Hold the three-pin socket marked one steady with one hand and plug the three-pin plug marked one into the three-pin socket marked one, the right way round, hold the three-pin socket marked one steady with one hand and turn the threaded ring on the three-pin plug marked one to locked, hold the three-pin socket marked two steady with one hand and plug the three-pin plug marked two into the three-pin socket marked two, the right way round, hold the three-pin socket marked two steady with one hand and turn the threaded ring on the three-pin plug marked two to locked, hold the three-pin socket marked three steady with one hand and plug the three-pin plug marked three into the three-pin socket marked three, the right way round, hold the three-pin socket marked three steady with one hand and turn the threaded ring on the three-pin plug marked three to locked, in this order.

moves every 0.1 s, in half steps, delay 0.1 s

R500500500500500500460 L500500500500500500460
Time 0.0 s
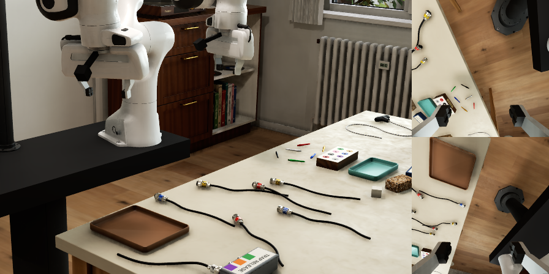C517 R446593624507600503406506535080e334508658 L517599722497600491452506587080e436510805

R504502496500496492460 L500504483499506499460
R513506490502490479460 L500508459499518496460
R517508486502486470460 L499512438500528494500
R519508485502484468474 L500516425500532494500
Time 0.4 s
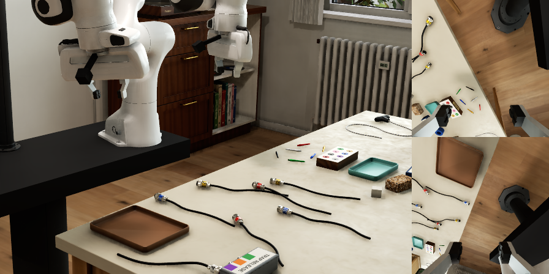C517 R449594622520598506406518529040e332508658 L518600714499600491463508593063e441509800

R519506485501484466500 L499518418499534493461
R519506485502484468500 L501518414497534491500
R517506486502484468500 L499518415497534491500
R519508485502486468500 L501518417499536493500
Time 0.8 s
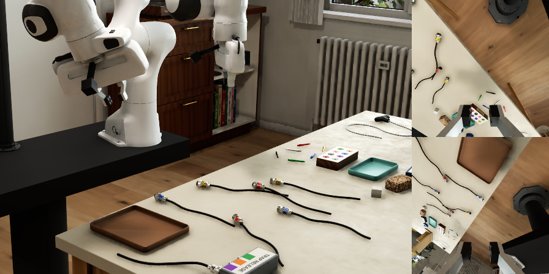C517 R452595620540591510409538519024e331508658 L518604698501600491486509599024e448508791

R516508485502486468500 L499520415497536494500
R517506486501484469500 L501520417496536493500
R517508486502484470500 L499520415497536491500
R517508486504486469500 L499520415497534491500
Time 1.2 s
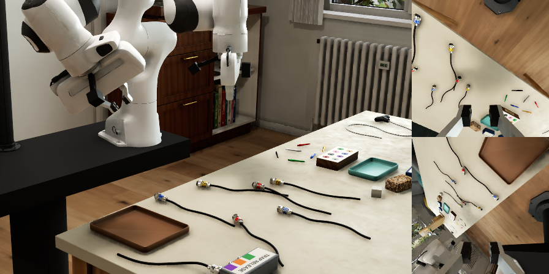C517 R457597616561577519421561508024e335508655 L518608677504599489518510598024e459509775

R517506486502486468500 L501522417496534493500
R516506488502484468500 L501522417496536493500
R517504486502484470500 L499522415497536491500
R517504486502484470500 L501524414497534491500
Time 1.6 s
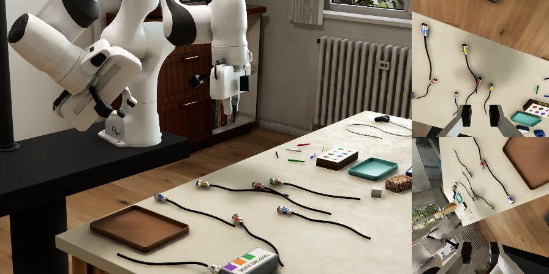C517 R460598613575559528438578501024e339509652 L518613658506599487544509589024e466514761

R517506486502484468500 L502524415497534491500
R516506485504484466500 L499526415497534491500
R513506485504484469500 L498528414496536493500
R514504486504484469500 L501528417497536494500
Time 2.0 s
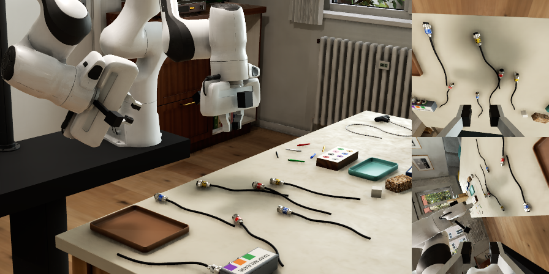C517 R464600610584539538459591496024e346511648 L518619639508598484567507574024e472522748

R516504485504484469500 L503530417499534493500
R514506486504484469500 L501534414497534491500
R514504486502484468500 L499540412496536493500
R513506488502484468500 L502544412496536493500
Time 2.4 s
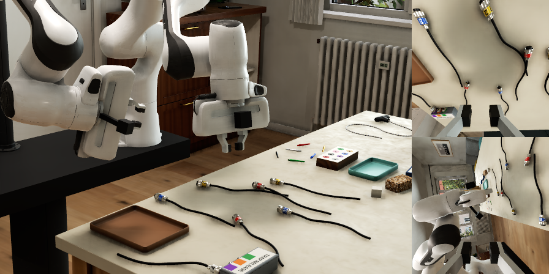C517 R467600608585521548480598494024e353514644 L518625623508598482583504556024e476531738

R512506486504484469500 L503554419496532493500
R512506486505484468500 L502564429496526493500
R514508486505482468500 L505564451497516494500
R513508488504482469500 L503554475499508499500
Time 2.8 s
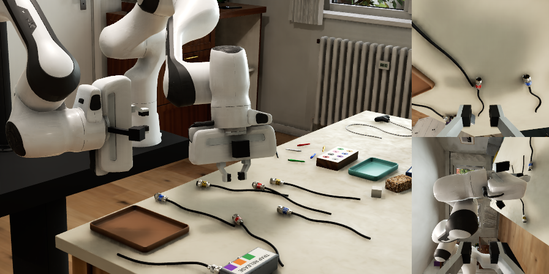C517 R471601604582499558505600495024e363520637 L518638607508597479593500536024e481548726

R512506489502484468500 L503532492
R513506488502484468500 L503512497
R509508489503488477500
hold
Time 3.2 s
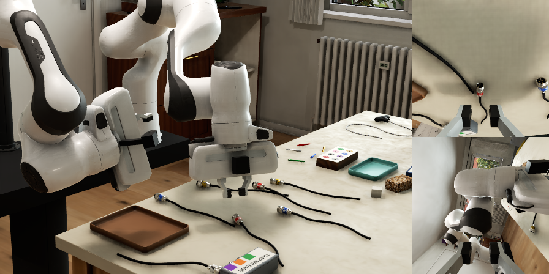C517 R474603601571479567530595498024e374532627 L519644604508597478594500534024e482555722

R499498501503498497500
hold
hold
hold
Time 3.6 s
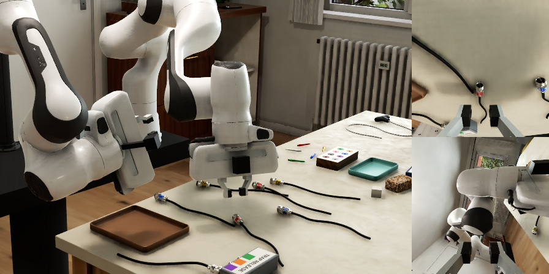C517 R474603601570477567531595499024e375533626 L519644605508597478594500534024e482555723

L500504500
L500518497
L502536493499502499500
L502546490
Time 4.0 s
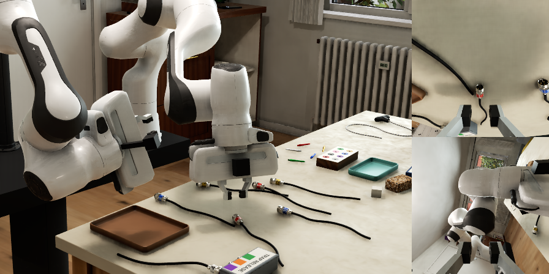C517 R474603601570477567531595499024e375533626 L519646604508597478594500534024e482556722

L503546492
L503534492500500500500
L500524494
L500510497
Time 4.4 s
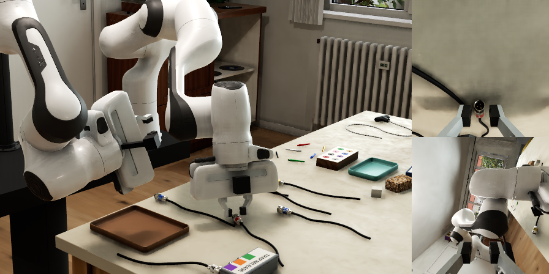C517 R474603601570477567531595499024e375532626 L520655602508597478594500533024e483564719

hold
hold
L500500500500500500476
hold
hold
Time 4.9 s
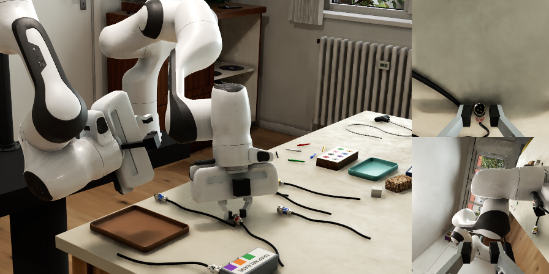C517 R474603601570477567531595499024e375533626 L520656602508597478594500533024e483564719

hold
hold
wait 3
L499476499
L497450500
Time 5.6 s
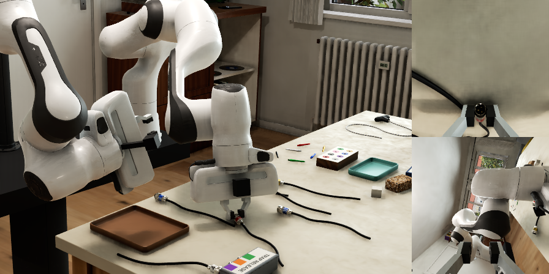C517 R474603601570477567531595499024e375533626 L520656602508597478594500533015e483565719

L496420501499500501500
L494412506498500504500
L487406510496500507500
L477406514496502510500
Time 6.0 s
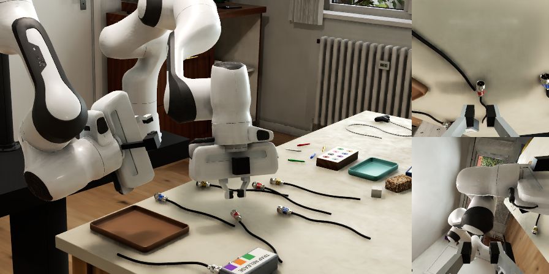C517 R474603601570477567531595499024e375533626 L518638603507597476594502534000e482552724

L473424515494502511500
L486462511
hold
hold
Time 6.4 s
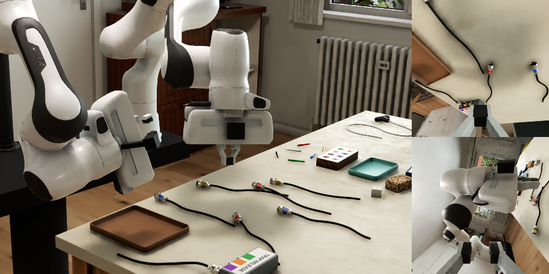C517 R474603601570477567531595499024e375533626 L514625605501596472594508533000e481544729

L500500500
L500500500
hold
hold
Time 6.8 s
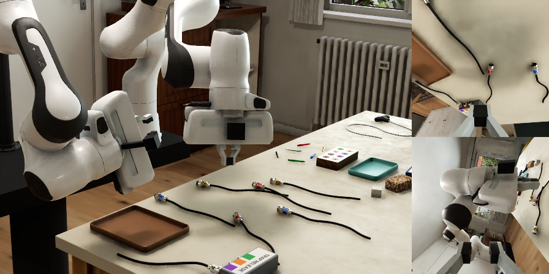C517 R474603601570477567531595499024e375533626 L514626605501596472594509533000e481544729

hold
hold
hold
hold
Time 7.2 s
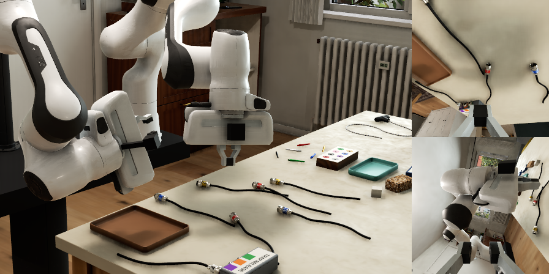C517 R474603601570477567531595499024e375533626 L514626605501596473594509533000e481545729

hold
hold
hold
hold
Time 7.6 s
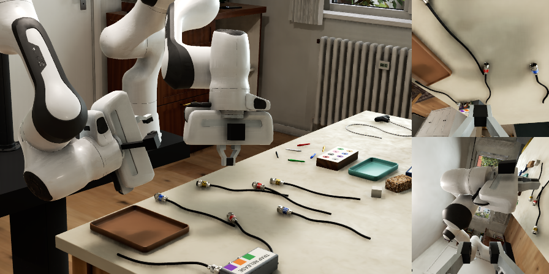C517 R474603601570477567531595499024e375533626 L514626605501596473594509533000e481545729

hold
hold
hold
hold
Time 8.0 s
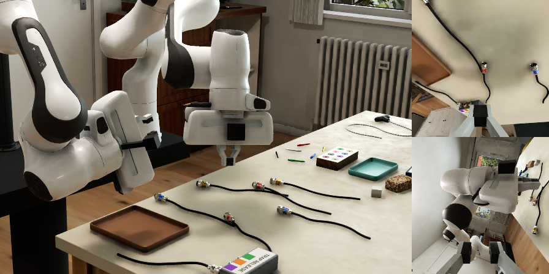C517 R474603601570477567531595499024e375533626 L514626605501596473594509533000e481545729

hold
R500500497499498499500 L500504500500500500524
R505504485492492488500 L498524504503498497500
R512508469485486478500 L497548506506496492500
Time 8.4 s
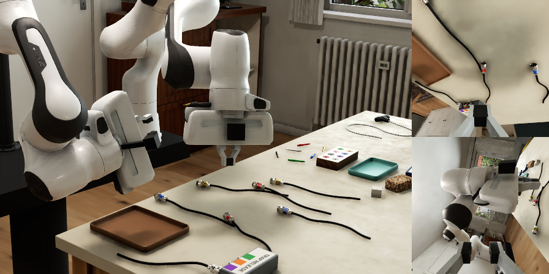C517 R474603601569477569533595499024e376535625 L514626605501596473594508533000e481545728

R515512461482484473500 L496570504507496490500
R512510461481482471500 L497576503506498492500
R512510461481482471500 L501566501
R514510462481484471500 L501548499503500497500
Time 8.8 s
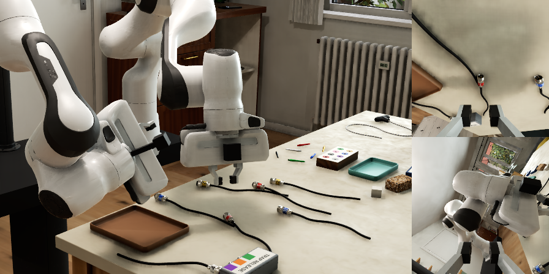C517 R476604594557475578549587492024e381545618 L514639606507597477594501535024e480549725

R512510464482484473500 L501522499
R511508465482484476500 L499508499500500500500
R506508478489490486500
hold
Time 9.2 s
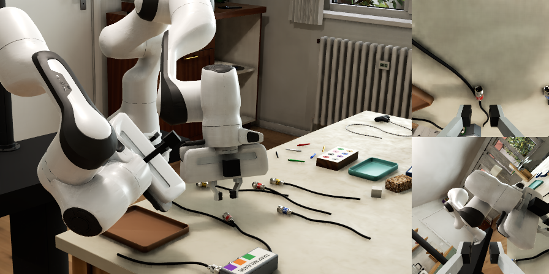C517 R479607586541477588567573488024e385561609 L514646606508597478594500535024e480553723

hold
hold
hold
hold
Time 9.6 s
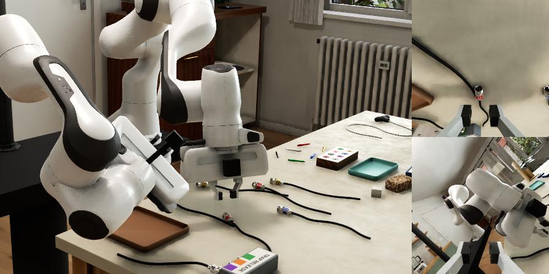C517 R479607585539477589569571488024e385564608 L514646606508597478594500535024e480553723

L497524494499496499500
L497546489499492499500
L499552490
L504534493
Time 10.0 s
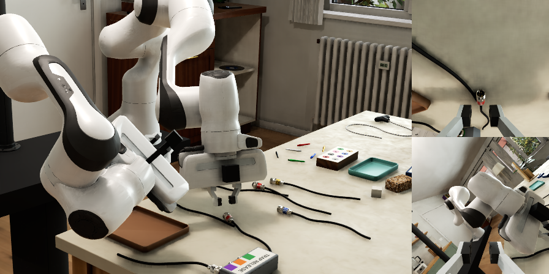C517 R480607585539477589569571488024e385564609 L513652605509597478592500538024e480558720

L502516496
L497508497500500500500
hold
L500502500500500500476
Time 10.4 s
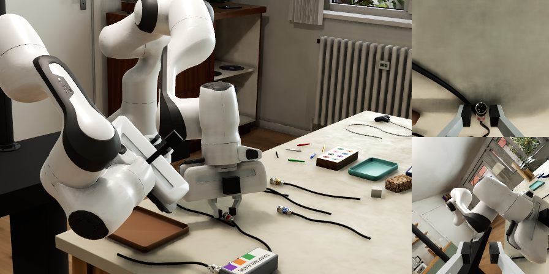C517 R479607585539477589569571488024e385564609 L514655604509597478592500539024e480560719

hold
hold
hold
hold
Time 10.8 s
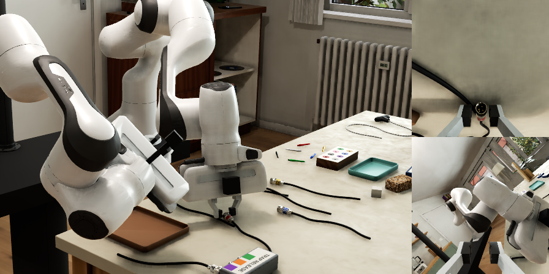C517 R480607585539477589569571488024e385564609 L514656604509597478592500539015e480560719

hold
hold
hold
R495512486 L500476500
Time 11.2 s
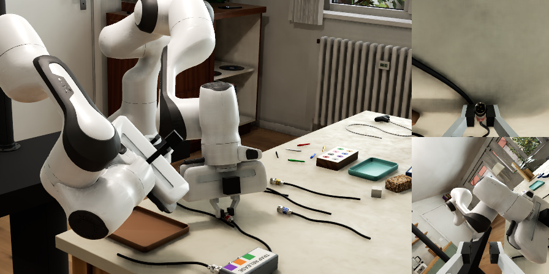C517 R480607585539477589569571488024e385564609 L514656604509597478592500539015e480560719

R488526473 L499448501
R484542466 L494420497499500501500
R488546473 L487412498497500503500
R500532500 L482406495489502505500
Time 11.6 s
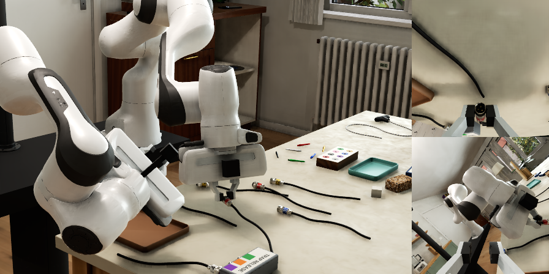C517 R477615579539478589569571488024e384572604 L513641604509597476592501539015e479552723

R512508527 L469408494481504509500
R519494537 L456422492476506512500
R512498524e512484519 L448438489471506513500
R503500509 L445454489470506515500
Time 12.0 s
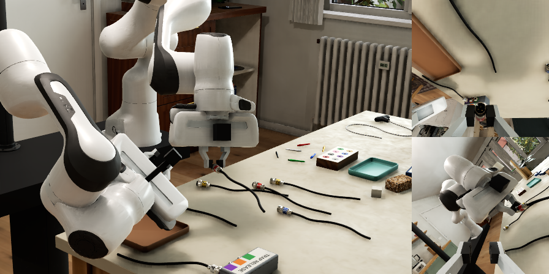C517 R479615584539477589569571488024e385570606 L505625602501592462593513535015e478543728

L445464489470508515500
L444476487470508515500
R500500500 L444484487468508516500
L445490489468506516500
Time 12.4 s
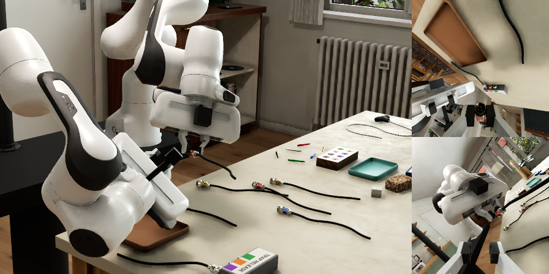C517 R480615585539477589569571488024e386569608 L493617599490581442592530525015e480538734

L448494489470506515500
L458496491476506512500
L472498494481504509500
L485498495
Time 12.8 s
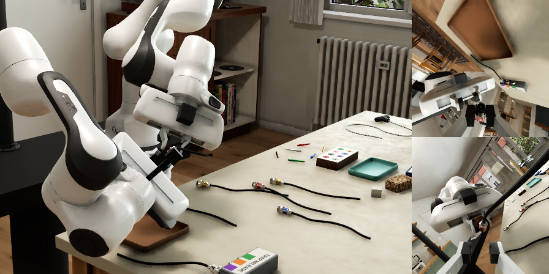C517 R480615585539477589569571488024e386569608 L483616597480566428590542514015e487541735

hold
hold
hold
L500502500
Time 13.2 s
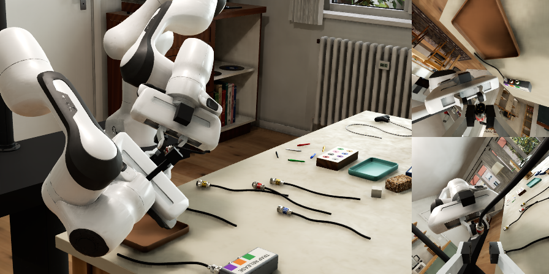C517 R480615585539477589569571488024e386569608 L481616597479564426589544512015e490543735

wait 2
R504498510501500499500
R512494524503498497500
R516492534503498497500
R515490533
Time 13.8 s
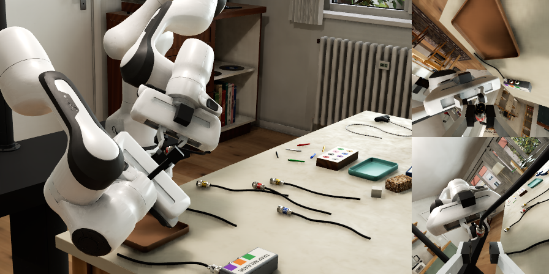C517 R481614588538476589570571490024e387568609 L481616597479564426589544512015e490543735

R511492526501500499500
R509494521
R505498511
hold
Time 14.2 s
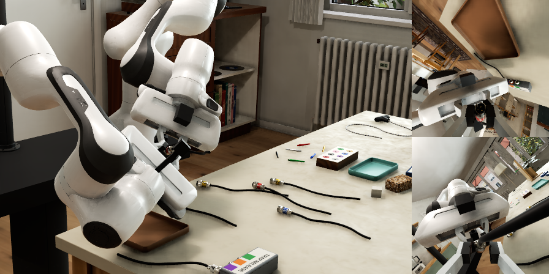C517 R483613594538474589571570490024e388565611 L481616597479564426589544512015e490543735

hold
R500502500500500500476
hold
hold
hold
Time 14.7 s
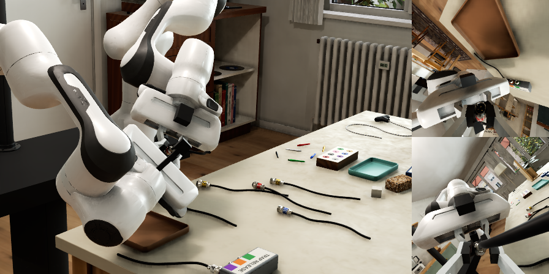C517 R484613594538474589571570490024e388566611 L481616597479564426589544512015e490543735

hold
hold
hold
hold
L500500500499500501510
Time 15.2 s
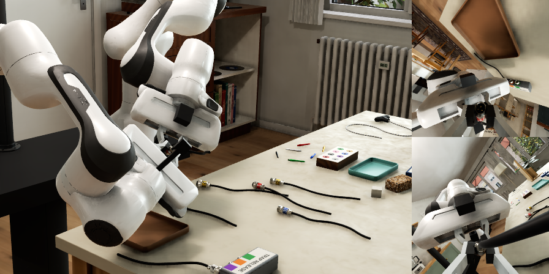C517 R484613594538474589571570490014e388566611 L481616597479564426589544512015e490543735

hold
hold
hold
hold
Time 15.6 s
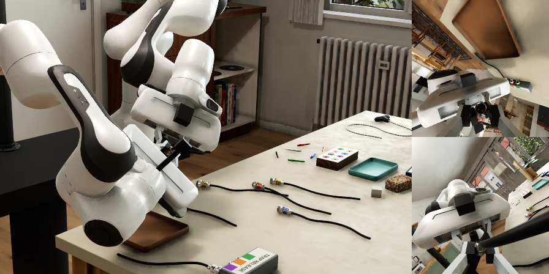C517 R484613594538474589571570490014e388566611 L481616597478564426589544512025e490543735

hold
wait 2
L508484520501500499500
R501498501500502503500 L519468543504500499500
R505490514498510510500 L538462563511496500500
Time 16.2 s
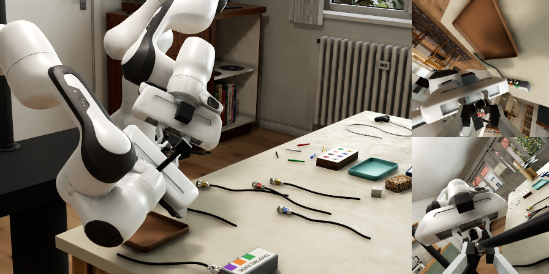C517 R484613594538474589570570490014e388566611 L483614600479564426589544512025e491542737

R509484527495520518500 L551472571521492502500
R510478537494524522500 L562482571528490503500
R513478537494524525500 L566496564532488505500
R513482534494524525500 L569510555537486504500
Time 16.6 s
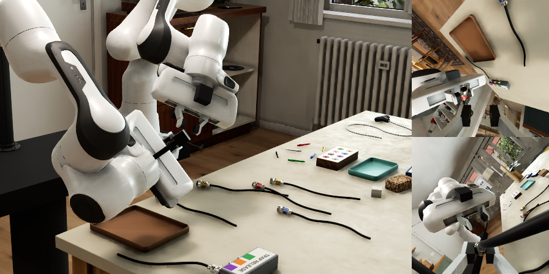C517 R486609600556485581555580477014e385547621 L496609616482577438586542528025e487528750

R512480536494524525500 L567514550537486504500
R512480533494526525500 L563516545537488504500
R512480533494526525500 L564522544537488504500
R512480536495524524500 L561526541535486502500
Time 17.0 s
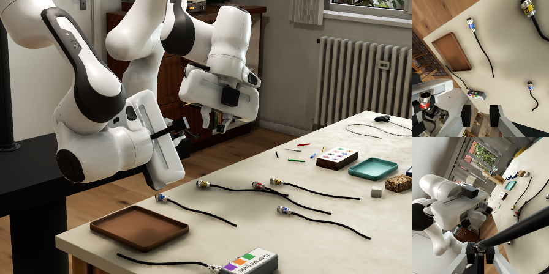C517 R488605607570498571536587466014e380535630 L508612625484589457582536544025e484526752

R512480536494524525500 L560528540534486504500
R512482536494524525500 L560530540534488504500
R512480536494526525500 L559534538535488502500
R512482533495526524500 L559540535535486502500
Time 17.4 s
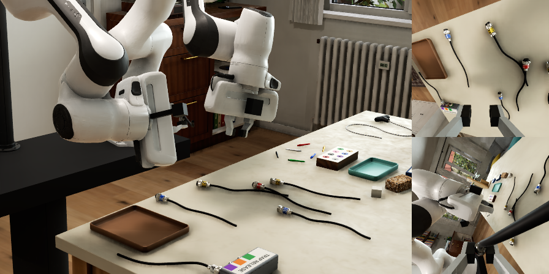C517 R490601614581515556512590458014e372524640 L521619634485597479576525561025e486528749

R512480533495524524500 L557544534534486504500
R512480533494524525500 L557550534534488504500
R512480536494526525500 L552558534534488504500
R512480536494526522500 L543572531528488503500
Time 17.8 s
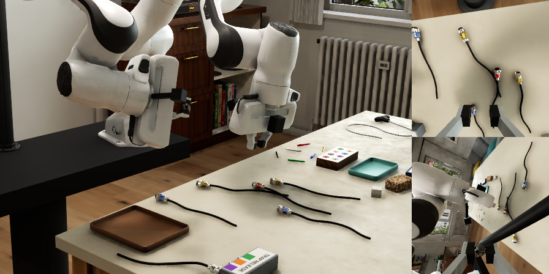C517 R492597622586535537484588455014e363517650 L535630643482598506567508574025e493539741

R513482534495524524500 L532582525523492503500
R513480534494524525500 L515572516516496502500
R512480536492524524500 L503550506
R509482533494522520500 L499524501
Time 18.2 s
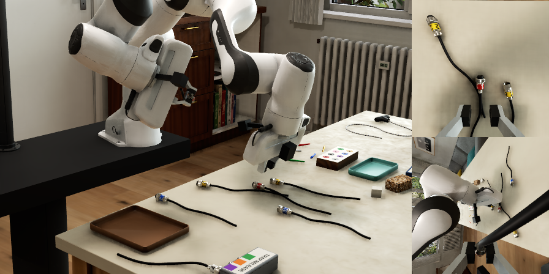C517 R494593629584550522462582457014e361516654 L540644647480596517564500577025e497548737

R511484526495520518500
R509488521495516515500
R508488520495514513500
R507488516497514511500
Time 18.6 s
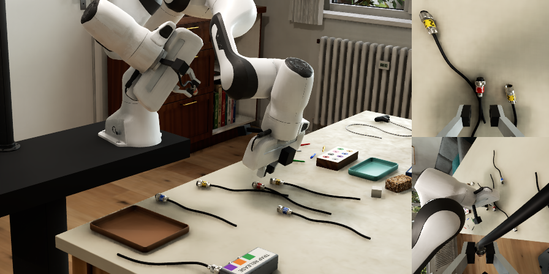C517 R495590634578562508446574460014e361515658 L539646647480597517564500577025e497549736

R508488517498512510500
R505490514497508506500
R504494510497506503500
R503498506
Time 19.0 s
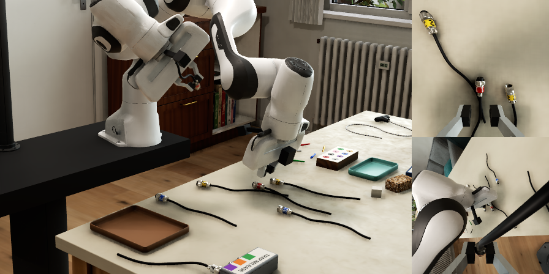C517 R496588637574567501438569464014e361515661 L539646647480597517564500577025e497549736

hold
hold
hold
L496524504501500501500e510510502
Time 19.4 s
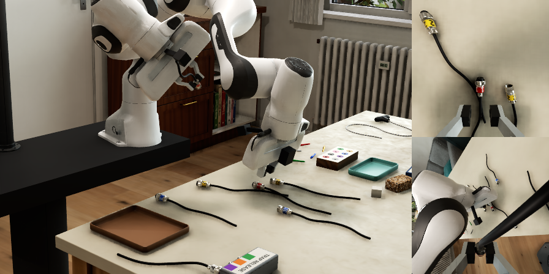C517 R497588638574567500437569464014e361515661 L539646647480597517564500577025e497549736

L491548505
R500500500 L491552508
L491534505
L496516504
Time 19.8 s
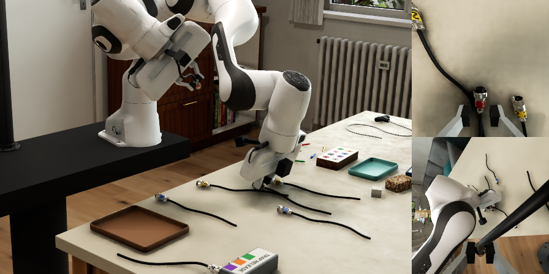C517 R497588638574567500437569464014e361515661 L538655648479596517564500577025e499552735

hold
L500500500
L500500500500500500475
L500500500
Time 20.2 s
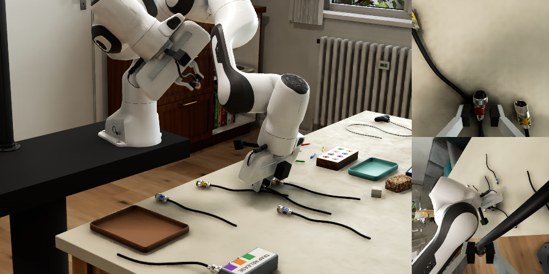C517 R497588638574567500437569464014e361515661 L538656649480596517564500577025e499552735

hold
hold
hold
hold
L500474500
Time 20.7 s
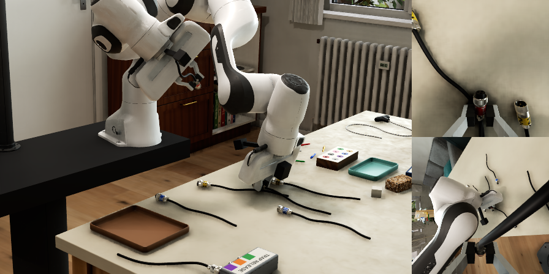C517 R497588638574567500437569464014e361515661 L538656649480596517564500577013e499552735

L499444501501498501500
L496412501503492506500
L491406508507484510500
L490412512511478514500
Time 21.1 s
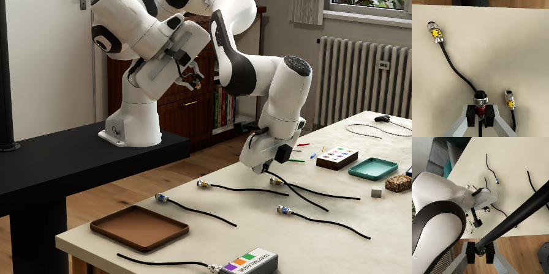C517 R497588638574567500437569464014e361515661 L537640649475595518559500581013e497545739

L486426514514474517500
L483444514515470519500
L483454514517470520500
L484462515514470520500
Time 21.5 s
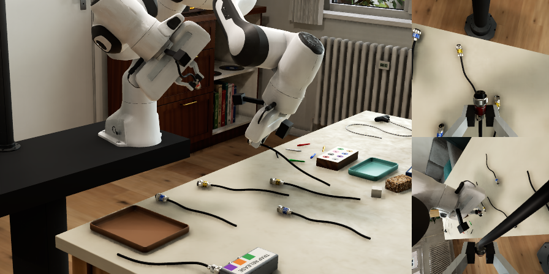C517 R497588638574567500437569464014e361515661 L533626652459589520540498592013e496543740

L484468515514470520500
L484470515514470520500
L484472512515470519500
L484476512515470519500
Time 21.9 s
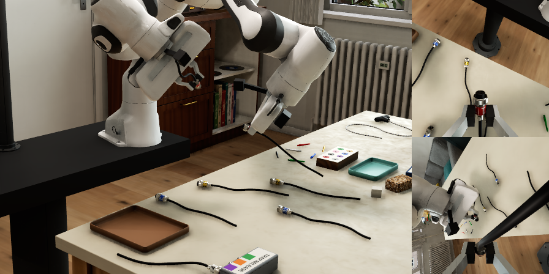C517 R497588638574567500437569464014e361515661 L529619655443581517519492598013e498543742

L484478512514470520500
L484480512514470520500
L484480512514470520500
L484480510512472519500
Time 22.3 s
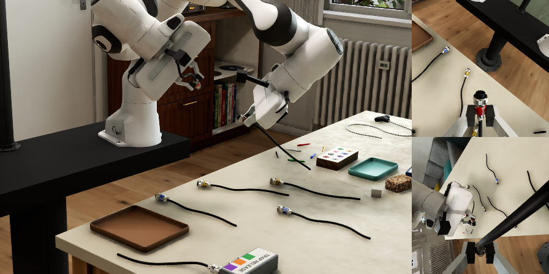C517 R497588638574567500437569464014e361515661 L526615658431571512500484599013e499542745

R504498502500502503500 L486482511512472519500
R523492503500506506500 L483482511512470519500
R542490507498510510500 L484482510514470517500
R555494520497510511500 L486482508514470517500
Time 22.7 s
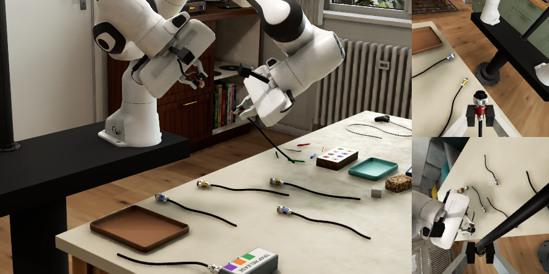C517 R500587638571570498433567467014e362516662 L522611660420560501481473594013e499538749

R555496528497510508500 L483484508512470519500
R537504531498506504500 L484484510512470519500
R518510524499502501500 L484484507514470517500
R505508511 L484482504514470517500
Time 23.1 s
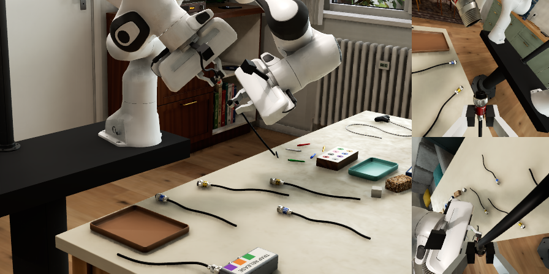C517 R509588644566575492427561470014e370521669 L518607661414548486463458583013e497532754

L484482504512470519500
L484482501512470519500
L482480498512472516500
L482474490512472516500
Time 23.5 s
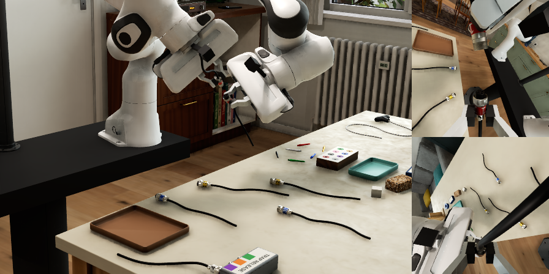C517 R510588644566574492427562470014e370521669 L515603662413539471452445568013e493527759

L481470480511474514500
L485474476507484510500
L489480477
L496488484
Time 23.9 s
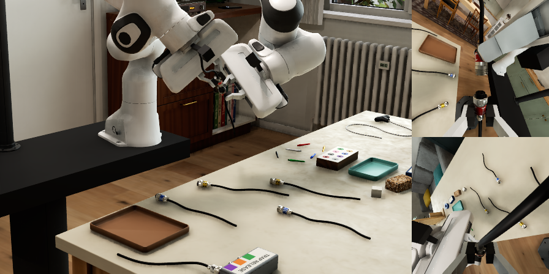C517 R510588644566574492427562470014e370521669 L511598658414534462449437559013e490524760

hold
hold
R500500500
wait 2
L497496494500496500500
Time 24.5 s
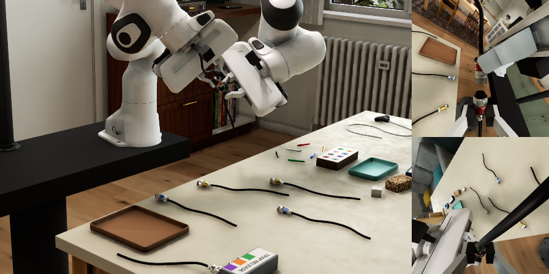C517 R510588644566574492427562470014e370521669 L511597656414534462449437559013e490524759

L496490487499492499500
L496490490
L499496496
hold
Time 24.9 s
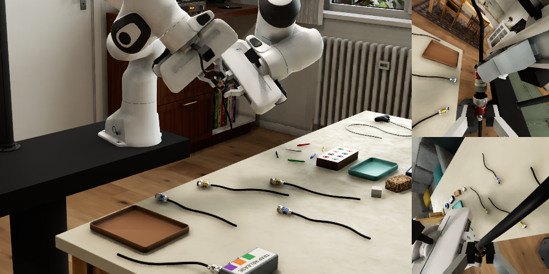C517 R510588644566574492427562470014e370521669 L510595654416534459446438557013e488523760

hold
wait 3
L499498499
L500496497499502501500
L499496496
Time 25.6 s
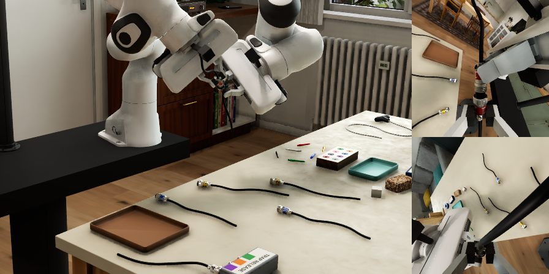C517 R510588644566574492427562470014e370521669 L510595654415534459447438558013e488524760

L499498496
L497496494
hold
hold
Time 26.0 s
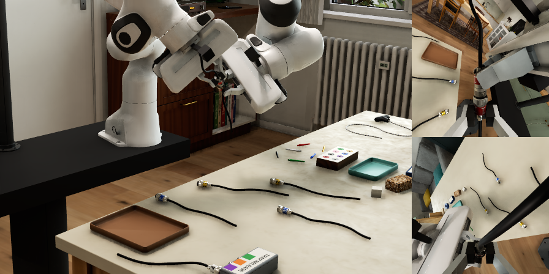C517 R510588644566574492427562470014e370521669 L510594653415534459447438558013e489524759

L500500500
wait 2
L500498497
L499496493
L499494493
L497494494
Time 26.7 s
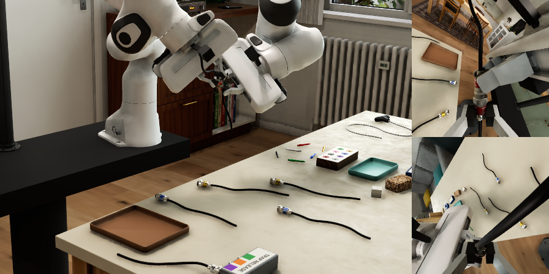C517 R510588644566574492427562470014e370521669 L510593652415534459447438558013e489524759

hold
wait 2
L500500500
L500502503
L501502504
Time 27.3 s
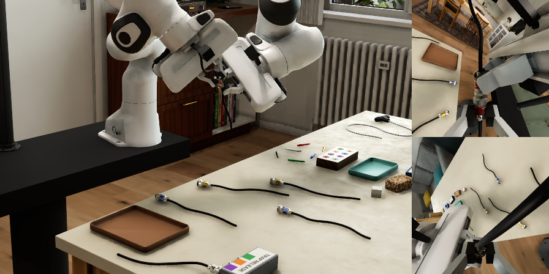C517 R510588644566574492427562470014e370521669 L510593652415534459447438558013e489524759

L501502504
hold
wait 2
L500502500499500499510
L500502500499500499508
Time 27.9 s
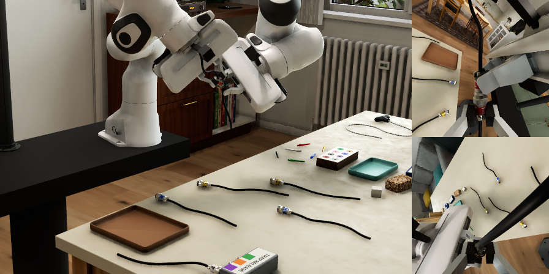C517 R510588645566574492427562470014e370521670 L510594652415534459447438558013e488524759

hold
L500500503
hold
hold
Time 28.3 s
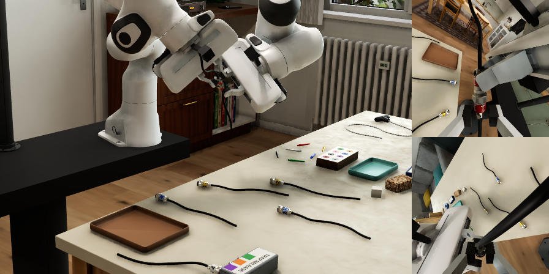C517 R510588644566574492427562470014e370521669 L510594653415534459447439559021e488524759

hold
hold
L499490487
L499482479
L499488482
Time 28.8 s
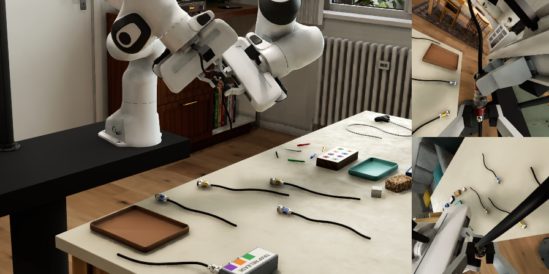C517 R510588644566574492427562470014e370521669 L510592650415534459447439559021e488524759

L500502492
L490514493
L476516492
L477508499
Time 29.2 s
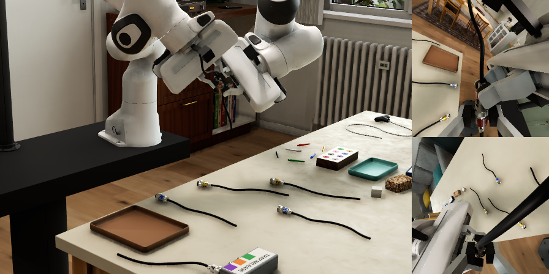C517 R510588644566574492427562470014e370521670 L507593648415534459447439559022e488524758

R500498503 L490496507
L510486510
L524484508
L524490502
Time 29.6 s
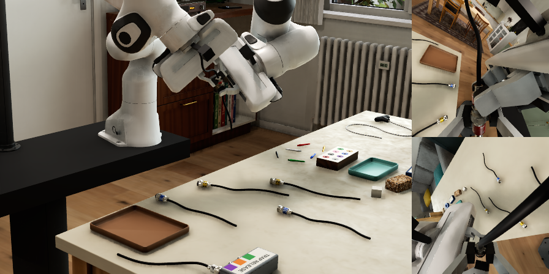C517 R510588645567574492428562470014e370521669 L508592650415534459447439559022e487523759

L511504495
L489516491
L475518491
L476508498
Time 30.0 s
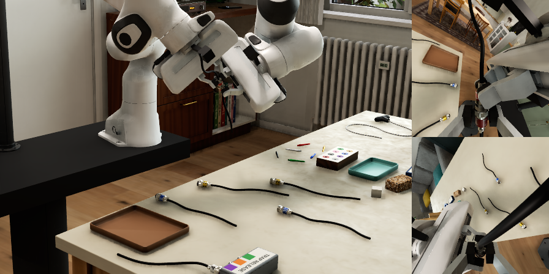C517 R510588644566574492427562470014e370521670 L507594649415534459447439559022e488524758

L489496505
L511484509
L524482508
L524492502
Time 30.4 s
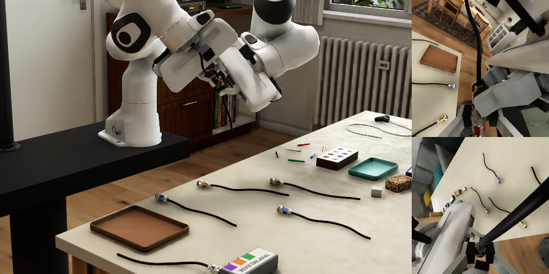C517 R510588645566574492427562470014e370521669 L509591650415534459447439558022e488524759

L511504495
L490514490
L476516492
L475508499
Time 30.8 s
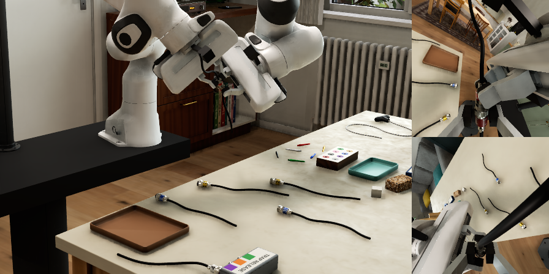C517 R510588644566574492427561470014e370521670 L508593649415534459447439559022e489525758

L489496505
L511486509
L524482508
L524492502
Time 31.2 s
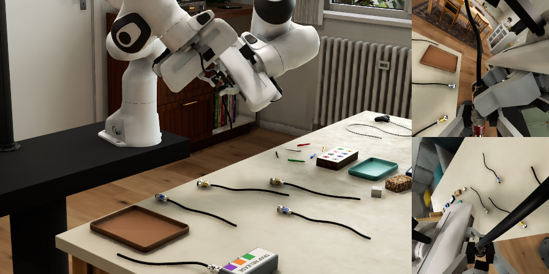C517 R510588645566574492427562470014e370521669 L509591650415534459447439558022e488524759

L511504495
L490516490
L475518491
L475508499
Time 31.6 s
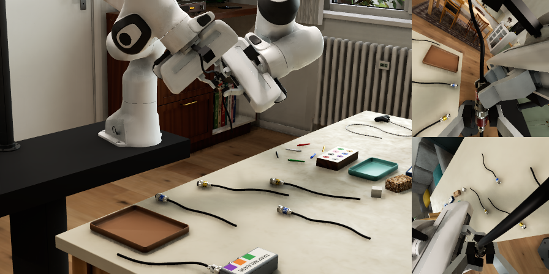C517 R510588644566574492427561470014e370521670 L508593649415534459447439559022e489525758

L489496505
L511484509
L524482508
L524492502
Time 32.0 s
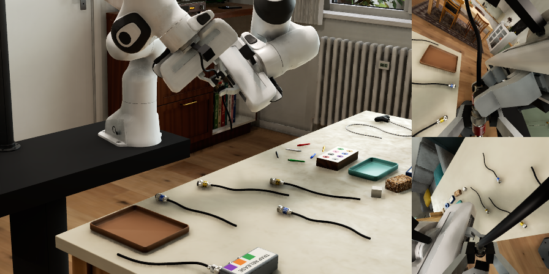C517 R510588645567574492427562470014e370521669 L508592650415534459447439559022e487523758

L511504495
L489516491
L475516494
L476508498
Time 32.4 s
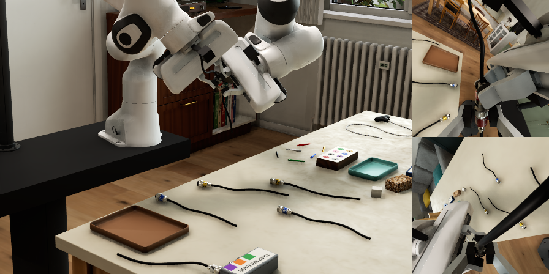C517 R510588644566574492427562470014e370521670 L507593649415534459447439559022e488524758

L490496504
L511486509
L524482508
L524492502
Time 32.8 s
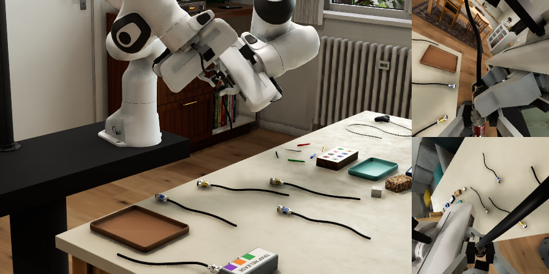C517 R510588645567574492427562470014e370521669 L509591650415534459447439558022e488524759

L511504495
L489514491
L476516492
L476508498
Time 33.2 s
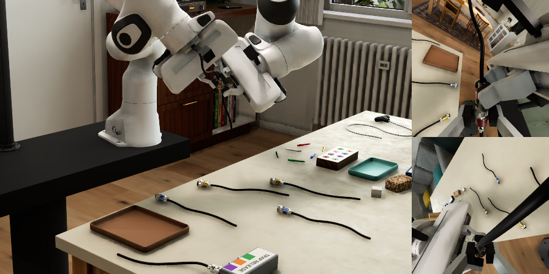C517 R510588644566574492427562470014e370521670 L508593649415534459447439559021e488524758

L490498504
L511486509
L524482508
L524490502
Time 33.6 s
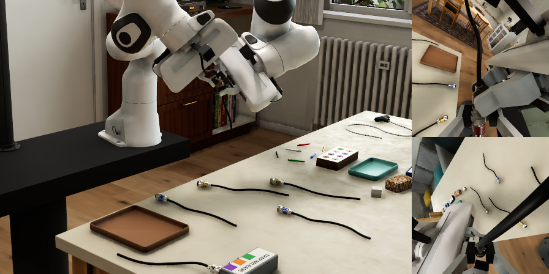C517 R510588645567574492427562470014e370521669 L508592650415534459447439559022e487524758

L510504496
L490516493
L475518494
L475508497
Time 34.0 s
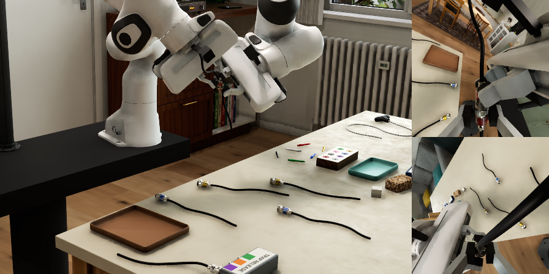C517 R510588644566575492427561469014e370521670 L509593649415534459447439559022e489525758

L487496504
L511486509
L524484508
L517492500
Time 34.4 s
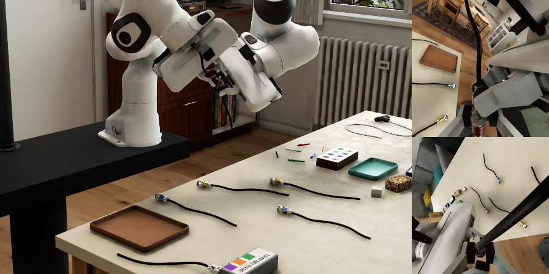C517 R510588645566574492427562470014e370521669 L508592650415534459447439559022e487523758

L500504497
L492508497
hold
hold
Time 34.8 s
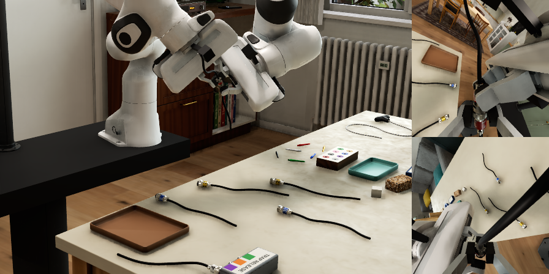C517 R510588644566574492427562470014e370521669 L508592649415534459447439559021e488524758

hold
L507496502503500500500
L513494502504498502500
L511498500
L503504497
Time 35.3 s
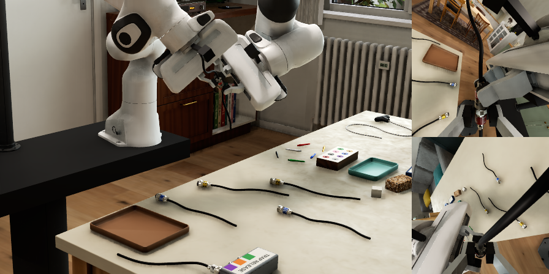C517 R510588644566574492427562470014e370521669 L510591650416534459447437557021e488524758

L487510495
L475516494
L476510498
L489498503
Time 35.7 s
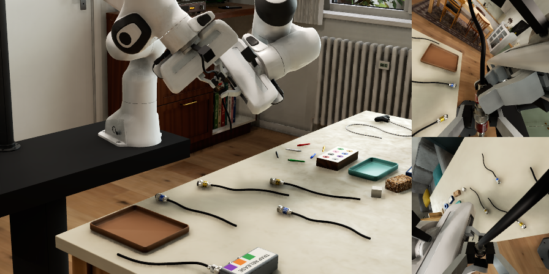C517 R510588644566574492427561469014e370521670 L507594649415534459447437557021e488524758

L511486509
L524484508
L516492502
L499504496
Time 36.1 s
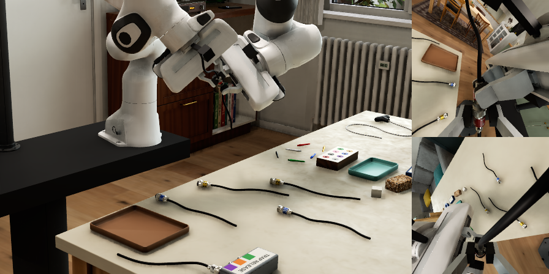C517 R510588644566574492427562470014e370521669 L509591650416534458447437557021e487524759

L490508496
hold
hold
hold
L500500500500500500479
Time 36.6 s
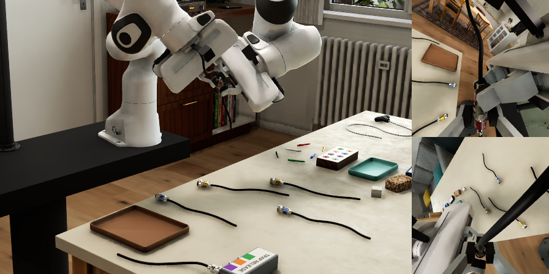C517 R510588644566574492427562470014e370521669 L508592649416534459447437557021e488524758

hold
hold
hold
hold
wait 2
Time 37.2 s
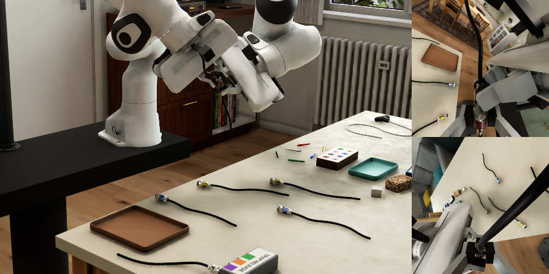C517 R510588644566574492427562470014e370521669 L508592649416534459447437557017e488524758

L501500499499494493500
L501502499496486482500
L501500499495486480500
L500500500497492489510
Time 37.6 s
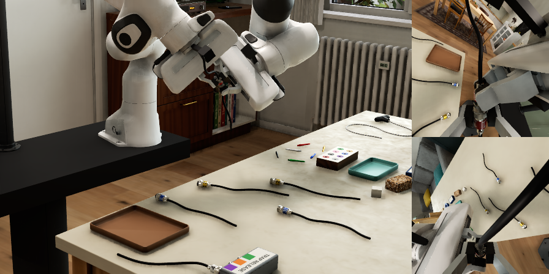C517 R510588644567574492428562469014e370521669 L508593649420538454441441555017e485522760

R501502499501502501500 L501502499500498497508
R500500500 L500500500501500499500
hold
hold
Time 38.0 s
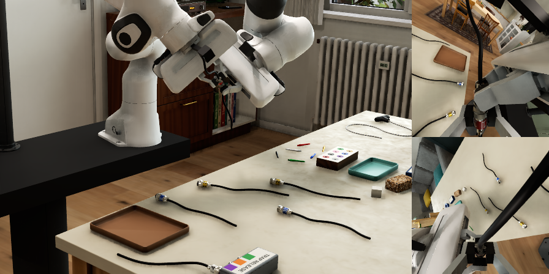C517 R510588644566574492427562470014e370521669 L509593649423542452436445554017e483520761

hold
hold
hold
L521492513
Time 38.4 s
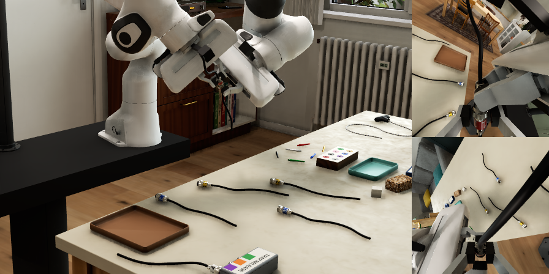C517 R510588644566574492427562470014e370521669 L508592649423542452436445554025e482520761

R499502499500498503500 L542484526499504496500
R496514496504490513500 L561488538497512489500
R493526490508484523500 L563498542496520482500
R490534484511480529500e514508486 L560512540498522477500
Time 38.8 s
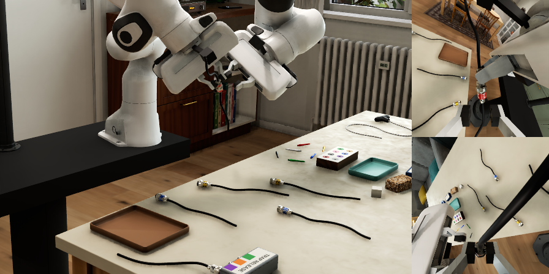C517 R509591643560580498424556467014e371522667 L520590657423547457436451560025e485521762

R488536490511478531500 L546518534498524474500
R488536487511480531500 L538524528496526473500
R488538484511480531500 L535524525496526473500
R488542484511480531500 L532526522498526474500e516510499
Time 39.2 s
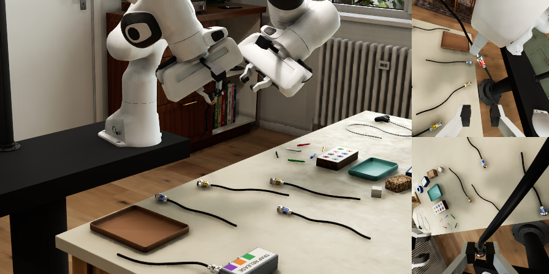C517 R507599641538592512419539457014e376525664 L529595664427561469440466573025e489523761

R486542486511480531500 L529528522498526474500
R488544484512480530500 L529528522496526476500
R488548484512480530500 L526528519495524474500
R489554486511480531500 L526530519496524473500
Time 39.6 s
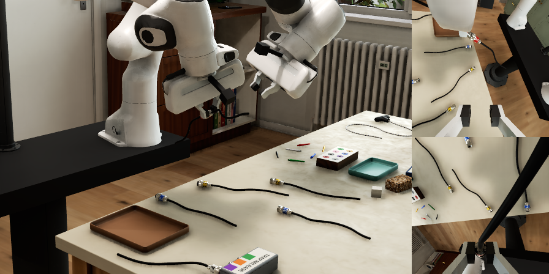C517 R504608638516596522418526448014e383530661 L534600668434572480449477583025e491524761

R488556487511480531500 L525528520496524473500
R489564486511480531500 L525528518496526473500
R489572483509480530500 L524530519498524474500
R489586486511482529500 L525530518498524474500
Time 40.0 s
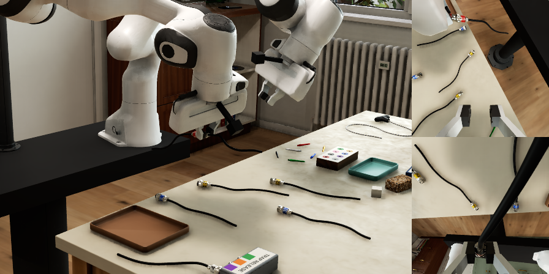C517 R501623634486595530424509436014e396548654 L541608672448585489464490593025e490524760

R489596486511482529500 L524530519496524473500
R490606487508486523500 L522530515496524473500
R493606493505492514500 L521532516496524473500
R497588497504496507500 L521530516496524473500
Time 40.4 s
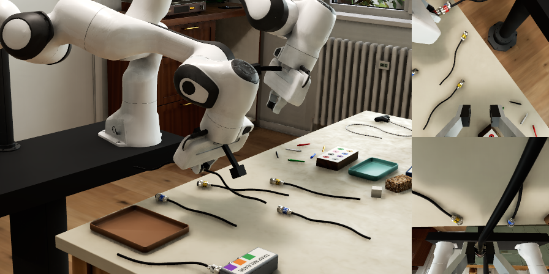C517 R499642632469589532430501428014e403566647 L545614676462592495479497598025e488523760

R499568499 L522528517496524473500
R500544497500500500500 L522530515496524473500
R501526499499500499510 L524530516496524473500
R501512499 L522532515496524473500
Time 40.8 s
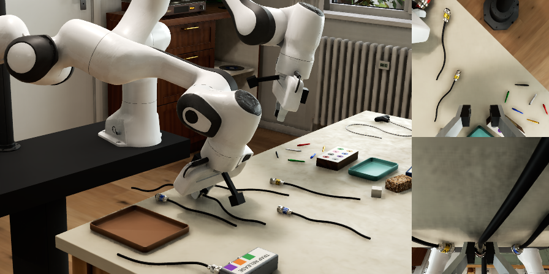C517 R499655632466588533431501427014e406578645 L550620679480598498498502600025e486522761

L521532516495524472500
R500500500 L519532515495524472500
L519530515496524473500
L521530513496524473500
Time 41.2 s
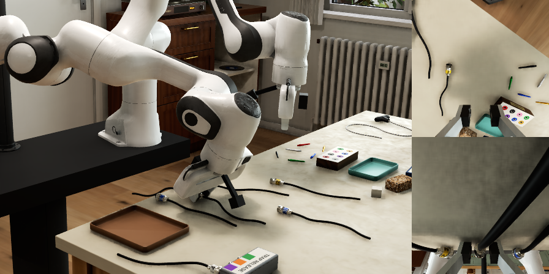C517 R499656632466588533431501427024e406579645 L555627683499600497518504598025e484520762

R500496500 L521530513495524474500
R504478496 L519532515495524474500
R510454493500498500500 L518530513495522474500
R514430498499494499500 L510518507496514484500
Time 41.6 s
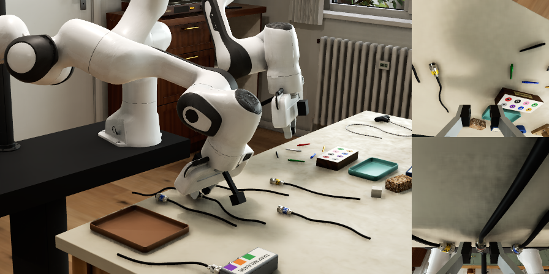C517 R500651631466589532432501427024e406579644 L560635686520598491538501592025e485521762

R517418506497488497500
R519420523495480491500 L500500500
R518438533493474490500
R517452550493472487500
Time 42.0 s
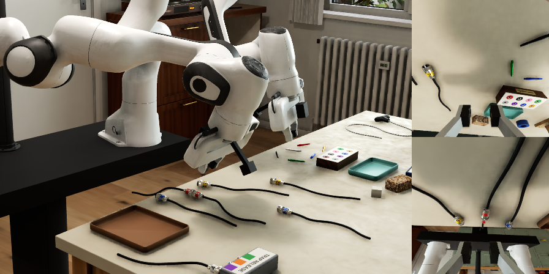C517 R504636633467591526440501420024e406580644 L560635686521597490541500591025e485521762

R513478546492470486500 L501500499
R509498550490470487500
R509520550490470487500e492456561
R502550540493476490500
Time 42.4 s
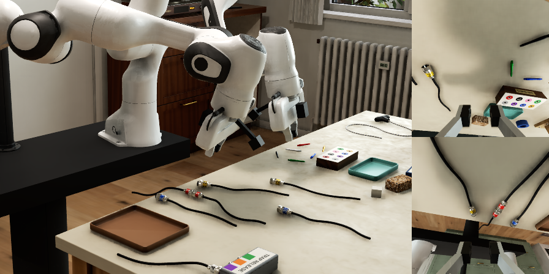C517 R507633645473595512462501407024e404566657 L560635686521597490540500592025e485521762

R498566530495484491500 L499500501
R495566515
R494550508 L500500500
R497526503
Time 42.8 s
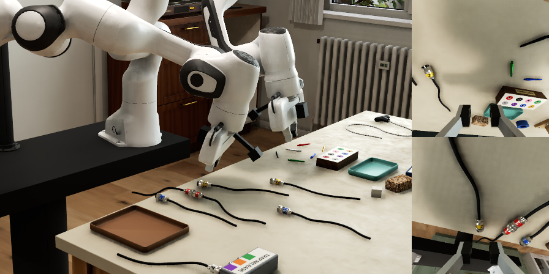C517 R506646650475597508469500405024e404565662 L560635687521597490540501592025e485521762

hold
hold
hold
hold
hold
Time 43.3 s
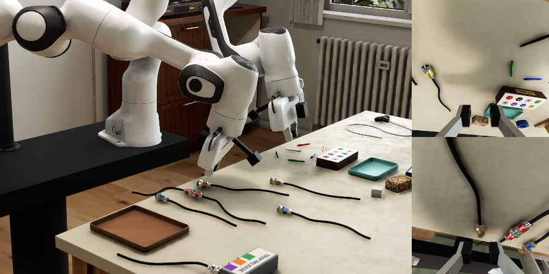C517 R506647650476597508469500405024e404565662 L560635686521597490540500592025e485521762

R496524501500496500500
R491546503500492503500
R489550505
R494532503500498500500
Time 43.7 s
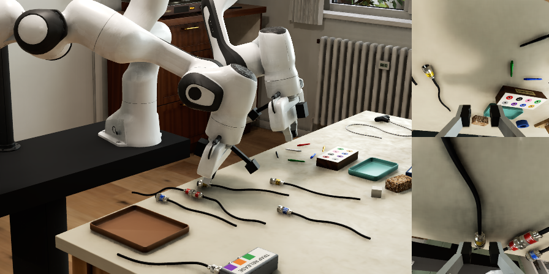C517 R504653650474596507472500404024e404566663 L560635686521597490540500592025e485521762

R496514501
R497508500
hold
R501498501500500500476
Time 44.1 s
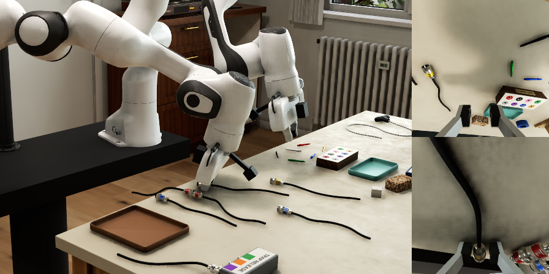C517 R504656650474596507473500404024e405567663 L560635686521597490540500592025e485521762

hold
hold
hold
hold
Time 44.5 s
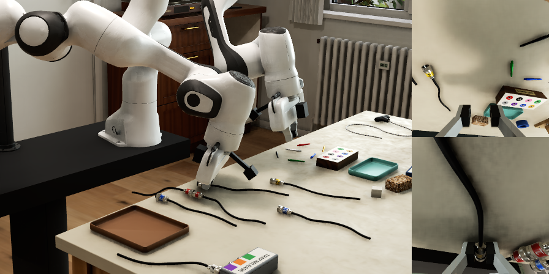C517 R504656650474596507473500404014e405567663 L560635686521597490540500592025e485521762

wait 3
R500474500
R499442499
R502410496500500497500
R503400492500498497500
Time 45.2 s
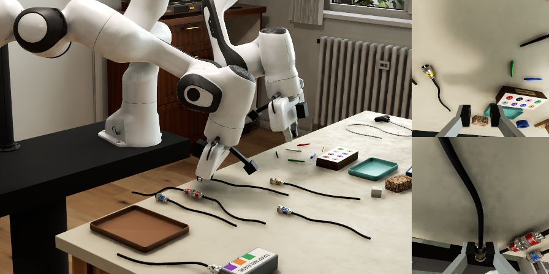C517 R504650650474596507472500404014e404564663 L560635686521597490540500592025e485521762

R505394485499498493500
R506394478500500489500e477450499 L497500497
R508394470500500486500 L489498483
R511398465500498483500 L481498463
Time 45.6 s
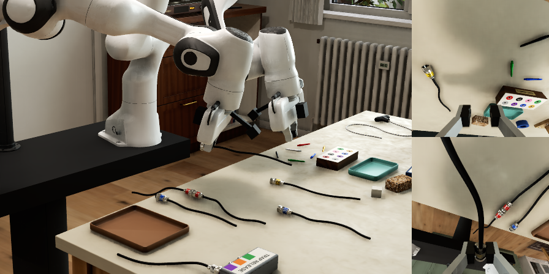C517 R505625646482598507473502404014e398550662 L560635686521597490540501592025e485521761

R511400459500498480500 L469498441501500499500
R512400455501498477500 L463500430
R514402454499498476500 L459506423
R514406448499498473500 L462516426
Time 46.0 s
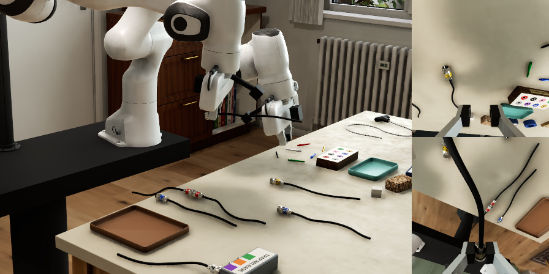C517 R507605639495600508476506403014e393542660 L554635675522597491540500592025e485523757

R517410445499496473500 L470534437
R515412444501496472500 L481546451
R514428454501498475500 L492548472
R509446463499500479500 L499538487499500499500
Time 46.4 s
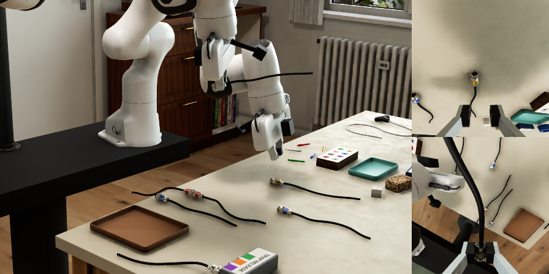C517 R511583625517598508480511403014e386534654 L548643660522597491540499592025e487530747

R508472482 L503520497
R503490494500500497500 L501508501
hold
hold
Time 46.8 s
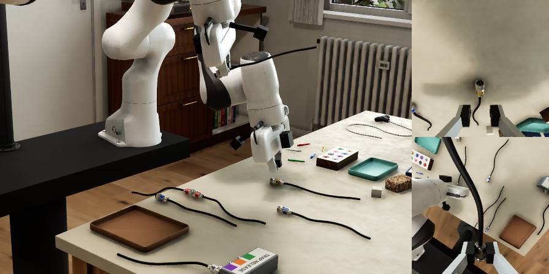C517 R512578622524597508481513403014e385533654 L548647659522597491540500592025e488532745

L500500500
R500500500
hold
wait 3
L506514497
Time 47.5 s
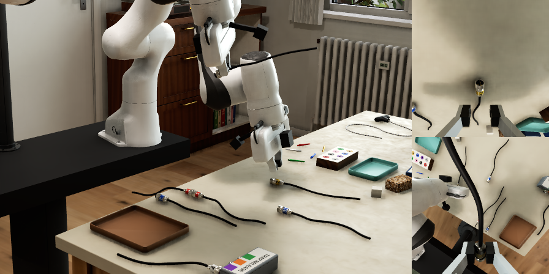C517 R512578622524597508481513403014e385533654 L548647659522597491540500592025e488532745

L509530495501502501500
L510538493
L510534496
L506528497
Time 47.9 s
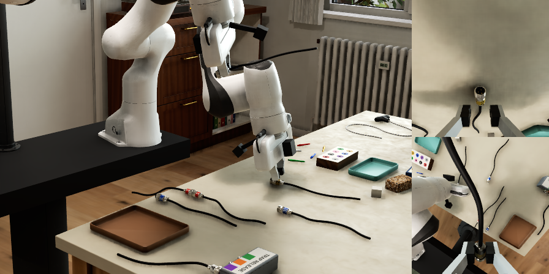C517 R512578622524597508481513403014e385533654 L550654658522597491541499591025e491536742

L504520499
R500500500 L501510499
hold
L500500500
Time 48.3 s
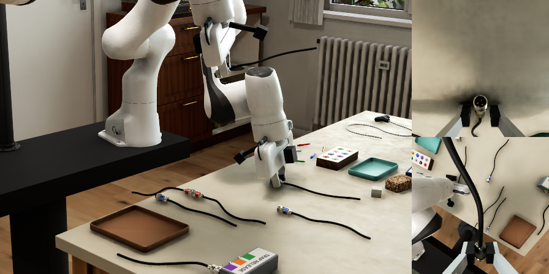C517 R512578622524597508481513403014e385533654 L550656658522597491541499591025e492538741

L500500500499500501474
hold
L501500501500500500500
R500500500
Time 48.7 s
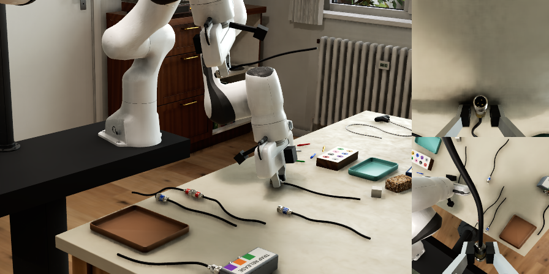C517 R512578622524597508481513403014e385533654 L550656658521597490541500591025e492538741

L500500500
hold
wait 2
R493498498500498483500 L500472500
R485494495499496467500 L499442499
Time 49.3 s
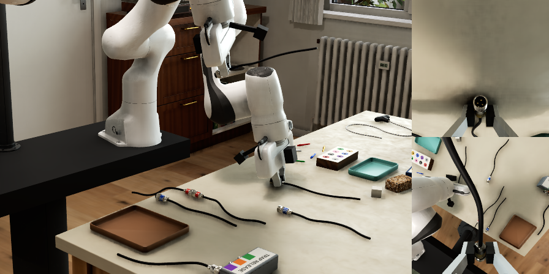C517 R512578622525596508482513403014e383531654 L550656658521597491541500591013e491537742

R476488495499496462500 L494412494500496506500
R482492495499496462500 L489406491502492514500
R480496494499496462500 L483402483504488521500
R482492495499496462500 L475404474504484527500
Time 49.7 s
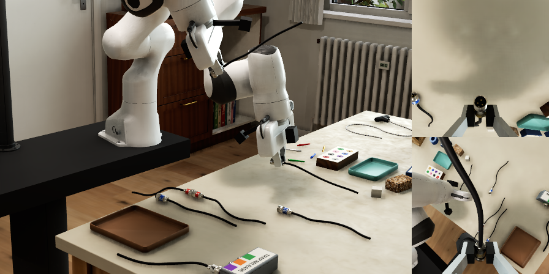C517 R508577621550586510490517402014e370520655 L549638656516598492537502593013e487529748

R483492494501498463500 L472420471505482531500
R486496497501496463500 L471434470503482533500
R486492494501496463500 L468444470502482534500
R486494494499498465500 L468450470503480535500
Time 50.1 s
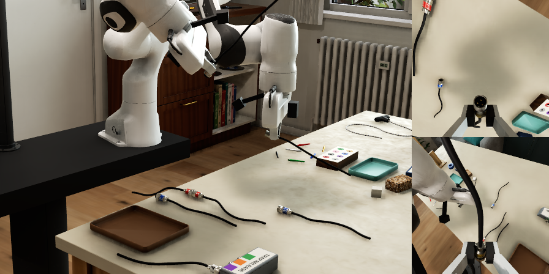C517 R505575620570570512497519402014e364517654 L544622651497600495525506597013e487528749

R487496495499498465500 L471458470505480534500
R489496497502496465500 L471460470505480534500e526526486
R489496497502494465500 L470462468502482534500
R493494498502494465500 L471464470502482534500
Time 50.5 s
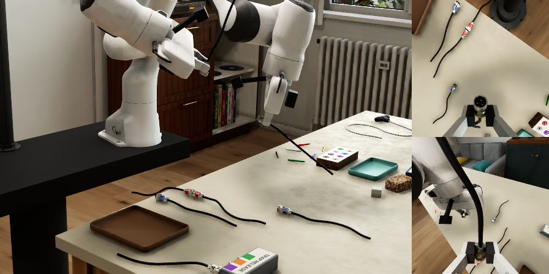C517 R502574619587548514505519402014e361516653 L537612644474596495508507599013e490532747

R494492500501494463500 L471466470503480535500
R497492500501494463500 L470468468503480535500
R499494499501494463500 L470470468503480535500
R503494500502494462500 L470470468503482533500
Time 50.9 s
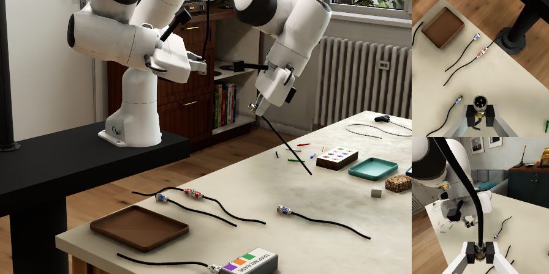C517 R500573619597520517514517402014e358515651 L530603637450586490489505599013e495540743

R513496502501496460500e516508496 L470470468503482533500
R524500505501496463500 L468470467502480534500
R545508512501496469500 L470468468502480534500
R560510514501496477500 L470464468502482531500
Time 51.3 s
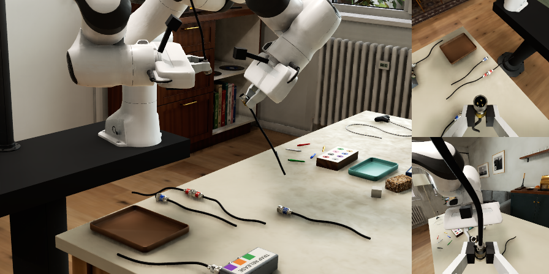C517 R504572619598493520521512403014e364518649 L523596630433572484474498597013e498545740

R556512515502498487500 L475468474502488523500
R536506512 L483476485501494513500
R518500508 L492484494498496507500
hold
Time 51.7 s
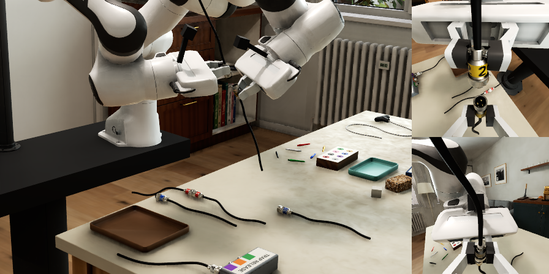C517 R513574622597485521522511403014e371522649 L518591625425562479468493594013e499547739

R500500500 L500502500500500500500
hold
hold
hold
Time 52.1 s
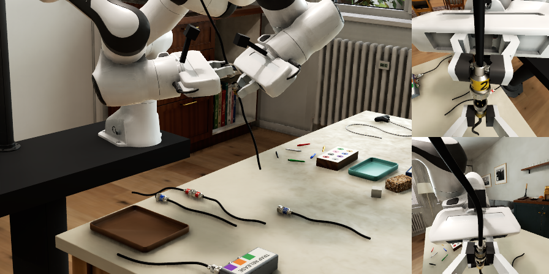C517 R514574622597485521523511403014e372522649 L518590625424562478467493594013e499547739

hold
R504510502
R506518503501502499500
R504516504
hold
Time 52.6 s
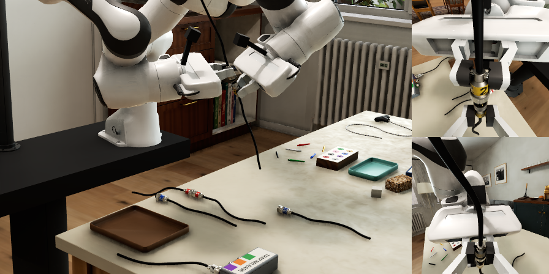C517 R515576622597485520522512403014e373523648 L518590625424562478467493594013e498547739

R500500500
hold
hold
hold
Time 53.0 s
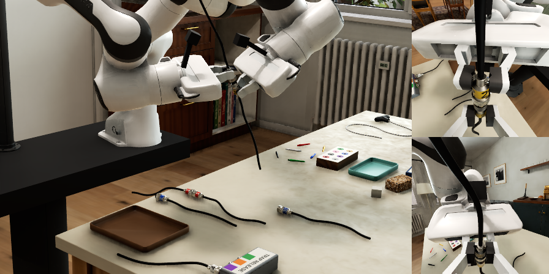C517 R515577623597484520522512403014e373523649 L518590625424562478467493594013e499547739

hold
R500500500500498500500
R501502499
R501506499
R501508501
R503506503
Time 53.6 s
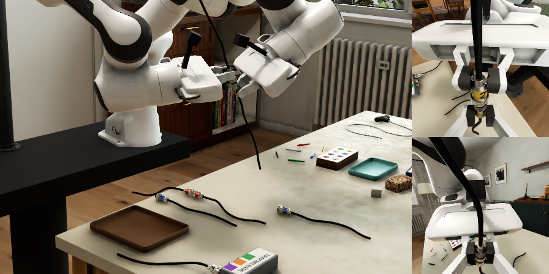C517 R515578623597484521523512403014e374524648 L518590625424562478467493594013e499547739

R501506501499500501500
L500498500
R500500500
hold
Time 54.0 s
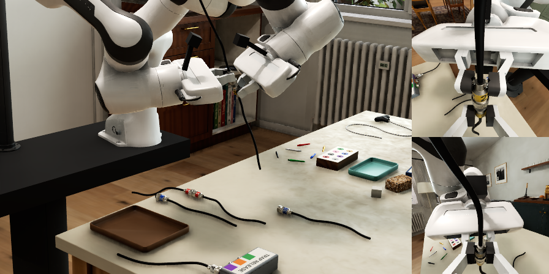C517 R516579623597485521523511403014e374524648 L518590625424562478467493594013e498547739

hold
R501504501
R503508500
R503508500
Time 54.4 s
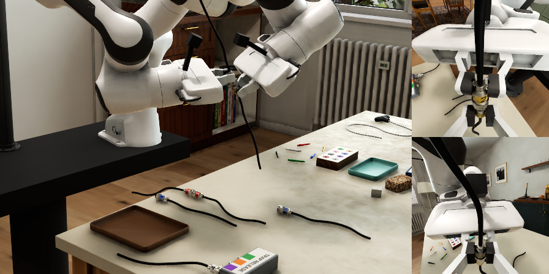C517 R516579623597485521523511403014e374524648 L518590625424562478467493594013e498547739

R503506500
hold
R500504500500500500500
R500504500
hold
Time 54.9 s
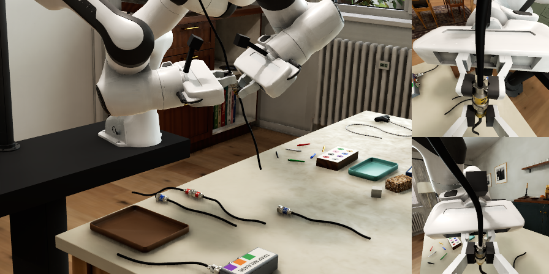C517 R516580623597484521523511403014e375525648 L518590625424562478467493594013e499547739

hold
R500502500
R499498499
R499496499
R499496499
hold
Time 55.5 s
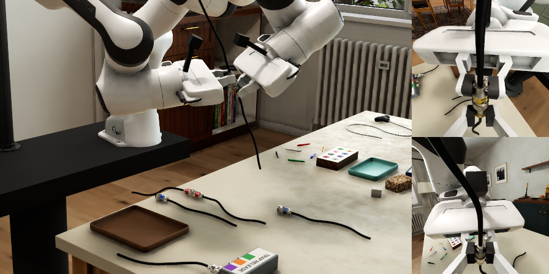C517 R516579623597485521523511403014e375525648 L518590625424562478467493594013e498547739

hold
R500498500500500500510
R500498500500500500508
hold
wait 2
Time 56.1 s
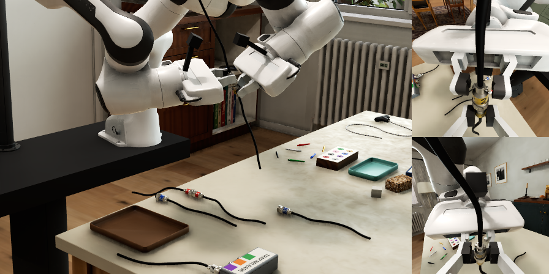C517 R516579623597485521523511403024e374524648 L518590625424562478467493594013e498547739

hold
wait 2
R503514503
R504526504
R504522502
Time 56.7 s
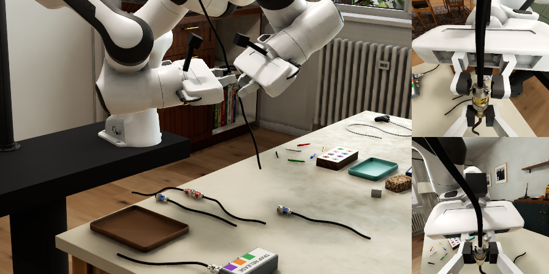C517 R516581623597485521523511403022e376525648 L518590625424562478467493594013e498547739

R504506496
R517494498
R528490503501500501500
R520490509
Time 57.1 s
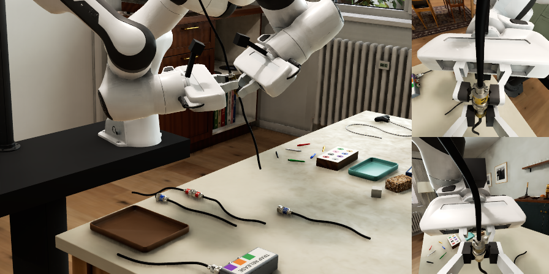C517 R518582623596485521523511403022e377526648 L518590625424562478467493594013e499547739

R501496510
R481506507
R472512499
R480510494
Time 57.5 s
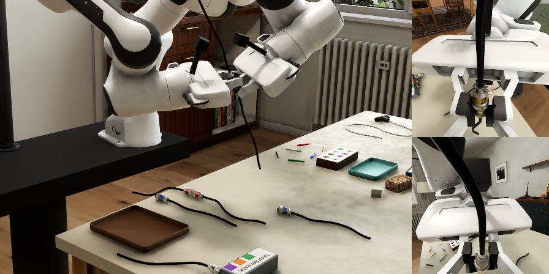C517 R518582625597485521523512403022e376526648 L518590625424562479467493594013e498547739

R499502490
R519496493
R528490501
R520490509
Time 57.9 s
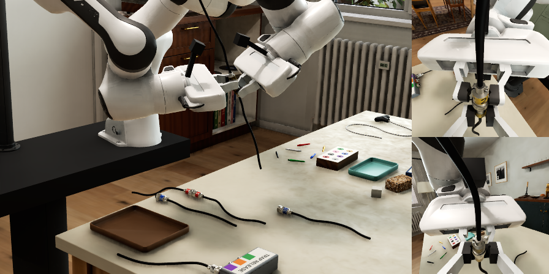C517 R519582624597485521523512403022e378527648 L518590625424562478467493594013e499547739

R503496511
R481504507
R472512499
R479510492
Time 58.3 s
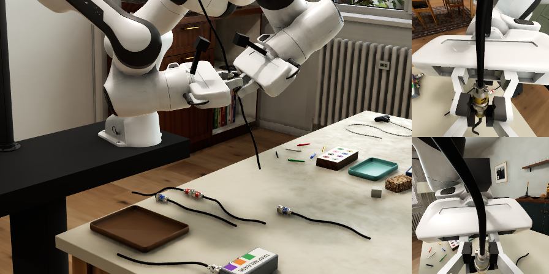C517 R518582625597485521523512403022e376526648 L518590625424562478467493594013e498547739

R499502490
R519494493
R528490501 L500500500
R520492509
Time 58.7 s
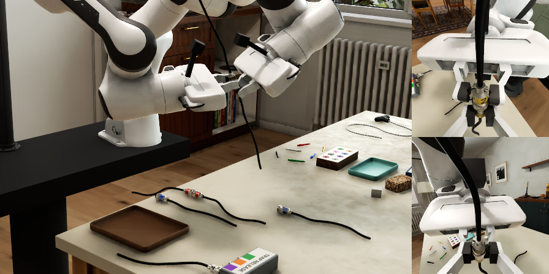C517 R519582624597485521523512403022e378527648 L518590625424562478467493594013e499547739

R501498510
R481504507
R472510499 L500500500
R479510492
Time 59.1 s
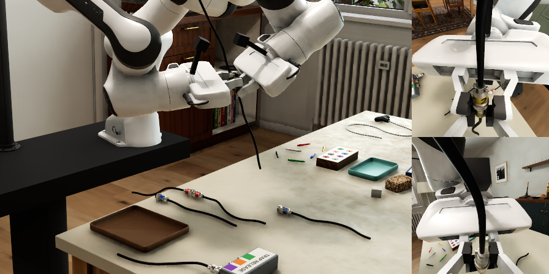C517 R519581625597485521523512403022e377526648 L518590625424562479468493594013e498547739

R499502490
R519494493
R528490501 L500500500
R520492509
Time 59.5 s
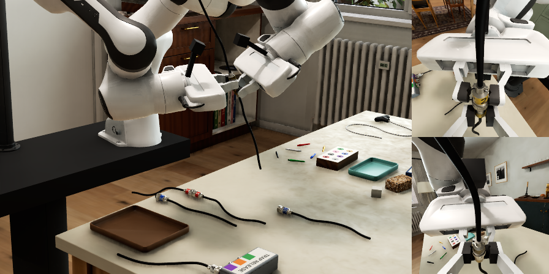C517 R519582624597485521523512403022e378527648 L518590625424562478467493594013e499547739

R503498511
R481504507
R470510498
R479510492 L501500499
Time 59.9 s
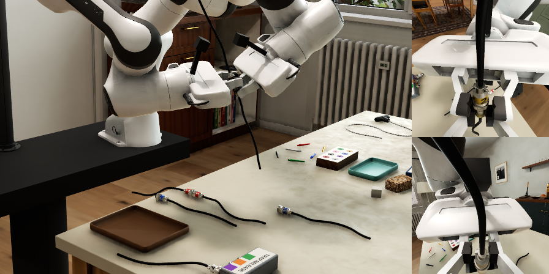C517 R519581625597485521523512403022e377526648 L518590625424562479468493594013e498547739

R499502490
R519496493
R528490501 L500500500
R520490509
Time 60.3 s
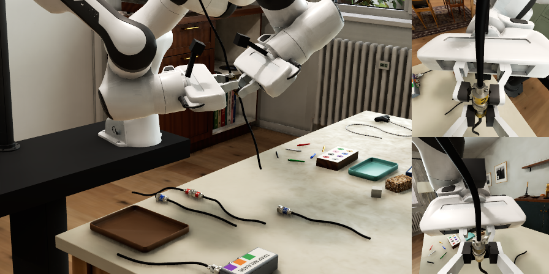C517 R519582624597485521523512403022e378527648 L518590625424562478467493594013e499547739

R503496511
R481504507
R472512499 L500500500
R479510492
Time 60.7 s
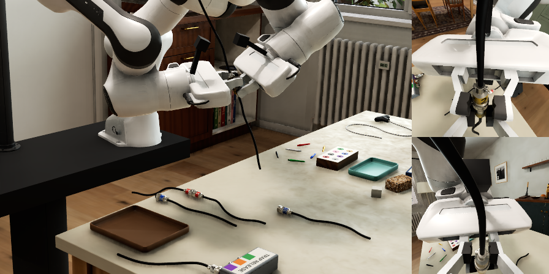C517 R519581625597485521523512403022e377526648 L518590625424562479468493594013e498547739

R499502490
R519496493
R528490501 L500500500
R520490509
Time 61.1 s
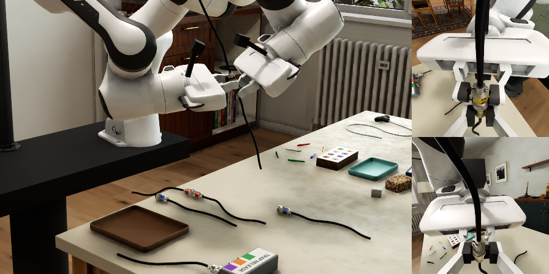C517 R518582623597485521523512403022e377526648 L518590625424562478467493594013e499547739

R501496510
R482506504
R473512498
R479510492 L501500499
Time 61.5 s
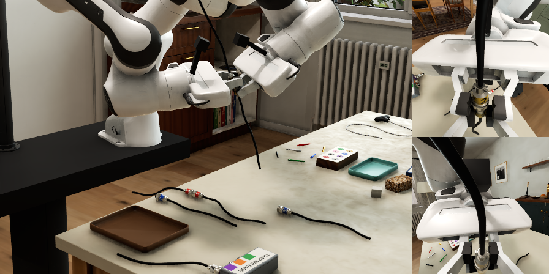C517 R518582625597485521523512403022e376526648 L518590625424562478467493594013e498547739

R497502491
R517494495
R527490502
R520490509
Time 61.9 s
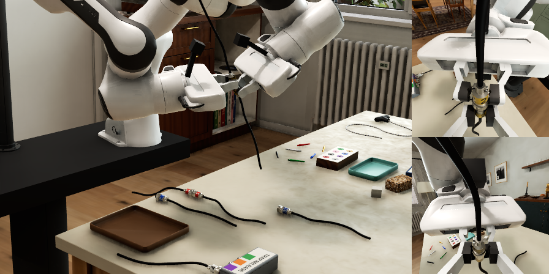C517 R518582623597485521523512403022e377526648 L518590625424562478467493594013e499547739

R504496510
R483506505
R473512498
R484508498
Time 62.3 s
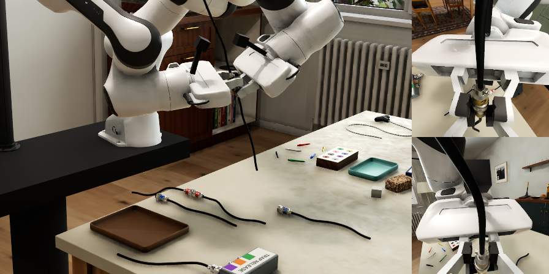C517 R519581625597485521523512403022e377527648 L518590625424562479468493594014e498547739

R504498499
R510496499
hold
hold
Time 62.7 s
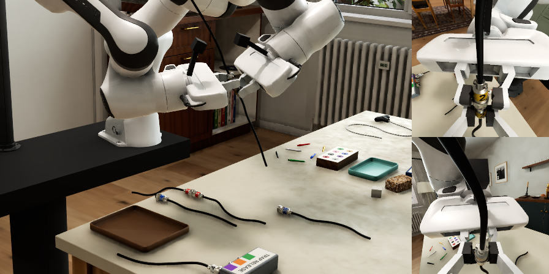C517 R518582624597485521523512403022e377526648 L518590625424562478467493594013e499547739

hold
hold
R500500500
R497502500
R497504500501500501478
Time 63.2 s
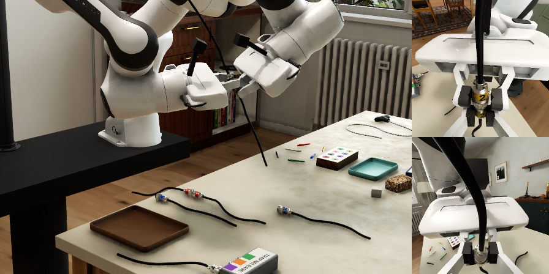C517 R518582624597485521523512403022e377526648 L518590625424562478467493594013e499547739

R499502499
hold
hold
hold
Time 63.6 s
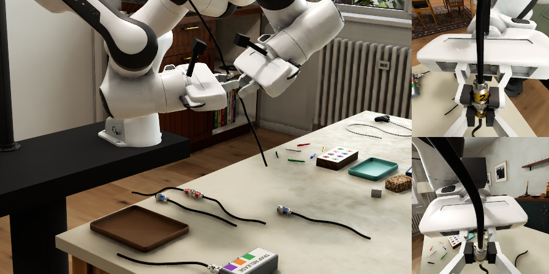C517 R518582624597486521523513403018e377526648 L518590625424562478467493594013e499547739

hold
R500500500501502499500
R499500499507514502500
R500500497511524506500
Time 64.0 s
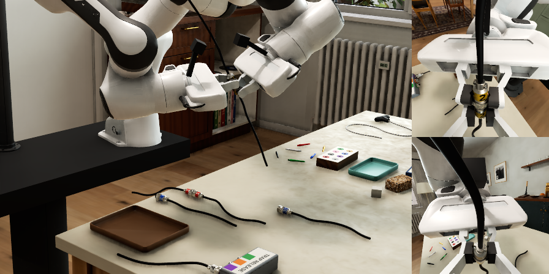C517 R518582624597485519521514403018e377526648 L518590625424562478467493594013e499547739

R500500500508518506500
R501502499503506503510
R499502499500500500508
hold
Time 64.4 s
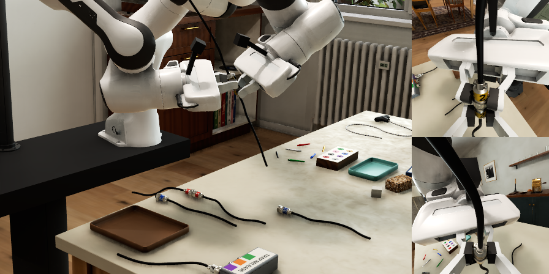C517 R518582624599488508510519402018e376525649 L518590625424561478467493594013e499547739

hold
hold
hold
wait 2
R494502500500500500496
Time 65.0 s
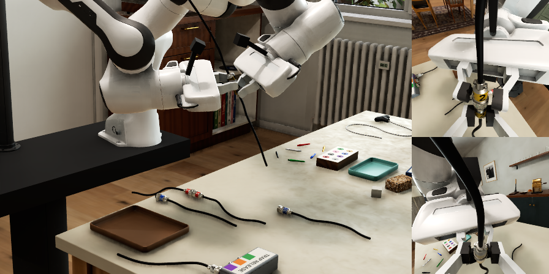C517 R518582624599487508510519402025e376525649 L518590625424562478467493594013e499547739

R489506500
R492504497
R500500494
R516494496
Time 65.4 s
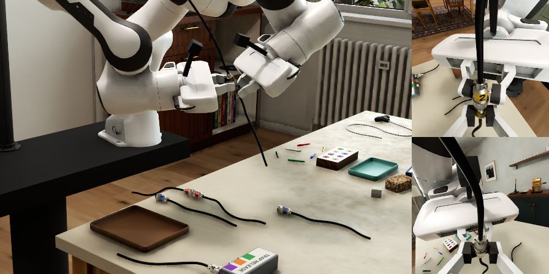C517 R516583623599487508510519402021e375525649 L518590625424562478467493594013e499547739

R527488499
R521488505
R503494509
R484506510
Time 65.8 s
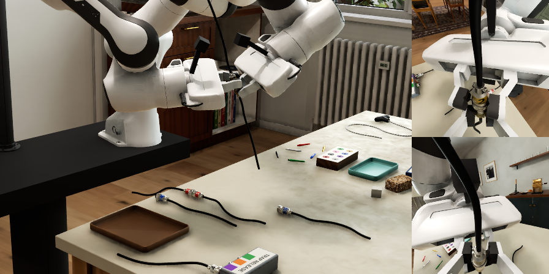C517 R520581623599487508510519402021e377526649 L518590625424562478467493594014e499547739

R474514505
R486510500
R504498499
R510496499
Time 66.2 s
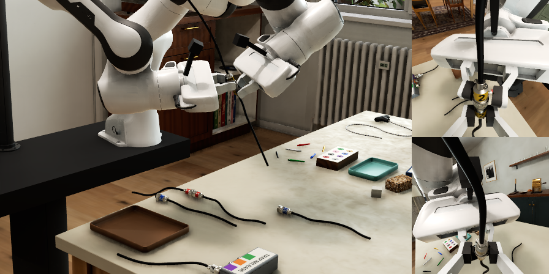C517 R517583624599487508510519402022e375525649 L518590625424562478467493594014e499547739

R503498497
hold
hold
R500500500500500500478
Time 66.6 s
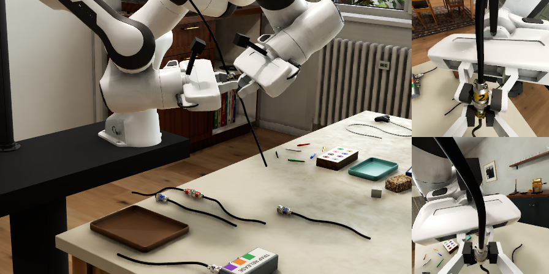C517 R518582624599487508510519402021e376525649 L518590625424562478467493594014e499547739

hold
hold
hold
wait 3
Re499500490
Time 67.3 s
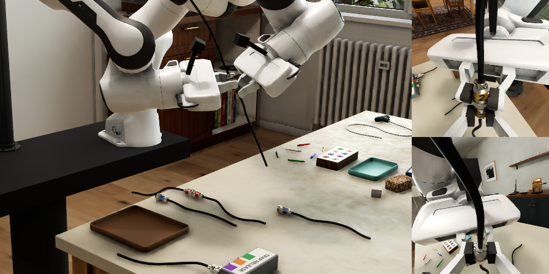C517 R518582624599487508510519402018e376525649 L518590625424562478467493594014e499547739

R501502501e495500477
Re494502470
Re492502469
Re492502469
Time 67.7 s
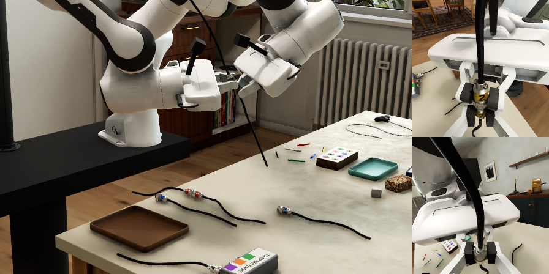C517 R518582624599487508510519402018e374525644 L518590625424562478467493594014e499547739

R500500500e492504469
Re492504466
Re491506464
Re492508463
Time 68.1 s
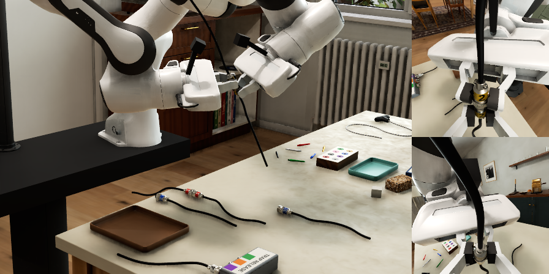C517 R518582624599487508510519402018e373526638 L518590625424562478467493594014e499547739

Re492510463
R500500500503500500500e492510466
R500502500508512503500e493506476
R501504499511522506500e492514460
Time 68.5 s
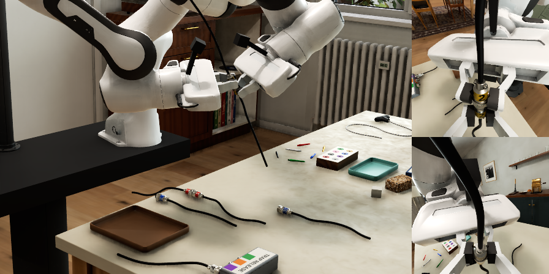C517 R518582624599488507510520402018e372528631 L518590625424562478467493594014e499547739

R500500500510516504500e491516459
R500500497504504502510e495510477
R500500503500500500508
hold
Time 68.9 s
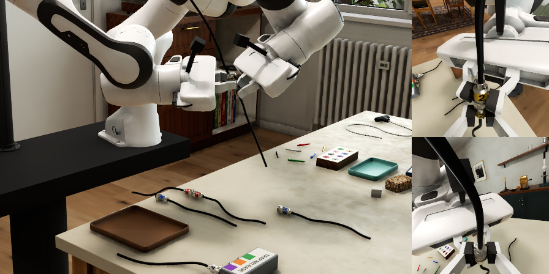C517 R518582623599491495498525403018e370530624 L518590625424562478467493594014e499547739

hold
R500500500
hold
hold
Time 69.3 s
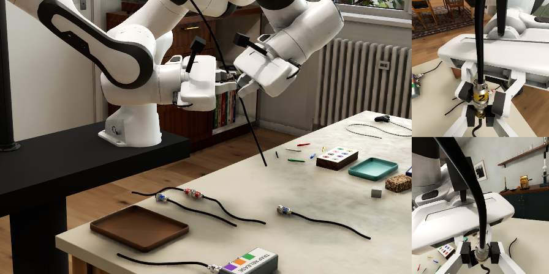C517 R518582624599491495498525403026e370530625 L518590625424562478467493594014e498547739

hold
R493504501500500500496e493506481
R487506501e485510467
R489506494e489508474
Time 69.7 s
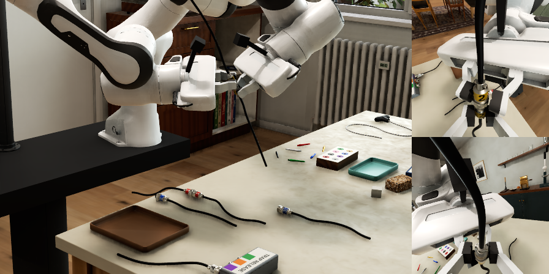C517 R518582624599491495498525403022e369530623 L518590625424562478467493594014e499547739

R499500496e497506489
R516494496
R527490494
R523492501e510524479
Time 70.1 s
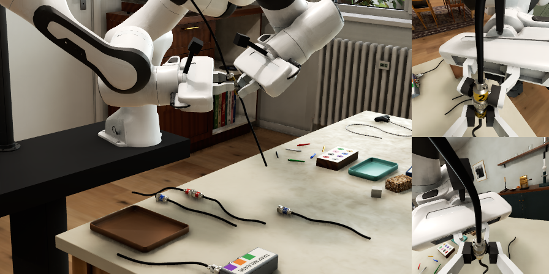C517 R517583623599491495498525403022e369532620 L518590625424562478467493594014e499547739

R505494509e497528462
R484504507e484512468
R473510506e478500480
R479510501e483500485
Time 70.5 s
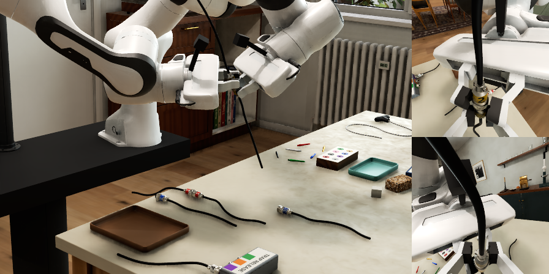C517 R519582623599491495497525403022e369536614 L518590625424562479467493594014e498547739

R493506493
R514494492 L500500500
R527488494
R523490501
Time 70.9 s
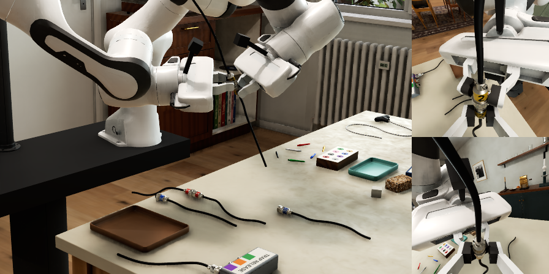C517 R517583623599491495498525403022e368537612 L518590625424562478467493594014e499547739

R506496506
R484504510
R473510506
R484508501e489496494
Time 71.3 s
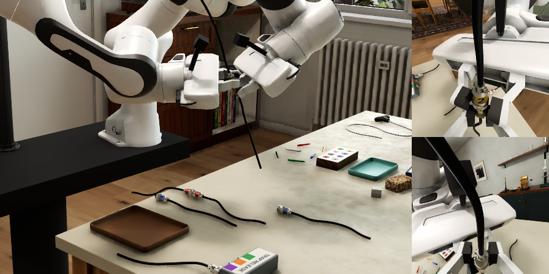C517 R518582624599491495498525403022e368536613 L518590625424562479468493594014e499547739

R504500496e502508493
R509500495
hold
hold
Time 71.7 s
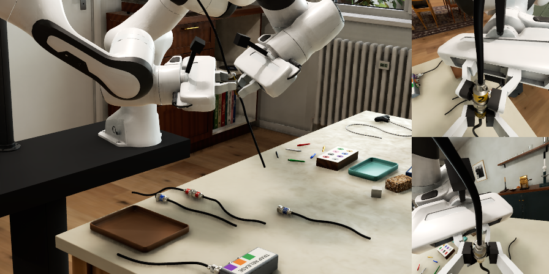C517 R518582623599491495498525403022e368537613 L518590625424562478467493594014e499547739

hold
hold
R500498500500500500478
hold
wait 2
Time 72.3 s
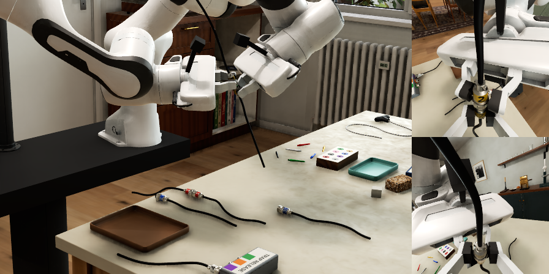C517 R518582623599491495498525403019e368537613 L518590625424562478467493594014e498547739

hold
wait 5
R496504501497500500510
R490506501497500500504
R490506498
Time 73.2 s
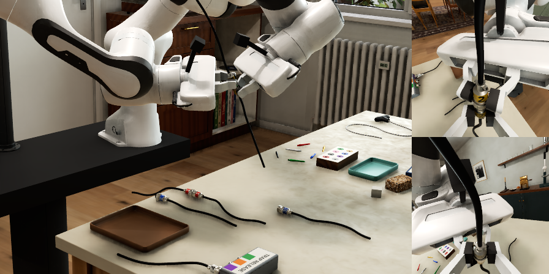C517 R518582623599490495498525403018e368537613 L518590625424562479467493594014e498547739

R496504496499500501500
R511498495
R527490496
R524490499
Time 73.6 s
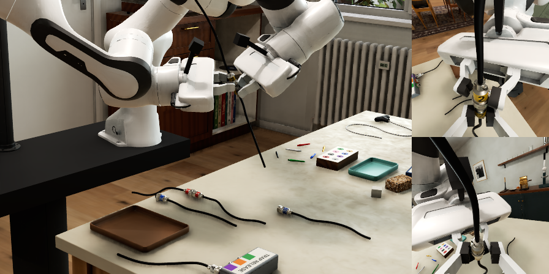C517 R519582623599491496498524403022e369537613 L519590625424562478467493594014e499547739

R507496504
R484504510
R472510508e479490492 L500500500
R476510498
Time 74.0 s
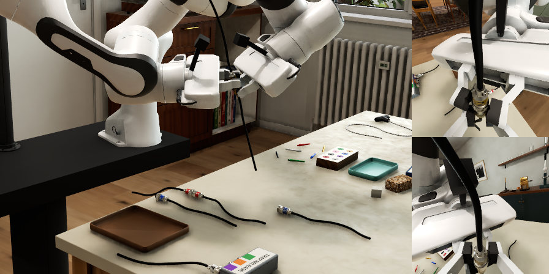C517 R519582624599491495498524403022e369537614 L518590625424562479467493594013e498547739

R495506491
R516494493
R527490494 L500500500
R523490498
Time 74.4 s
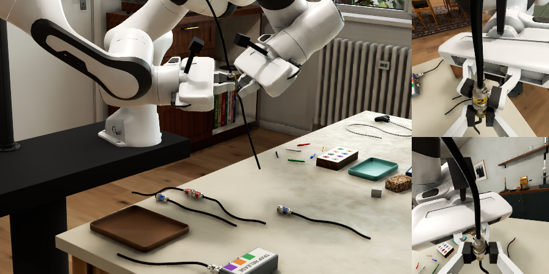C517 R518583623599491496498524403022e368537613 L518590625424562478467493594013e499547739

R507494504
R486504508
R474510508 L500498500
R484508501e489498491
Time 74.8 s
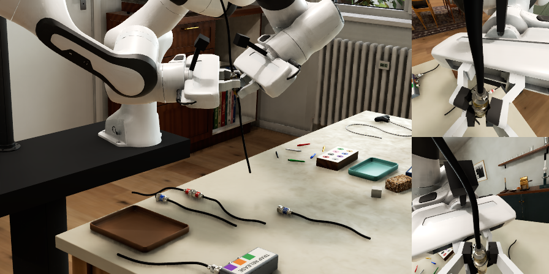C517 R519582624599491495498524403022e369537614 L518590625424562478467493594013e499547739

R504500496
hold
R504498499
L500500500
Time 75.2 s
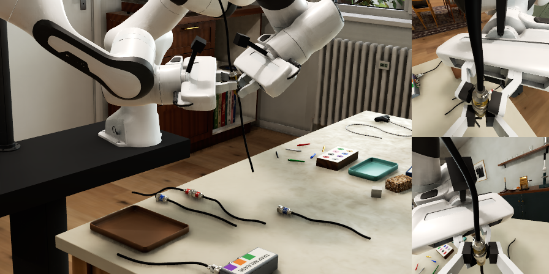C517 R518582623599491495498524403022e368537613 L518590625424562478467493594013e499547739

R500500500
hold
hold
R503500500496500501500
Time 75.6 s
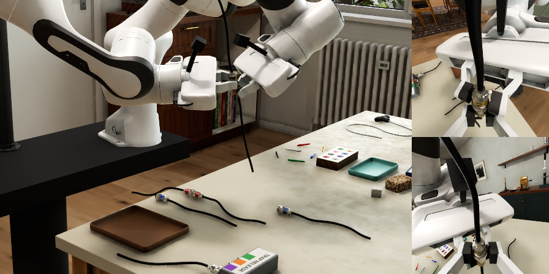C517 R518582623599491495498524403022e368537613 L518590625424562478467493594014e499547739

R503498500490500501478
R503496500492502500500
hold
R500500500497500500500
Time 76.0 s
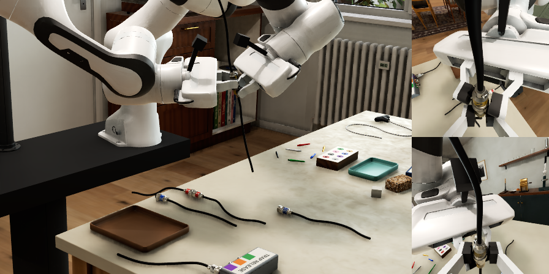C517 R519582623599491495497519402018e369536614 L518590625424562478467493594014e499547739

hold
R500500500500500500500
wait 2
R500500500500500500510
R500500500500500500508
hold
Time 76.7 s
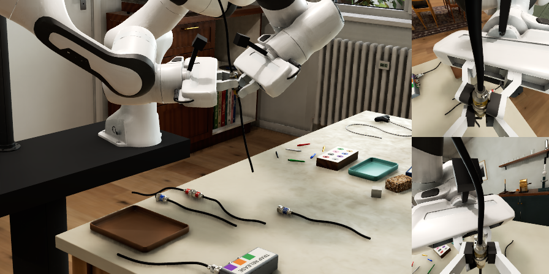C517 R519582623599491495497518402017e369536614 L518590625424562478467493594014e499547739

hold
R500500500499498499500
R500500500496490498500
R500500500494482497500
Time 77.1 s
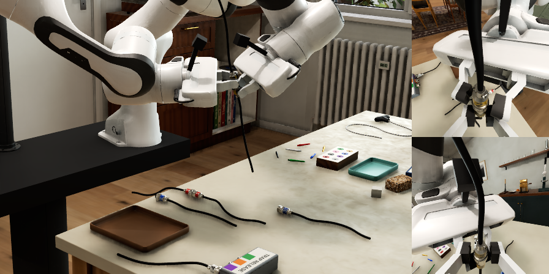C517 R519582624599490496498518402025e369536614 L518590625424562478467493594014e499547739

R500500500494478497500
R501500501494480497500e498520477
R500498500
hold
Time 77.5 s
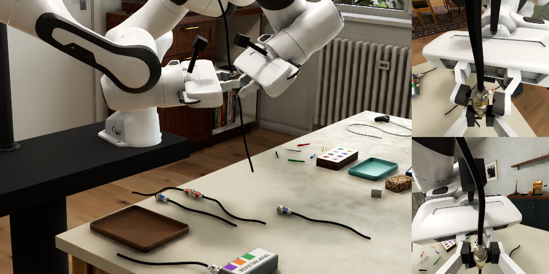C517 R519582624599488511512514402025e368540610 L518590625424562478467493594014e499547739

hold
R500502500500500500474
hold
R500500500
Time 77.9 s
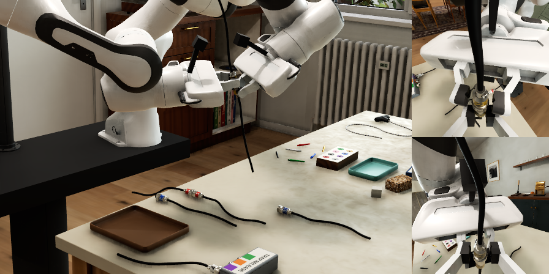C517 R519582624599488512513513402025e368540609 L518590625424562478467493594014e499547739

hold
hold
hold
R500500500503504500500
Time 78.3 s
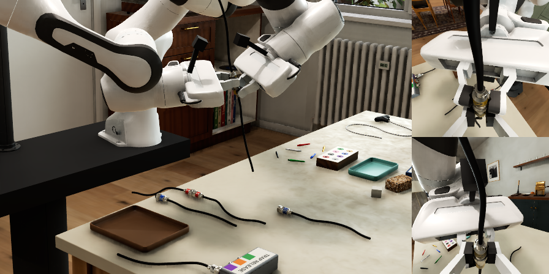C517 R519582624599488512513513402018e368540609 L518590625424562478467493594014e499547739

R501500499506516503500
R501500499507524504500
R499500499504516502500
R500502497501506501510 L499500499
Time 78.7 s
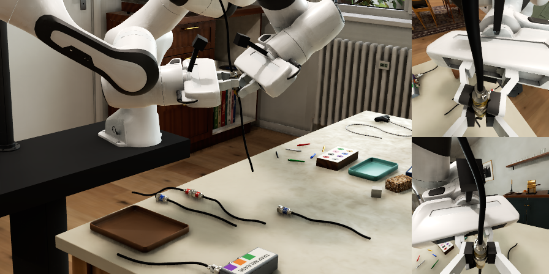C517 R519582624599490501503517401017e369538612 L518590625424562479468493594014e499547739

R500502497501500501508
R501500501500500500500
hold
hold
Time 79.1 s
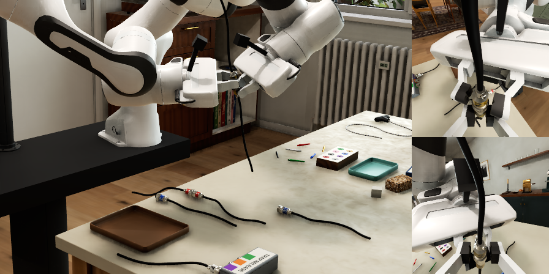C517 R519582623600490499500517402027e369537613 L518590625424562478467493594014e499547739

hold
hold
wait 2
R472500499499498499500e478488494
R444504496496496498500e454474492 L500502500499502499500
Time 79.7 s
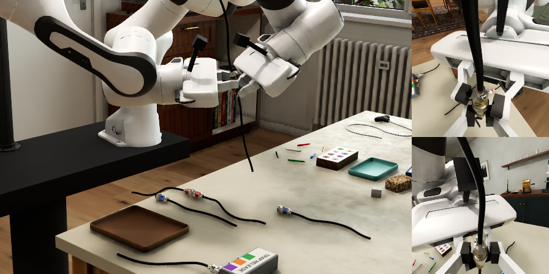C517 R518582624599490499501517402025e367536613 L518590625424562478467493594014e498547739

R430510487485490495500e446472490 L503506500493512493500
R437518483476484490500e451482486 L508512500489522486500
R448522478472480488500e464496479 L509518497488526481500
R464522479469478488500e476506478 L504516496485528481500
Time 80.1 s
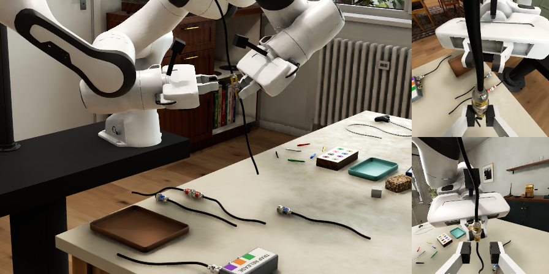C517 R504585620599486509509504401025e357532610 L520592625427566483478501597014e499550737

R475520480469478488500e486512480 L506518497485528481500
R479522475471480487500 L508520500488526481500
R482522478471480487500 L506518497488526481500
R485522478471480487500 L509518497486526480500
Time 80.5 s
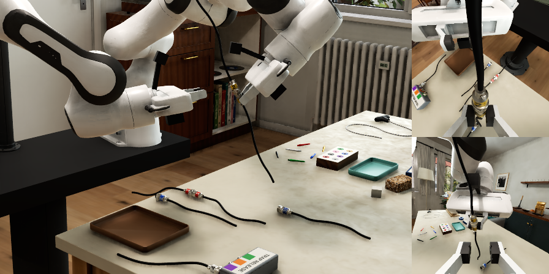C517 R499588616595481526523483404025e355534606 L521595625433573489497512599014e498553734

R488522478472478488500 L507520499485526481500
R489522477471480489500 L507518499485526481500
R492522477469480488500 L509518497486526480500
R492522480471480487500 L509520497486526480500
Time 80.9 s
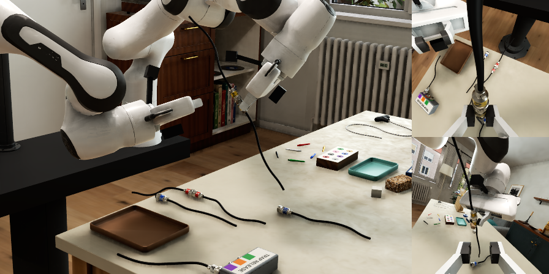C517 R497594611587480545534459415025e356538603 L522599624442581493520522595014e496553733

R492524477472480488500 L509522497486526480500
R492522477471480489500 L506522497485528481500
R495522477471480489500 L507522496485528481500
R495522477472480488500 L509522497485526481500
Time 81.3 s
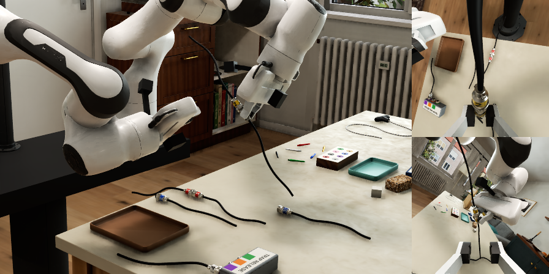C517 R495598607577485562542438433025e358542601 L524604624454588495543528586014e494551733

R495522477472480488500 L509524497486524480500
R496522476471480487500 L509524497485524478500
R498522477471480487500 L506524497483526480500
R498524477471480489500 L509526497485526481500
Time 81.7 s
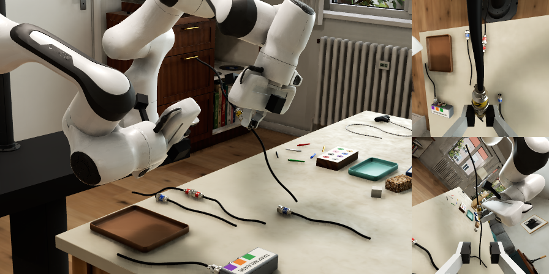C517 R494603602565494576543421456025e362548598 L526609623466594493563528572014e493547735

R498524477471480489500 L509526497485526481500
R499524476472480488500 L509528497485526481500
R499524476472480488500 L509530497485526481500
R501522477471482487500 L509534497485526481500
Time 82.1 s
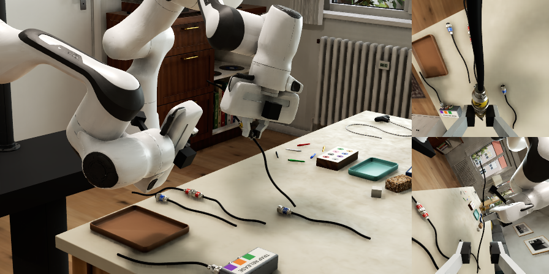C517 R493609597552507585540410482025e367555598 L528615622478597488581525553014e492543737

R501524477472482488500 L509536497485526481500
R499522479473482489500 L507536496485526481500
R500514486483488494500 L507542496485526481500
L509548497485526481500
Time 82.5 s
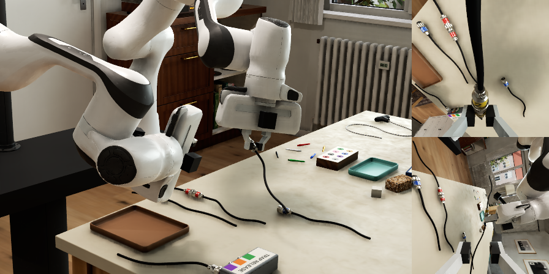C517 R493614591540522589532406510025e373562598 L530624621490597480594516530014e492542738

L509556497485526481500
R500500500500500500500 L507568496485524481500e520520498
L506584497485522484500
L504592499489518488500
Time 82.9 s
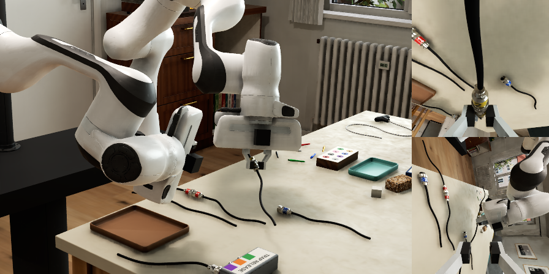C517 R493614591539523589531406511025e373562598 L531635621498596472599506512014e495544738

L501584499494510494500
L500562500497504497500
L500540500
L499524499499500499510
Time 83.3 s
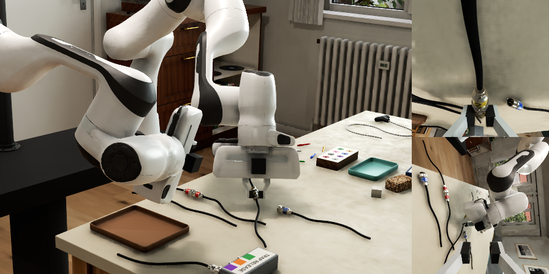C517 R493614591539523589531406511025e373562598 L532652620500594467600500502014e498552735

L499512499
L500504500500498500500
L501500501
hold
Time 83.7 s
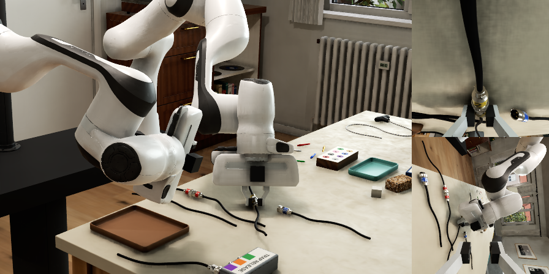C517 R493614591539523589531406511025e373562598 L532656620501594466600500503017e498554734

hold
hold
hold
R503502500 L500474503
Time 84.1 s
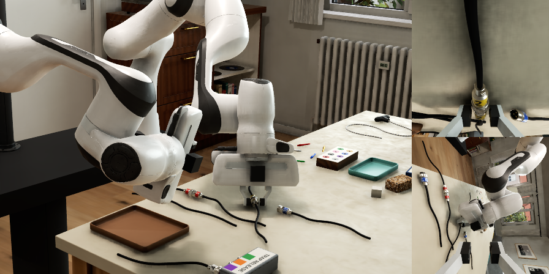C517 R493614591539523589531406511025e373562598 L532656620501594466600500503024e498554734

L500444506501498501500
L504418507500490500500
L504418510500478500500
L507428507500470500500
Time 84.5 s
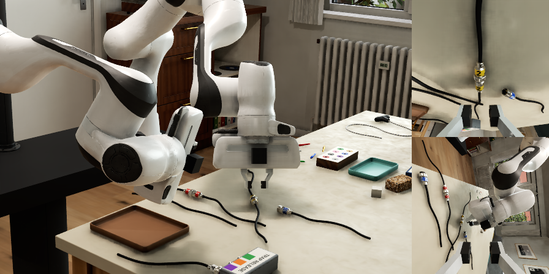C517 R494614591539523589531406511025e373563598 L532643622503594466600500509024e497547737

L510446502500466500500
L513466499500464500500
L511476497500464500500
L510484496500464500500
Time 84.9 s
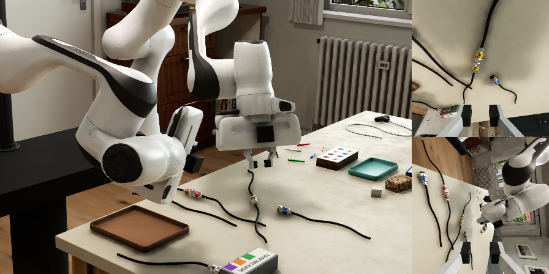C517 R494614591539523589531406511025e373563598 L535632622512594468593501538024e489539738

L511490495501464499500
L511494495500466497500
L513502493499466499500
L513514493499464499500
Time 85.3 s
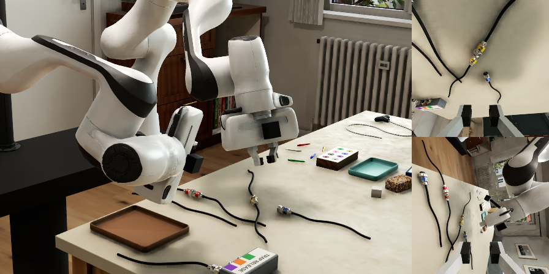C517 R494614591539523589531406511025e373563598 L537630621520594472581500559024e485539736

L514526492499464499500
L514546489500470500500
L519564488501476499500
L513566490501486499500
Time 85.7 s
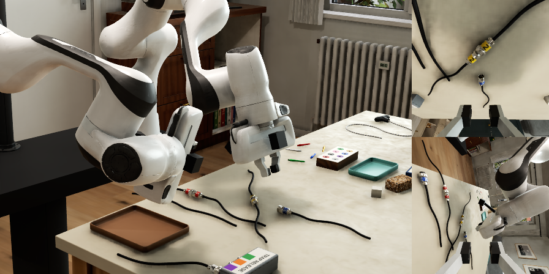C517 R494614591539523589531406511025e373563598 L541638619526594477563501577024e483544730

L507548493499494499500
L506524497
hold
hold
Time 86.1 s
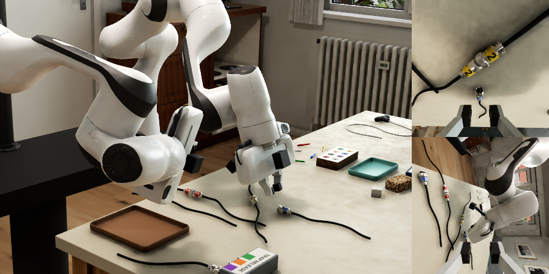C517 R494614591539523589531406511025e373563598 L542647618528594479559500581024e484551725

hold
L500502500
hold
L500502500
L504514496
L507528493501502499500
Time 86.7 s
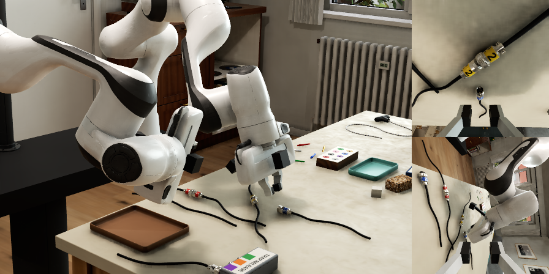C517 R494614591539523589531406511025e373563598 L542647618528594479560500580024e484551725

L510538493
L510534490
L509526492
L506520497
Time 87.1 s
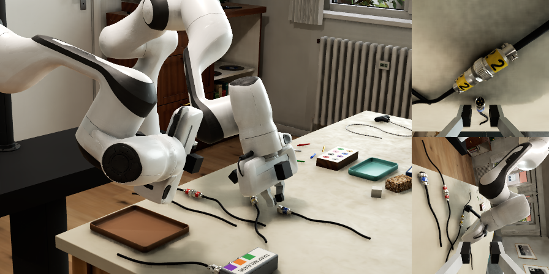C517 R494614591539523589531406511025e373563598 L544653616528594479560500580024e485558723

L504508499
hold
hold
L500498500500500500476
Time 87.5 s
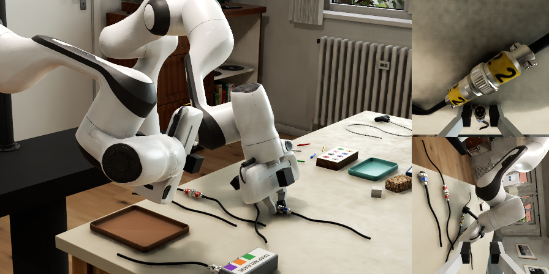C517 R494614591539523589531406511025e373563598 L545656616529594479560500580024e486560722

hold
L499500499
hold
hold
hold
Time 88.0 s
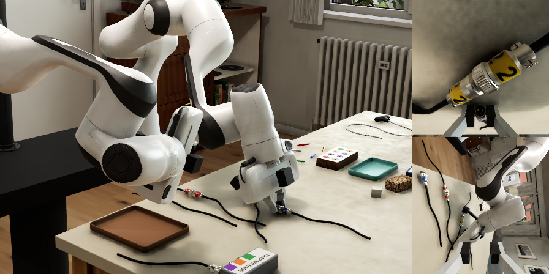C517 R494614591539523589531406511025e373563598 L545656616529594479560500580015e486560722

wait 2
L500474500
L497444500
L492412497499500501500
L479406495498498504500
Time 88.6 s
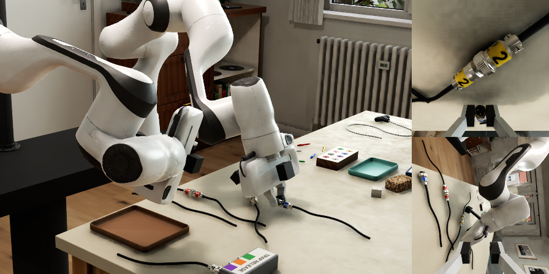C517 R494614591539523589531406511025e373563598 L544648615529593478560500580014e484554725

L463406491497498508500
R499498496 L444412487497498511500
R488494478 L428426483497498514500
R474486456 L416440478497498517500
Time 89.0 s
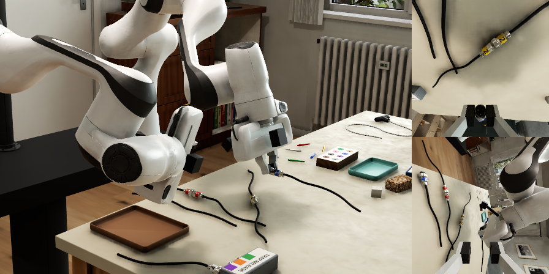C517 R494614591539523589531406511025e373563598 L537630614524594476559505581014e481545728

R461480430 L407454475495496518500
R459480428 L403462477494496520500
R481492468 L397472476494498520500
R512506524503498500500 L399478475494498520500
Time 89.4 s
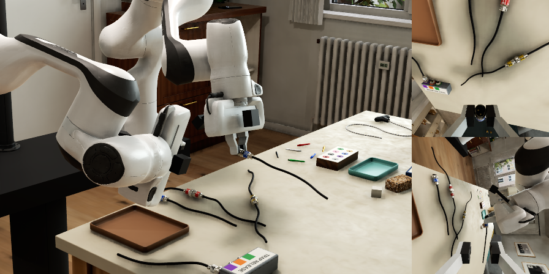C517 R486610578540524589531406511025e370565595 L517619609512595473555516582014e476539731

R534516562 L406488477494498520500
R535518563 L418492478494498517500
R529514550 L440496486495498513500
R518510533 L463498491497498508500
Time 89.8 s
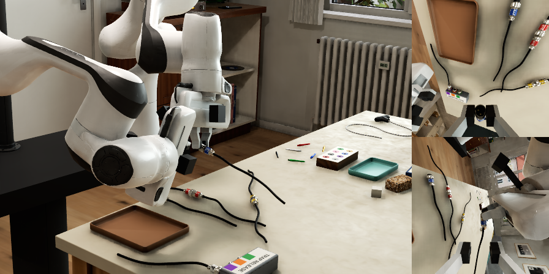C517 R491613586539522589531406510025e372564597 L497616603500595469551527582014e472537731

R508506514 L485500495
hold
hold
hold
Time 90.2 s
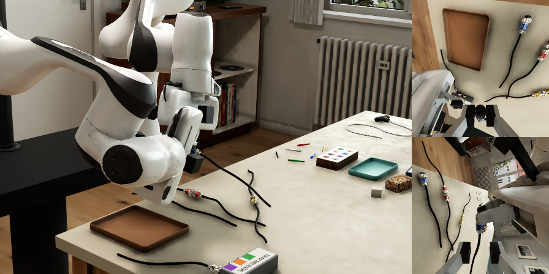C517 R493614591539523589531406510025e373563598 L492616602497594467549530582014e471537731

R505502514497500503500
R513506529494500506500
R516508537
R513510531
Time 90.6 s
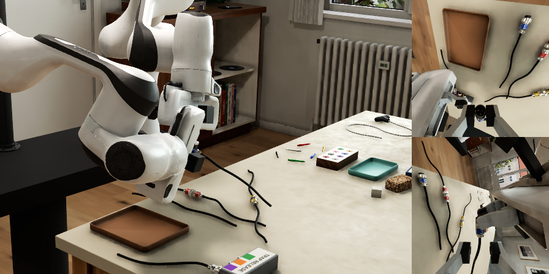C517 R495615594538525589533406512025e374562599 L492616602497594467549530582014e471537731

R509508524499500501500
R509504521
hold
R500502500
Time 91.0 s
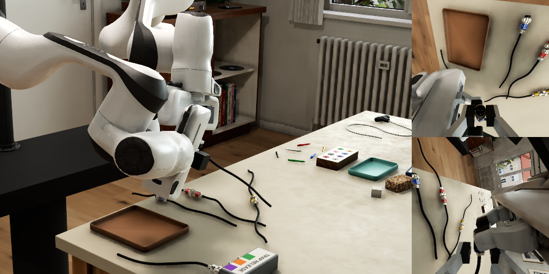C517 R497616600538526589534407513025e375561600 L492616602497594467549530582014e471537731

R499500499500500500475
hold
hold
R500500500
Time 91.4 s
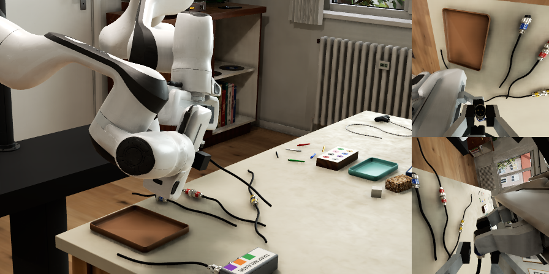C517 R497617600538526589534407513022e375561600 L492616602497594467549530582014e471537731

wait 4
L500500500500500500510
hold
hold
hold
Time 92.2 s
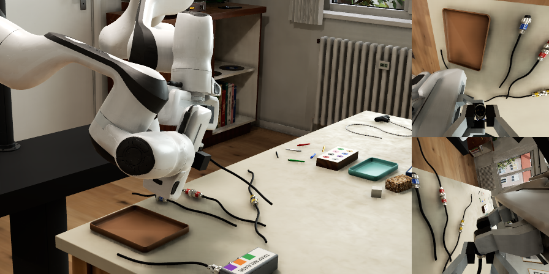C517 R497617600538526589534407513014e375561600 L492616602497594467549530582014e471537731

hold
hold
hold
hold
L503476509e507488513
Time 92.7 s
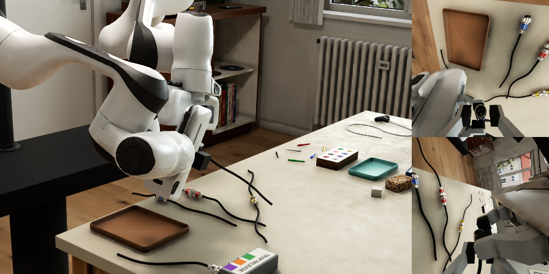C517 R497617600538526589534407513014e375561600 L492616602497594467549530582024e471537731

R496500498 L504452518503502500500
R475500488 L502444534511506503500
R450498473 L490466548521510508500
R425500459 L485504551527514508500
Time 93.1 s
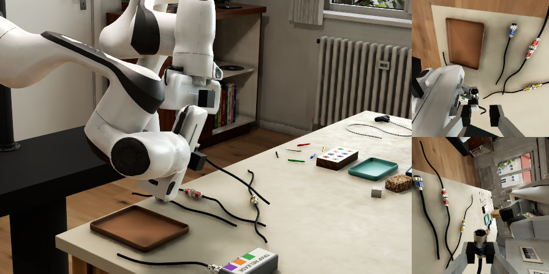C517 R492617597538526589534407513014e371558599 L491606609493597475552525582024e472531736

R412500457500500500500 L478542546531516509500
R404500451 L472574540534516509500
R406500454e453466495 L472586538534516509500
R420500460 L471594533531514509500
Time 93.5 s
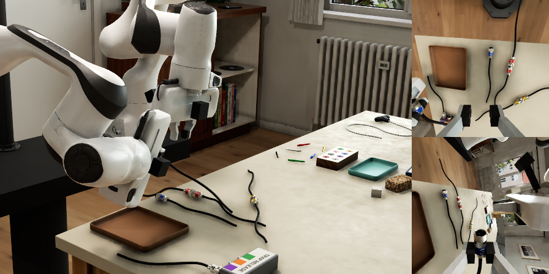C517 R472616587539526588534407513014e360549596 L486619618485599499560510579024e473536732

R440500469 L474598531527512508500
R466500482 L477596525520510506500
L481590518513508505500
L490572512508504503500
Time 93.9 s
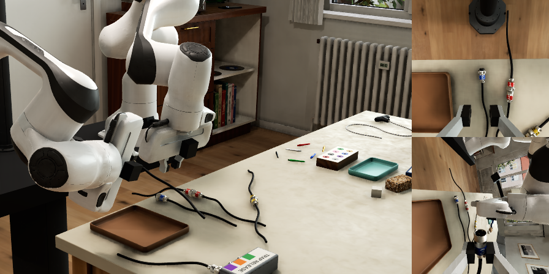C517 R464616583539526588534407513014e356547596 L481638623481597515566501575024e474543727

L493552507
R500500500 L496524501
hold
hold
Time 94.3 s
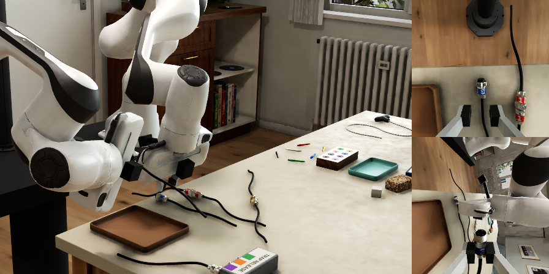C517 R464617583538526589534407513014e356547596 L480647624480596518567500575024e475548724

hold
hold
L498522504500496500500
L496544510501490501500
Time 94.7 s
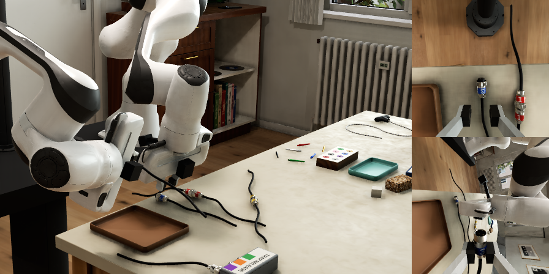C517 R464616583538526589534407513014e356547596 L480647624480597517566500575024e475547724

L494548511
L496534507
L497516503
hold
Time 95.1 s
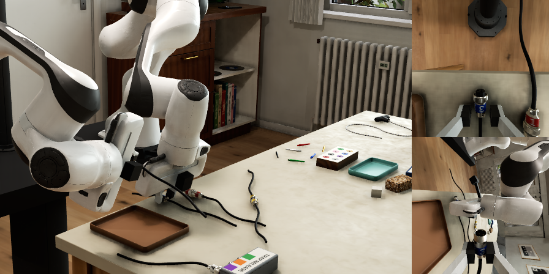C517 R464616583538526589534407513014e356547596 L478656626479596517563500578024e475550723

hold
L500500500500500500475
hold
hold
hold
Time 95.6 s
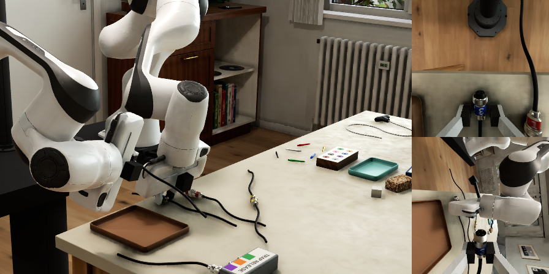C517 R464616583538526589534407513014e356547596 L479656626479596517563500578024e475550722

hold
hold
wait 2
L500472500
L500442500
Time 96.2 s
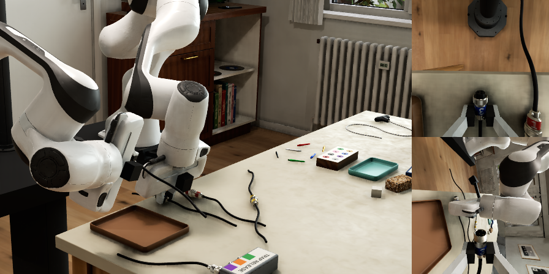C517 R464617583538526589534407513014e356547596 L479656626479596517563500577014e475550722

L501412499501496501500
L499402501506494506500
L501394501508488512500
L500396503512482516500
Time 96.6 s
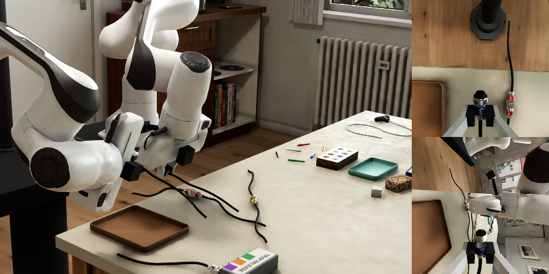C517 R464616583538526589534407513014e356547596 L478637626476595518560500580014e474543727

L503412503515478522500
L500430503518476524500
L501448504518474524500
L500458503516474526500
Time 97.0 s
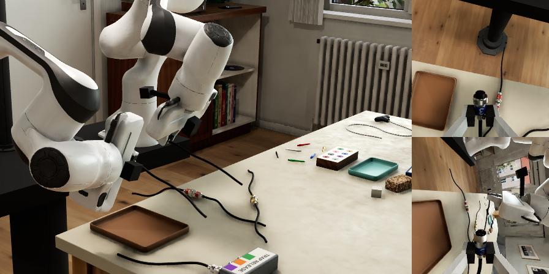C517 R464616583538526589534407513014e356547596 L479619627459588522545499589014e476541729

L501462501516476526500
L503470500518476524500
L500474500518474524500
R501498501497502500500 L501478501516474526500
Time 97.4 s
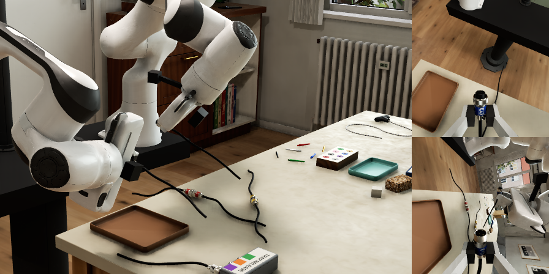C517 R464616583538526589534407513014e356547596 L479611627440577522528494596014e480544728

R510488507487510498500 L501480501515474524500
R519476515476518498500 L501482501515474524500
R525470520469522499500 L501482501515474524500
R526472519469524499500 L504486499516474523500
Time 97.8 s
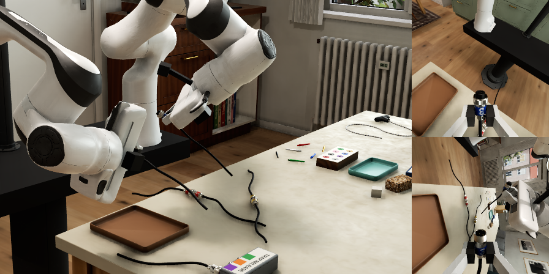C517 R467613585546536581534408521014e355541600 L479606628424562517510486599014e485547729

R525472518469524499500 L501488499515476524500
R525472518469524499500 L501488499515476524500
R525470520469522499500 L504488499516474523500
R524472519469524499500 L504490499516474523500
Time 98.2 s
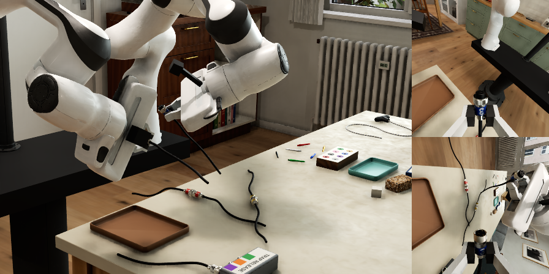C517 R473607589559552562538414535014e353527613 L479604627412546508495475597014e489547731

R525472518468524498500 L501490499514474523500
R526472519468522498500 L503494497514474523500
R526470519469524499500 L504494496516474523500
R526470519469524499500 L504494496516474523500
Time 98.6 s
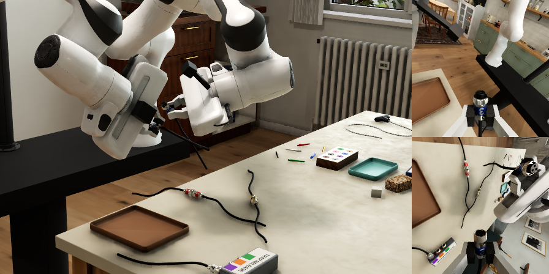C517 R478601593569562537544423547014e352519626 L480602627405530494482461591014e492545735

R526472522468524498500 L504494496515474522500
R525474520468524498500 L506496494515474522500
R525474520469524499500 L504498493514474523500
R524474522469522499500 L504496493514474523500
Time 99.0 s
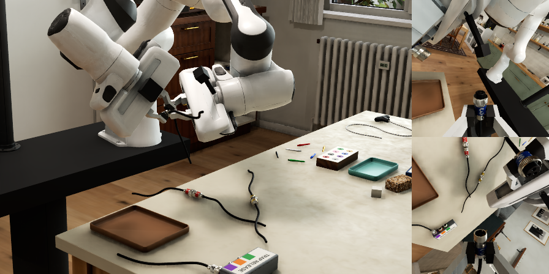C517 R483595597574567509552435555014e353516636 L481601625404515478473447580014e493542738

R521478522473520498500 L503498492514476520500
R519482520476520498500 L504498490514480517500
R518488522477516497500 L506498489511480517500
R515496527482512495500 L509498483512478519500
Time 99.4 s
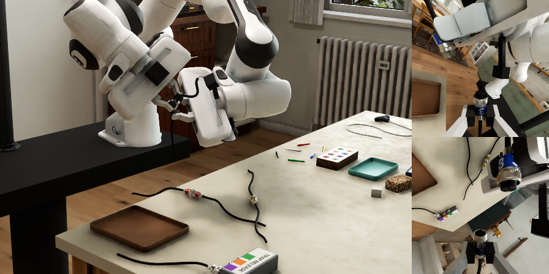C517 R487590601574566485561446558014e357515643 L482600623407504463469435569014e494540741

R508504523487508498500 L509500478512480519500
R505502514 L506500472508486512500
L505498473506492506500
L502496482
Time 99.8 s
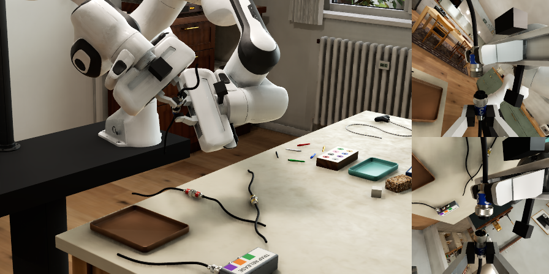C517 R488590605574564477563449559014e360516650 L484600618413497451469427560014e494540741

R501502501500500500500
hold
hold
hold
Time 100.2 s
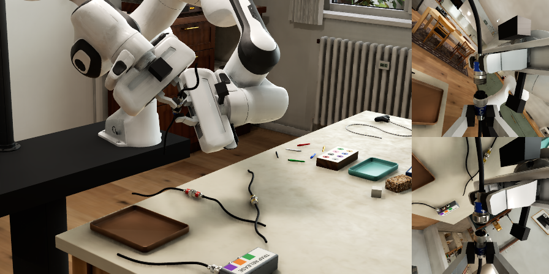C517 R488590605574564477563449559014e360516650 L484600617413497451469426560014e494541740

hold
hold
L500496494499496501500
L500492489500494503500
L499492490500496503500
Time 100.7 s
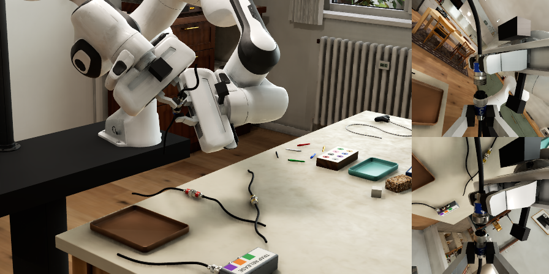C517 R488590605574564477563449559014e360516650 L484599616414496449468426559014e494541740

hold
L501500499500498500500
hold
L500498500
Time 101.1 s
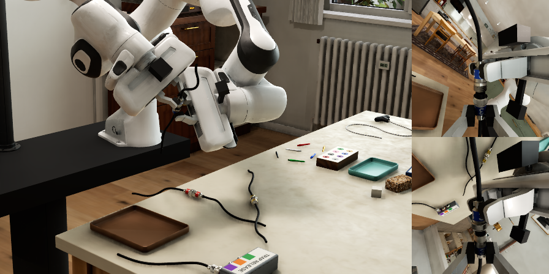C517 R488590605574564477563449559014e360516650 L484598615415495448468426559014e494541740

hold
hold
hold
L501500499
L501498499
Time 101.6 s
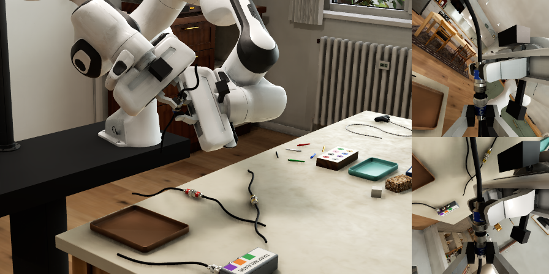C517 R488590605574564477563449559014e360516650 L484598615415495448468426559014e494541740

L502496496
L502494496
L502496496
L502496496
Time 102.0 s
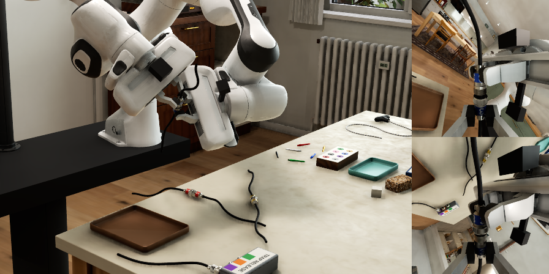C517 R488590605574564477563449559014e360516650 L484597614415496448468426559014e494541740

R500500500
hold
hold
L500498497
L502496496
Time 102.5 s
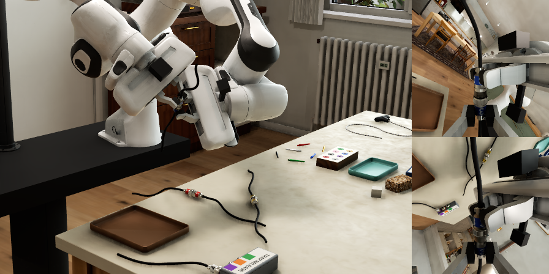C517 R488590605573564477563449559014e360516650 L484597614415495448468426559014e494541740

L502494493
hold
L500498497
hold
hold
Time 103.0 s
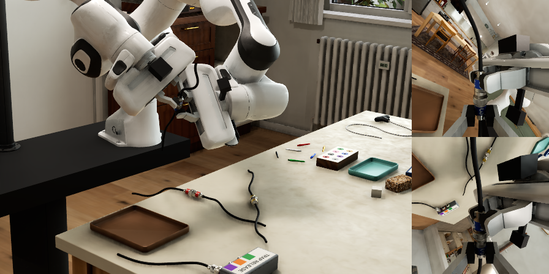C517 R488590605574563476563449559014e360516650 L485596613415496448468426559014e494542739

L500500500
L500502503
L498502504
L498502504
hold
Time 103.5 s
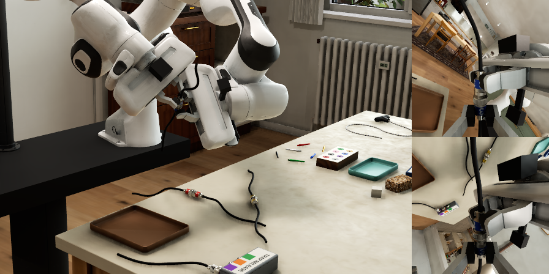C517 R488590606574564477563449559014e360516650 L485596613415495447468426559014e494541740

hold
L500502500500502500510
L500502500500502500508
hold
hold
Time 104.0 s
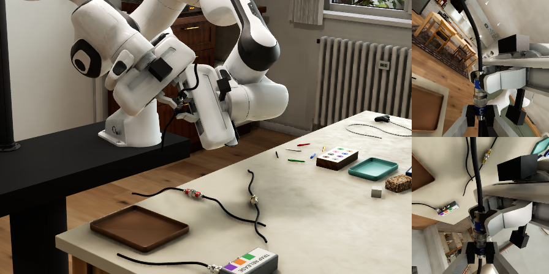C517 R488591606573564477563449559014e360516650 L485596613415495448468425559014e494542739

hold
hold
hold
hold
L504488490494488508500
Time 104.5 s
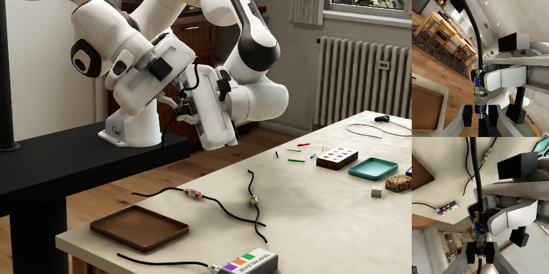C517 R488590605574564477563449559014e360516650 L485597613415495448468426559022e494542739

L510480482491480517500
L510488485493484513500
L502500490
L483504491
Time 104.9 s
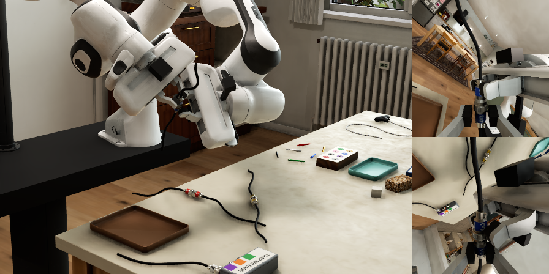C517 R488590605574564477563449559014e360516650 L486594611421486441468426559022e494542740

L471504489
L475500497
L491492505
L515490510
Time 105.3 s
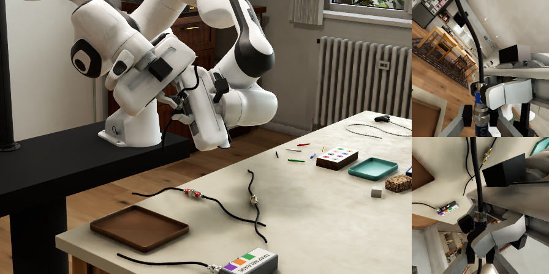C517 R488590605574564477563449559014e360516650 L482594609421486440468426559022e493541740

L528494512
L527500505
L509506495
L483510488
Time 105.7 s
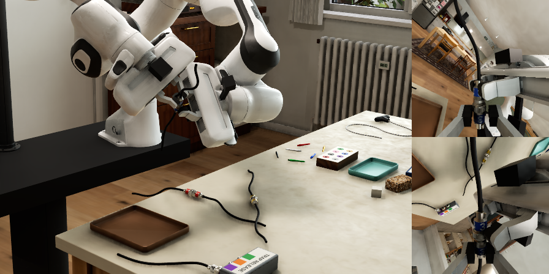C517 R488590605573564477563449559014e360516650 L486593611421486440468426559022e494541741

L471508489
L475498497
L490492504
L517490512
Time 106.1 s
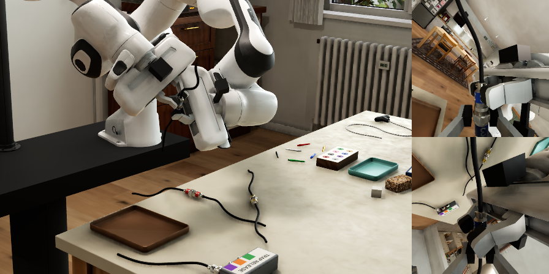C517 R488590605574564477563449559014e360516650 L481594609421486440468426559022e493541740

L531494512
L525500503
L506506494
L485510490
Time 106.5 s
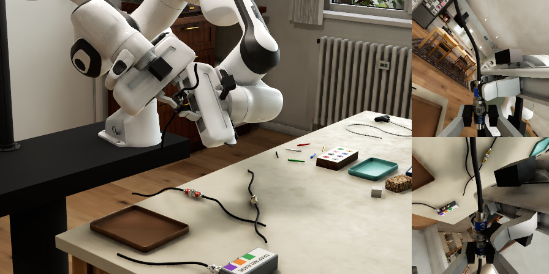C517 R488590605573564477563449559014e360516650 L486593611421486440468426559022e494541741

L473508489
L476498495
L490492504
L517490512
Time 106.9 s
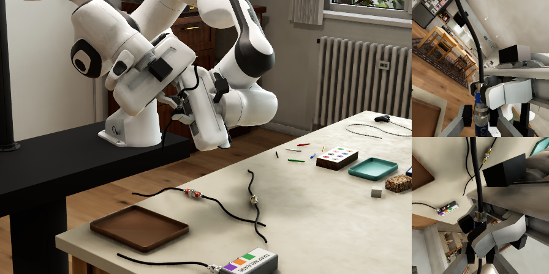C517 R488590605574564477563449559014e360516650 L482595609421486440468426559022e493542739

L528494512
L524500505
L507506496
L486510488
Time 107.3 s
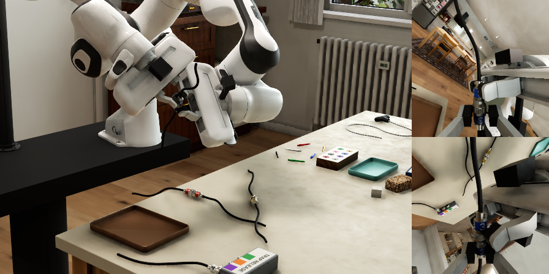C517 R488590605574564477563449559014e360516650 L486593611421486440468426559022e494541741

L473508489
L475498497
L491492505
L515492510
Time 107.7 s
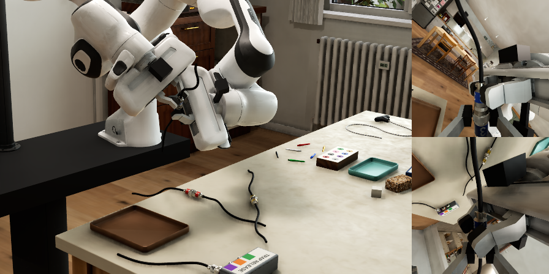C517 R488590605574564477563449559014e360516650 L482594609421486440468426559022e493541739

L529494511
L525500503
L507506496
L485510490
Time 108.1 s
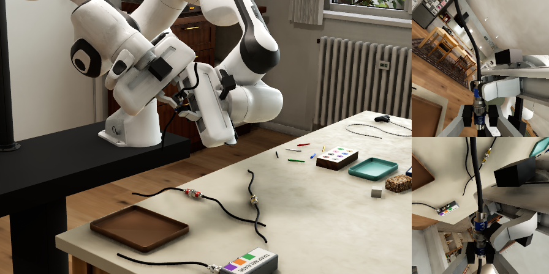C517 R488590605574564477563449559014e360516650 L486594611421486440468426559022e494542740

L473506489
L475498497
L490492504
L515492510
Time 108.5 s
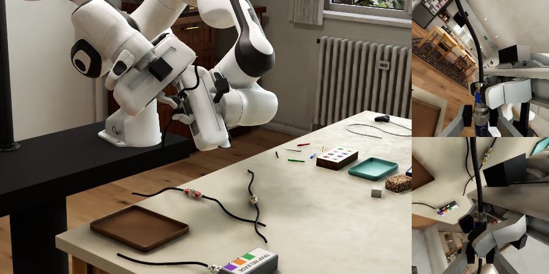C517 R488590605574564477563449559014e360516650 L481594609421486440468426559022e493541740

L529494511
L524500505
L507506496
L486510488
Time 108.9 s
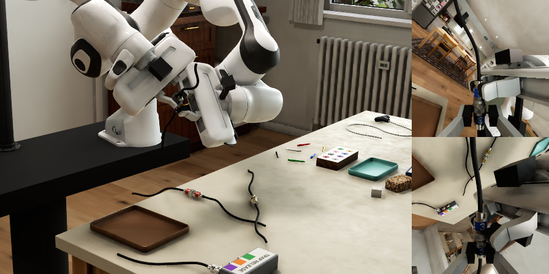C517 R488590605573564477563449559014e360516650 L486593611421486440468426559022e494541741

L473508489
L475498497
L490492504
L515492510
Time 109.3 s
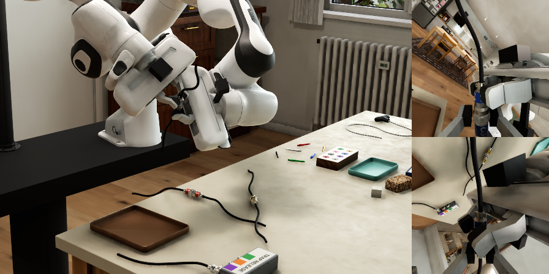C517 R488590605574564477563449559014e360516650 L482595609421486440468426559022e494542739

L529494511
L525500506
L509506497
L485508490
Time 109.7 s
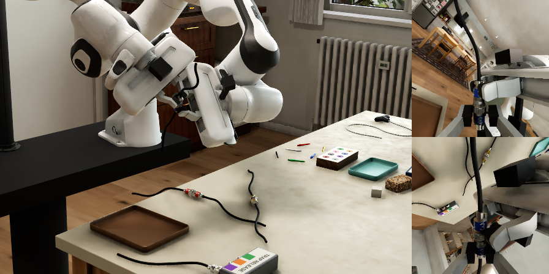C517 R488590605573564477563449559014e360516650 L486593611421486440468426559022e494541741

L472506488
L473498495
L490494504
L515492510
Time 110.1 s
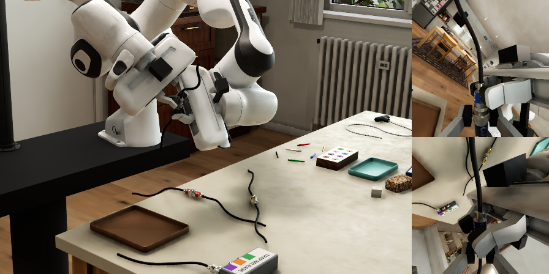C517 R488590605574564477563449559014e360516650 L481594609421486440468426559022e493541740

L529494511
L518500505
L500504497
L492504494
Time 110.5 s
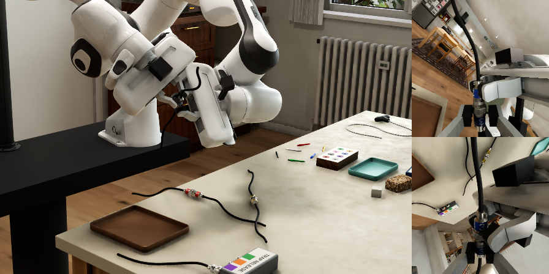C517 R488590605573564477563449559014e360516650 L485594611421486440468426559022e494541740

hold
L500500500
hold
hold
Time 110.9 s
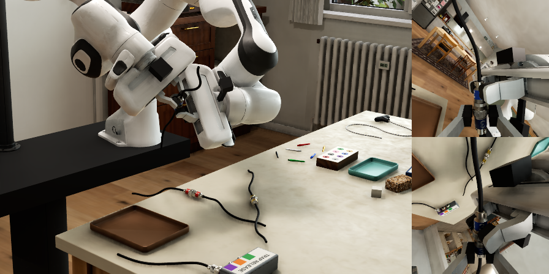C517 R488590605573564477563449559014e360516650 L484594610421486440468426559022e494541740

hold
L500500500500500500478
hold
hold
hold
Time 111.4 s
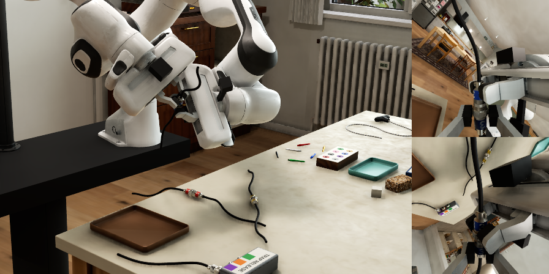C517 R488590605574564477563449559014e360516650 L484594610421486440468426559022e494541740

hold
hold
L500500500502496493500
L501502499505486482500
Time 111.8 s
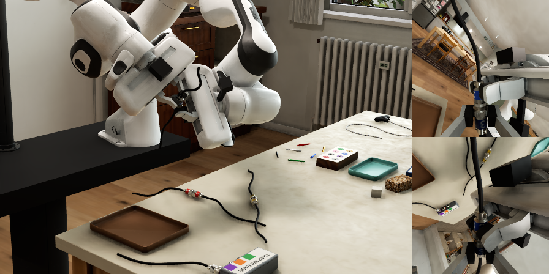C517 R488590605574564477563449559014e360516650 L484594610422488439466426558018e494540741

L499500499505484482500
hold
L500502500500498497510
L500502500500500497508
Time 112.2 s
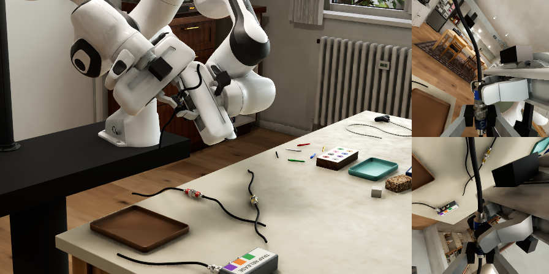C517 R488590605574564477563449559014e360516650 L484594610426495433456428554018e491536742

hold
hold
hold
hold
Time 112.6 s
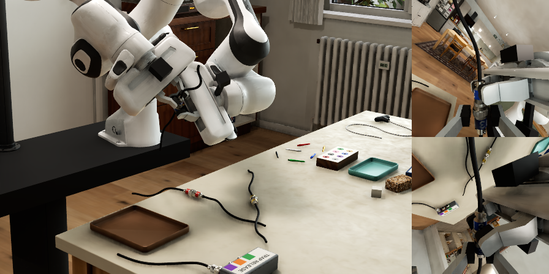C517 R488590605574564477563449559014e360516650 L484594610425496433455429554026e490536742

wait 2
L524498516
R501502501 L546496536500500500497
R508508506504504504500 L567496558
R515514507508508509500 L568496574
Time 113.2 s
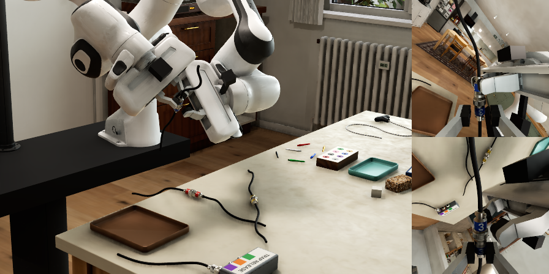C517 R488590606574564477563449559014e360516650 L489594614426496433455429554026e491535745

R522516512511512512500 L569496586
R524520516515516516500 L560498592
R528526520518520519500 L549500595
R532530522519520520500 L544500599
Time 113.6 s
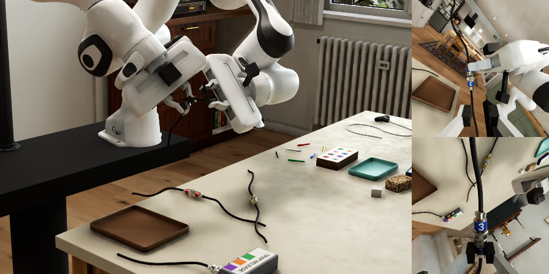C517 R494595609563574477574451546014e367519659 L504593634426496433455429554023e492528757

R533536523519520520500 L539500601
R533536523521520522500 L532500600
R533540523521520522500 L523500585
R535542522521522522500e551542515 L515502565
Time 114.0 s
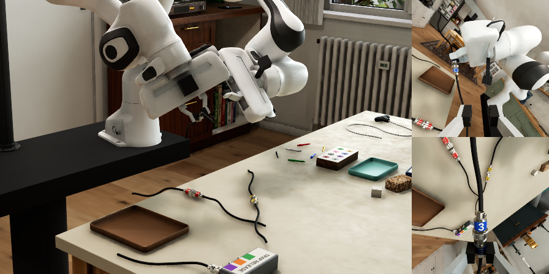C517 R501603614546587480588459525014e377526664 L512593656426496433455429553023e490522766

R535546522522522520500e552548511 L508502534
R535548525522520520500 L504500513
R535552522522520520500
R535556522522520520500 L500500500
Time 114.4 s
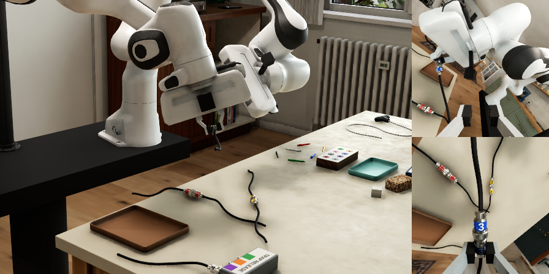C517 R508612618530595488595471506014e386534665 L513593662426496433455429554023e489521767

R535566522522520520500
R533576521522520520500
R531588521521520519500
R528598518518518516500
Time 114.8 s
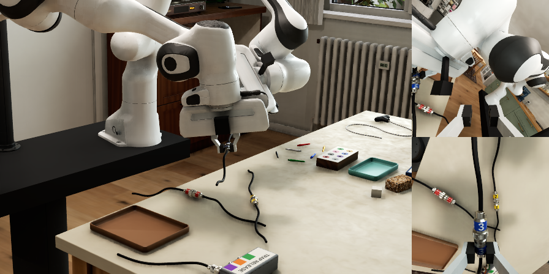C517 R516628624510599501598490485014e400556659 L513593662426496433455429554023e489521767

R521602513514512512500
R514600506508506506500
R507578502506502500500
R503554500e507534499
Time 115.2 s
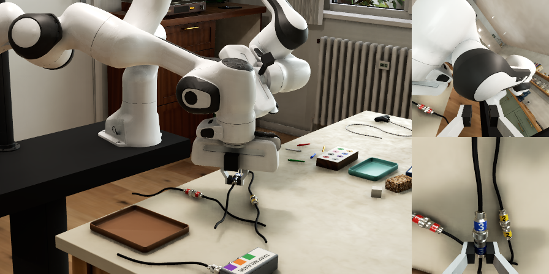C517 R520648627502600509597500477014e405571654 L513593662426496433455429554023e489521767

R500530497
R500518500500500500510 L500500500
R500508500
hold
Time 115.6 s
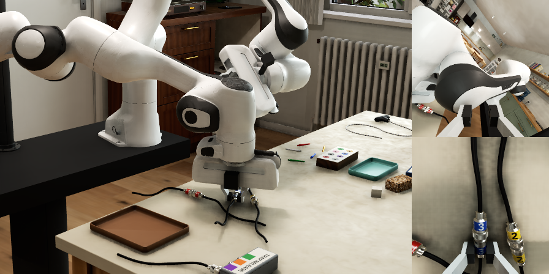C517 R520656627502599510597500476014e406576653 L513593662426496433455429554023e489521767

R500500500
hold
hold
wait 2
R499478499499500499500
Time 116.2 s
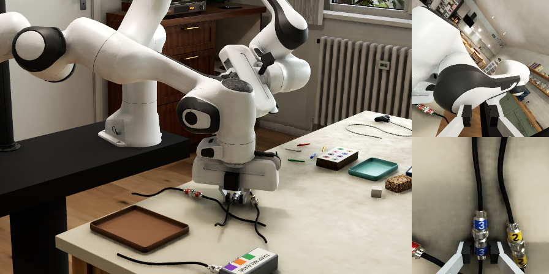C517 R520656627502599510597500476024e406577653 L513593662426496433455429554023e489521767

R497454497
R497428497 L499500501
R489420494499500501540 L500502500500500500540
R479414490499500501540 L500500500500500500540
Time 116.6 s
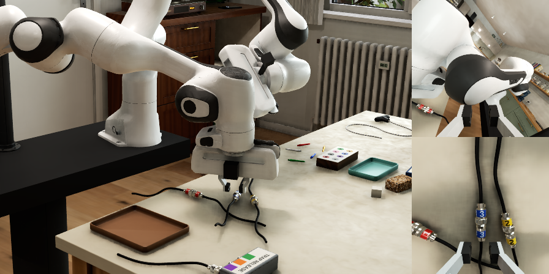C517 R519645626503599510597499476024e404567655 L513593662425496433455429554023e489521767

R468416489500500500540 L500500500500500500540
R454430483501500501540e468422519 L499500499500500500540
R445440483501500501540 L499500499500500500540
R448460486500500503537 L500500500500498500525
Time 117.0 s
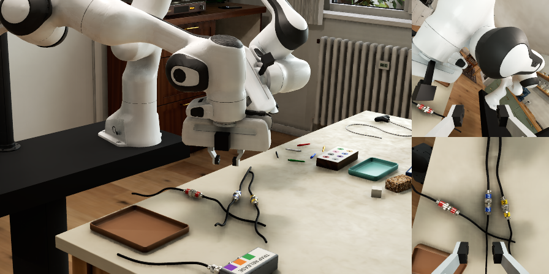C517 R513630624503599510597499476043e400554657 L513593662425496433455429554055e489521767

R455474488499500501500
R475492494
R493496498
hold
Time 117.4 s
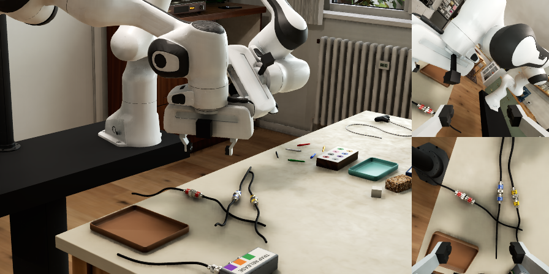C517 R503624621503599509597499476080e393543659 L513593662426496433455429554080e489521767

hold
hold
L500500500
hold
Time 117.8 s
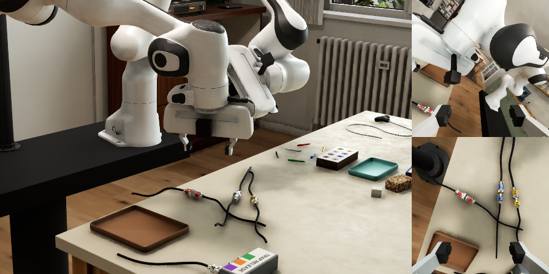C517 R503624621503600509597500476080e394543659 L513593662426496433455429554080e489521767

hold
hold
hold
hold
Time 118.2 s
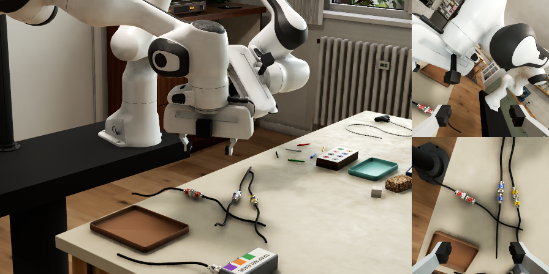C517 R503624621503600509597500476080e394544659 L513593662426496433455429554080e489521767

done
